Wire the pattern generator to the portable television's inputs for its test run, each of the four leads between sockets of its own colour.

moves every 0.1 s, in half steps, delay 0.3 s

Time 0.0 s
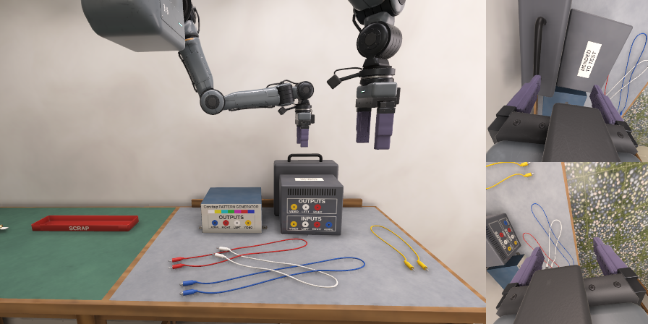C511 R570521401500600500494500400094e512422368 L559539528500600500494500400094e469493525

hold
L502494499500500497500
L505482496498500491500
L509462496499500481500
L516440491499500471500
L521420487499500461500
L524406485497500455500
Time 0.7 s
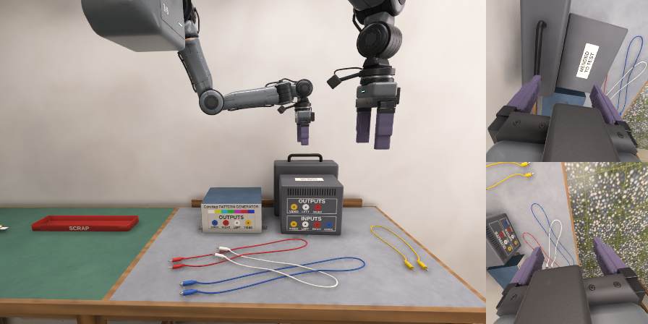C511 R570521401500600500494500400094e512422368 L560536528505600499494500400094e468493525

L524398482497500452500
L525394484498500450500
L524394485498500450500
L523394483496500451500
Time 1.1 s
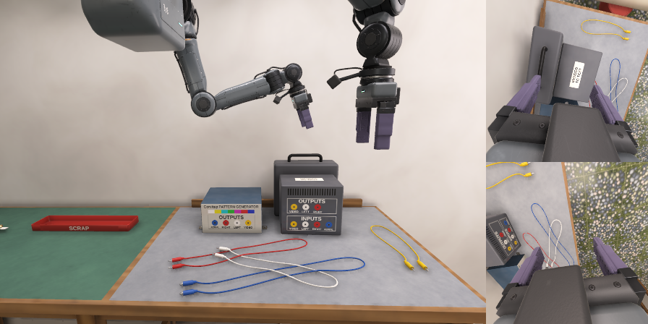C511 R570521401500600500494500400094e512422368 L565517525535594498494500400094e461495522

L523400483497500455500
L519410486498500460500
L516430491499500468500
L508456494499500478500
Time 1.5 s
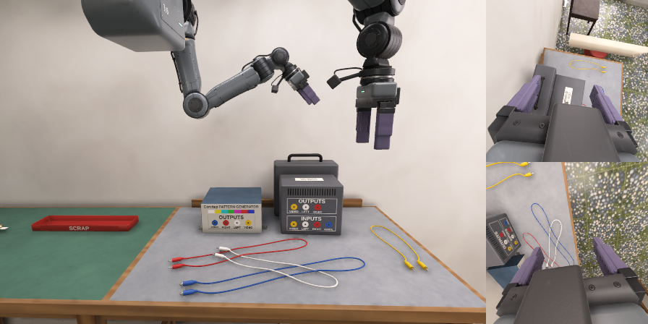C511 R570521401500600500494500400094e512422368 L569496522564577496494500400094e454496517

L505478496499500488500
hold
hold
hold
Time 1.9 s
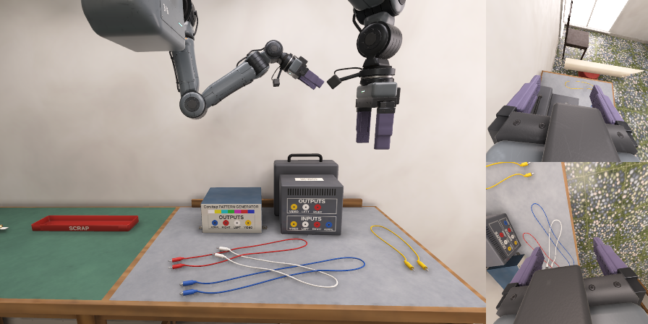C511 R570521401500600500494500400094e512422368 L572480520581558495494500400094e452496513

hold
L500500500
B500499501
B497494508
B492485520
B488475533
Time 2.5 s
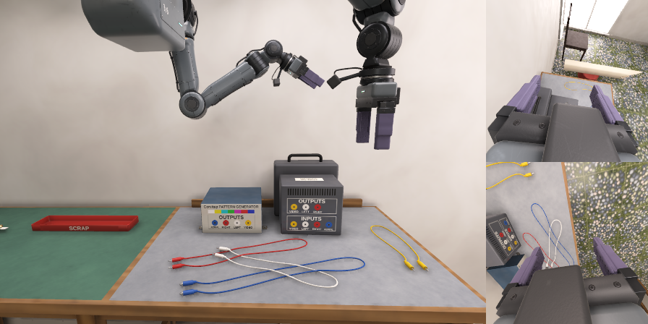C511 R570521401500600500494500400094e512422368 L572479519582558495494500400094e452496513

B484466545
B481458555
B478451563
B477446568
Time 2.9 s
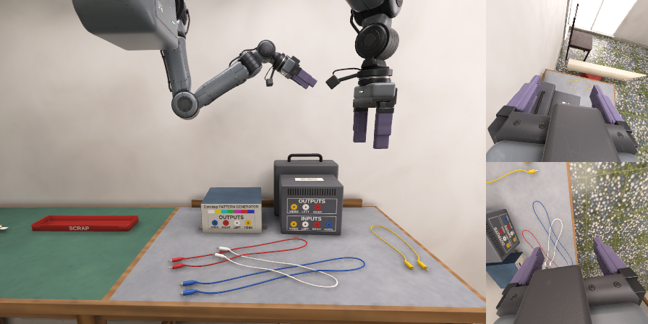C511 R570521404500600500502500400094e514422367 L564479522582558501502500400094e445496508

B476444572
B476444573
B476445571
B478448567
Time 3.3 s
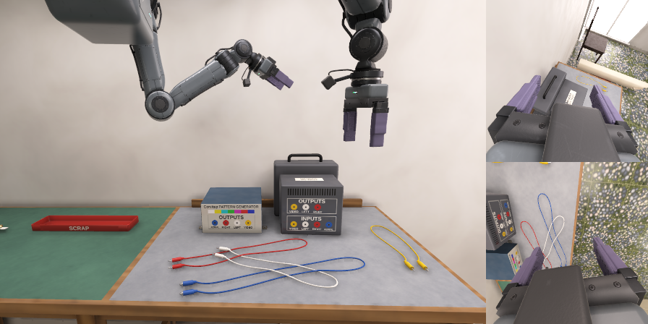C511 R568521411500600500521500402094e521422364 L539479526580558517522500402094e427496489

B480453561
B482461552
B485469541
B490478530
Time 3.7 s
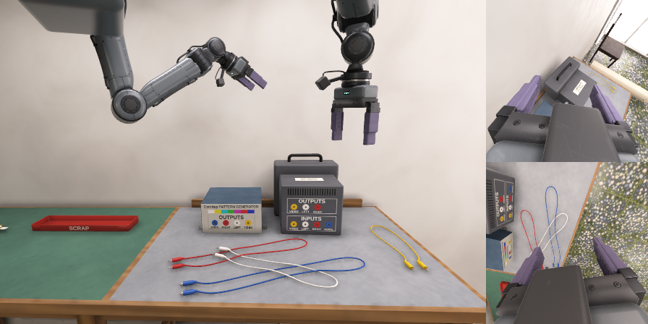C511 R565521419500600500542500409094e529422362 L512479524574558534542500409094e410496464

B494487517
B498496507
B500502509
B499504521
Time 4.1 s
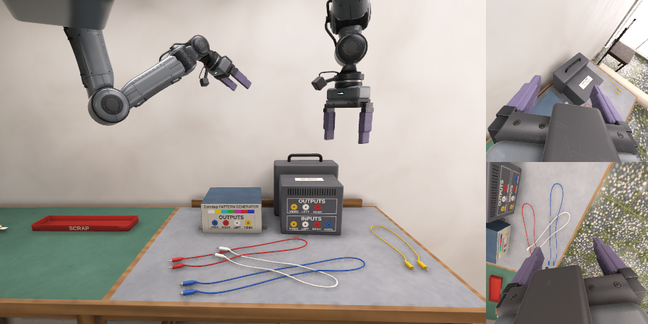C511 R563521423500600500552500415094e535422362 L498479521570558543553500415094e403496447

B498505536
B497505548
B497506557
B496507564
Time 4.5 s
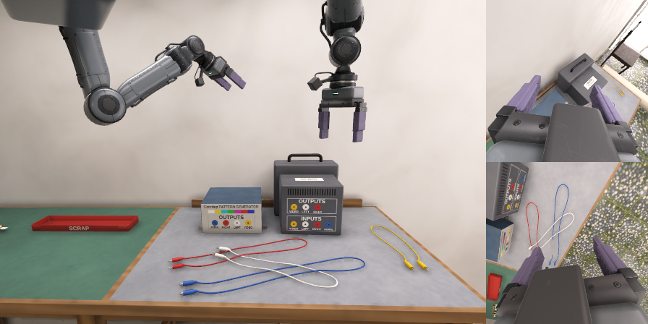C511 R561521431500600500557500418094e535422367 L490479526567558546557500418094e400496447

B496508570
B496509573
B496509573
B496508571
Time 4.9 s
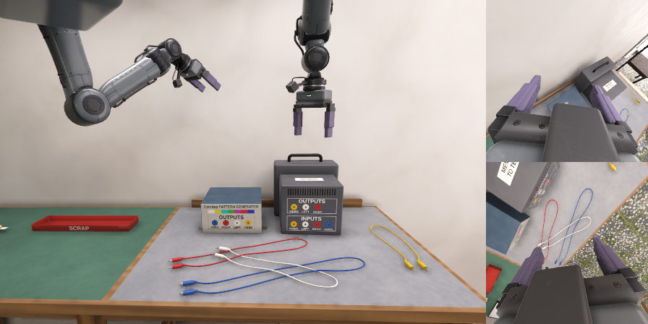C511 R548521459500600500571500429094e535422390 L462479540558558558571500429094e388496445

B496508567
B496507561
B497506552
B498505542
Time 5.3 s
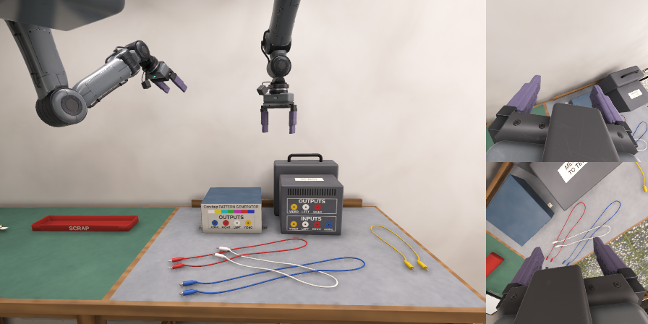C511 R526521490500600500585500447094e529422420 L424479549544558569585500447094e374496441

B498504530
B499502517
hold
hold
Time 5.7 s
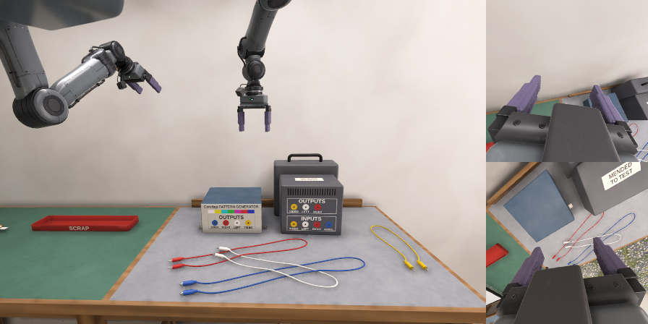C511 R507521508500600500592500460094e520422441 L397479551533558575592500460094e363496435

hold
hold
hold
hold
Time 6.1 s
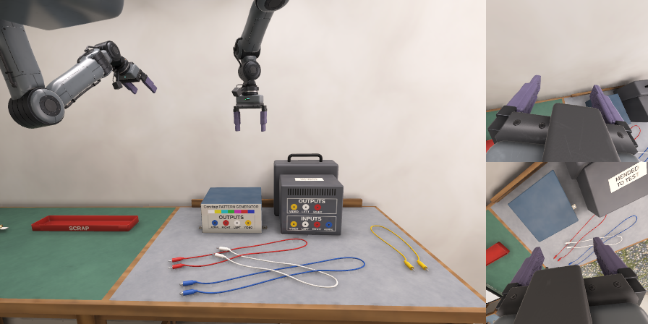C511 R505521510500600500592500462094e518422444 L394479551531558576593500462094e361496434

R498502497500498500500
R493508488498490501500
R485516473498476504500e514512485
R476522458499464506500e524522475
R470524445499452508500e530524463
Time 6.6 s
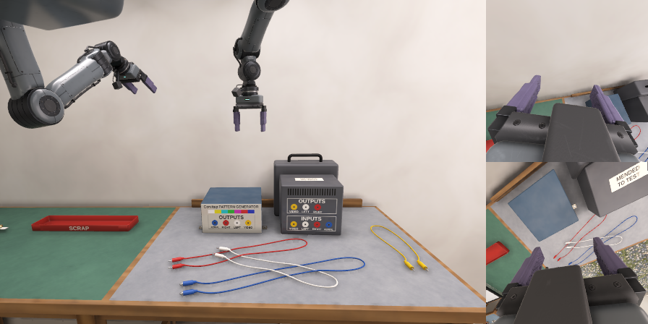C511 R505522509500600500593500464094e518422444 L394479551531558576593500462094e361496434

R465524436500442510500e534528455
R462522428503434510500e536532448
R459516424505428511500e539528439
R462506424510426510500e539526434
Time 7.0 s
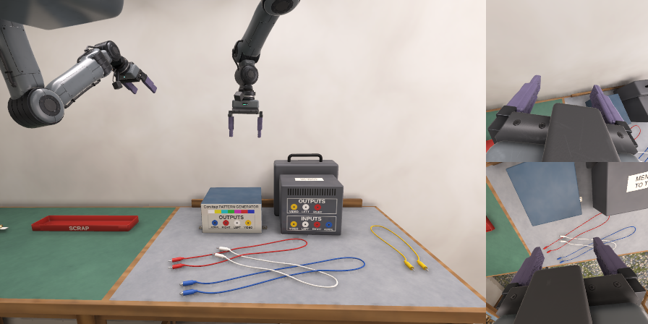C511 R499526499495600498600505494094e523426439 L394479551531558576593500462094e361496434

R464500424513428508500e536524431
R468494429515430507500e531520435
R471488437515434507500e527516438
R476484443515442504500e522512442
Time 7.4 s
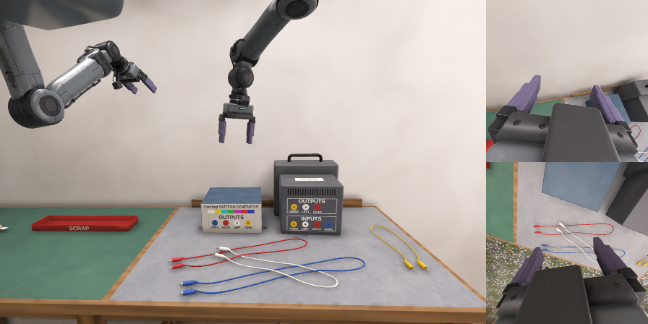C511 R490529482489599500587510548094e531433426 L394479551531558576593500462094e361496434

R482484451513450501500e518508450
R487488462510460500500e513504463
R492492476507474500500e508502474
R496494488504488499500
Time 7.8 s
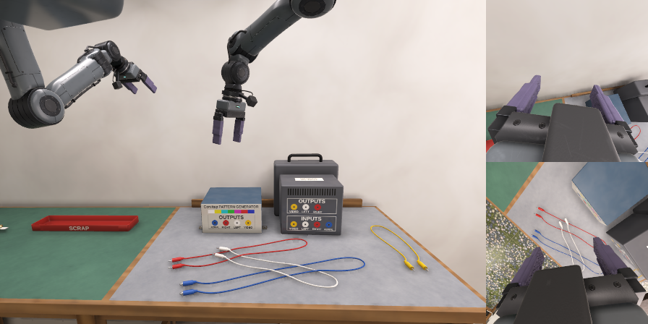C511 R484526468485599505554504584094e537436411 L394479551531558576593500462094e361496434

R498498497500496500500
hold
R500500500
hold
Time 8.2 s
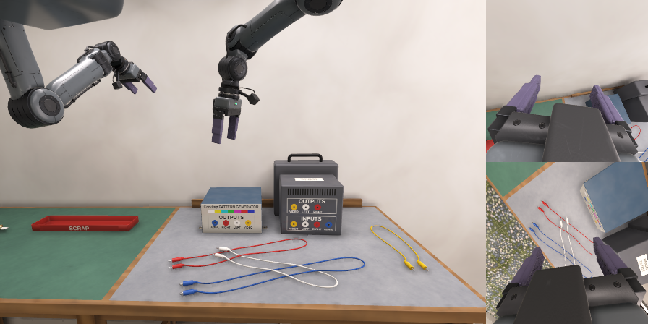C511 R483524464484599507539500592094e539437405 L394479551531558576593500462094e361496434

hold
R500506500e500506497 L500506500e500506500
R500514500e500516497 L500514500e500516500
R500524500e502524499 L500524500e501524502
R500530500e502530499 L500530500e501532502
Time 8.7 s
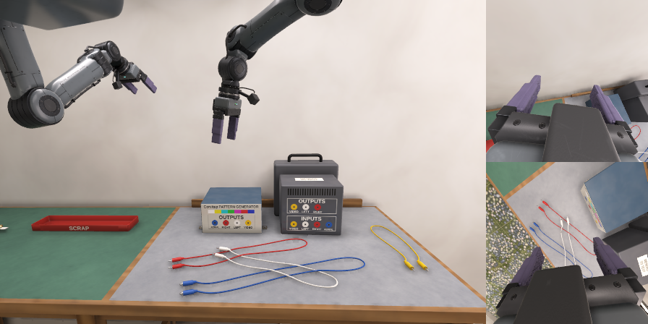C511 R483524464484599507539500592094e539437406 L394479551531558576593500462094e361496434

R500538500e502538499 L500538500e500538500
R500546500e499542498 L500544500e500540497
R500552500e499544498 L500552500e501540492
R500546500e499542498 L500546500e501540494
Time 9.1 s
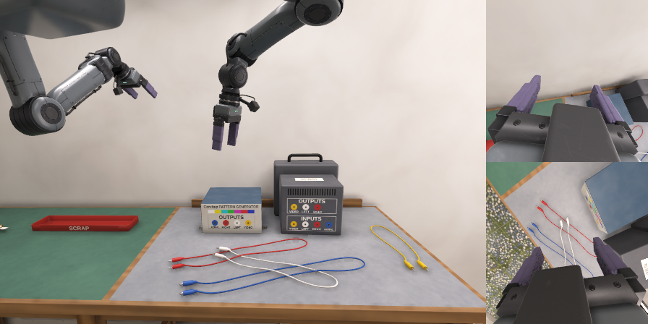C511 R483531464484599507539500592094e539442405 L394486551531558576593500462094e361501434

R500538500e502540499 L500538500e500540500
R498536501e502538499 L498536501e500540503
R500538500e502538499 L500540500e498540501
R500542500e502540499 L500542500e500540500
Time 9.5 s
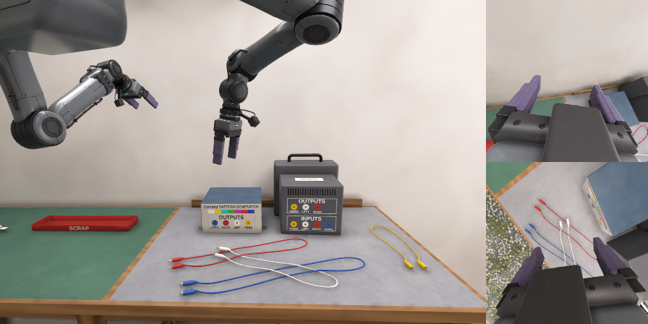C511 R483541464484599507539500592094e539452405 L394496551531558576593500462094e361510433

R500538500e502540499 L500538500e501540502
R500540500e502540499 L500538500e500540500
R500538500e502538499 L500538500e498540501
R500540500e502540499 L500542500e500540500
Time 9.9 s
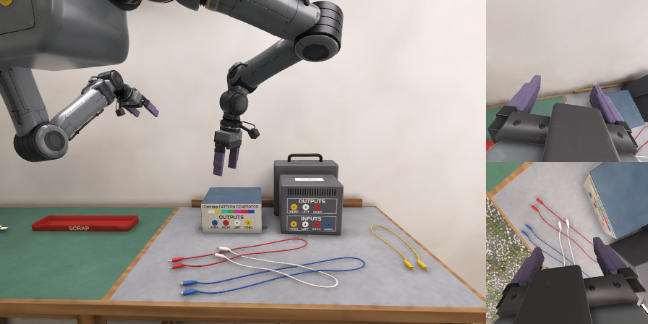C511 R483550464484599507539500592094e539460405 L394505551531558576593500462094e361519433

R500540500e502540499 L500540500e500540500
R500542500e502540499 L500540500e500540500
R500538500e502540499 L500538500e500540500
R500540500e502540499 L500540500e500540500
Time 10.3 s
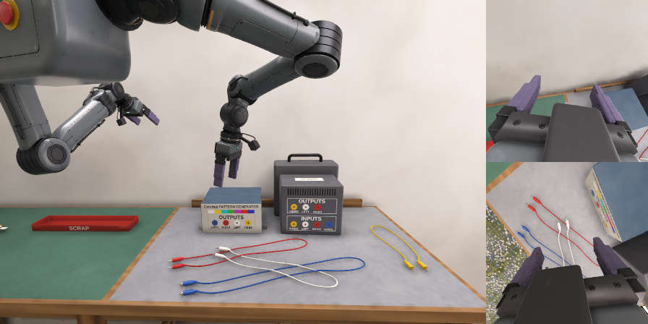C511 R483559464484599507539500592094e539469405 L394514551531558576593500462094e361528433

R500538500e502538499 L500538500e501540502
R500538500e502540499 L500540500e500540500
R500540500e502540499 L500538500e500540500
R500544500e500540500 L500542500e500540500
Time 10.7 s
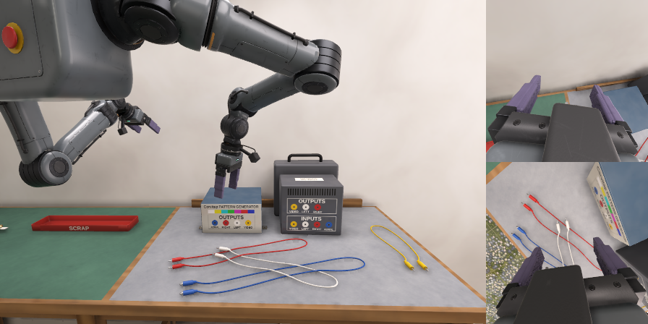C511 R483568464484599507539500592094e539478405 L394523551531558576593500462094e361537433

R500540500e500540500 L500540500e500540500
R500538500e502540499 L500540500e500540500
R500540500e502540499 L500540500e500540500
R500540500e500540500 L500540500e500540500
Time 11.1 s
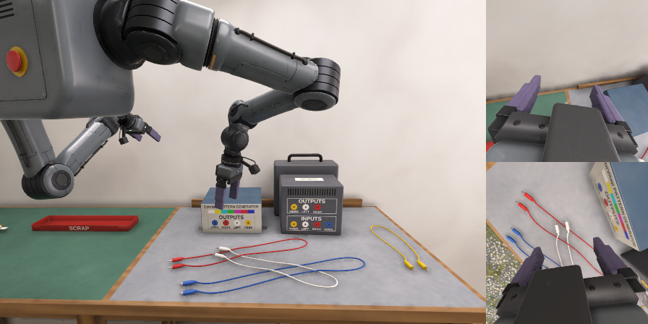C511 R483577464484599507539500592094e539488405 L394532551531558576593500462094e361546433

R500538500e502538499 L500538500e498540501
R500536500e502538499 L500536500e500540503
R500532500e502536499 L500530500e499540506
R501522502e502528499 L500524500e499534508
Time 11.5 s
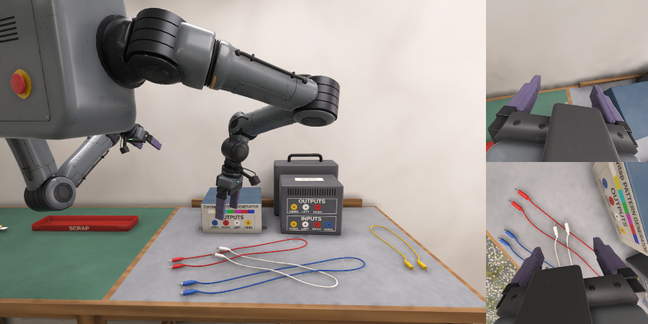C511 R483586464484599507539500592094e539497405 L394541551531558576593500462094e361555433

R501514502e502518499 L500514500e498520504
L500506500
hold
hold
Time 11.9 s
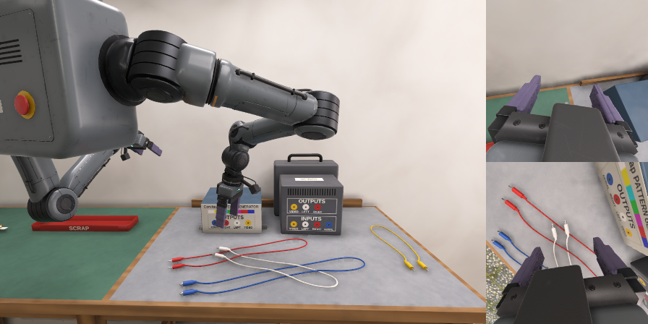C511 R483592464484599507539500592094e539504405 L394547551531558576593500462094e361564434

hold
hold
R497510500500500500460
R496524501500498500460
R494544502500498500460
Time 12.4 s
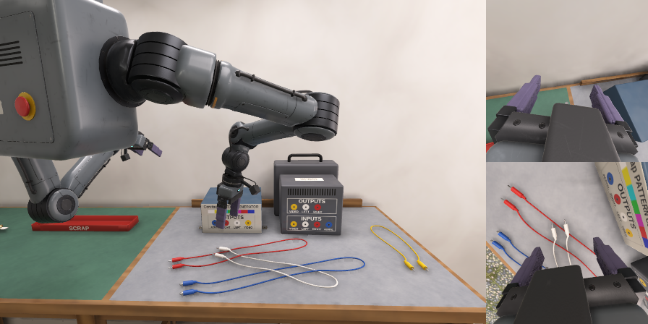C511 R483593464484599507539500592094e539505405 L394548551531558576593500462094e361564434

R492558503501498502500
R488564504504498505500
R488560504505498511460
R490546503509498518460
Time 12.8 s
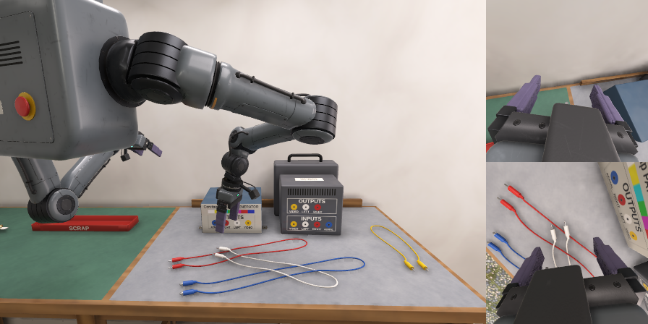C511 R482596464484599506538500592094e538508406 L394548551531558576593500462094e361564434

R492526503509500523472
R497510502508500521500
R497502502506500515500
hold
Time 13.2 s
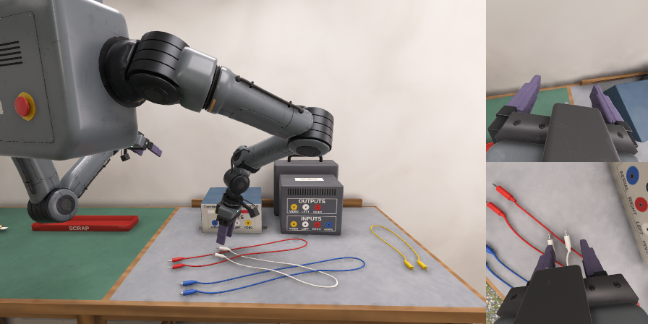C511 R479610465478597509537500593048e536514404 L394548551531558576593500462094e361564434

R498500501501500502500
hold
hold
R503510500497500492500
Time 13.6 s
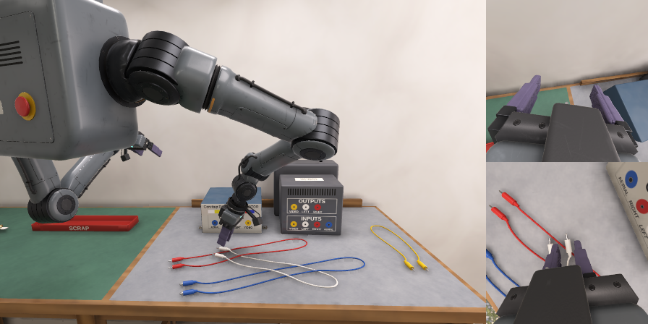C511 R478612465465593513537500593028e537514399 L394548551531558576593500462094e361564434

R503522500495500486500
R500528500495500486500
R500528497495500486500
R502522499
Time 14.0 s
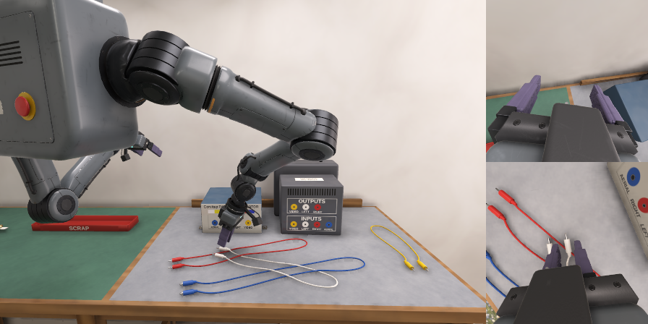C511 R479614465468594512537500593028e537515400 L394548551531558576593500462094e361564434

R500514500e497502510
R502508499
hold
hold
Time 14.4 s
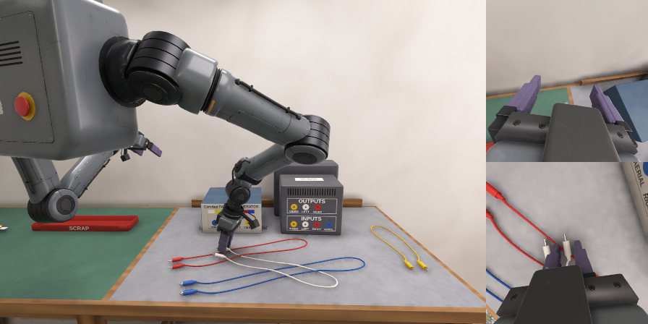C511 R479619465475596510537500593028e534518404 L394548551531558576593500462094e361564434

hold
R500500500500500500472
hold
hold
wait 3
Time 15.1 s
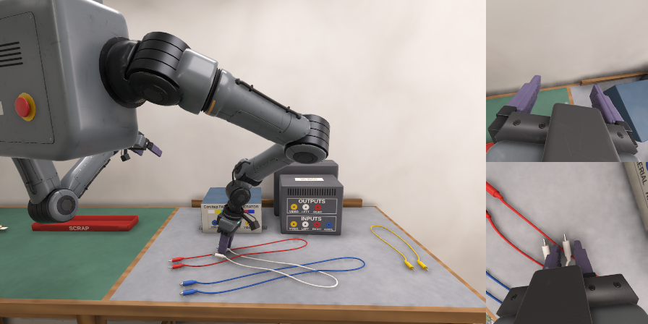C511 R479620465475596510537500593028e534518405 L394548551531558576593500462094e361565434

hold
hold
R500494500499500498500
R500484500498502494500
R506468501496506488500
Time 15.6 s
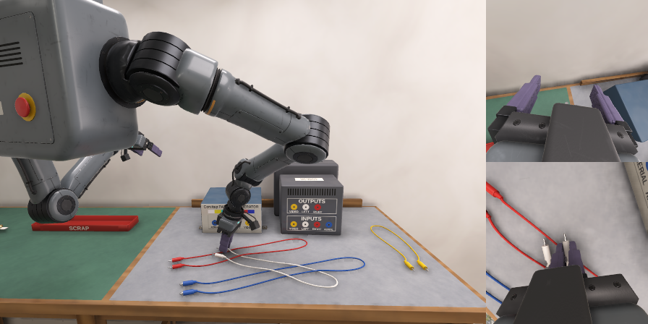C511 R479620465475596510537500593011e534518405 L394548551531558576593500462094e361565434

R512452499493512483500
R529442499491520482500
R552444499492530486500
R576452502496540495500
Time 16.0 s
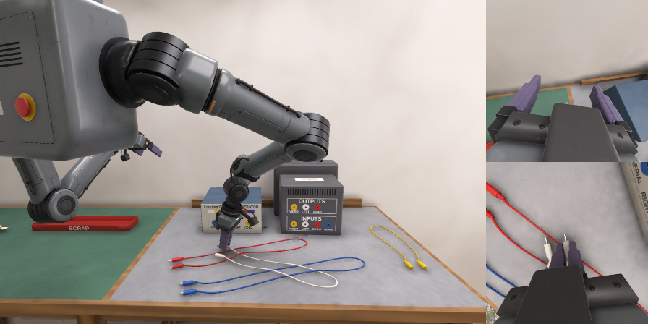C511 R479616465480598509539500592011e535516406 L394548551531558576593500462094e361565434

R597462501502548506500
R610470501507554510500
R617472503510556510500e526460421
R618474505513556508500e520460426
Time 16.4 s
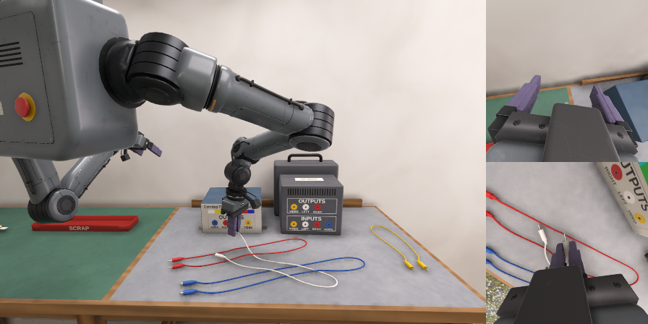C511 R490604465491599507559499581011e538510405 L394548551531558576593500462094e361565434

R618472505514556505500
R620472504514556505500
R620472504514556505500
R613474511514552502500
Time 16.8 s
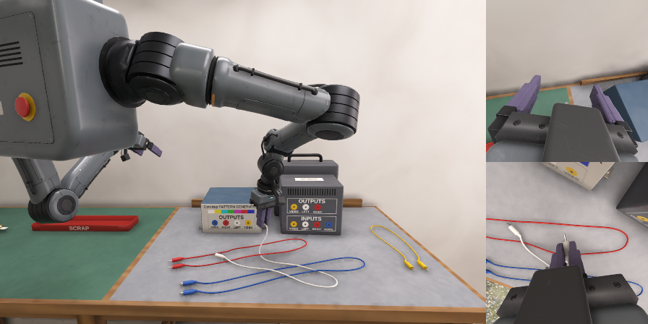C511 R516597466489598519587500550011e543502387 L394548551531558576593500462094e361565434

R600480521513546501500
R576486533510534500500
R550492545506522498500
R528498544502512499500
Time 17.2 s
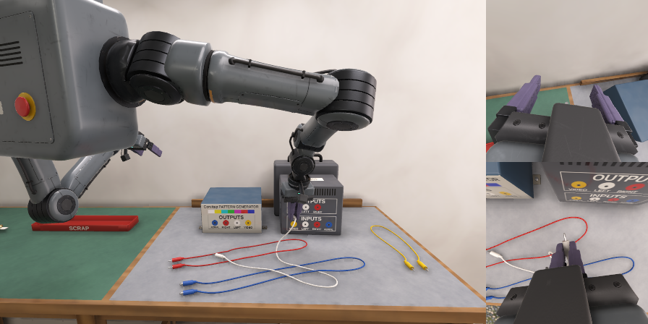C511 R542591467497595532600500509011e545496377 L394548551531558576593500462094e361564434

R510500534
R503502520
hold
hold
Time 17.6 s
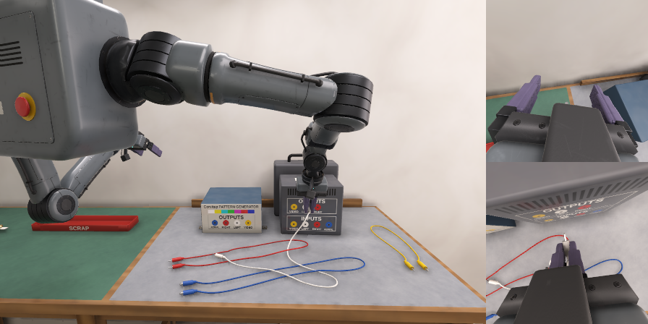C511 R554589474503593536600500490011e544498381 L394548551531558576593500462094e361565434

hold
R500516503
R499536506
R498558507e494518519
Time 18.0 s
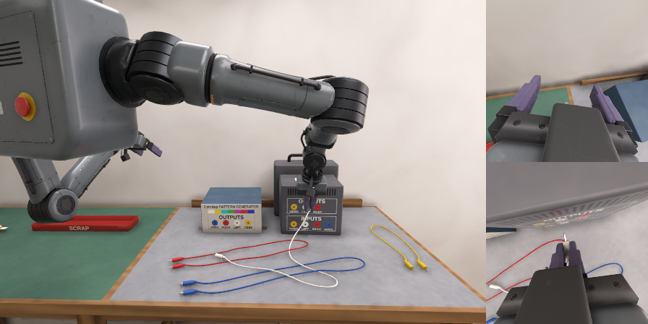C511 R555589478504593536599500490011e544499384 L394548551531558576593500462094e361565434

R499572508502500499500
R498568511
R499558513
R501538514
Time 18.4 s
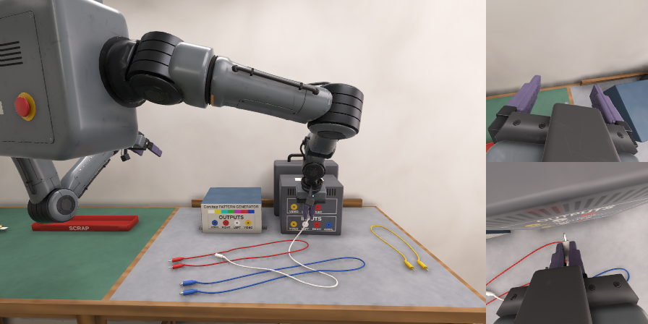C511 R555599479503593536599500490011e543502387 L394548551531558576593500462094e361565434

R502518516500500500500
R502506513
R501500514
R501500514
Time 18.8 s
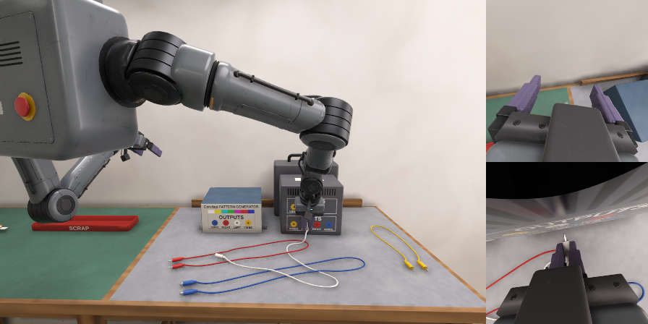C511 R555610483504593537599500490011e541508392 L394548551531558576593500462094e361565434

R501500512
hold
hold
hold
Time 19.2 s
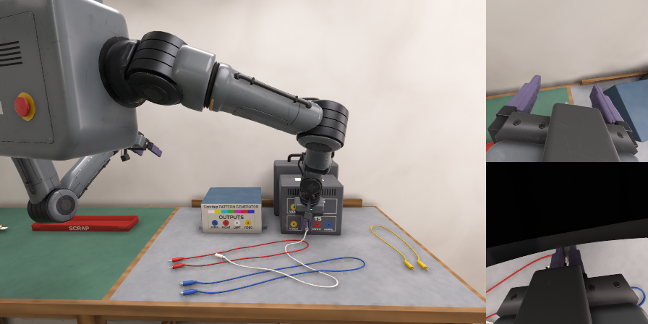C511 R555611485503593536599500490011e540510396 L394548550531558576593500462094e361565434

hold
R500496507
R502496509504500499500
R501494512
R501494514504500499500
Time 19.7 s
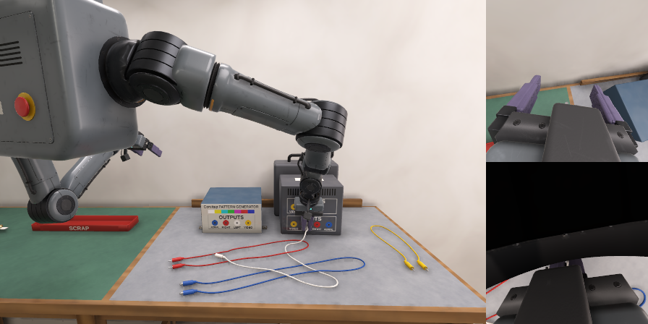C511 R555611485504593536599500490011e540510396 L394548550531558576593500462094e361565434

R501492519506500501500
R501490522
R502490526
R504490529507500500500
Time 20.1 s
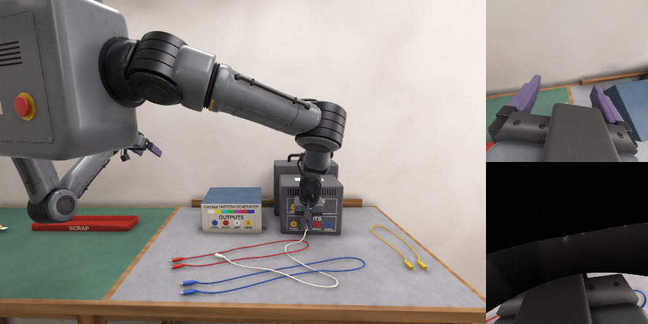C511 R555611486504593536599500490011e539510397 L394548550531558576593500462094e361565434

R503490528
hold
hold
R503490528
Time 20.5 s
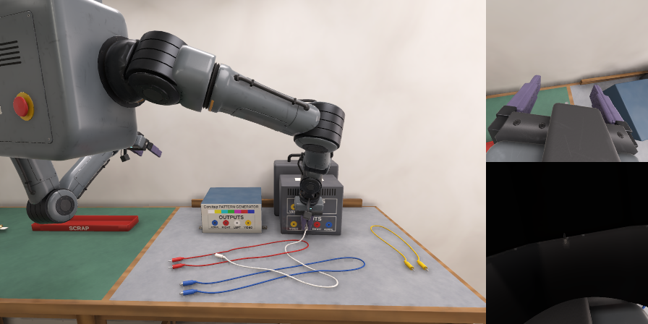C511 R555611487503593536599501490011e539510398 L394548550531558575593500462094e361565434

hold
R502494516506500498500
R500496507503500498500
R500498500502500499500
R499498496500500500500
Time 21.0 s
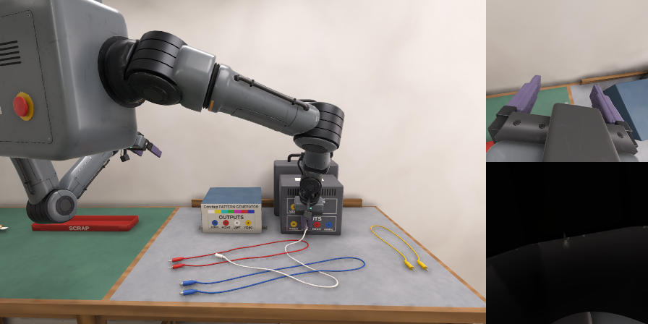C511 R555611488503593536599501490011e539510399 L394548550531558575593500462094e361565434

R498498494
hold
hold
R499496498503498500500
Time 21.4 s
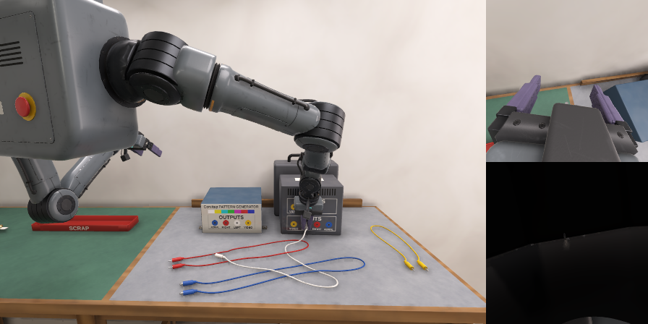C511 R555611488504593536599500490011e539510398 L394548551531558576593500462094e361565434

R500494503506500501500
R499492508506500501500
R501490514
R501490522507500500500
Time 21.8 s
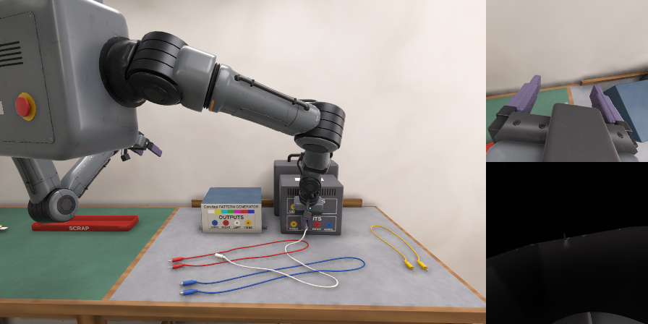C511 R555611488504593536599500490011e539511398 L394548551531558576593500462094e361565434

R502488526
hold
R502488526
hold
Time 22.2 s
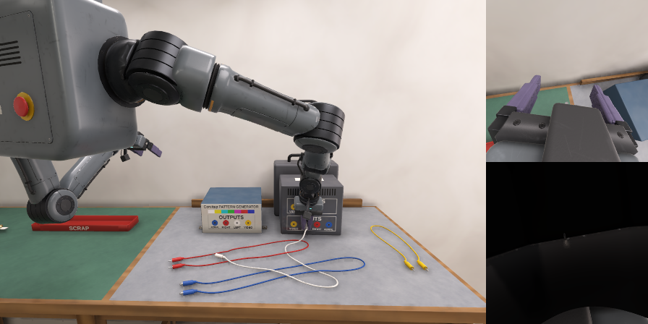C511 R555611488504593537599500490011e539511398 L394548550531558575593500462094e361565434

hold
R503490528
hold
R501494519507500500500
R499496508503500500500
R498498501500500500500
R498498497
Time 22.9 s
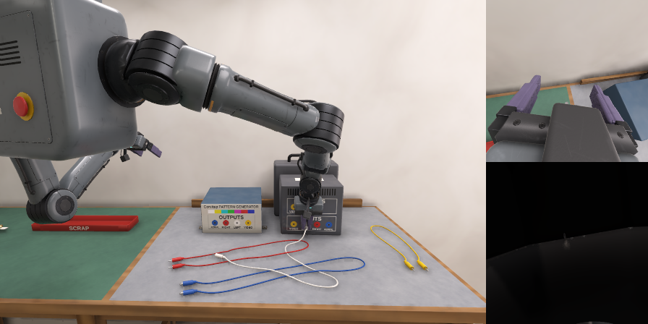C511 R555611488503593536599500490011e539511399 L394548550531558575593500462094e361564434

hold
R498498497
hold
hold
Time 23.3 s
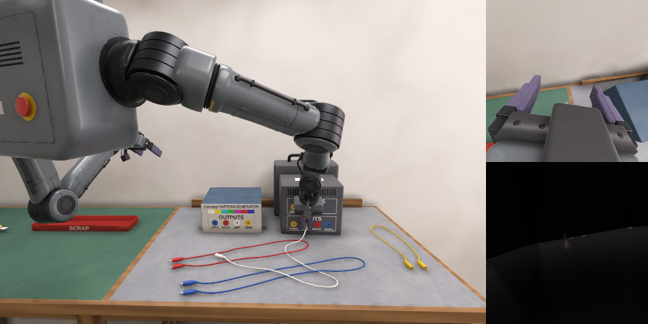C511 R555611488504593536599500490011e539511398 L394548551531558576593500462094e361565434

R498498497500498500513
hold
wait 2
R500502497
hold
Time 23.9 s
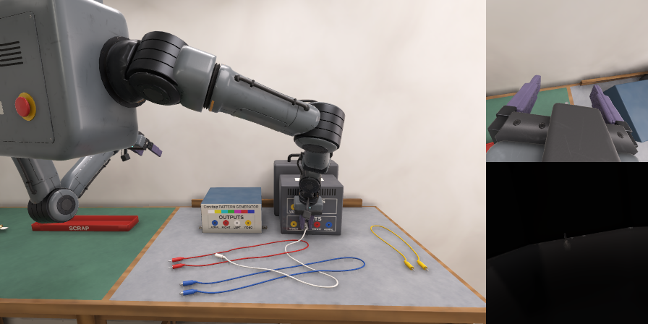C511 R555610488504593536600500490024e539511398 L394548551531558576593500462094e361565434

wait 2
R500494497
R500484493e507484490
R500468483
R497454472500500500504
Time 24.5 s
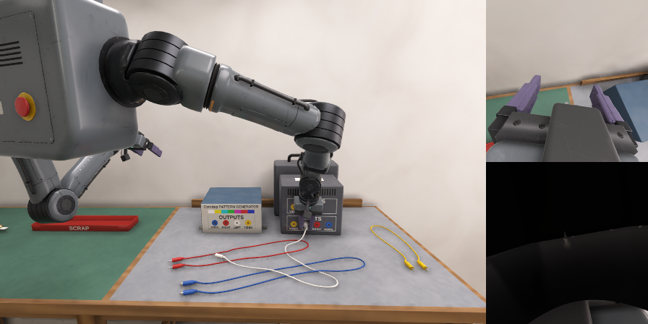C511 R555611487504593536600500490024e539511398 L394548551531558576593500462094e361565434

R486448458498496501500
R473448453498490501500
R447464455496478501500
R420482459493466500500
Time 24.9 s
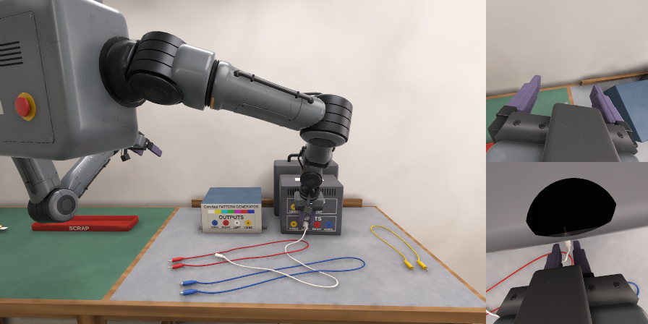C511 R555605485504593536600500490024e542506392 L394548551531558576593500462094e361564434

R398500463490458500500
R385510465489452498500
R382512468488448497500
R383512469488448497500e497508530
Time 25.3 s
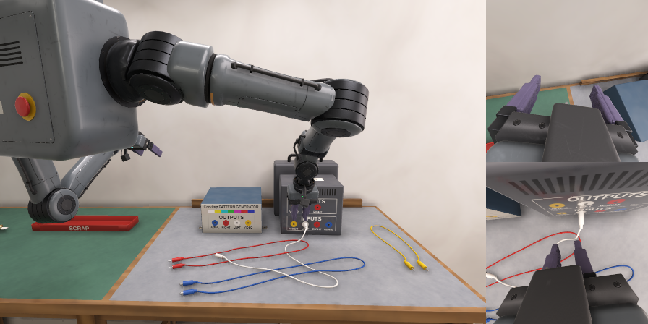C511 R543596474498594533600500507028e544500382 L394548551531558576593500462094e361564434

R383514469489448495500e496510535
R385514468491448494500
R385514468491448494500
R387514469492448493500
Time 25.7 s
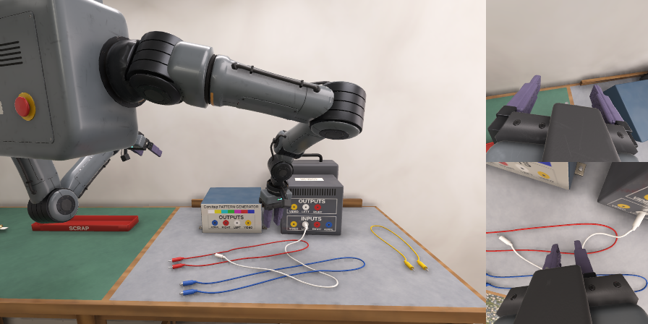C511 R517598466489597522590500544028e544502385 L394548551531558576593500462094e361564434

R398520473498452497500
R412528478500458503500
R435536483505468511500
R458538494509478518500
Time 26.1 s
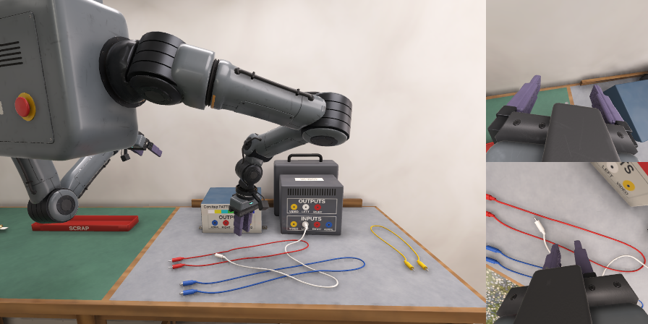C511 R492601459488599511565499576028e541507395 L394548551531558576593500462094e361565434

R481534494509486518500
R496522501508494514500
R501510502
R501504502501500502500
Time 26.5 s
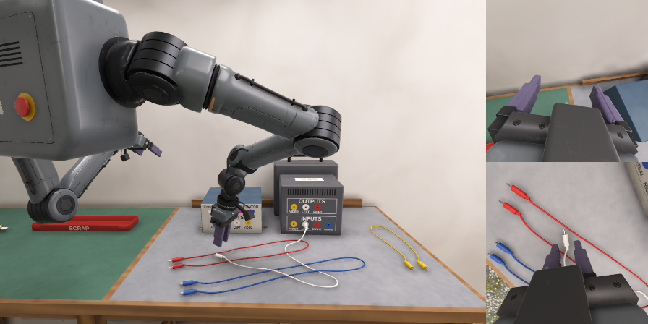C511 R476609456478597510543500590028e538513398 L394548551531558576593500462094e361565434

hold
hold
R502510499500504500500
R503524498500508500500
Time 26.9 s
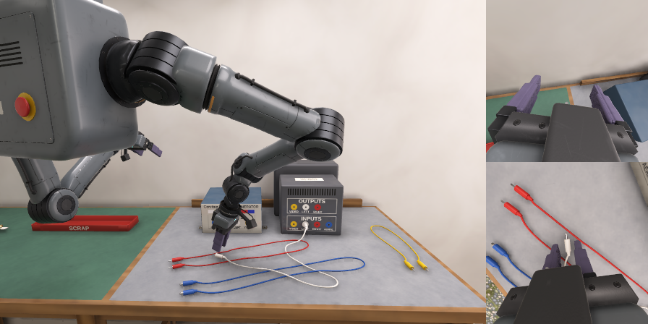C511 R476612456472595513541500591028e538514395 L394548551531558576593500462094e361565434

R502532496500508500500
R502534496500506500500e496510501
R502526499e496506505
R501516502500502500500
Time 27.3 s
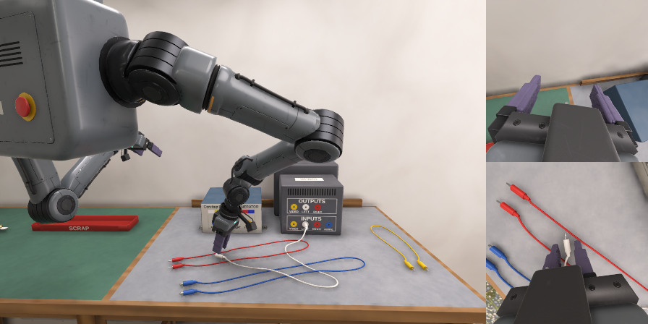C511 R476614455472595514543500590028e538515394 L394548551531558576593500462094e361565434

R500508500
hold
hold
hold
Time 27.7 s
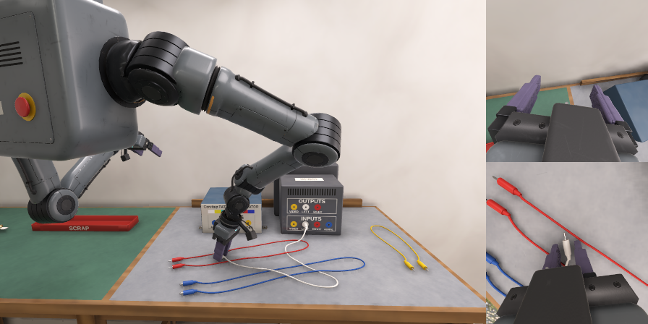C511 R476620455473595514546500589028e537517395 L394548551531558576593500462094e361565434

R500502500
hold
hold
R500502500500500500472
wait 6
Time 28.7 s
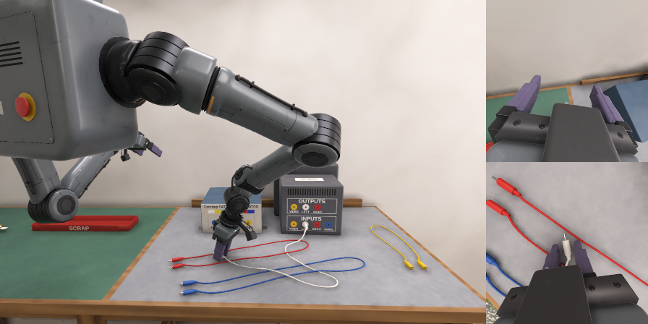C511 R476620455473595514546500589023e537517395 L394548551531558576593500462094e361565434

hold
R499496498499500498500
R499486498496502495500
R503468500496506491500
R507452502493510483500
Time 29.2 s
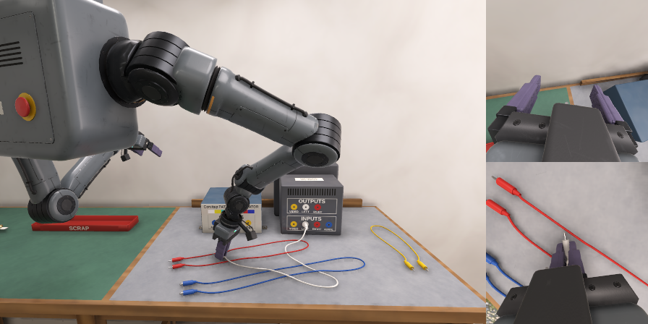C511 R476620455473595514546500589011e537517395 L394548551531558576593500462094e361565434

R509446508490516483500
R511444522489528486500
R514448537494540492500
R520456550500552500500
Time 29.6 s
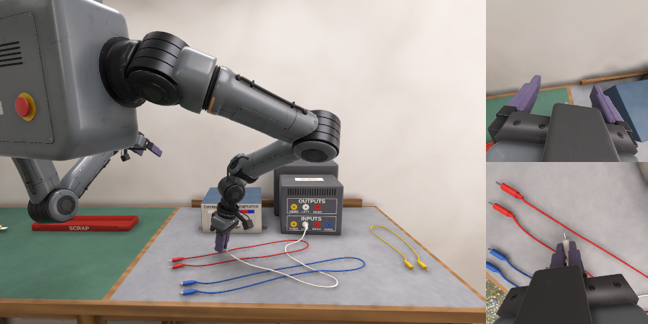C511 R477612455482598511551499586011e537515397 L394548551531558576593500462094e361565434

R520464557505558506500
R522468563509560508500e504488505
R523468565512562506500
R525468564512562503500
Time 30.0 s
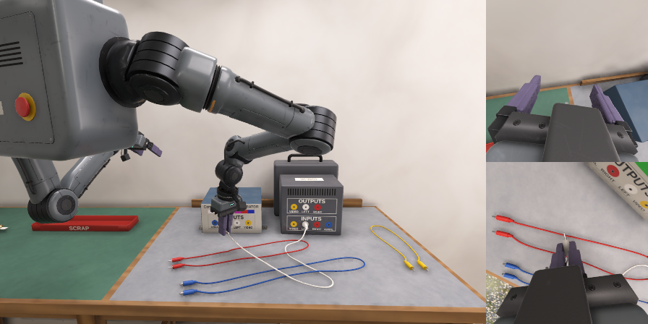C511 R481601464489599513577500564011e537513403 L394548551531558576593500462094e361565434

R521470559512558503500
R519472553510552503500
R515478541507540500500
R512486526504526499500
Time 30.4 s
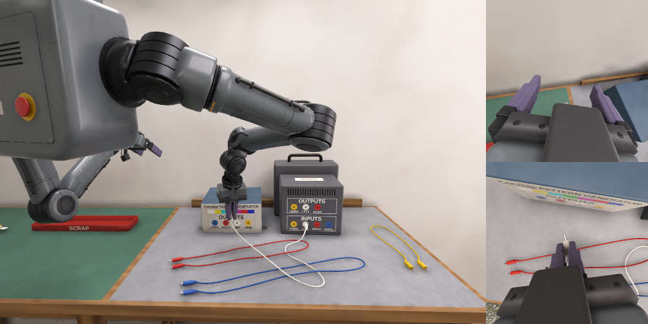C511 R486594478494597526598500522011e537511405 L394548551531558576593500462094e361565434

R507492512503514500500
hold
hold
R498500501500500500500
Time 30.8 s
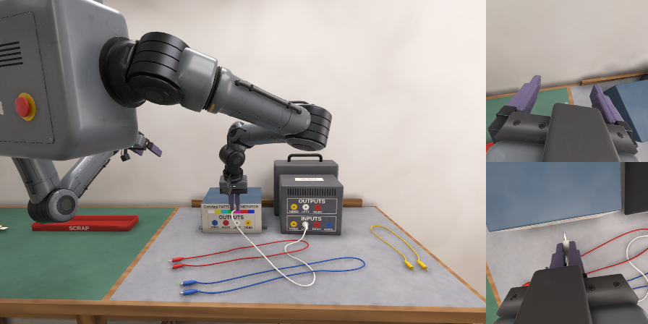C511 R489590486501595531600500495011e536511409 L394548551531558576593500462094e361565434

hold
hold
R501522502
R501546502
R500570503e490524497
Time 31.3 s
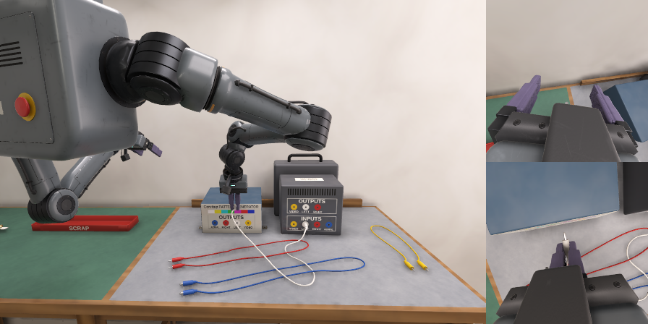C511 R489590486502595531600500494011e535511409 L394548551531558576593500462094e361565434

R499582506e487526502
R501568512
R502546516
R501522519
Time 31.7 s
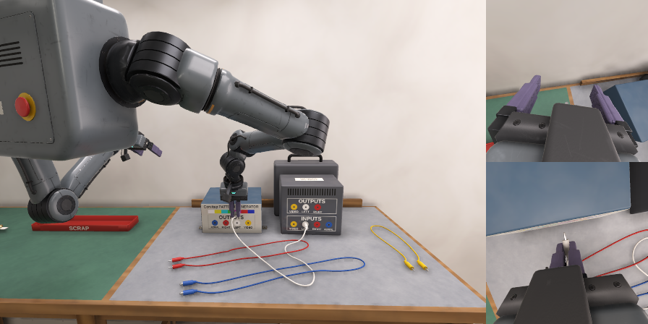C511 R489599487502595531600500494011e534515409 L394548551531558576593500462094e361565434

R501506519
R502500516
R501498512
R500498507
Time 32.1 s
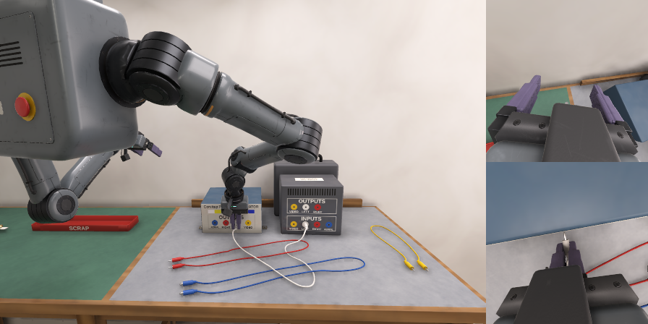C511 R489610490502595531600500494011e531519411 L394548551531558576593500462094e361565434

hold
hold
R500498507
R500498510503500500500
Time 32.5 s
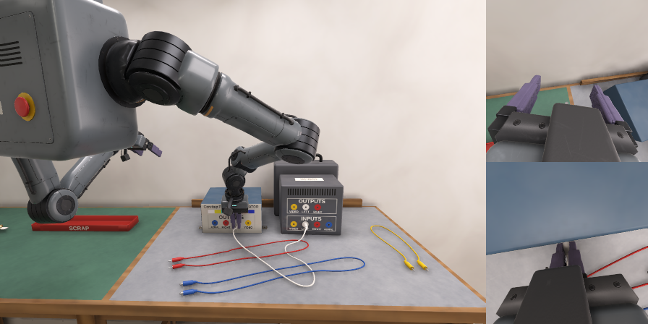C511 R490610492502595531600500494011e530519413 L394548550531558576593500462094e361565434

R501496514504500499500
R501496519
R503494520504502499500
R501492524
R503492530507500500500
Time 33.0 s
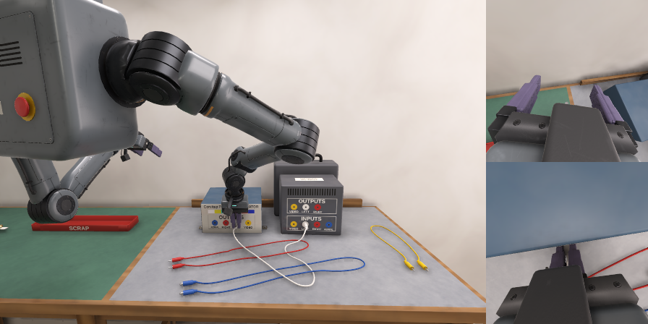C511 R490610493502595531600500494011e530520413 L394548550531558576593500462094e361565434

R503490535
R503490530
hold
R502490526507502500500
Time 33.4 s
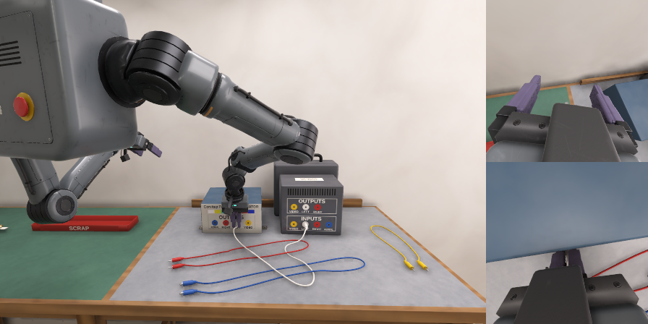C511 R490610494502595532600500494011e529520414 L394548550531558575593500462094e361565434

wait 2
R501490529
R501492529
R503494520504500499500
R502496509501500502500
R501498502500502500500
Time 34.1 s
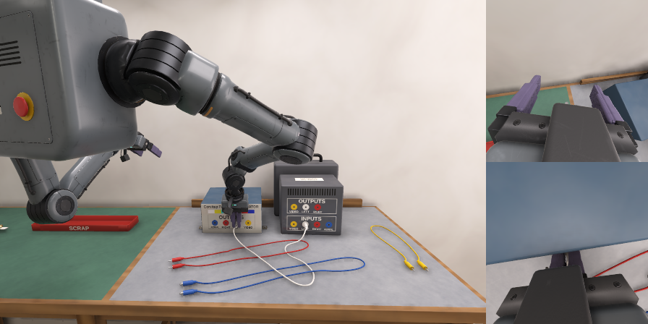C511 R490610494502595531600500494011e529520415 L394548550531558575593500462094e361565434

R500500497500502500500
R500500497500500500500
hold
hold
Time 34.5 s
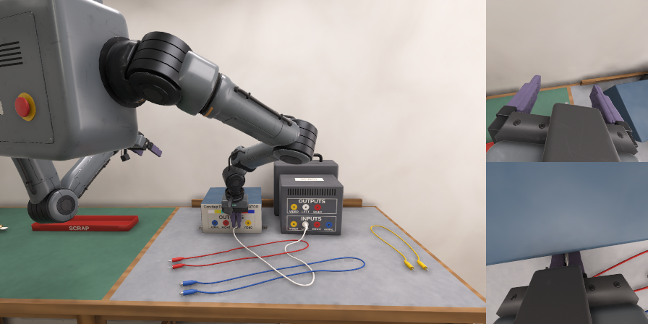C511 R490610494502595531600500494011e529520414 L394548551531558576593500462094e361565434

R500500497500500500513
hold
hold
hold
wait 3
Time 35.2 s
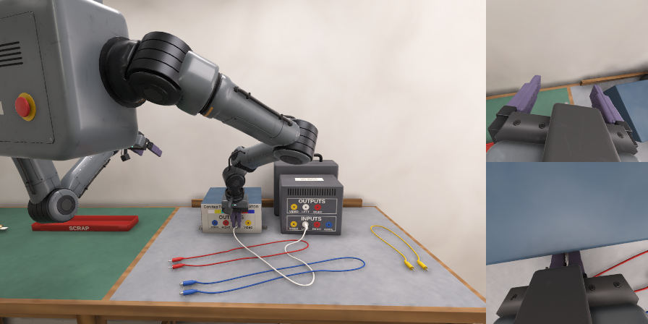C511 R490610494502595531600500494013e529520414 L394548551531558576593500462094e361565434

hold
R499492496
R500484493
R500468483
R497454472500500500504
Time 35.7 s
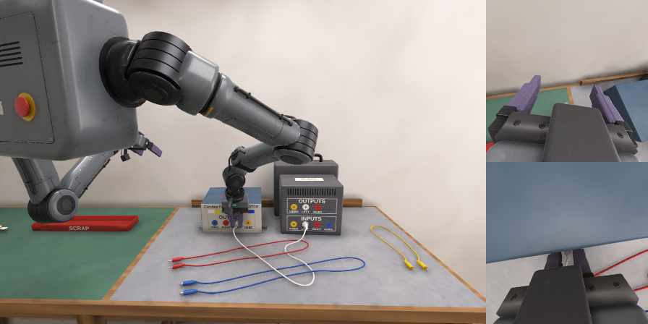C511 R490610494502595531600500494024e529520414 L394548551531558576593500462094e361565434

R493448460497494500500
R484448452497486500500e523470478
R472462451497470500500e520474480
R458482454496456501500e511488485
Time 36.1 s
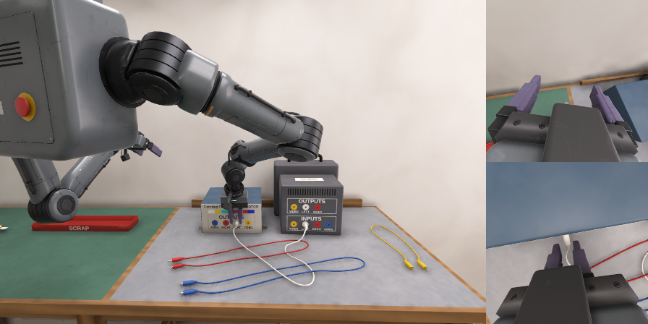C511 R489604490502595531600500494024e532517411 L394548551531558576593500462094e361565434

R446498457496444501500e504494495
R440508459496436498500
R440510462496434498500
R439512461493432498500
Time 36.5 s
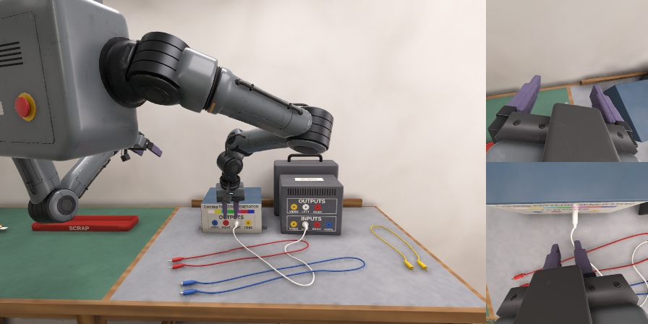C511 R483595479495596529599500516028e536513406 L394548551531558576593500462094e361565434

R440512459495432496500
R442510461498434497500
R442510461498434497500
R443510460496434495500
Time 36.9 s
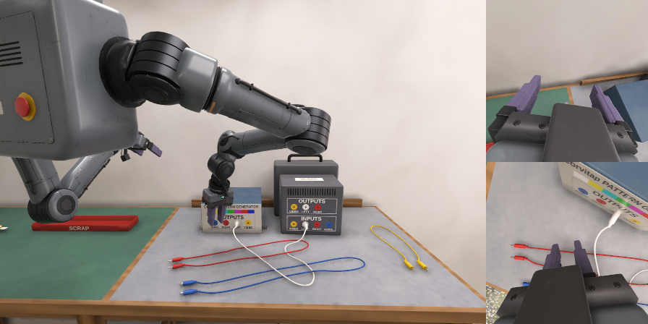C511 R470597470485597520579500562028e535513409 L394548551531558576593500462094e361565434

R443512460496434495500e473506547
R444512461499434496500
R450518465500438500500
R455526469499444508500
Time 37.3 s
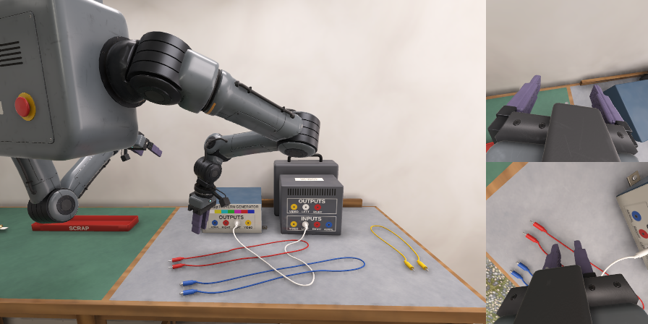C511 R457600461480598508538500593028e530516416 L394548551531558576593500462094e361565434

R466534478497456517500
R478538487497468522500
R490534493495480521500
R495524496496490515500
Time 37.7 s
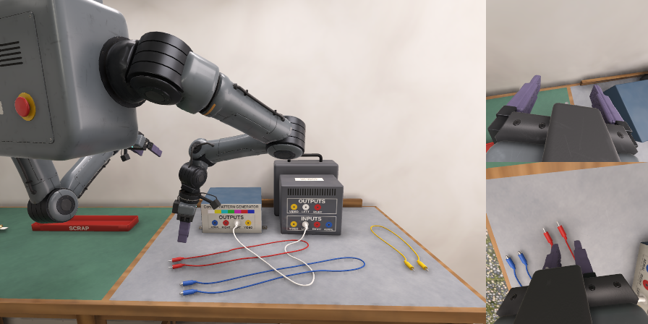C511 R447603454479598499495500600028e525519423 L394548551531558576593500462094e361565434

R497510500499496508500
R500502500
hold
hold
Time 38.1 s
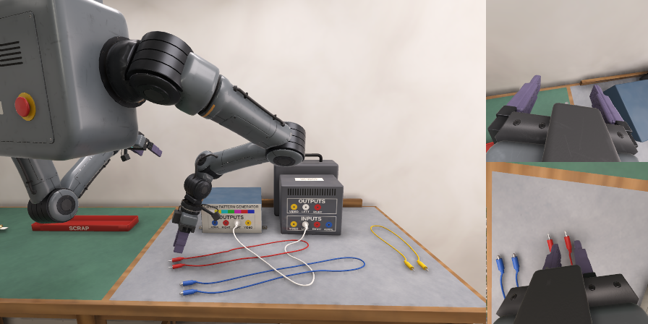C511 R442611452465593490473500596028e524522420 L394548551531558576593500462094e361565434

R498512501500498500500
R498524501500494500500
R497532500500494500500
R498534501500496500500
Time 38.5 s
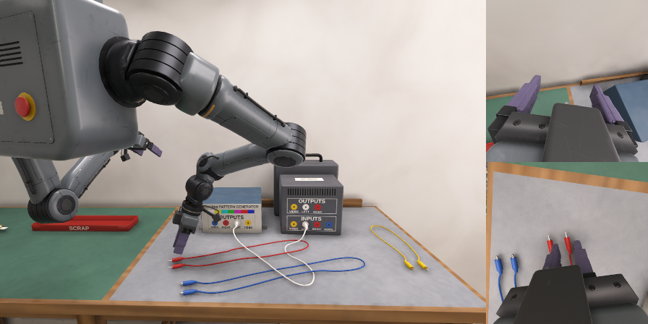C511 R442611452464593490473500596028e525523420 L394548551531558576593500462094e361565434

R500526500
R500516500
hold
R500502500
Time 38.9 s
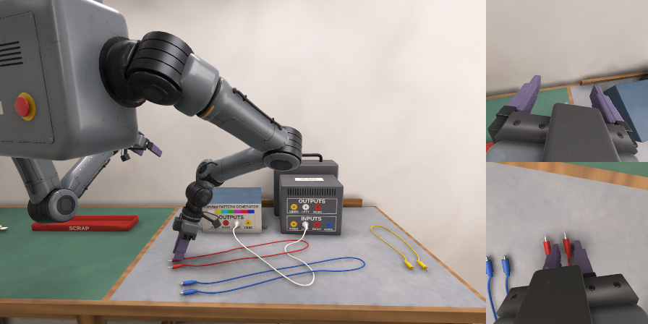C511 R442617452464593488469500595028e522525420 L394548551531558576593500462094e361565434

hold
hold
R500502500500498500472
hold
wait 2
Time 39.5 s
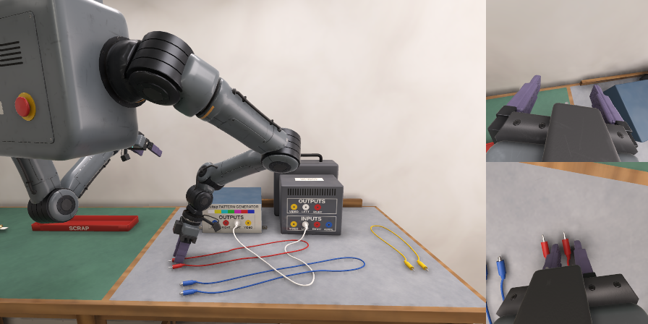C511 R442620452464593488469500595027e522526420 L394548551531558576593500462094e361565434

hold
hold
R500496500500502497500
R501486502502504493500
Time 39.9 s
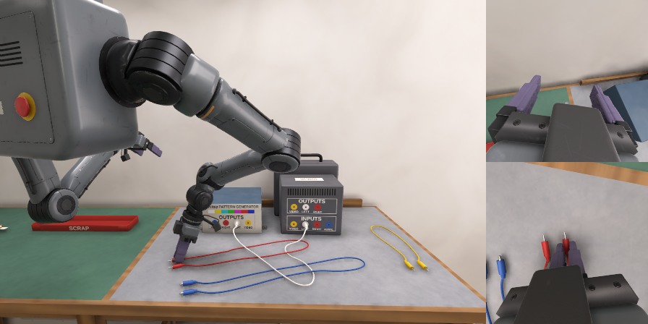C511 R442620452464593488468500595011e522526420 L394548551531558576593500462094e361565434

R504470502505508489500
R510454503504514482500
R525448504505522479500
R546448508504530482500e523464498
R572458509502538489500
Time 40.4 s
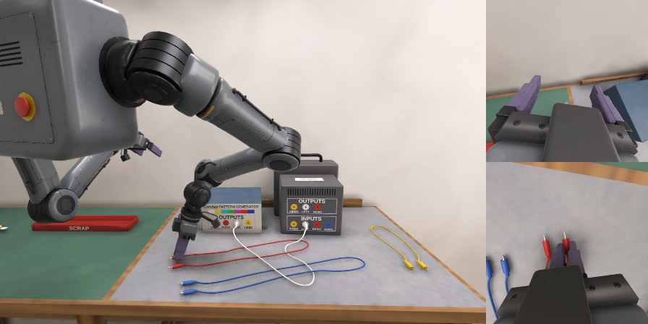C511 R442618452467594490470500595011e522525421 L394548551531558576593500462094e361565434

R594472513500546497500
R607482513500550503500
R609484514499550506500
R611484515502550506500
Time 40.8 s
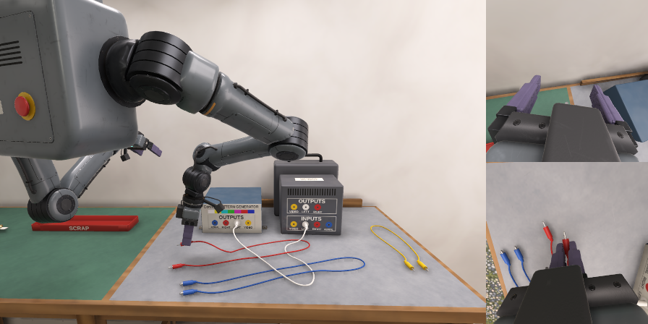C511 R452606454480598499494499600011e528518419 L394547551531558576593500462094e361564434

R613484516502550506500
R615484515502550506500
R613484516504550505500
R613486516505552504500
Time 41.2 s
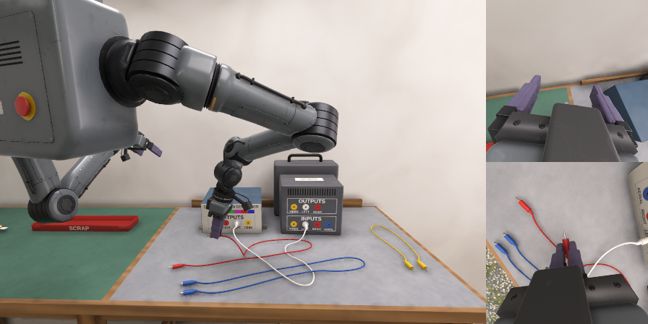C511 R476602457478597508532500595011e539510400 L394548551531558576593500462094e361564434

R613484516505552504500e510468450
R615484515504550502500e509466461
R616484516504550502500e505476466
R615484515505550504500
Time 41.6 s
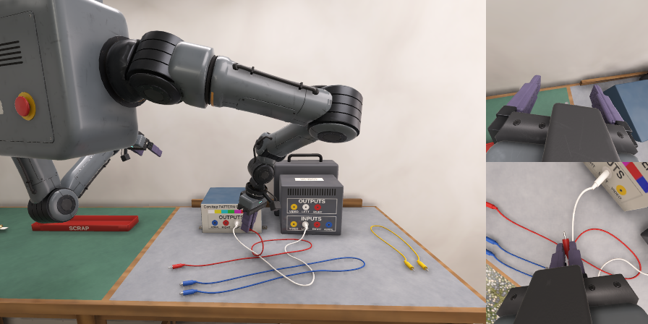C511 R502598460479596519566500575011e543502384 L394548551531558576593500462094e361564434

R615484515505552504500
R615484515506552501500
R615484515506550501500
R610486518504546499500
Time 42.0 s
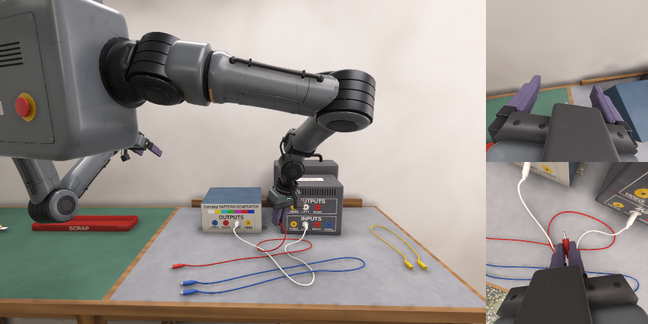C511 R525595463485595528588500548011e545497376 L394548551531558576593500462094e361565434

R596490529504540499500
R570494541504530499500
R546498548502520499500
R526500545502510499500
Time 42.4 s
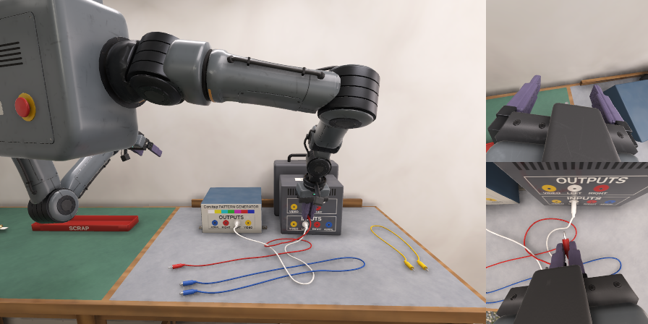C511 R554591467497593536600500506011e545496375 L394548551531558576593500462094e361565434

R509500533
R503502518
hold
hold
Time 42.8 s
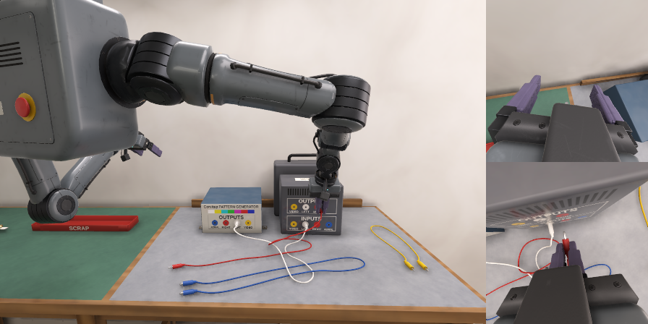C511 R565590476503593538599501490011e544499383 L394548551531558576593500462094e361565434

hold
R500520500e499502508
R500544503e496512518
R499568506
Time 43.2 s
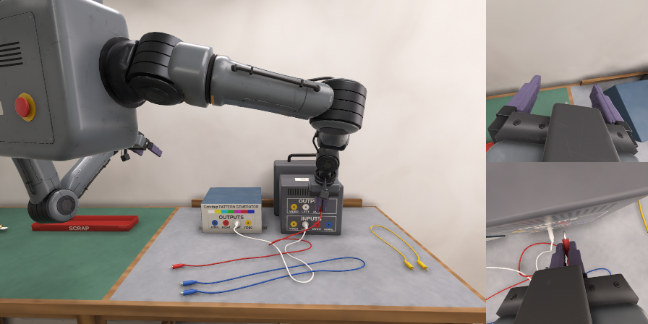C511 R566590479504592538599500490011e544500385 L394548551531558576593500462094e361565434

R499580506
R498564511
R502542516
R503520518
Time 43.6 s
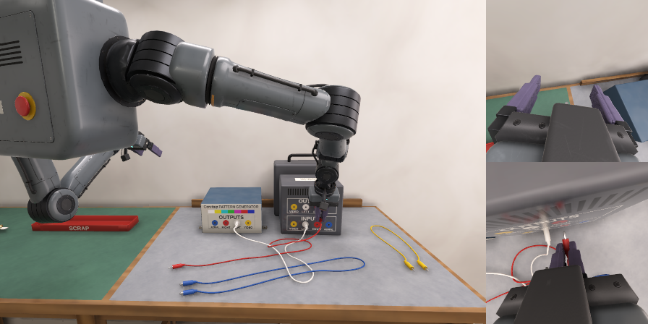C511 R566602479503593538599501490011e543503389 L394548551531558576593500462094e361564434

R501506519
R502500516
R502498513
hold
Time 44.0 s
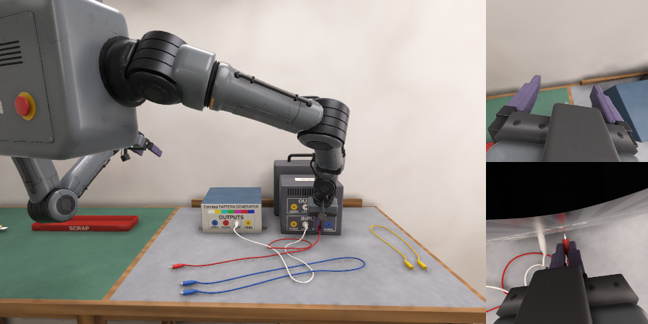C511 R566610483504592538599500490011e540509395 L394548551531558576593500462094e361564434

hold
hold
R501498504
hold
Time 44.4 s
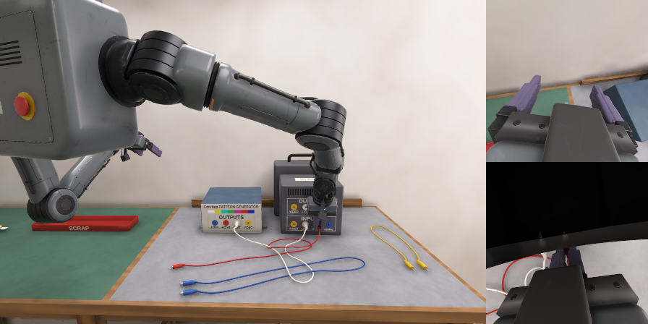C511 R566610484503593538599500490011e540509397 L394548551531558576593500462094e361564434

R500498507
R502498509
R502496513504500499500
R503496518
R502494523
R503492528504500499500
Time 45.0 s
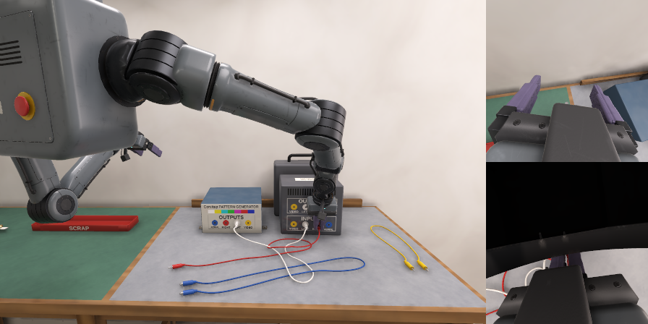C511 R566610485503593537600500490011e539509398 L394548550531558576593500462094e361564434

R504492532506500498500
R503490535509502498500
R504490532
hold
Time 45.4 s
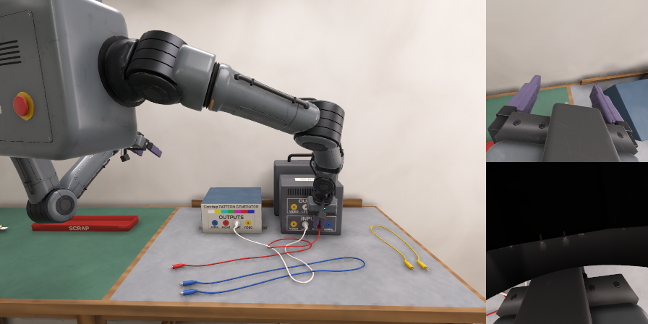C511 R566610486503593538600500490011e539510399 L394548550531558576593500462094e361564434

hold
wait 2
R504494522506500498500
R502498509502500499500
R501498502500500500500
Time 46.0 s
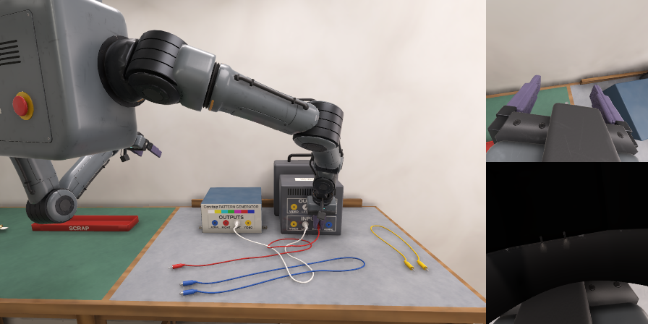C511 R566610486503593538599500490011e539510400 L394548550531558575593500462094e361564434

R500500497500500500500
R500500497
hold
hold
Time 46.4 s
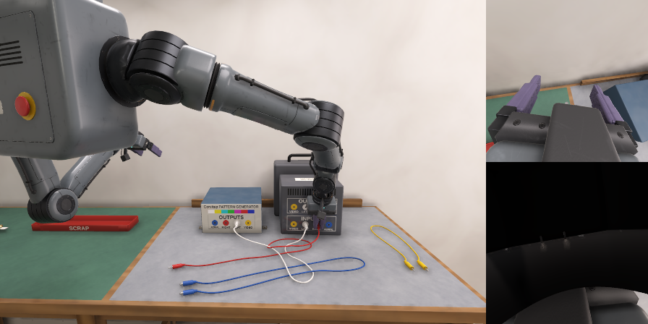C511 R566610486503593537600500490011e539510399 L394548551531558576593500462094e361564434

R500500497500500500513
hold
R499500496
hold
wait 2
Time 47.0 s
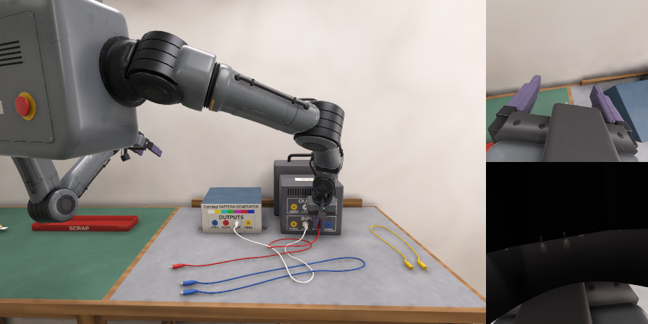C511 R566610486504593538600500490011e539510399 L394548551531558576593500462094e361564434

hold
hold
R500494497
R500484493
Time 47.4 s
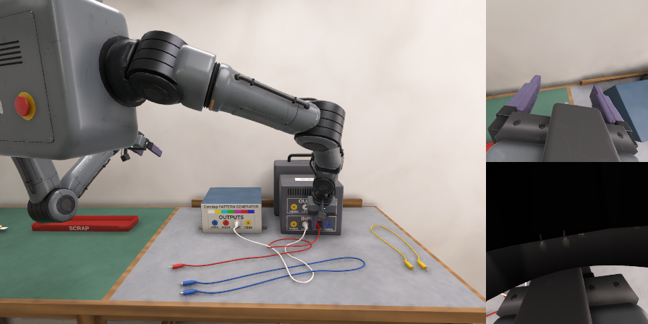C511 R566610485504593538599500490024e539510398 L394548551531558576593500462094e361564434

R500468483
R496452471500500500504
R485446459497494500500
R468448454497488500500e518458447
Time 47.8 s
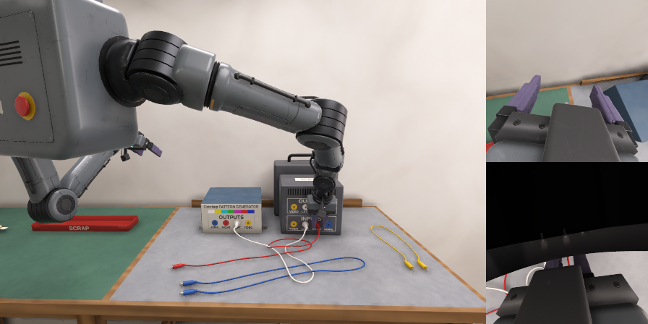C511 R566608484504593538599500490024e540509397 L394548551531558576593500462094e361564434

R442464455496476501500
R416480457494464502500
R394496464493454500500
R382506468493448500500
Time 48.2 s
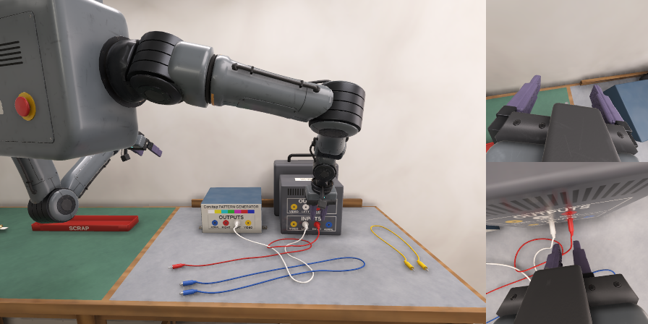C511 R561596475502593536600499497026e544501386 L394548551531558576593500462094e361564434

R379510470492446499500
R380510469493446498500
R379510467493446498500
R381510466492446496500
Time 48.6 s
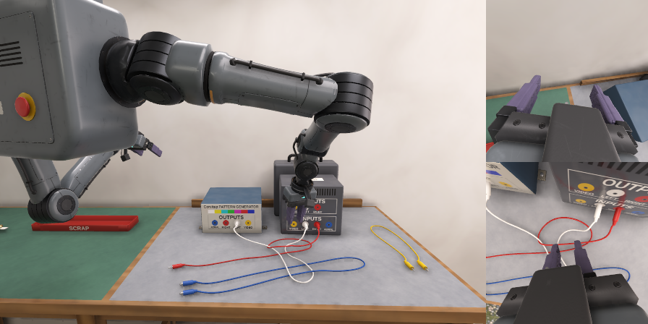C511 R540595468491595531596500527028e544498379 L394548551531558576593500462094e361565434

R380510469494446495500e496514532
R380508469495446496500e494516542
R382508468494446495500e491522552
R385510468495446494500
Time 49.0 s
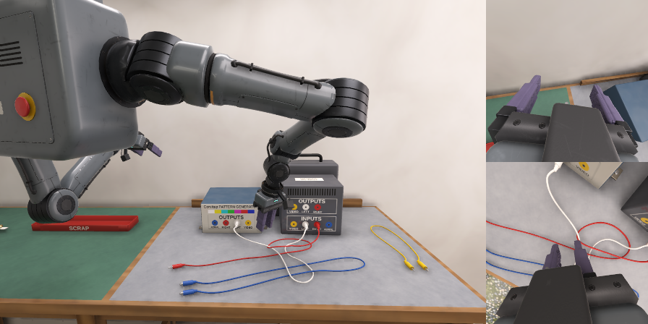C511 R510598460483597519573500568028e544500382 L394548551531558576593500462094e361565434

R383510469497446492500
R382508468497446492500
R383508469498446494500
R386510470498448494500e450540594
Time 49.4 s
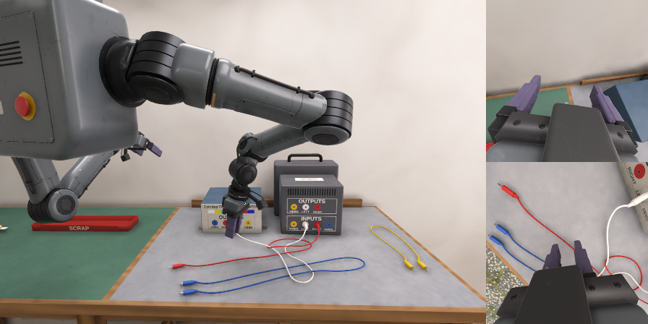C511 R484600453482598508539500592028e542505393 L394548551531558576593500462094e361564434

R395516473499450498500e449536582
R409524478499454506500
R434534481498462514500
R458538486495472521500
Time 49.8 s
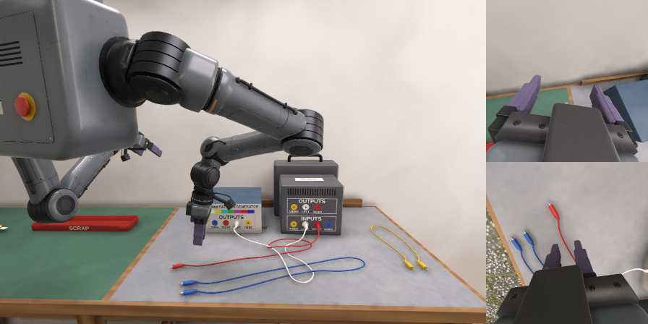C511 R458602446486599500498500600028e533515412 L394548551531558576593500462094e361565434

R481532491494482519500
R494522499496492515500
R498512501499498508500
R500504500500500503500
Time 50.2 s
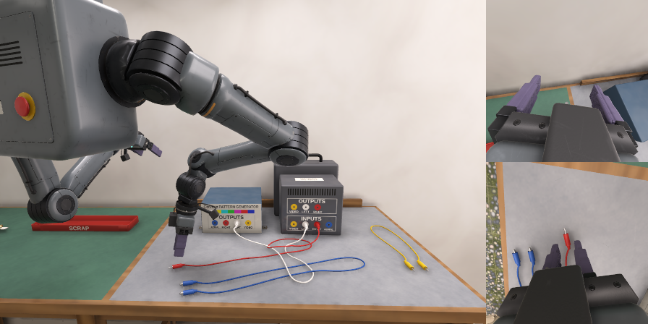C511 R445609442476597493472500596028e526522418 L394548551531558576593500462094e361564434

hold
hold
R502512499
R502524499
R502532499
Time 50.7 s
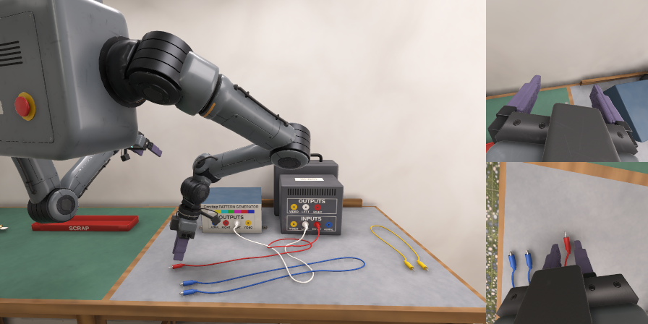C511 R444612442471595491469500595028e527523416 L394548551531558576593500462094e361564434

R500534500
R500526500
R500516500
hold
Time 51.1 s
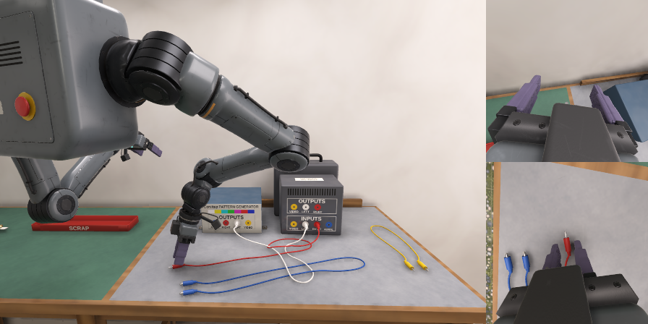C511 R444616442471595491470500595028e526525415 L394548551531558576593500462094e361564434

R500502500
hold
hold
R500502500500500500472
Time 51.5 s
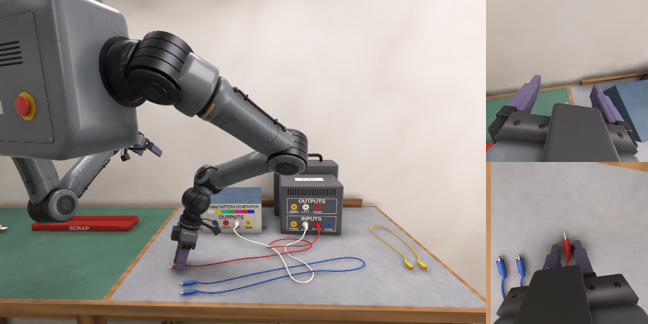C511 R444620442471595491470500595028e525526415 L394548551531558576593500462094e361564434

hold
hold
hold
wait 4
R500496503502502499500
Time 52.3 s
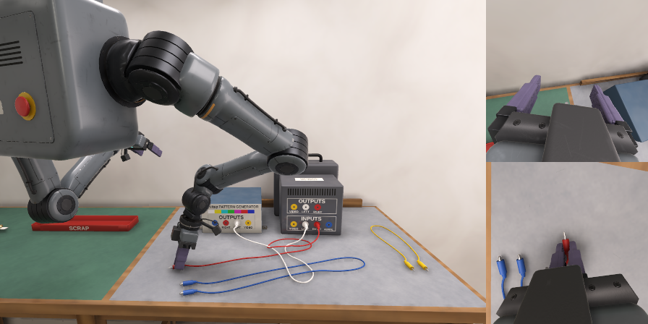C511 R445620442471595491470500595011e525526414 L394548551531558576593500462094e361564434

R500486503502504496500
R504470502503508488500
R506454505505514479500
R511446512505522479500
R515448521503532483500e498474534
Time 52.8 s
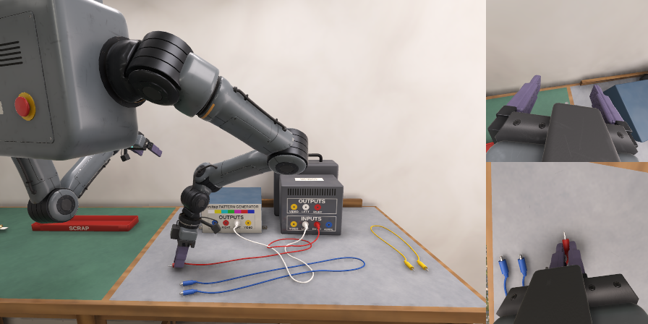C511 R445618442473596492472500596011e525526415 L394548551531558576593500462094e361564434

R524456529500544490500e506458532
R531468542499554498500e517458513
R534476550500560503500
R537480550502560506500
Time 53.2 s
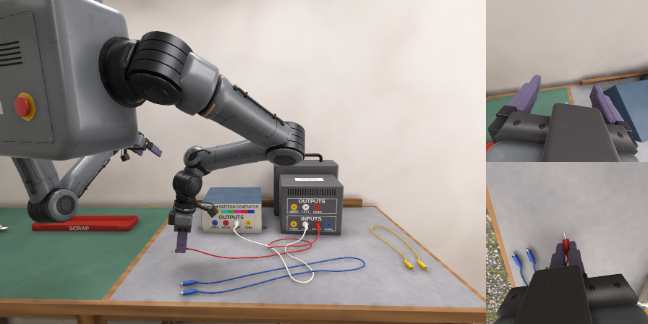C511 R448607446486599499492500600011e524522420 L394548551531558576593500462094e361565434

R536482553503562508500
R537482554503562508500
R537480554504562505500
R539480553504562505500
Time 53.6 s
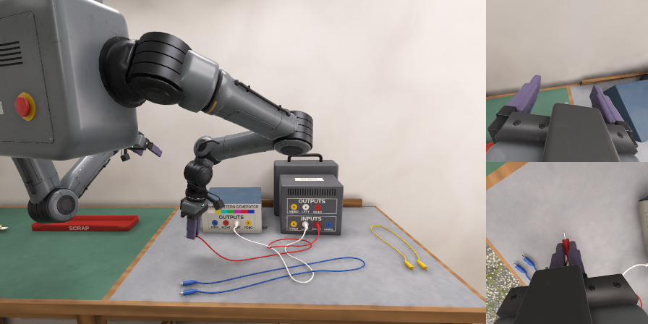C511 R456601457484599507537500593011e529515420 L394548551531558576593500462094e361565434

R539480553506562505500
R539480553508562504500
R539480553507562502500e504490502
R540480555507562502500e500490510
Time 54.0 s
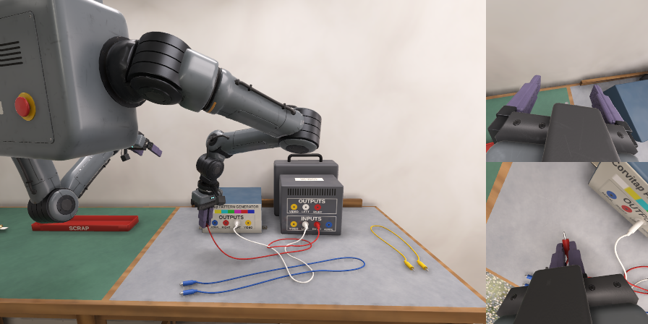C511 R464597469485598517576500564011e532513415 L394548551531558576593500462094e361564434

R538482552507558502500e497494512
R534484542506552501500
R526486533504540499500
R517492523504526499500
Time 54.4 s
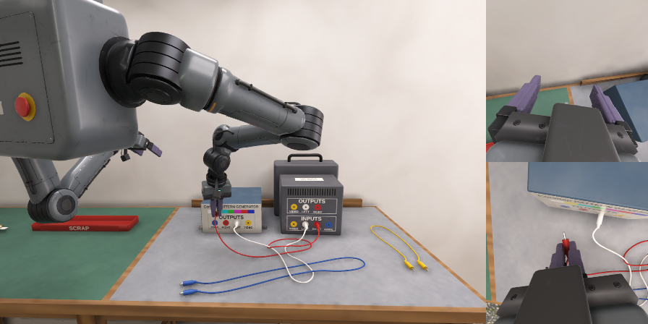C511 R473592481494596527598500522011e533512415 L394548551531558576593500462094e361565434

R508496511503514500500
R505498504
hold
R500500500
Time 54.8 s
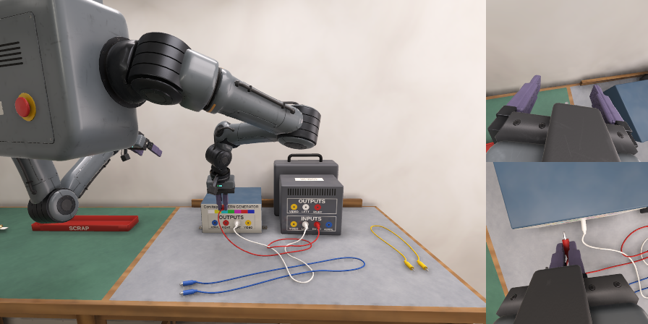C511 R478590487501595531600500495011e532511417 L394548551531558576593500462094e361565434

hold
R500512500
R500532500
R500556503
R498578504
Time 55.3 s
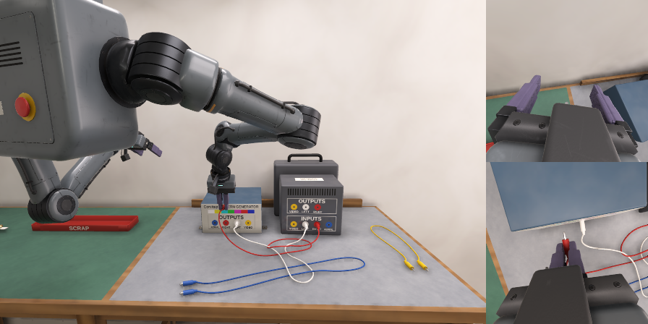C511 R478590487502595531600500494011e532511417 L394548551531558576593500462094e361565434

R499578508
R499558513e485518506
R502532516
R503512520500500500500
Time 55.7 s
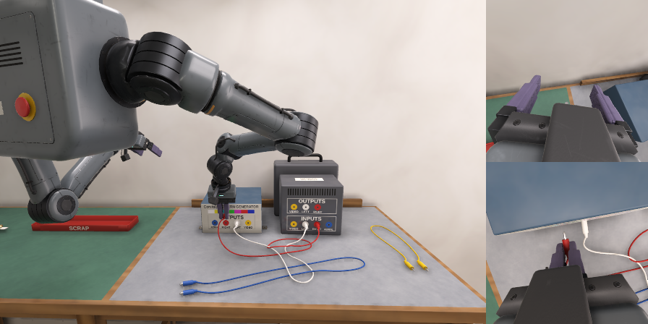C511 R479602488502595531600500494011e530517416 L394548551531558576593500462094e361565434

R500504517
R501500514
R500498510
hold
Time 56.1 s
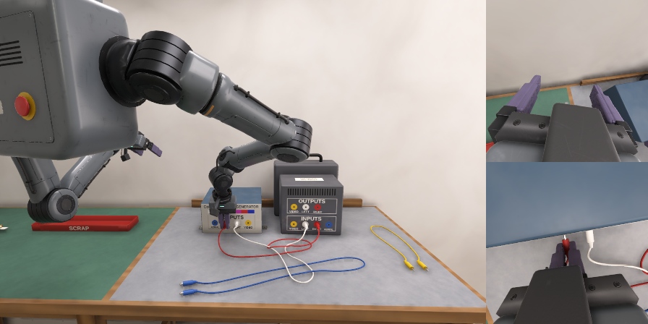C511 R479610491502595531600500494011e527520418 L394548551531558576593500462094e361564434

hold
R500498510
R502498513503500500500
R501498514504500499500
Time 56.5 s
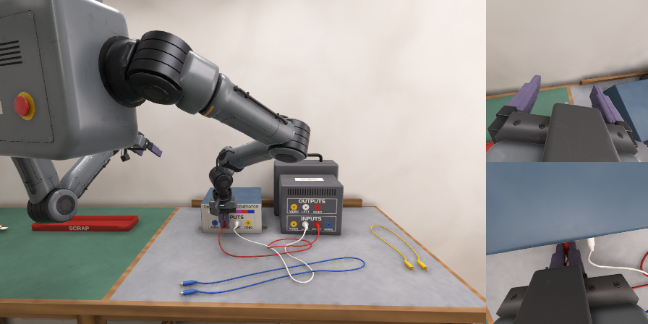C511 R479610492502595530600500494011e526520419 L394548550531558576593500462094e361564434

R502496516504502499500
R502494523504502499500
R501492529
R502492533507500500500
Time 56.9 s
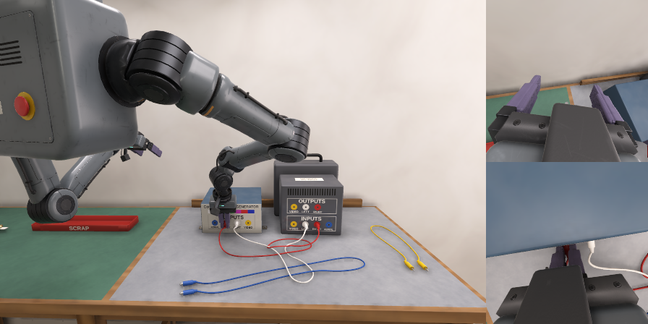C511 R479610493502595531600500494011e526520419 L394548550531558576593500462094e361564434

R503492538
R503490530
hold
hold
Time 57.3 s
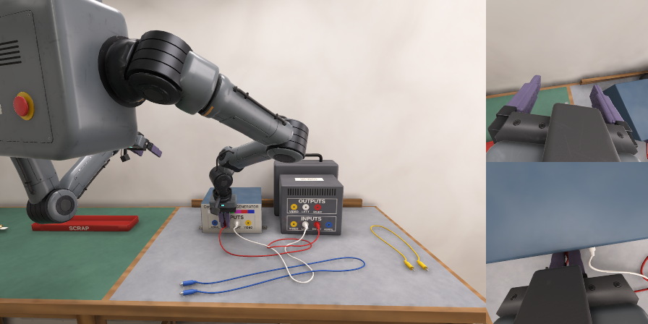C511 R479610495502595531600500495011e526520421 L394548550531558575593500462094e361564434

R502492533
hold
R501494522506502501500
R502498509503502500500
R501500502500502500500
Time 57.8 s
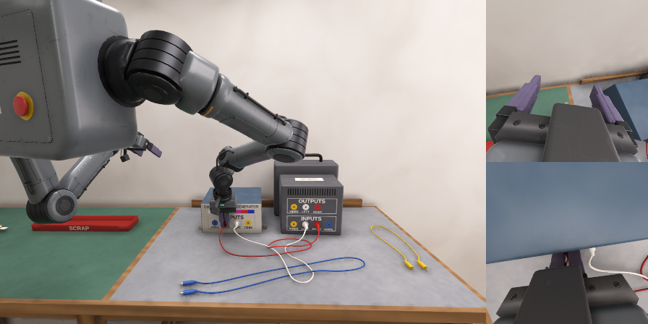C511 R479610495502595531600500495011e525520421 L394548550531558575593500462094e361564434

R500500497
R500500497500500500500
hold
hold
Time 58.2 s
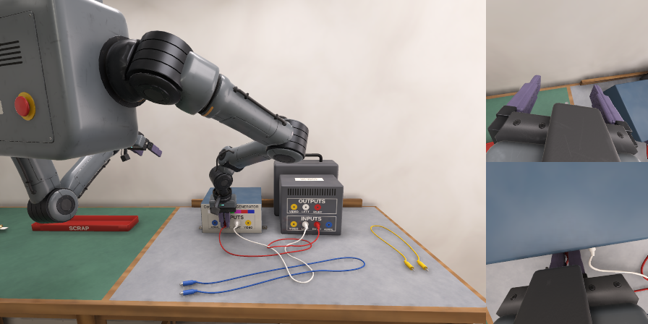C511 R479610495502595531600500494011e526520420 L394548551531558576593500462094e361564434

R500500497498500501513
hold
hold
hold
R500500497
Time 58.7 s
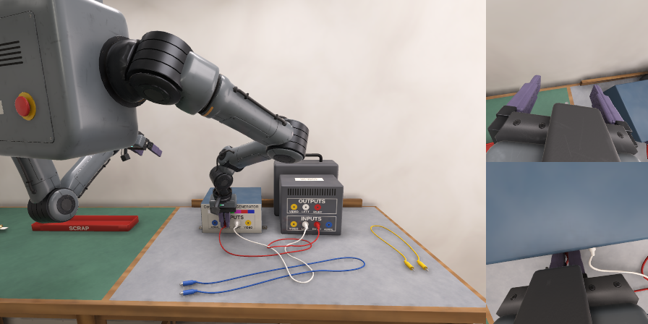C511 R479610495501595531600500494011e526520420 L394548551531558576593500462094e361564434

hold
hold
hold
R500494497
R500484493
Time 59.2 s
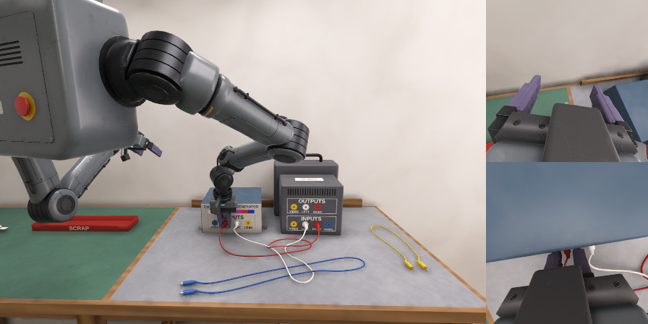C511 R479610494502595530600500494024e526520420 L394548551531558576593500462094e361564434

R498468484
R497456472500500500504
R496448458500494500500e526472481
R494448445499486498500
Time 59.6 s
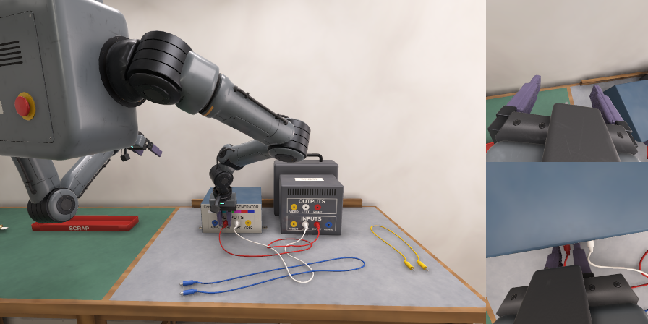C511 R479608493501595530600500494024e526520419 L394548551531558576593500462094e361564434

R486462433497472500500
R479480428496458501500
R476498423494446499500
R472508421496438498500
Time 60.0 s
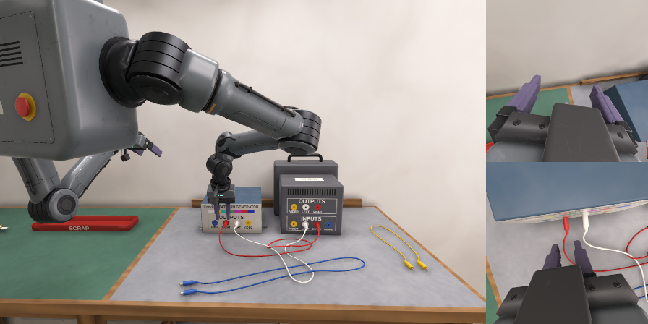C511 R477597483500595530600500502028e532515415 L394548551531558576593500462094e361565434

R471512420496434498500
R474512420494434499500
R474512420495434496500e509492478
R474510420496436495500e506492488
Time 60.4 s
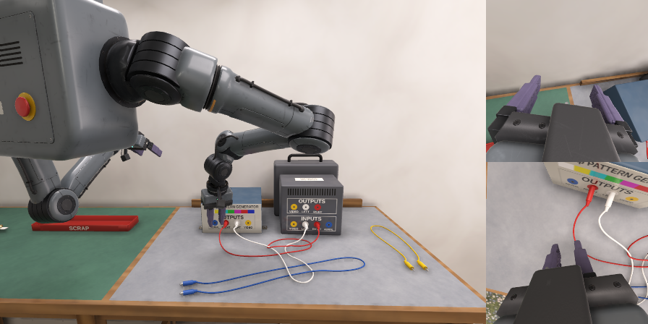C511 R472596465489596524590499544028e537512405 L394548551531558576593500462094e361564434

R474510420496434495500
R476510421496434495500
R476510421498434497500
R476514421498436497500
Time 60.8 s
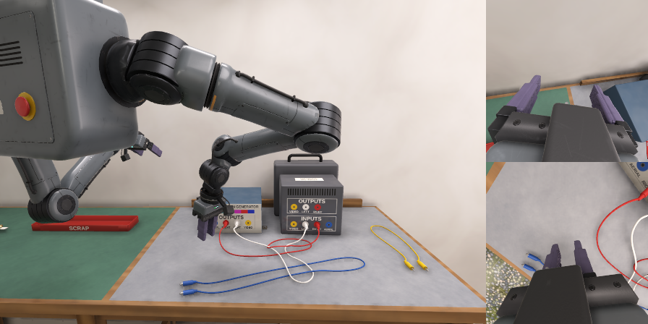C511 R466599447482597513557499582028e539511400 L394548551531558576593500462094e361564434

R478520429498440501500
R478526439499444508500
R484534457500456517500
R488538474498468524500
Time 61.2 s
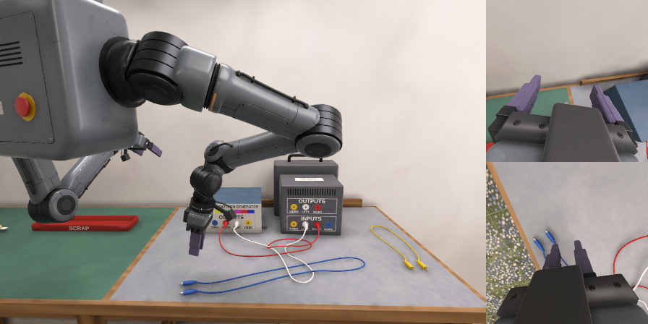C511 R460602429480598502510500599028e538512397 L394548551531558576593500462094e361565434

R493532488495482521500
R495522496498492514500
R497512500499496508500
hold
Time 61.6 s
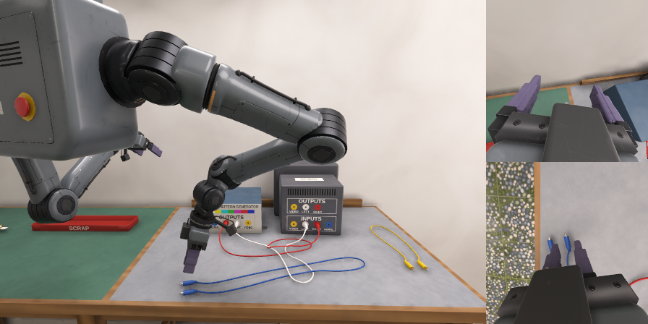C511 R457609421468594493480500598028e539514391 L394548551531558576593500462094e361565434

hold
hold
R503512500502502499500
R506524501
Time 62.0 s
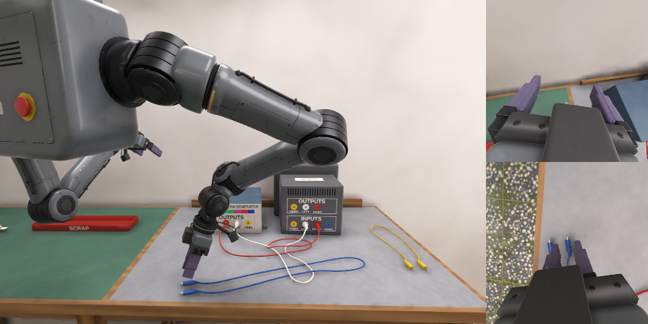C511 R456611421463593491477500597028e539515390 L394548551531558576593500462094e361565434

R503532500500502500500e495508506
R501534502
R501526502
R500516497
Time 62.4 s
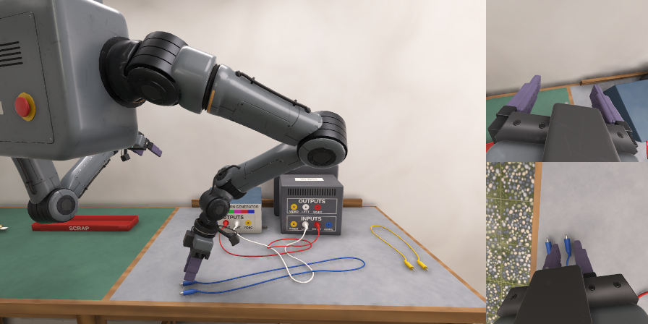C511 R457615421463593492478500598028e538516390 L394548551531558576593500462094e361565434

R500508500
hold
hold
R500502500500500500472
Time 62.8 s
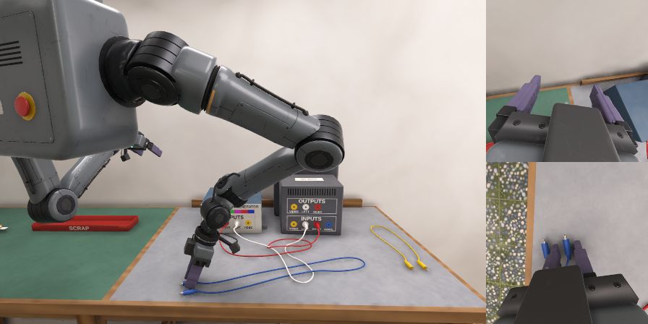C511 R457620421463593492479500598028e537518391 L394548551531558576593500462094e361564434

hold
hold
hold
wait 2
R500500500500502500500
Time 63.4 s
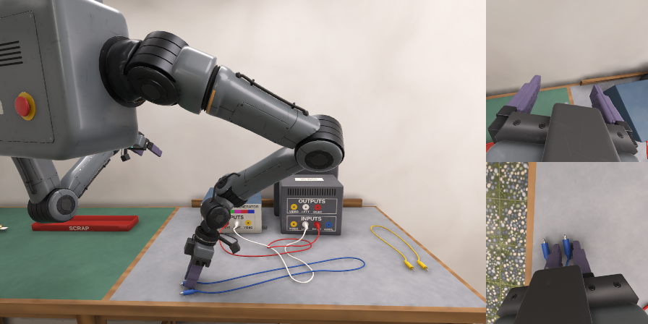C511 R457620421463593492479500598016e537518391 L394548551531558576593500462094e361564434

R500492500501504494500
R503478500503506490500
R508460504504510485500
R518448507502516479500
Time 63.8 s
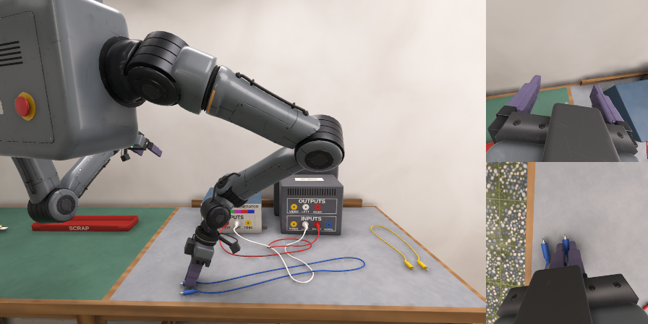C511 R457620421463593492479500598011e537518391 L394548551531558576593500462094e361564434

R535448514500524480500
R557454523501532484500
R580466531500540493500
R597476538500546500500
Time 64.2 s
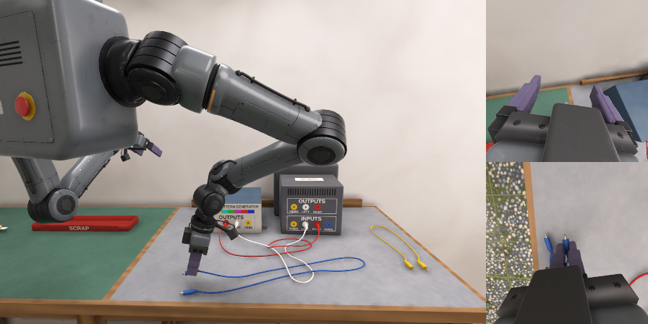C511 R460610422475597498490500599011e538515391 L394548551531558576593500462094e361564434

R605482542501548504500
R606484543502546506500
R608484545502546506500
R609484547504548505500
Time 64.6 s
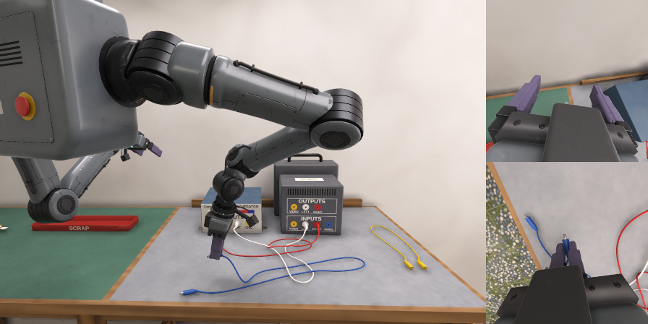C511 R476604428480598504518500598011e543506383 L394548551531558576593500462094e361564434

R610484545505548504500
R609484544505548504500
R609484544504548505500
R609484544505548504500
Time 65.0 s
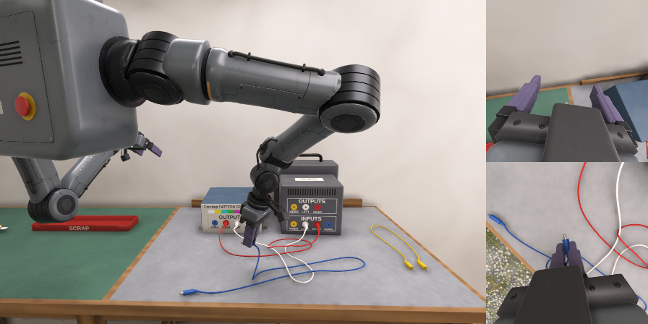C511 R503600440479597514556500583011e544496371 L394548551531558576593500462094e361564434

R609484544504548502500
R611484543504548502500
R612484544506546501500
R612484544506546501500e504498522
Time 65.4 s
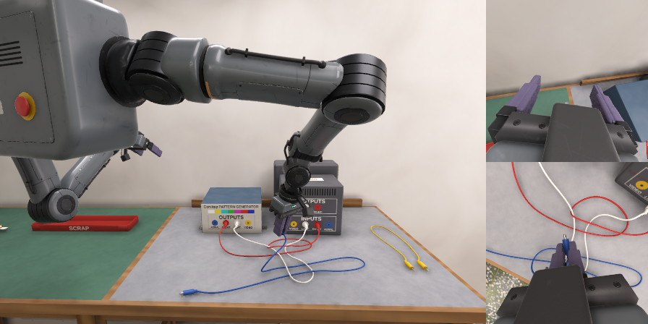C511 R528596449483595525582500557011e544493368 L394548551531558576593500462094e361564434

R610484545506548501500
R609484544507548500500
R597488548504542499500
R582490554504534499500
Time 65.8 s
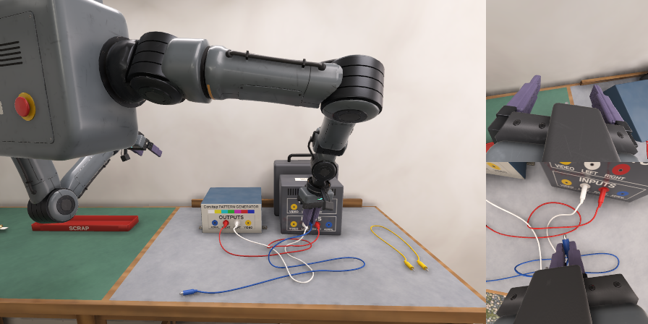C511 R553592459492594533597500523011e545493371 L394548551531558576593500462094e361565434

R557494557503522498500
R536500556502514499500
R515502544
R503502528
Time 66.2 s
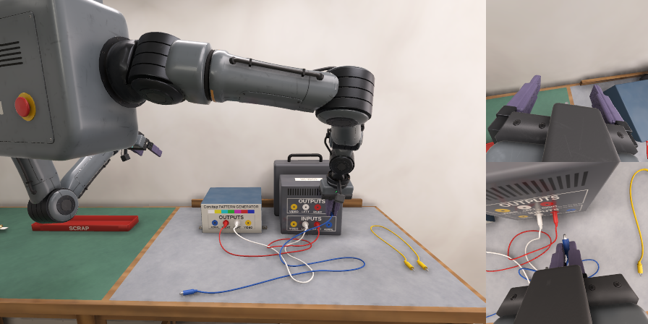C511 R573590470502593537600500494011e545495380 L394548551531558576593500462094e361565434

R501502512
hold
hold
hold
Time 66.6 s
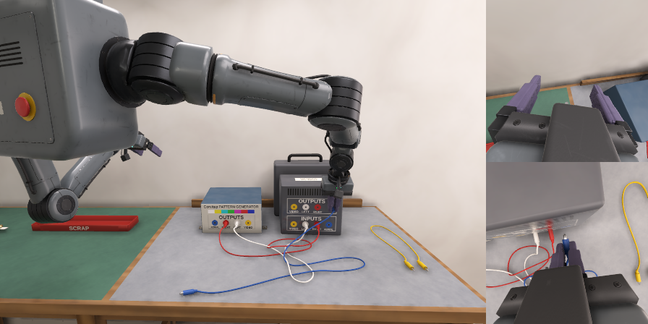C511 R577590478504593538599500490011e544498389 L394548551531558576593500462094e361565434

R500518500
R500538503
R498558504
R501570504
R500566507
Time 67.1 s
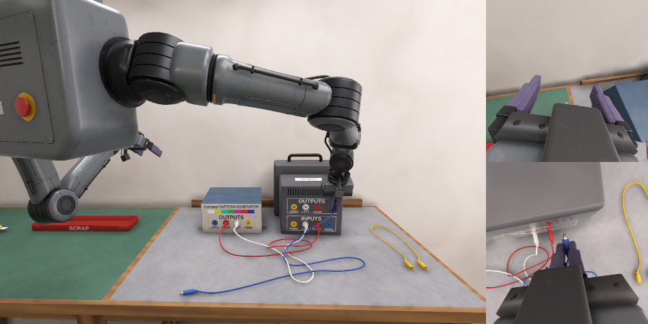C511 R577591479504593538599500490011e544499390 L394548551531558576593500462094e361565434

R500552510e486522532
R502530513
R502512516
R503504515
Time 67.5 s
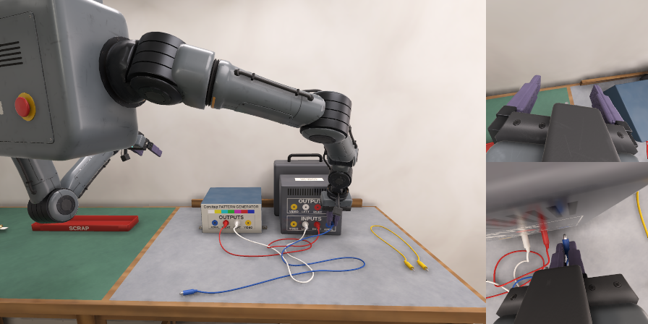C511 R577605480504593538599500490011e541506396 L394548551531558576593500462094e361565434

R502502516
R502500513
R502500513
hold
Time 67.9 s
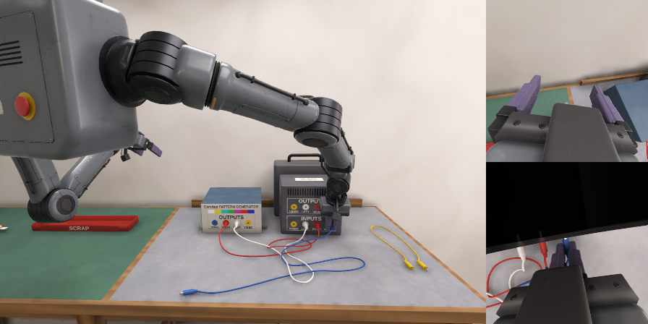C511 R577610483504593538599500490011e539508402 L394548551531558576593500462094e361564434

hold
R502498509
hold
R501498512504500499500
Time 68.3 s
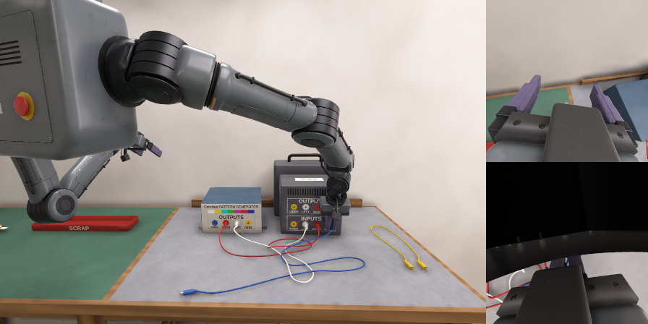C511 R577610483503593537600500490011e538508404 L394548550531558576593500462094e361564434

R503496518
R504496522504502499500
R503494528506502498500
R504492532
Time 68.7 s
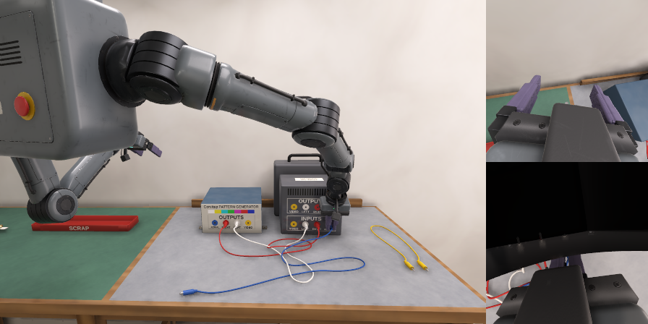C511 R577610484504593538600500490011e539508403 L394548550531558576593500462094e361564434

R504492536507500500500
R504492536
hold
hold
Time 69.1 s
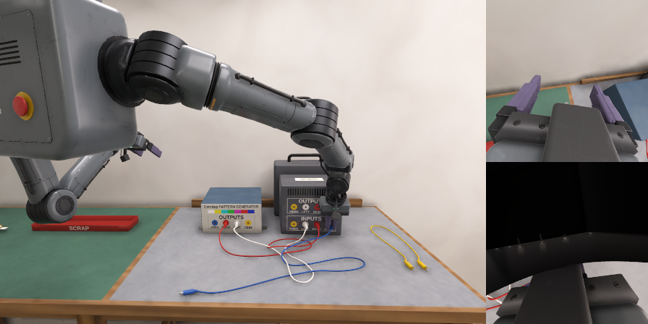C511 R577610484504593538600500490011e538509404 L394548550531558575593500462094e361564434

R504492532508500497500
hold
R503496520504500499500
R502498509502500499500
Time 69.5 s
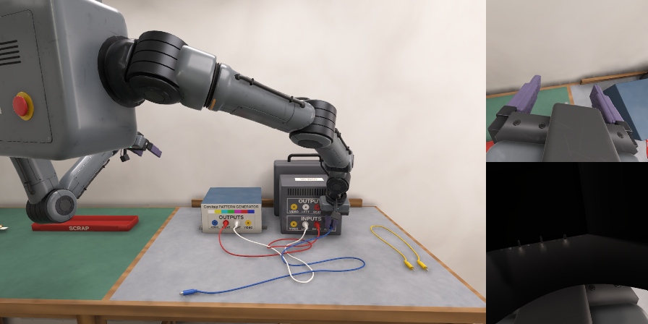C511 R577610485503593538599501490011e538509406 L394548550531558575593500462094e361564434

R501498502499500498500
R500500497
R500500497
hold
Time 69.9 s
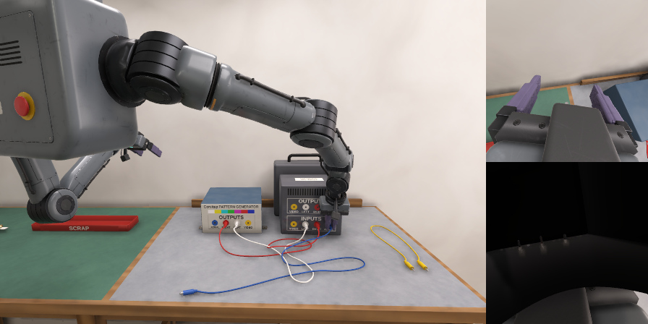C511 R577610485504593537600500490011e538509405 L394548551531558576593500462094e361564434

hold
R500500497498500501513
hold
hold
hold
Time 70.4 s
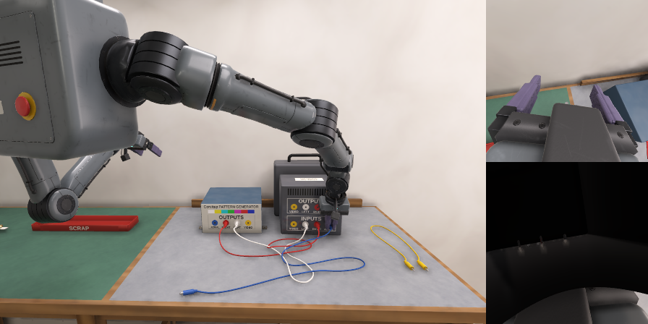C511 R577610485504593538600500490011e538509404 L394548551531558576593500462094e361564434

hold
hold
hold
hold
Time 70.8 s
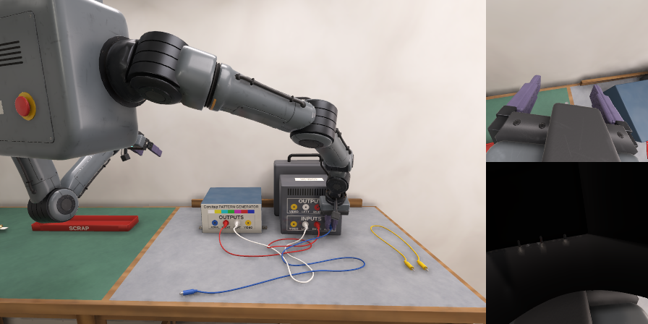C511 R577610485504593537600500490019e538509405 L394548551531558576593500462094e361564434

hold
R499494498
R498484494
R500468483
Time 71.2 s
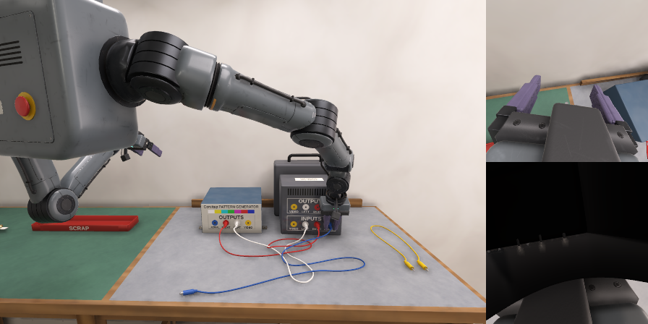C511 R577610484504593537600500490024e538509405 L394548551531558576593500462094e361564434

R499456471500500500504
R489448458500496500500
R475448449500492500500
R451462444497482500500
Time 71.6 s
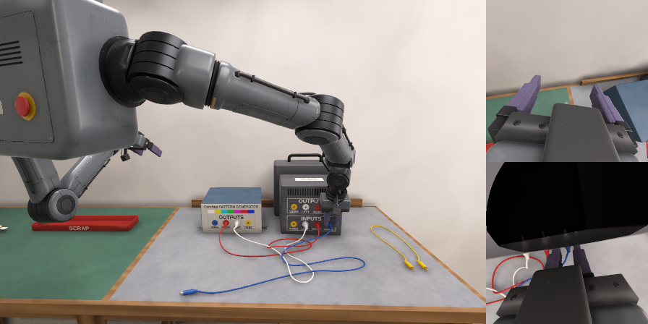C511 R577605482504593537600500490024e540506401 L394548551531558576593500462094e361564434

R430478442494470502500
R410494445494462502500
R397504444493456500500
R393510442492452499500
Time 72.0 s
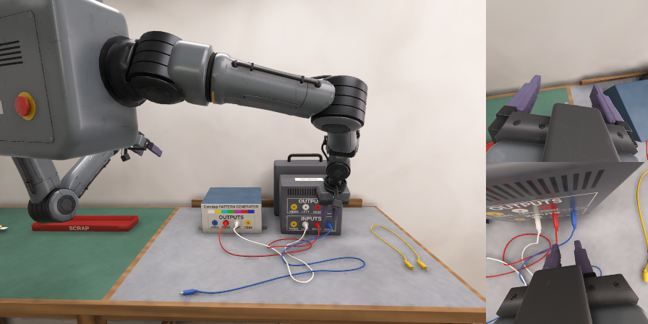C511 R569595470500593536600499501028e544499385 L394548551531558576593500462094e361564434

R394510444493452498500
R393508445493452498500
R393510442493452498500e500488483
R394510444493454498500
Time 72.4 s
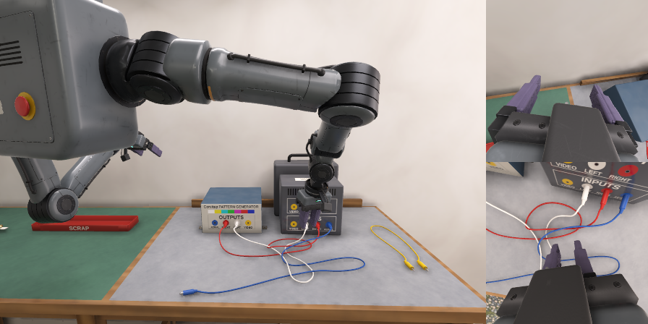C511 R546596458490595529594499534028e545495374 L394548551531558576593500462094e361564434

R397506444493454498500
R396508443495452496500
R397508444495454496500
R397508444495454496500
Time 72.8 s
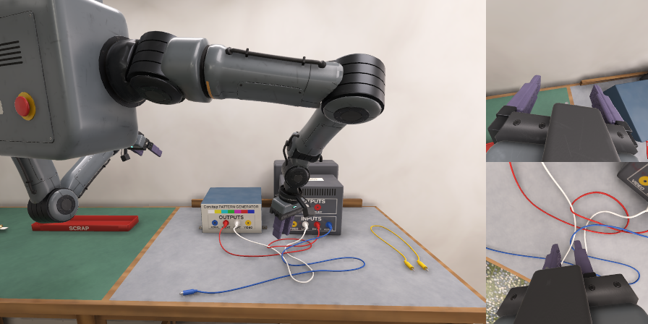C511 R523598445484597519576499565028e544493369 L394548551531558576593500462094e361564434

R397510444496454495500
R397510444497454492500
R397508444497452492500e499532543
R397508444498452494500
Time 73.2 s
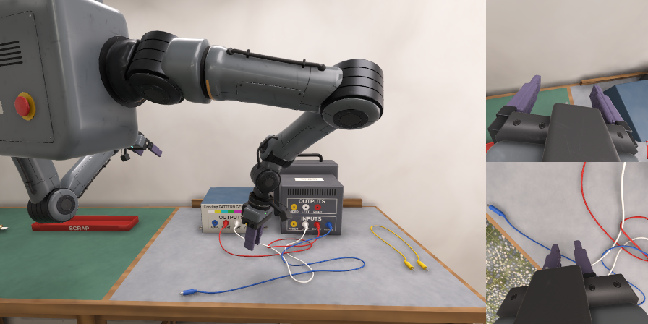C511 R502599434482598511551500586028e544495369 L394548551531558576593500462094e361564434

R401508446499454496500
R409516450498456501500
R420524459498460507500
R443534470498468514500
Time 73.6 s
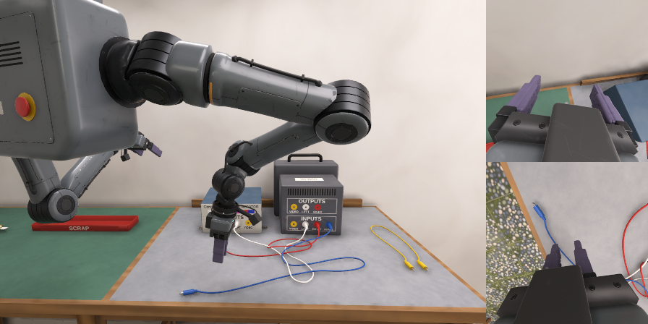C511 R476601420486599502512499599028e543502378 L394548551531558576593500462094e361565434

R464538482498476521500
R485532489497484520500
R495522496496492515500
R498512501
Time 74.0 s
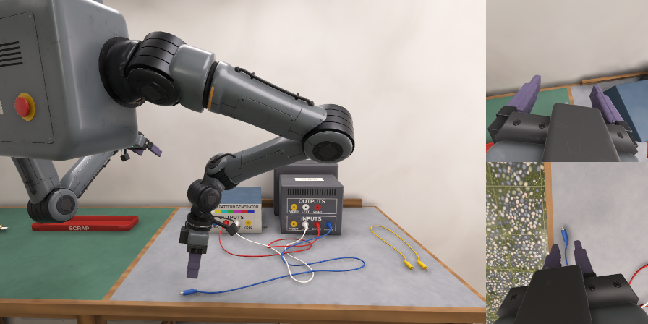C511 R461608412479598496484500599028e540513386 L394548551531558576593500462094e361565434

R500502503500500503500
hold
hold
R502512499
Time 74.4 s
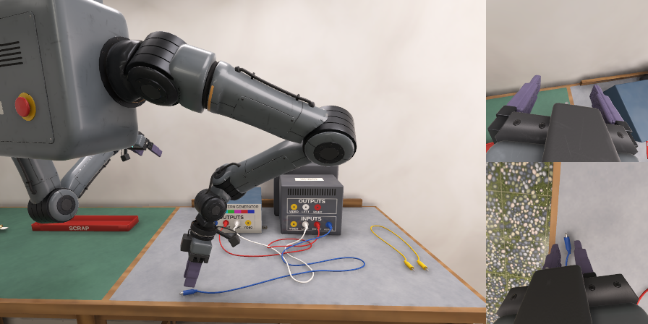C511 R459612411470595493478500598028e540513383 L394548551531558576593500462094e361565434

R502524499
R500532500
R500534500
R500528500
R500516500
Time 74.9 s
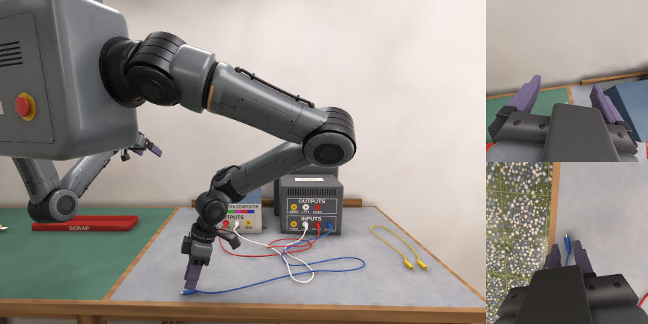C511 R460614411470595493478500598028e539514383 L394548551531558576593500462094e361565434

R500508500
R500502500500502500500
hold
hold
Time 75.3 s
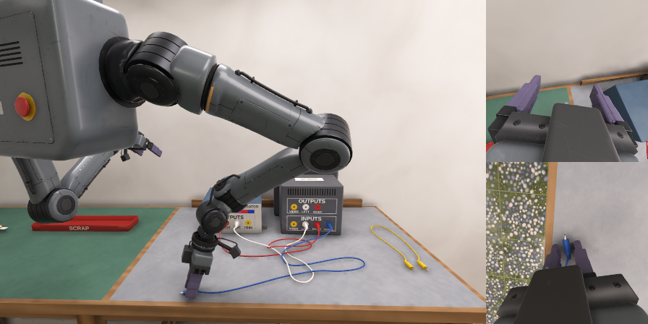C511 R459620411470595493478500598028e538517384 L394548551531558576593500462094e361565434

R500502500500500500472
hold
hold
hold
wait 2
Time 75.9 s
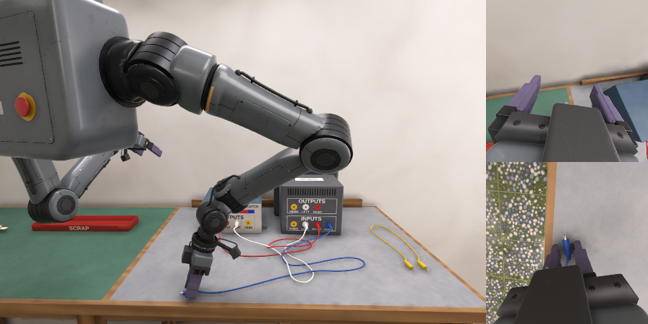C511 R459620411470595493479500598028e538517383 L394548551531558576593500462094e361565434

hold
hold
R502496499500502497500
R502486499502504493500e504492505
R504468502503508488500
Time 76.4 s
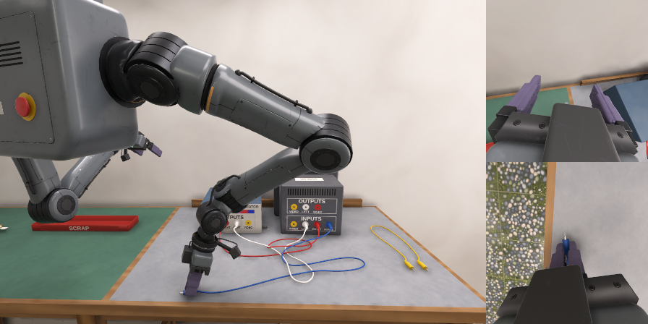C511 R459620411470595494479500598011e538517384 L394548551531558576593500462094e361565434

R506452508501514482500
R507446522502524479500
R506446545501538482500
R507454567500550490500
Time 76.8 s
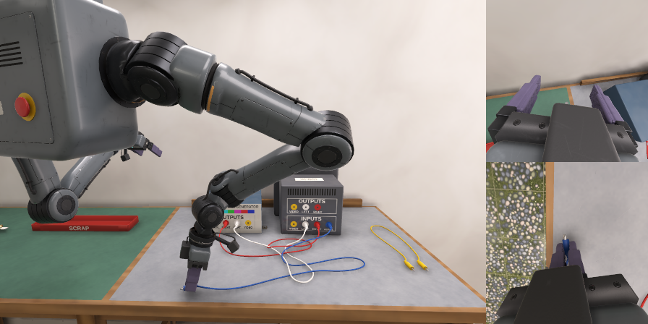C511 R460615412476597496484500599011e539516384 L394548551531558576593500462094e361565434

R507466587500558500500
R506476600501564504500
R507478604502568506500
R505478605503568508500e497490537
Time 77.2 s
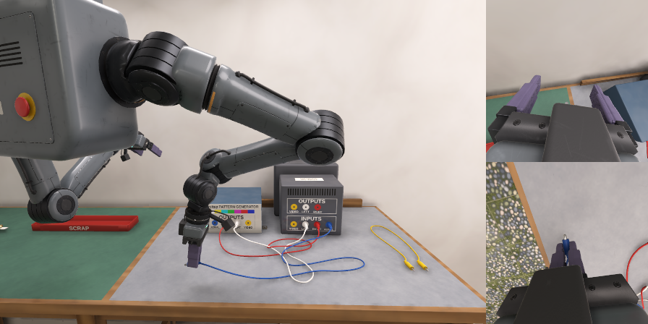C511 R461604423486599503516499599011e538515393 L394548551531558576593500462094e361565434

R507478604506568508500
R510478604508568507500
R510478604506568505500
R508476606508566504500
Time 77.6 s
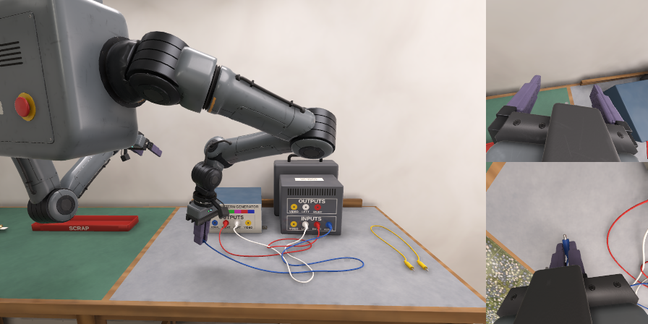C511 R463599446485598512562500578011e537514402 L394548551531558576593500462094e361565434

R510476604510566503500
R511480596507564502500e472498560
R510482587506558501500
R507484567506544501500
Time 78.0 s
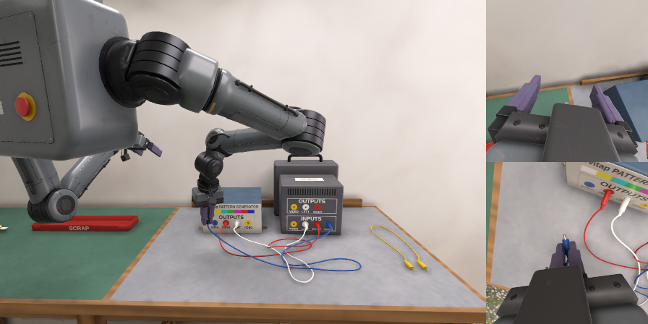C511 R465594470491596524593500537011e533515411 L394548551531558576593500462094e361565434

R504490542504528499500e484492532
R504496522502516499500e491490522
Re499494508
hold
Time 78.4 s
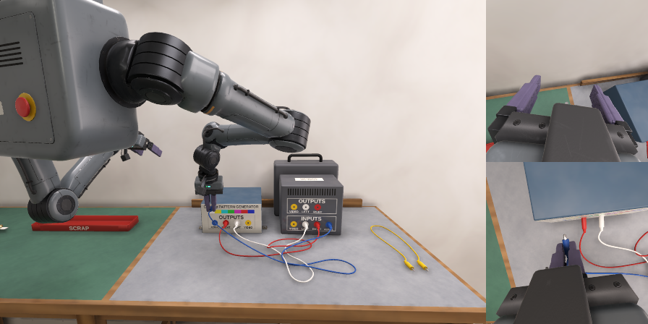C511 R467590487500595530600500498011e527514423 L394548551531558576593500462094e361565434

hold
hold
R500516500
R501538502
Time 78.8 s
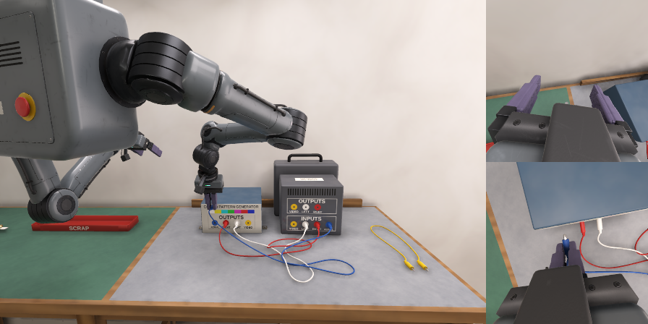C511 R468590489502595531600500494011e526513426 L394548551531558576593500462094e361565434

R500560503
R500570503
R499566506503500500500
R500554510
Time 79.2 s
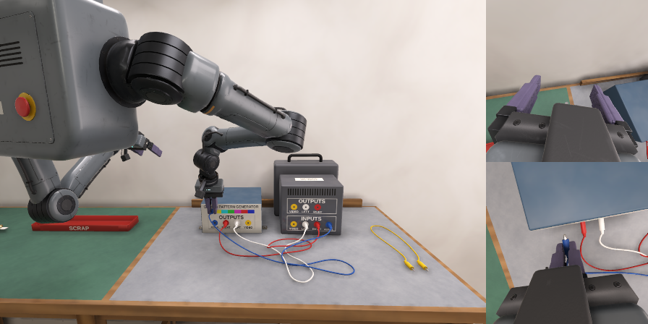C511 R468596489502595530600500494011e525515425 L394548551531558576593500462094e361565434

R502532513
R500514517500500500500e493500510
R500504517e493494515
R502500516
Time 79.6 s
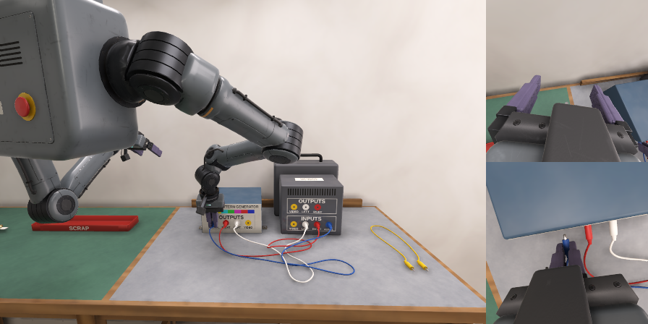C511 R468609491502595531600500494011e523521423 L394548551531558576593500462094e361565434

R502498513
R501498514
hold
hold
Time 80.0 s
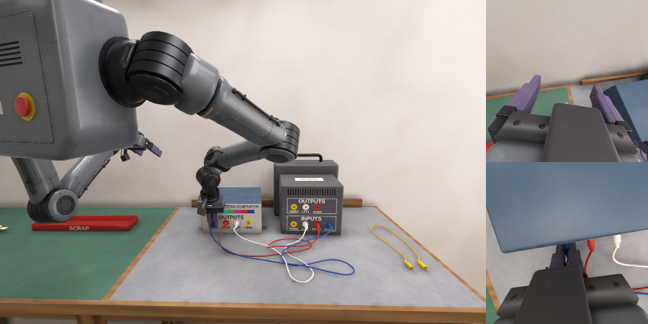C511 R468610493502595531600500494011e521521426 L394548550531558576593500462094e361565434

R502498509
R502498509504502499500
R501498512
R502496516506500501500
R502496523
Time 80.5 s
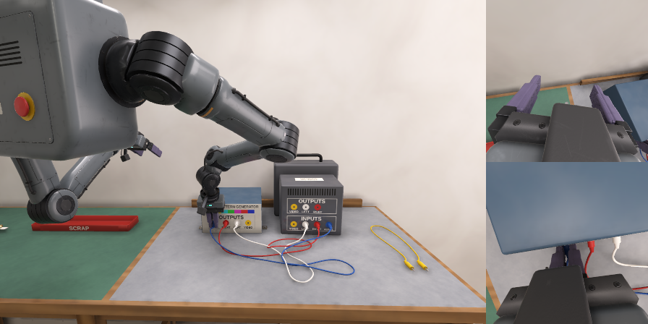C511 R468610494502595530600500494011e521521426 L394548550531558576593500462094e361565434

R503494528
R502492533507502500500
R503492538
R503492538
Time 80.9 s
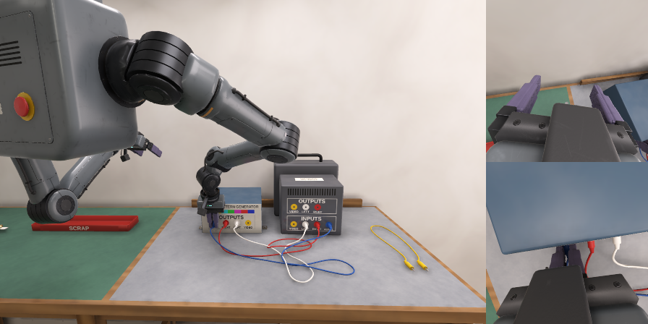C511 R468610494502595531600500495011e521521426 L394548550531558575593500462094e361565434

hold
hold
R504492532
hold
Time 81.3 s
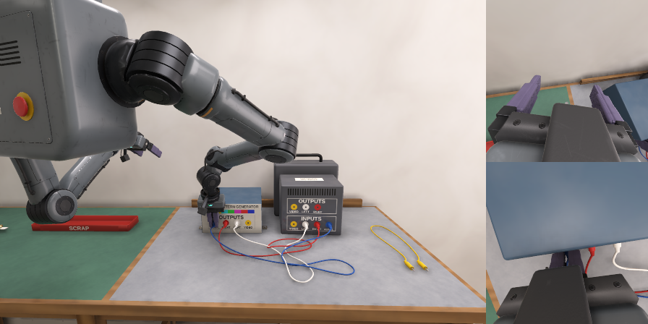C511 R468610495502595531600500494011e521521427 L394548550531558575593500462094e361565434

R503496520504502499500
R502498509502502499500
R501500502500500500500
R500500497498500501500
R500500497
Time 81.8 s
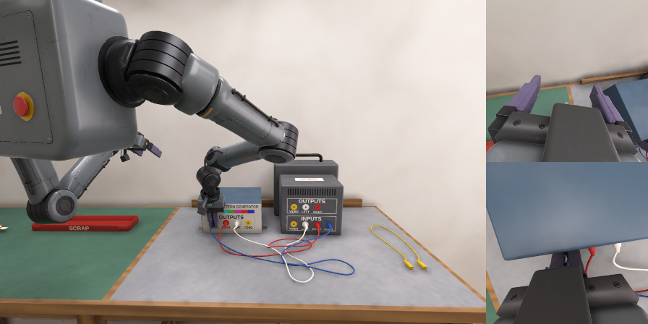C511 R468610495502595531600500494011e521521427 L394548550531558576593500462094e361565434

hold
hold
R500500497500500500513
hold
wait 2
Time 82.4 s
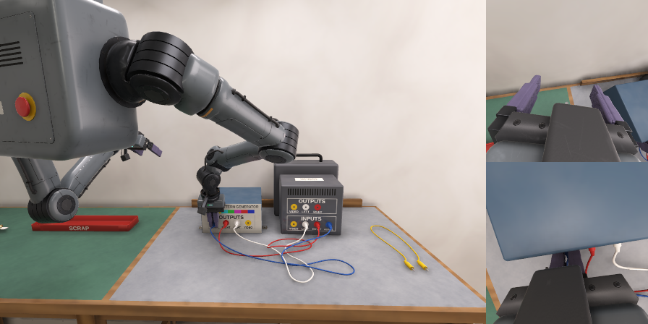C511 R468610495502595531600500494011e521522426 L394548551531558576593500462094e361565434

hold
hold
hold
hold
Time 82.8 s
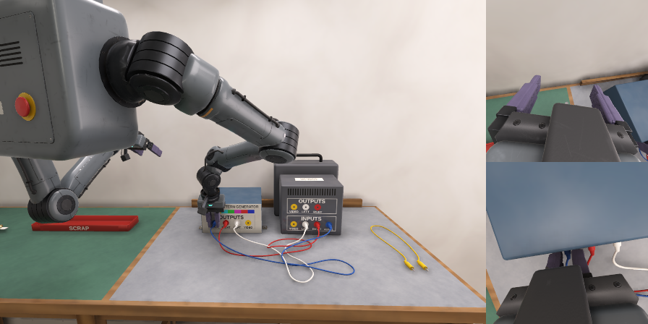C511 R468610495502595531600500494020e521522426 L394548551531558576593500462094e361565434

hold
R500486493
R498472484
R498462464
R497454438e528480477
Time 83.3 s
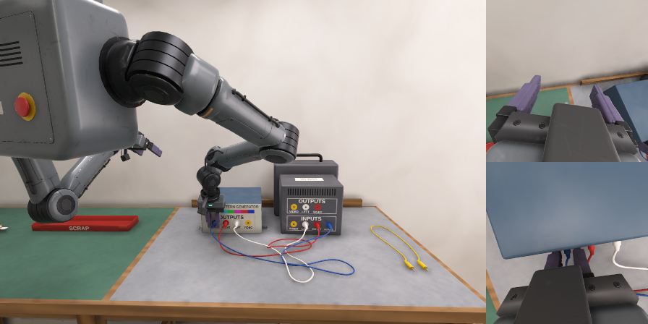C511 R468610495502595531600500494024e521522426 L394548551531558576593500462094e361565434

R494454415e532480469
R494458408e530484466
R495466422
R497476445
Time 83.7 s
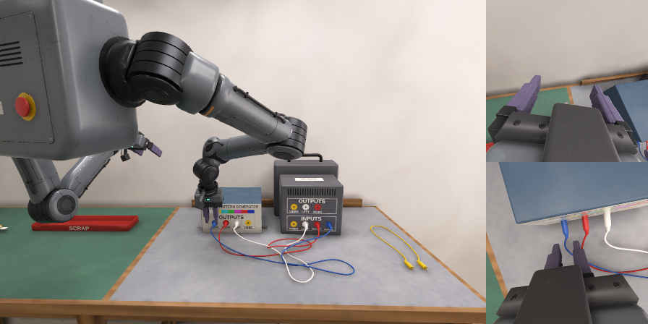C511 R467601484502595531600500494024e525519422 L394548551531558576593500462094e361565434

R499488471
hold
hold
hold
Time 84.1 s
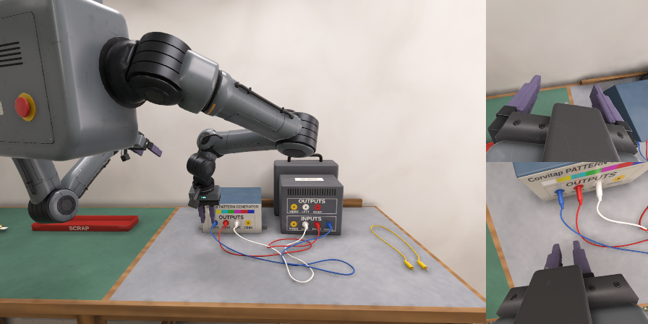C511 R466594469502595531600500494024e531516416 L394548551531558576593500462094e361565434

hold
B501497508
B502492523
B503486538
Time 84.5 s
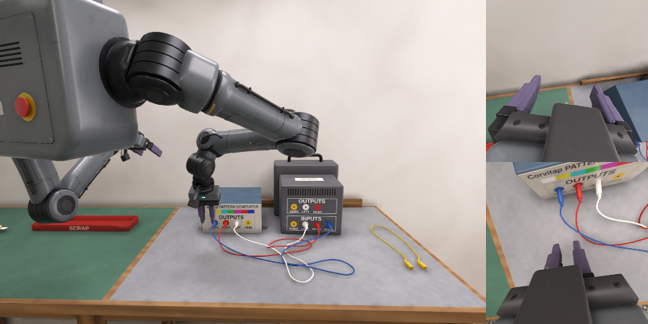C511 R466594469502595531600500494024e531516415 L394548551531558576593500462094e361565434

B504482551
B505479561
B506477566
B506476567
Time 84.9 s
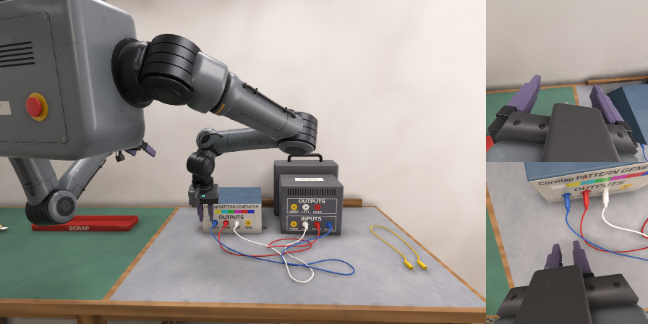C511 R464594472500595531600500500024e533516423 L387548549526558577595500468094e362565431

B506477565
B505479559
B504483549
B503487536
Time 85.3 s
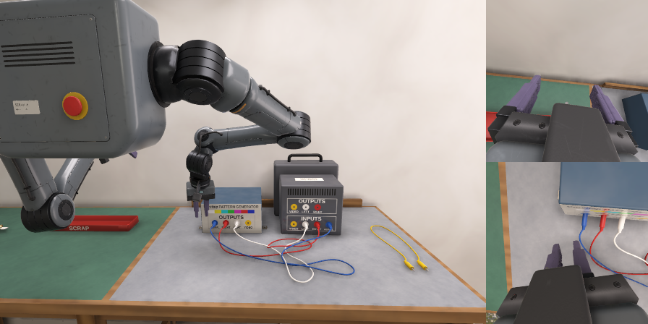C511 R458594484493595530597500523024e535516448 L365548542508558581599500490094e366565422

B502493521
hold
hold
hold
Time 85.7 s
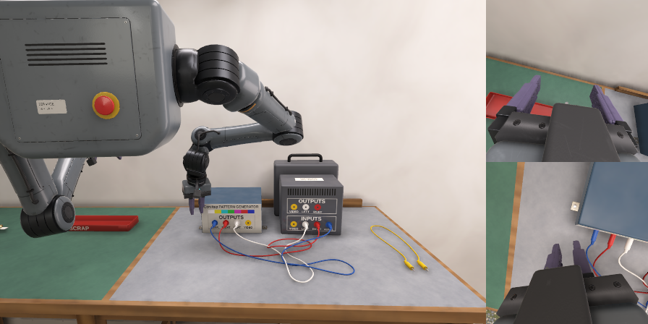C511 R452594490489595529593500536024e533516467 L353548534497558582600500504094e371565415

hold
hold
hold
R512500496500494500500
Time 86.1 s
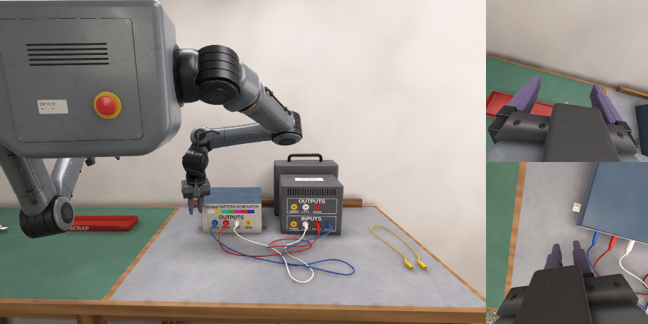C511 R452594490489595529593500536024e533516468 L352548534497558582600500504094e371565415

R528502491500486500500
R554504483497476500500
R577504473496466498504
R597506466496456498500
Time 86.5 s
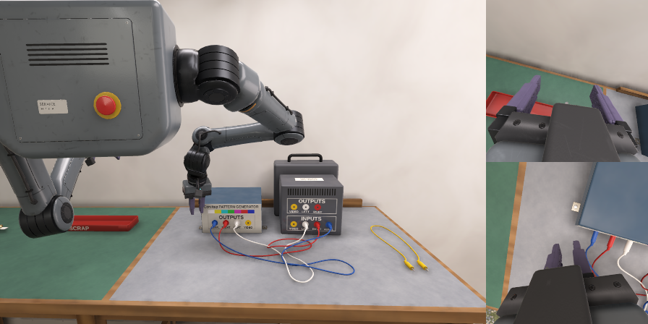C511 R453594489488595528592500539024e534516467 L352548534497558582600500504094e371565415

R607506463497450500500
R612506463499448498500
R613506461498446497500
R613508461498446497500
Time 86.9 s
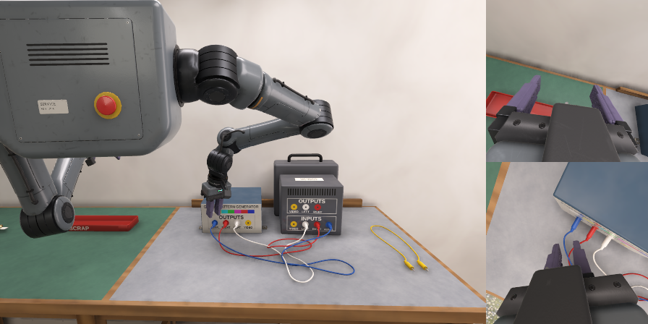C511 R472595483482596521577500563024e551509452 L352548534497558582600500504094e371565415

R613506464498446497500
R613506461499446496500
R614506463499448496500
R616508462499448496500
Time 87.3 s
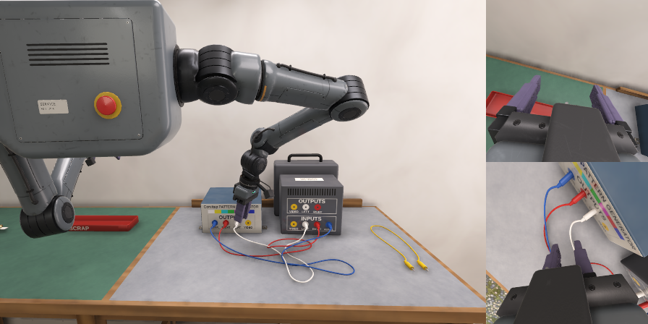C511 R497596474477597512546500589028e565495430 L352548534497558582600500504094e371565415

R616508462499448496500
R616506462501446494500
R614506463501446494500
R616506465501448494500
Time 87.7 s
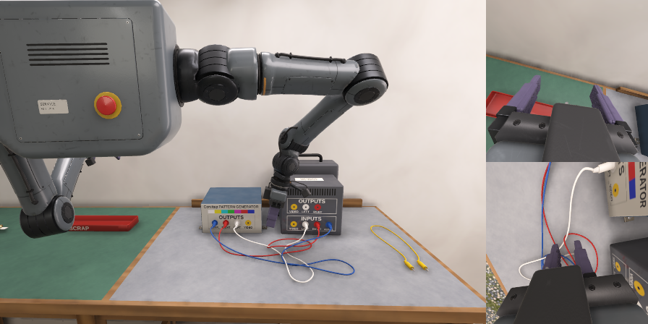C511 R523598466478597502507500600028e568484416 L352548534497558582600500504094e371565415

R616506465501448494500e502492479
R617508463502446496500
R616506465502446496500
R617506463502448496500
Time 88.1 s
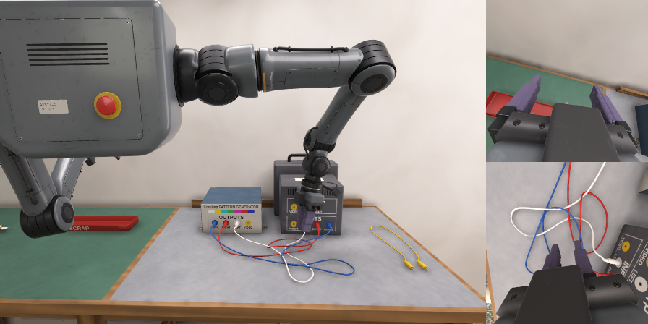C511 R549599458482598494467500594028e569479410 L352548534497558582600500504094e371565415

R616506465502448496500
R616506465504446495500
R617508466505446496500
R617508466503448498500
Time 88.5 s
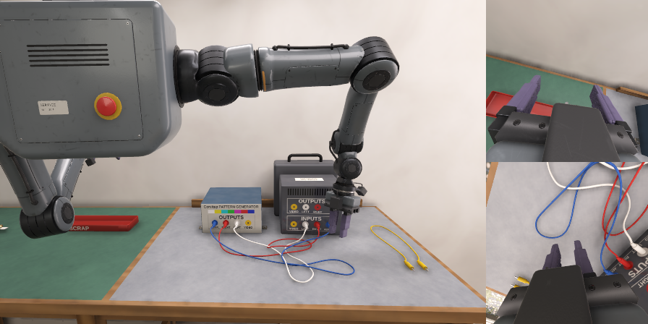C511 R575601449488599490433500574028e569478407 L352548534497558582600500504094e371565415

R613508469503448498500
R606514472503450498500
R593524474502454499500
R570536483499462498500
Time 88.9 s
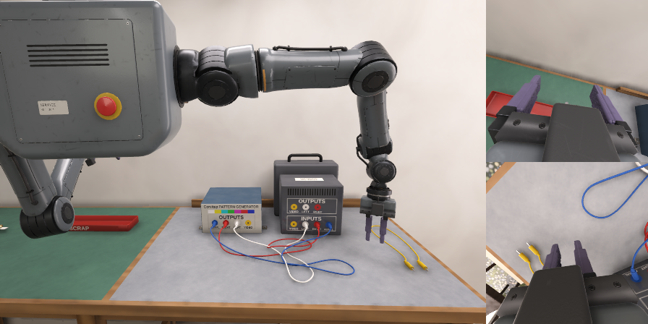C511 R601602441494599488409500541028e569479410 L352548534497558582600500504094e371565415

R550540490497472500500
R529534496497480500500
R516522498497488500500
R507510500
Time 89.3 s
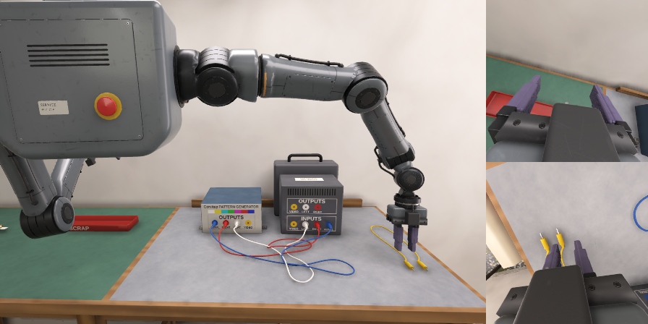C511 R620608437498599488401500511028e568489417 L352548534497558582600500504094e371565415

R501502502499500498500
R500500500
hold
hold
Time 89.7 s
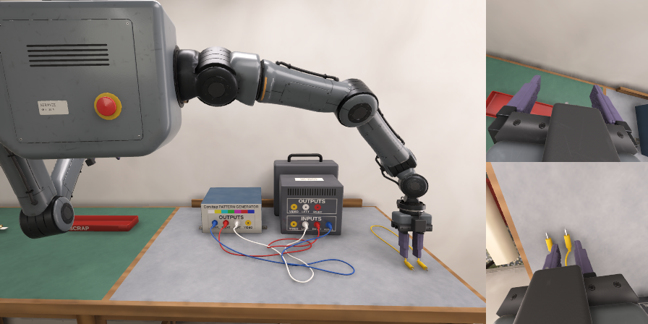C511 R623612436499599486400499503028e566497422 L352548534497558582600500504094e371565415

hold
R498512501
R497524500
R496534501
R498534501
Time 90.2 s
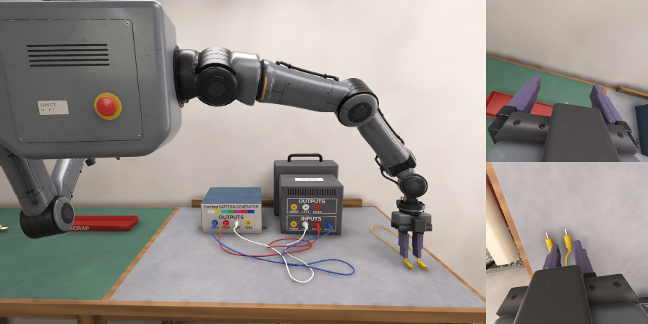C511 R623613436500599486400500503028e566497422 L352548534497558582600500504094e371565415

R498526501
R500516500
R503508500e496502508
Re498496504
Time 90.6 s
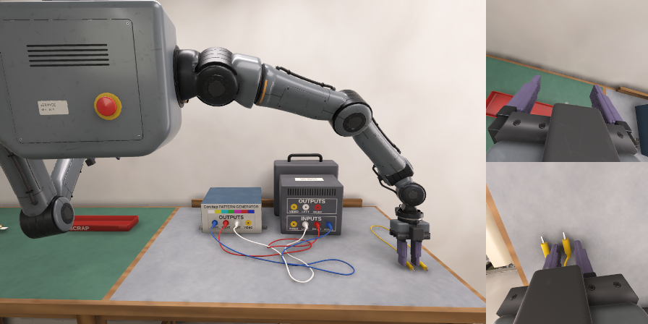C511 R622620436499599486400500503028e564504424 L352548534497558582600500504094e371565415

hold
hold
R500504500500500500473
hold
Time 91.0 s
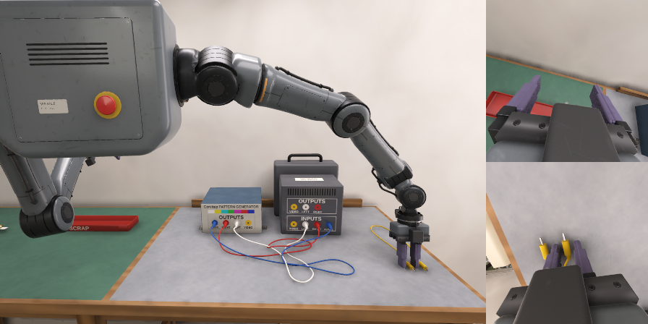C511 R622621436499599486400500503027e563505426 L352548534497558582600500504094e371565415

hold
hold
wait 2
R496502501
R493492500500504500500
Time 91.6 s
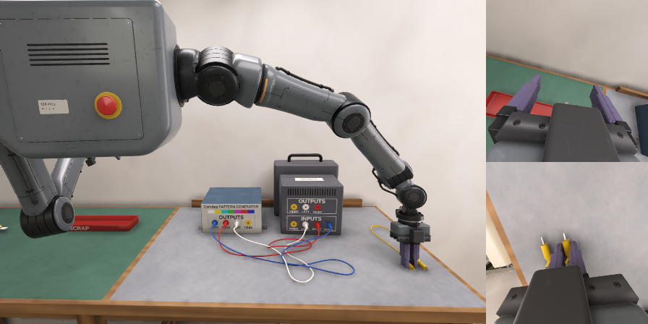C511 R623621436500599486400500503012e563505426 L352548534497558582600500504094e371565415

R488480501503508500500
R484460502504516499500
R474446505504526499500
R456444510506536501500
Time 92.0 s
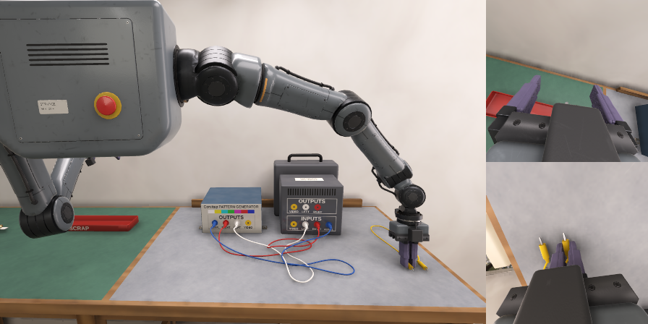C511 R621620437499599486400500505011e564504425 L352548534497558582600500504094e371565415

R439450515506546501500
R424462521503556500500
R415474526500562500500
R409480528498566501500
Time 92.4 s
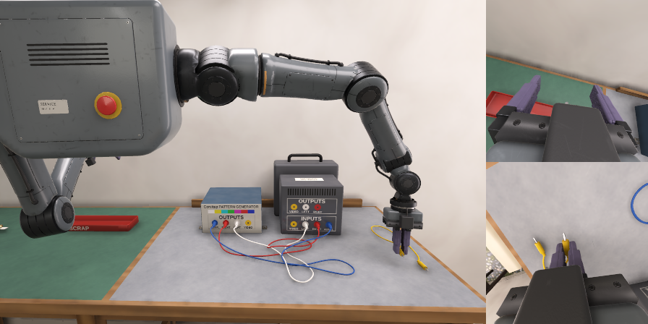C511 R614608438498600491404500528011e568488416 L352548534497558582600500504094e371565415

R407482529500568503500
R407482529500568503500
R407482529498568501500
R408482530500568503500
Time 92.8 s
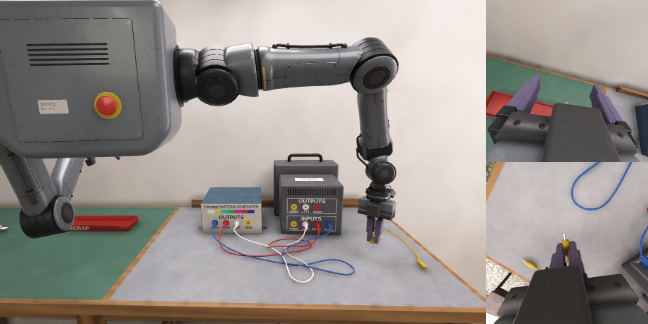C511 R595602444494600493428500570011e569477409 L352548534497558582600500504094e371565415

R408482530500568503500
R409482528500568503500e499502481
R407482529500568503500e499504486
R408480530500568503500
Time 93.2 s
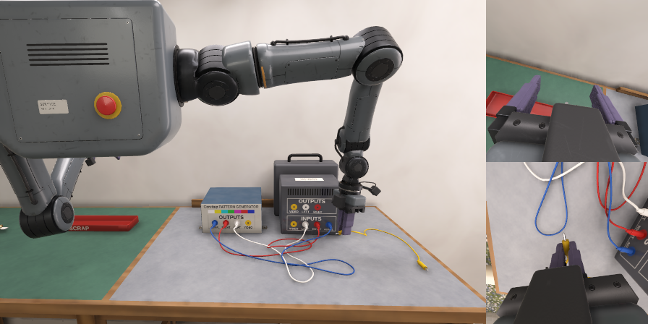C511 R574598451490599497473500596011e568473404 L352548534497558582600500504094e371565415

R408480530500566503500
R408482530501568502500
R410482529500568500500
R410482529500568503500
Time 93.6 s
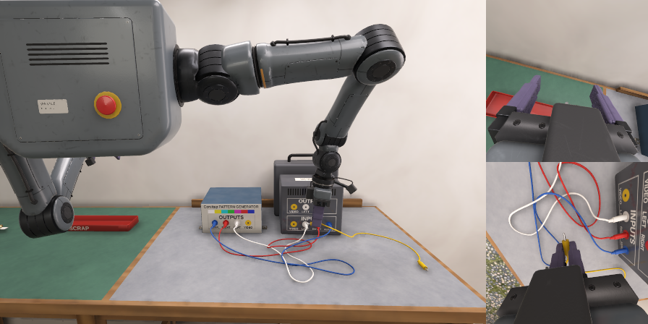C511 R556594456489599502518500598011e568473402 L352548534497558582600500504094e371565415

R411482531501568502500
R411482531501568502500
R410482529501568502500
R411482528501568502500
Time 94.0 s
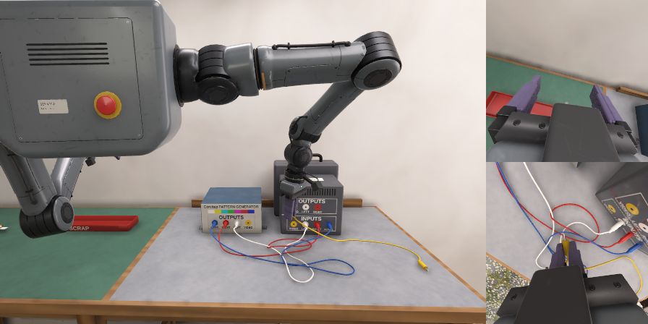C511 R533590464491599509569500572011e569476405 L352548534497558582600500504094e371565415

R414482531501566502500
R423484537500560500500
R436488545500550500500
R456494552500534500500
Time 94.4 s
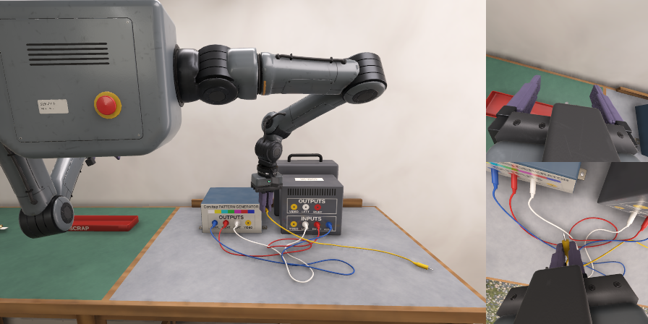C511 R513586470496599514596500529011e568484417 L352548534497558582600500504094e371565415

R478500551498520501500e475520558
R492502540500510500500e484506536
R500502527
R502500513
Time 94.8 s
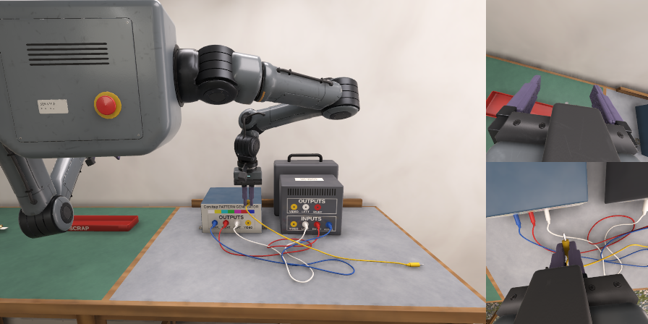C511 R501583481500599514600500497011e563495436 L352548534496558582600500504094e370565415

R501500504
hold
hold
hold
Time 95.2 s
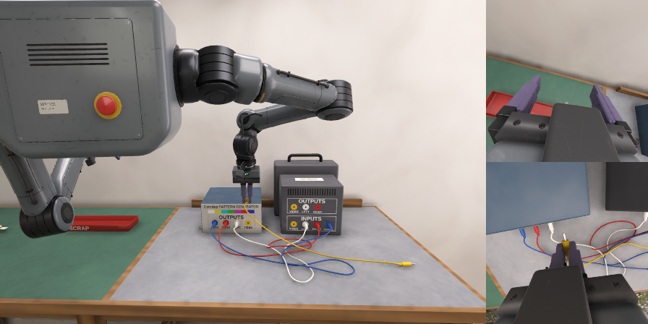C511 R500584486501599514600500494011e561495441 L352548534497558582600500504094e371565415

hold
R500520500
R500542500
R498566501
R500582503
R502584503
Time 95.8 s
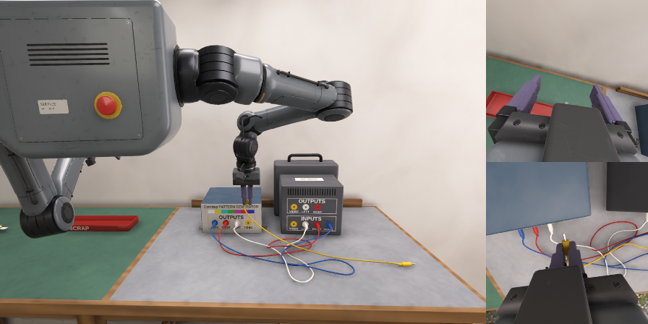C511 R500587486501599514600500494011e560496442 L352548534497558582600500504094e371565415

R502578506
R501556512
R501532514
R500514517
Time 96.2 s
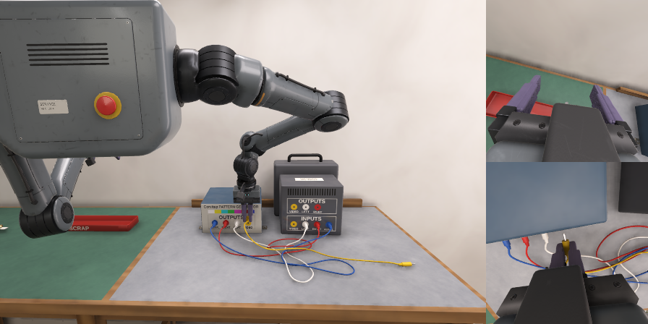C511 R500604487501599514600500494011e558503443 L352548534497558582600500504094e371565415

R500502517
R502498516
R501498512e497494510
hold
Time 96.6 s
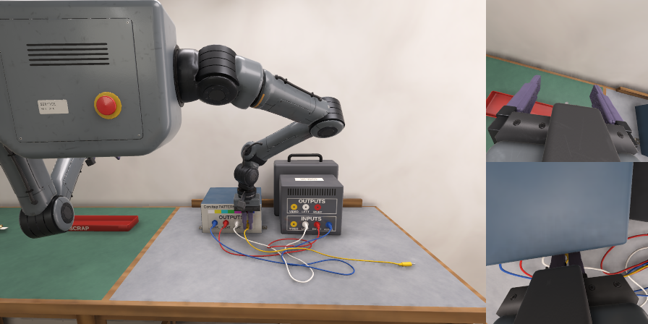C511 R500611490501599514600500494011e556507445 L352548534497558582600500504094e371565415

hold
R500500507
hold
R500498507
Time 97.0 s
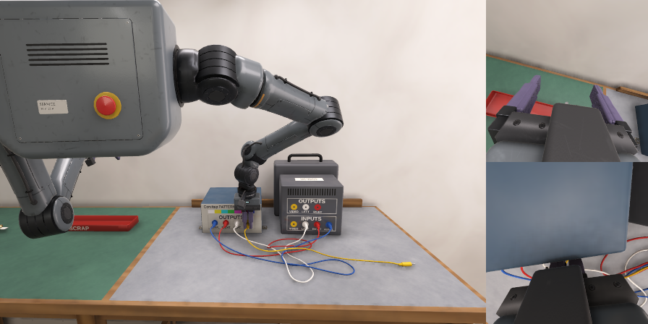C511 R501611491501599514600500494011e556507446 L352548534497558582600500504094e371565415

R500498507
R500498510503502500500
R501498514
R501496519504500499500
R502494523
R501492529506500501500
R502492533507502500500
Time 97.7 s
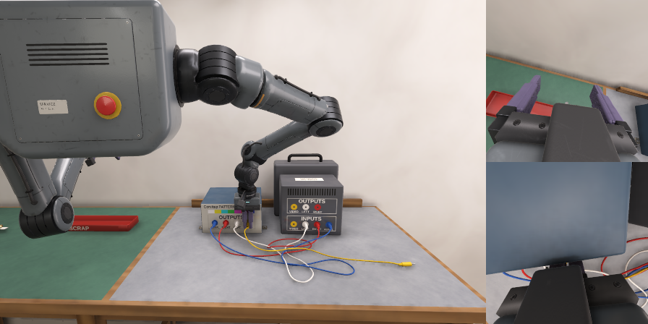C511 R501611492501599514600500494011e555507446 L352548534497558582600500504094e371565415

R503492538509502498500
hold
hold
R502492533
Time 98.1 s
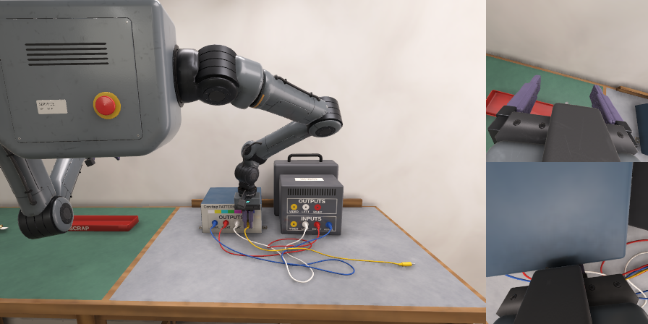C511 R501611493501599514600500495011e555507447 L352548533497558582600500504094e371565415

hold
R501496522506502501500
R502498509503502500500
R501500502500502500500
R500500497
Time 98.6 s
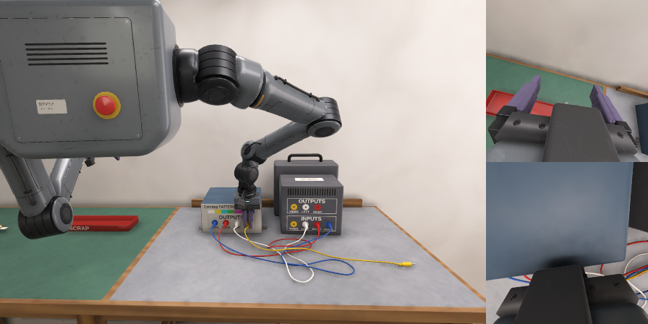C511 R501611493501599514600500494011e555507447 L352548533497558581600500504094e371565415

R499502496500500500500
hold
hold
R499500496498500501513
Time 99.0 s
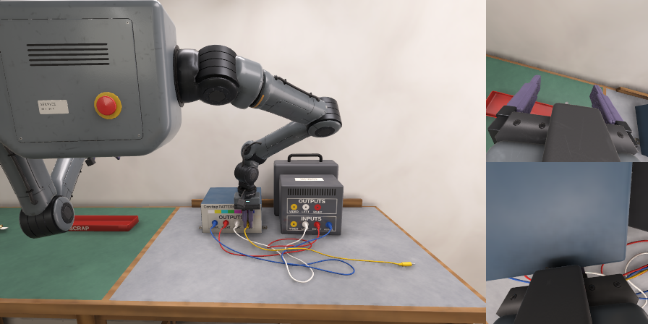C511 R501611493501599514600500494011e555507447 L352548534497558582600500504094e371565415

hold
hold
hold
hold
R500500497
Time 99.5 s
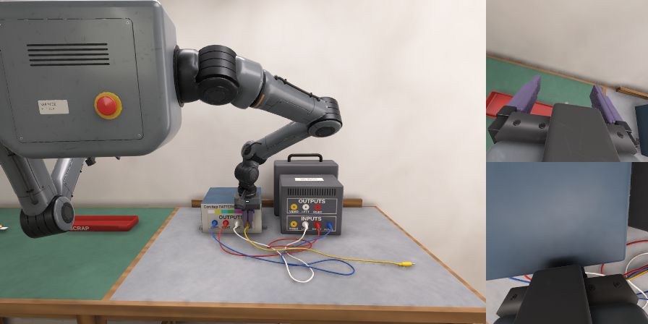C511 R501611493501599514600500494011e555507447 L352548534497558582600500504094e371565415

hold
hold
R499486496
R498470487
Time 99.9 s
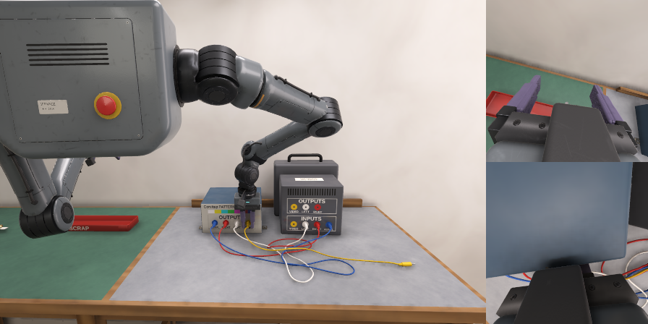C511 R501611493501599514600500494024e555507446 L352548534497558582600500504094e371565415

R499450471
R500436456
R498442454
R498456464
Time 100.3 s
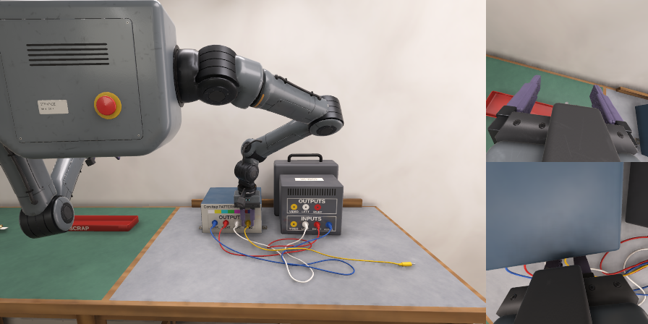C511 R500608491500599514600500494024e556506445 L352548534497558582600500504094e371565415

R499478481
R500494493
hold
hold
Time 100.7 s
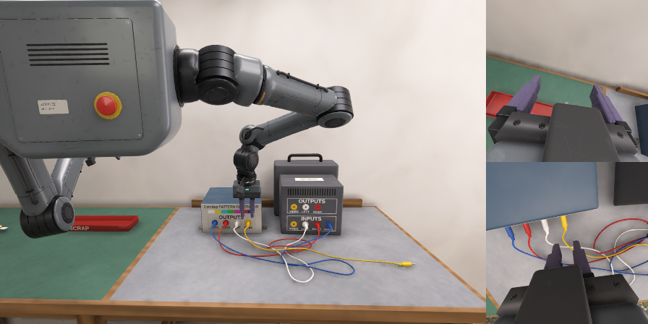C511 R500595482500599514600500494024e560500440 L352548534497558582600500504094e371565415

B499500498
B492500489
R500500500 B479501473
B466501456
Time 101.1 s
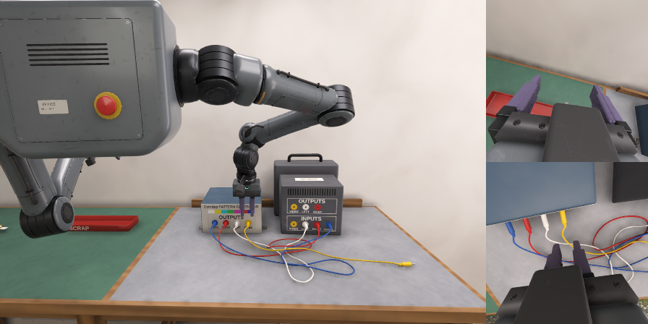C511 R500595481501599514600500494024e561499440 L352548534497558582600500504094e371565415

B459502447
B460502448
B469501459
B482500476
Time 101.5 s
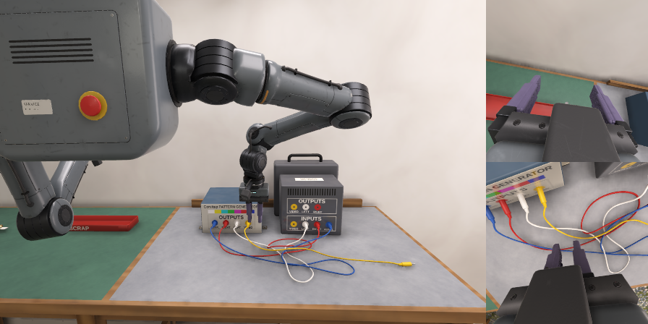C511 R506594468502599514599500486024e564499421 L363547532503557582600500496094e372565410

hold
hold
hold
hold
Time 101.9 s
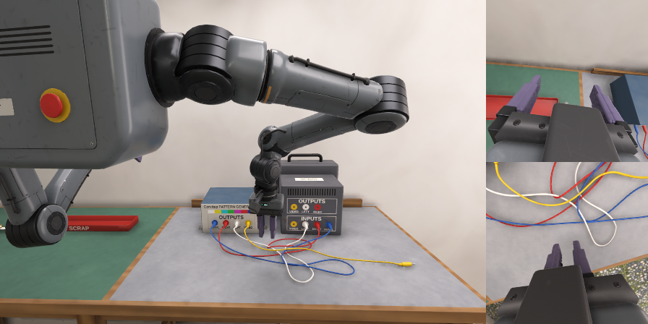C511 R515595440503599513596500473024e565499388 L380548522513558581599500484094e374565402

hold
hold
hold
R513500501500504500500
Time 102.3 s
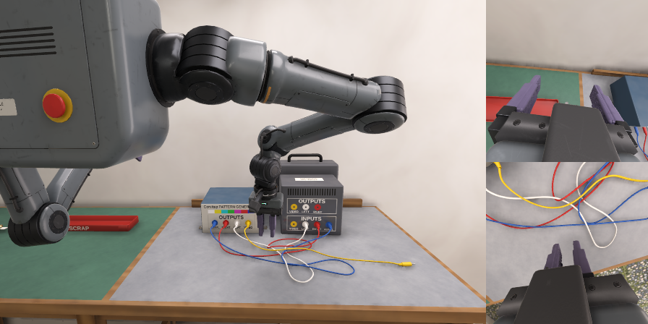C511 R515595442503599513596500474024e565499389 L380548524513558581599500484094e374565403

R529502499502510499500
R555504497503520498500
R579506496506528498504
R599508497506534498500
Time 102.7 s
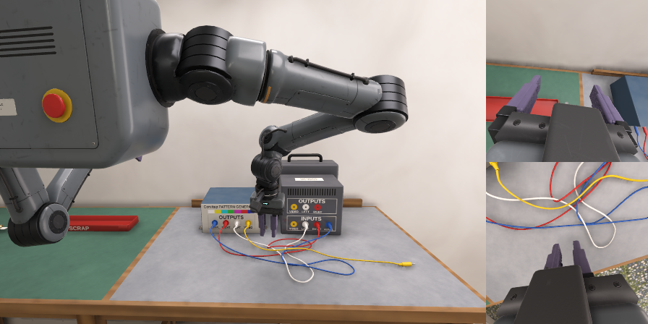C511 R516595442504599513596500471024e566499388 L380548524513558581599500484094e374565403

R612508497506538495500
R615508497506540495500
R615508497506540495500
R615508495506540495500
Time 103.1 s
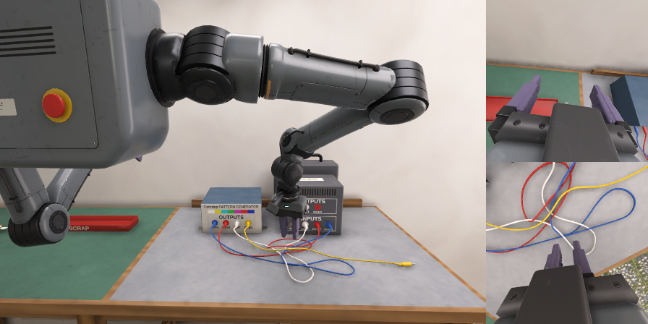C511 R535596441509598516587500450025e568494379 L380548523513558581599500484094e374565403

R615508495505540494500
R615508495505540494500
R615508497505540494500
R615508495504540492500
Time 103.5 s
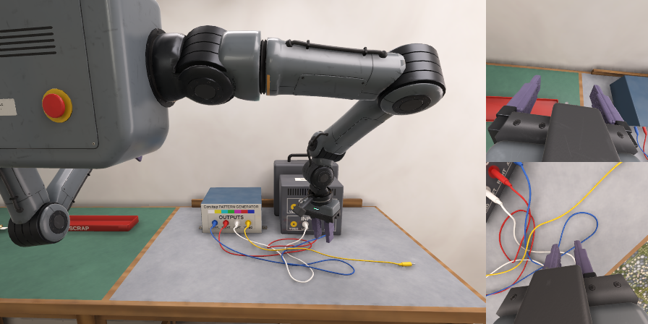C511 R558598441516597516570500429028e568489371 L380548523513558581599500484094e374565403

R614508493504540492500
R612508494504540492500
R612510494501540492500
R601518493501536492500
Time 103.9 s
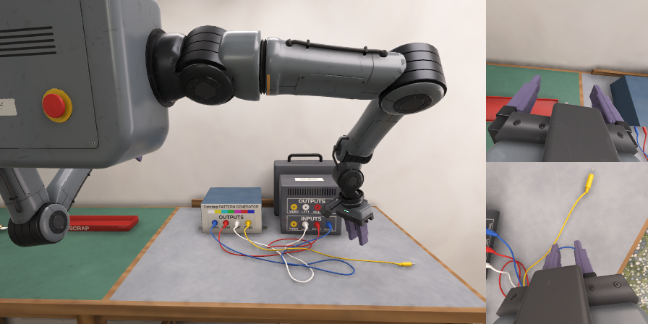C511 R584600439526596513545500410028e568489370 L380548523513558581599500484094e374565403

R588526495502532493500e495526544
R566534496501524494500
R546536498499516496500
R525534497499508498500
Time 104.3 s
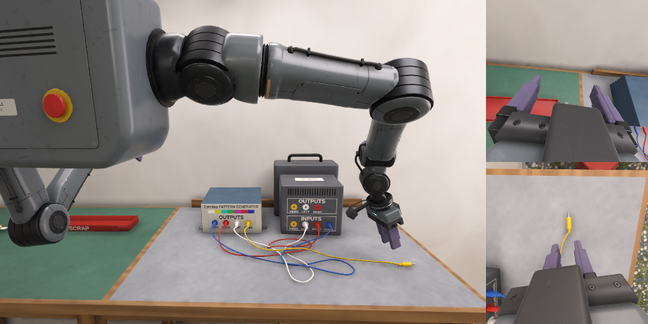C511 R611604437535594505513500401028e568494376 L380548524513558581599500484094e374565403

R512522499500504497500
R506510498
R502502499500500500500
R500500500
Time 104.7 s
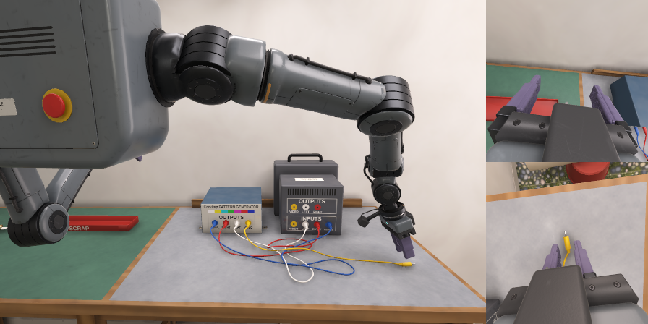C511 R620611437537593501502500400028e566500384 L380548524513558581599500484094e374565403

hold
R498502501
R498512501
R500522503
R500532503
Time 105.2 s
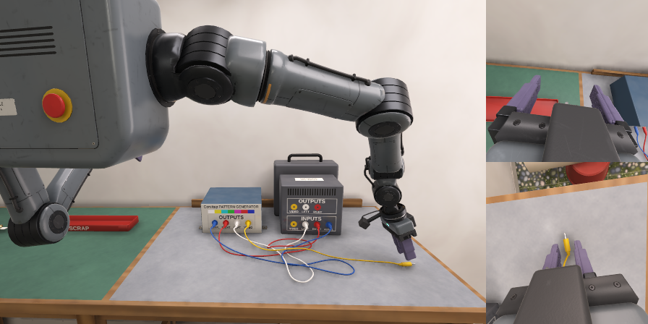C511 R621611437537593501501500400028e566501385 L380548523513558581599500484094e374565403

R498534504
R498526501
R500516500
R502508499
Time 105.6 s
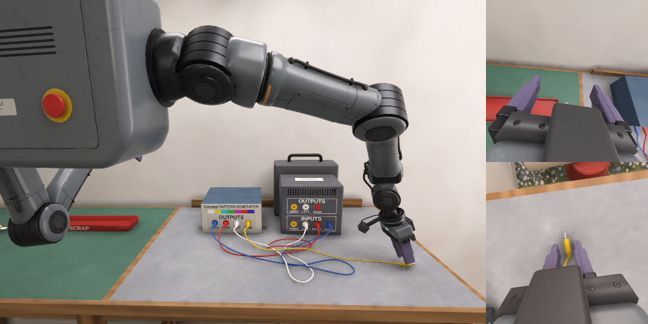C511 R621616437537593501501500400028e564504388 L380548523513558581599500484094e374565403

hold
hold
R500502500500500500472
hold
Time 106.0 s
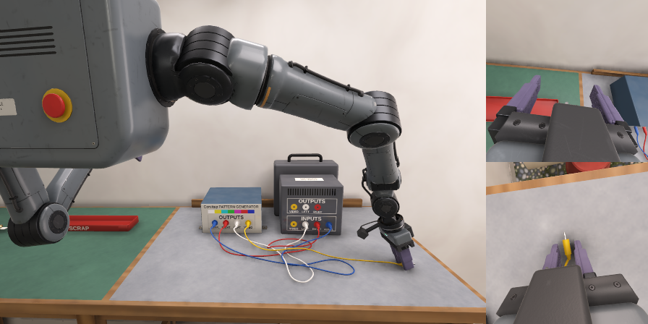C511 R620620437537593501501500400028e563507389 L380548524513558581599500484094e374565403

hold
hold
hold
hold
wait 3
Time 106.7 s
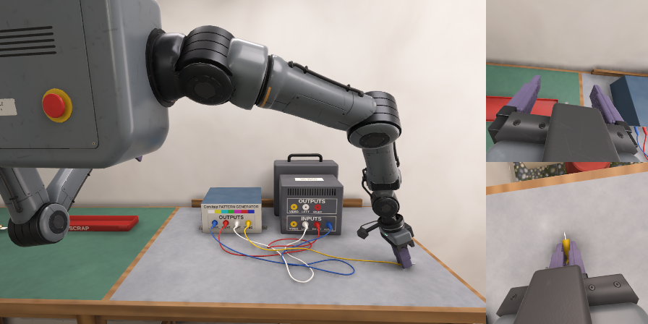C511 R620620437537593500501500400011e563507389 L380548524513558581599500484094e374565403

R497492500
R492480499500496500500
R484462502500492500500
R476450505500488500500
R459446512500480500500
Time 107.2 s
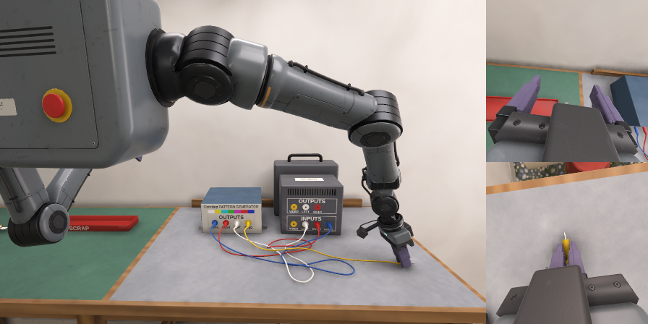C511 R620619438537593501502500400011e564506389 L380548524513558581599500484094e374565403

R442448523500470500500
R424458531500458500500
R410468539498450501500
R402474545498446501500
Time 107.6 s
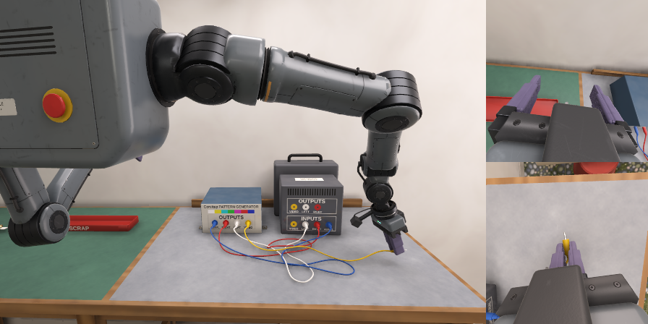C511 R612608439537593506515500401011e567498381 L380548523513558581599500484094e374565403

R400476549501446502500
R397478549501444502500
R396478544500442500500
R396478544500444500500
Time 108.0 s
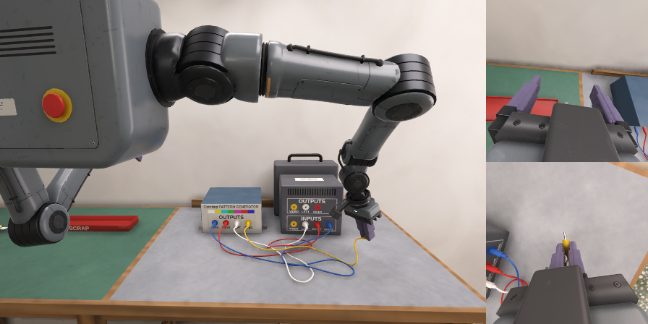C511 R592600449532593519551500414011e568492375 L380548524513558581599500484094e374565403

R397476546501444502500
R396476547501444502500
R398478547500446500500e498504531
R411482551500452500500
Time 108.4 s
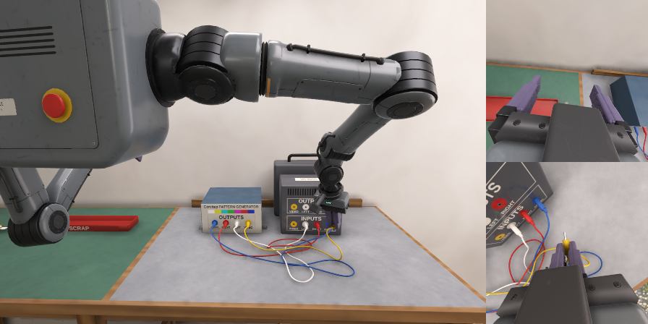C511 R569595459521593531583500444011e568491374 L380548523513558581599500484094e374565403

R431484555500462500500
R457492556498474501500
R479498555498486501500
R492502540
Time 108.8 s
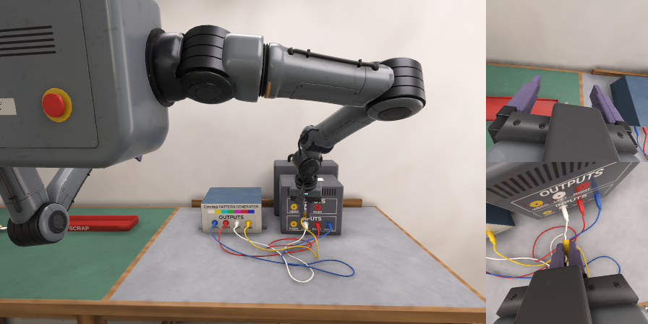C511 R548591470508593537598500480011e568492380 L380548524513558581599500484094e374565403

R500502527
R501500512502500499500
hold
R502500499
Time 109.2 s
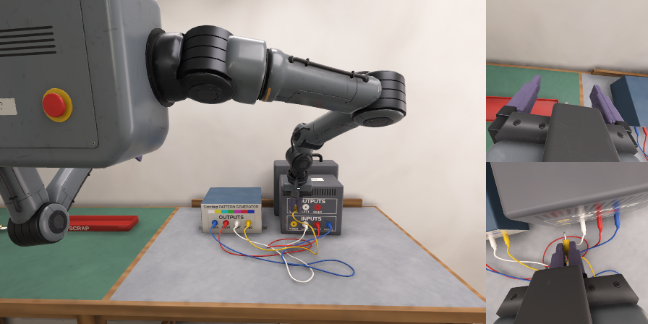C511 R543590480504593537599500490011e566496390 L380548524513558581599500484094e374565403

hold
hold
hold
hold
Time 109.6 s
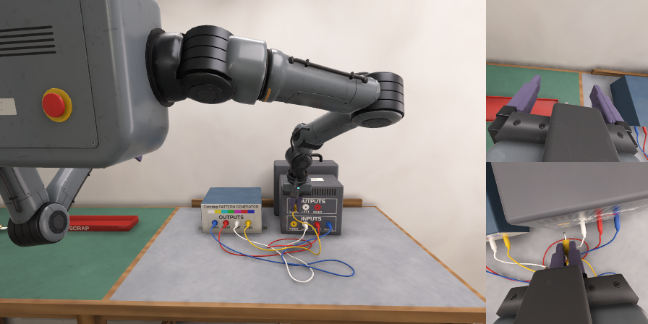C511 R544590481504593537599500490011e565497391 L380548523513558581599500484094e374565403

R500522500
R501546502
R500568503
R500578507
R501566512
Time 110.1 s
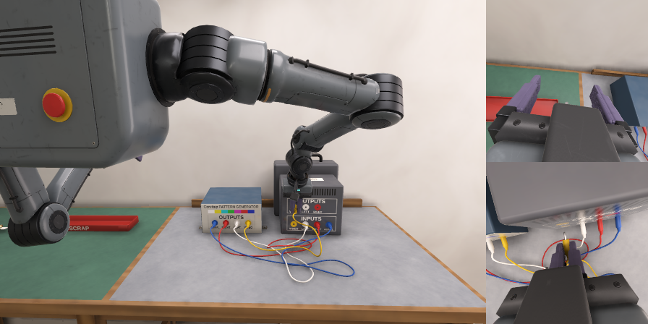C511 R544592481504593537599500490011e565498391 L380548524513558581599500484094e374565403

R501544514
R501520519
R503506518
R502500516
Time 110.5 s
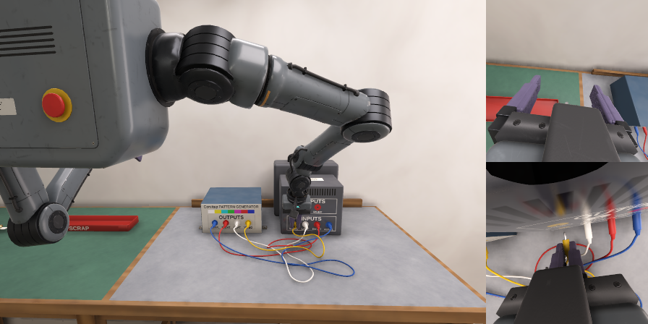C511 R544608484504593537599500490011e562505396 L380548523513558581599500484094e374565403

R501498512
R501498512
hold
hold
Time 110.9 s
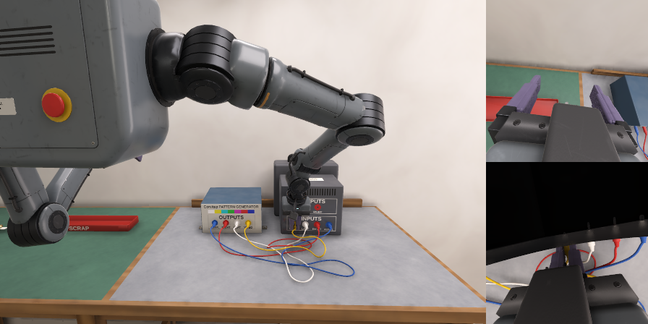C511 R544610486504593537600500490011e561507399 L380548523513558581599500484094e374565403

hold
R500498507
R500498510503500500500
R501496514
R501496519504500499500e499496508
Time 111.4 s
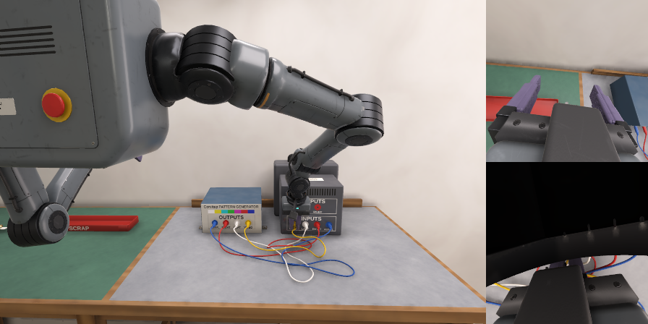C511 R544610487504593537600500490011e560507399 L380548523513558581599500484094e374565403

R502494523
R503492530506502501500
R503492535507502500500
R504490539
R503490535507500500500
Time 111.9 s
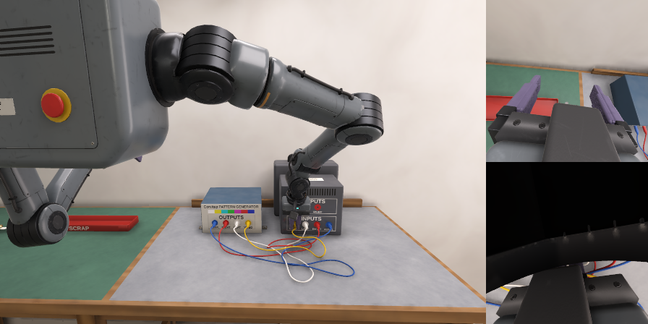C511 R544610487504593537600500491011e560507400 L380548523513558581599500484094e374565403

hold
hold
hold
R502492533
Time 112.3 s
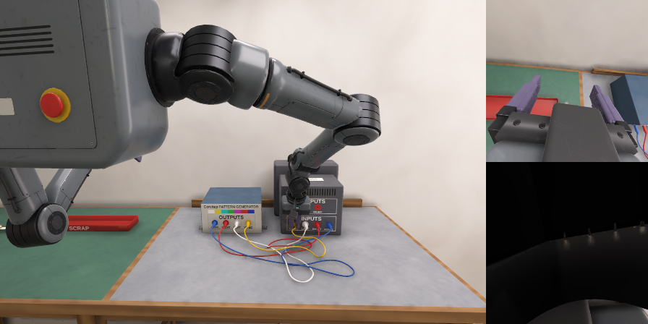C511 R544610489504593537600500490011e560507401 L380548522513558580599500484094e374565403

R502494523507502500500
R500498510503502500500
R500498503
R499500498500500500500
R499500498
hold
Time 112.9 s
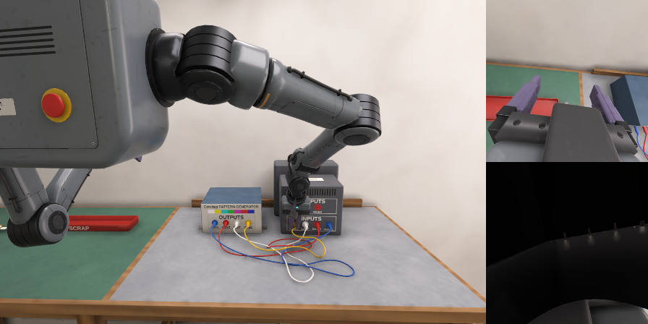C511 R544610489504593537599500490011e560507401 L380548523513558581599500484094e374565403

hold
R498500497500500500513
hold
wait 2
R502500499
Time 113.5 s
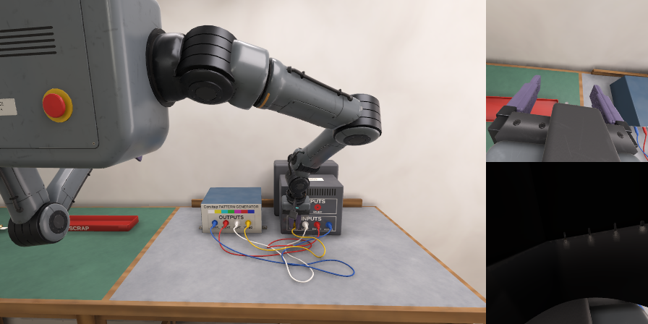C511 R544610489504593537599500490011e560507401 L380548524513558581599500484094e374565403

hold
hold
hold
R500492497
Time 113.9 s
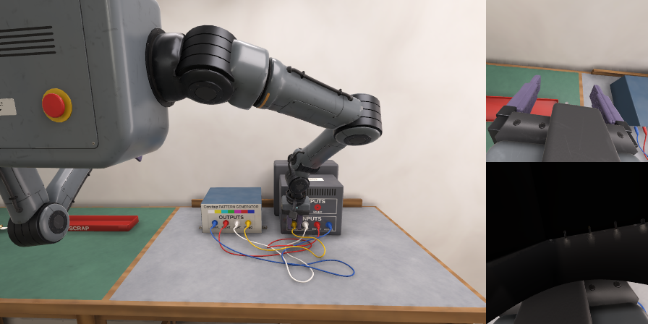C511 R544610488504593537599500490024e560507400 L380548523513558581599500484094e374565403

R500480493
R500464483
R497450470500500500536
R497438455
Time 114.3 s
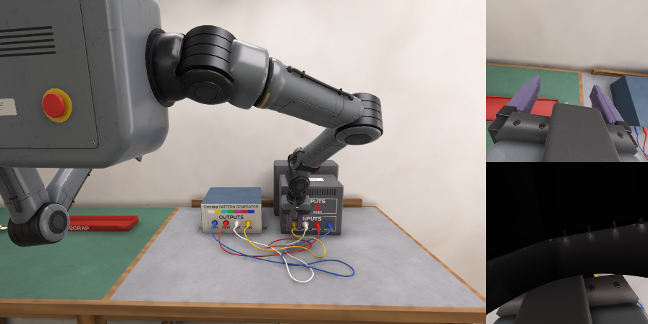C511 R544609487504593537599500490024e560507400 L380548524513558581599500484094e374565403

R494434445
R495432439
R494432435
R495432432
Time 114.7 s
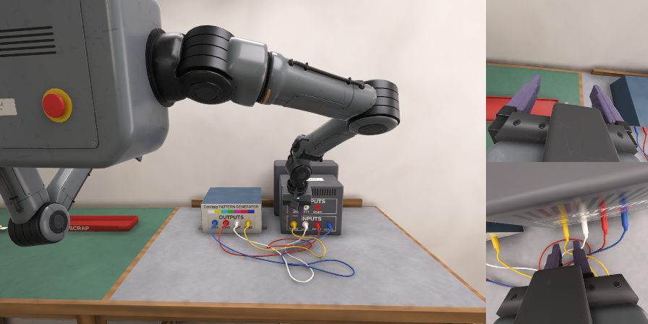C511 R544597479504593537599500490024e564501392 L380548524513558581599500484094e375565403

R495438436
R496456454
R497472472
R499486488
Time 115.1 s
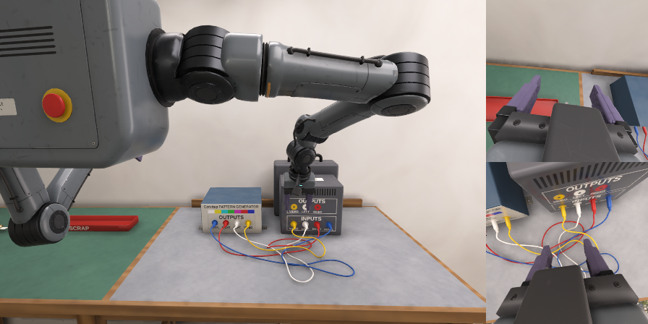C511 R542583467504593537599500490060e568490378 L380548523513558581599500484094e375565403

hold
hold
hold
hold
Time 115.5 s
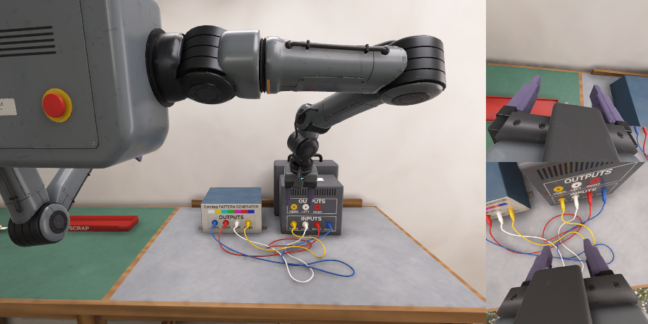C511 R542576459504593537599500490060e569486370 L380548523513558581599500484094e374565403

hold
hold
hold
hold
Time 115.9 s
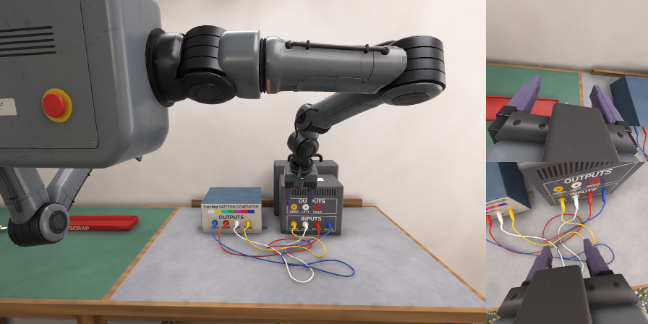C511 R542576459504593537599500490060e569486370 L380548523513558581599500484094e374565403

hold
hold
hold
hold
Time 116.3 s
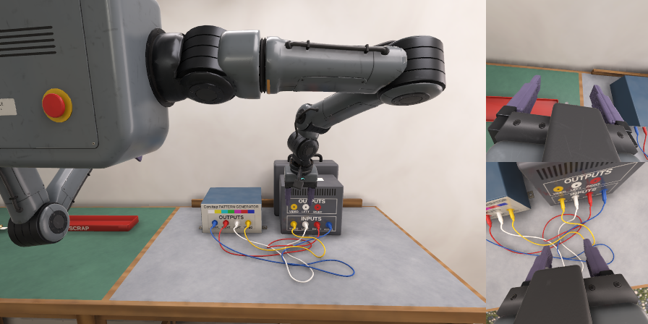C511 R542576459504593537599500490060e569486370 L380548523513558581599500484094e374565403

done
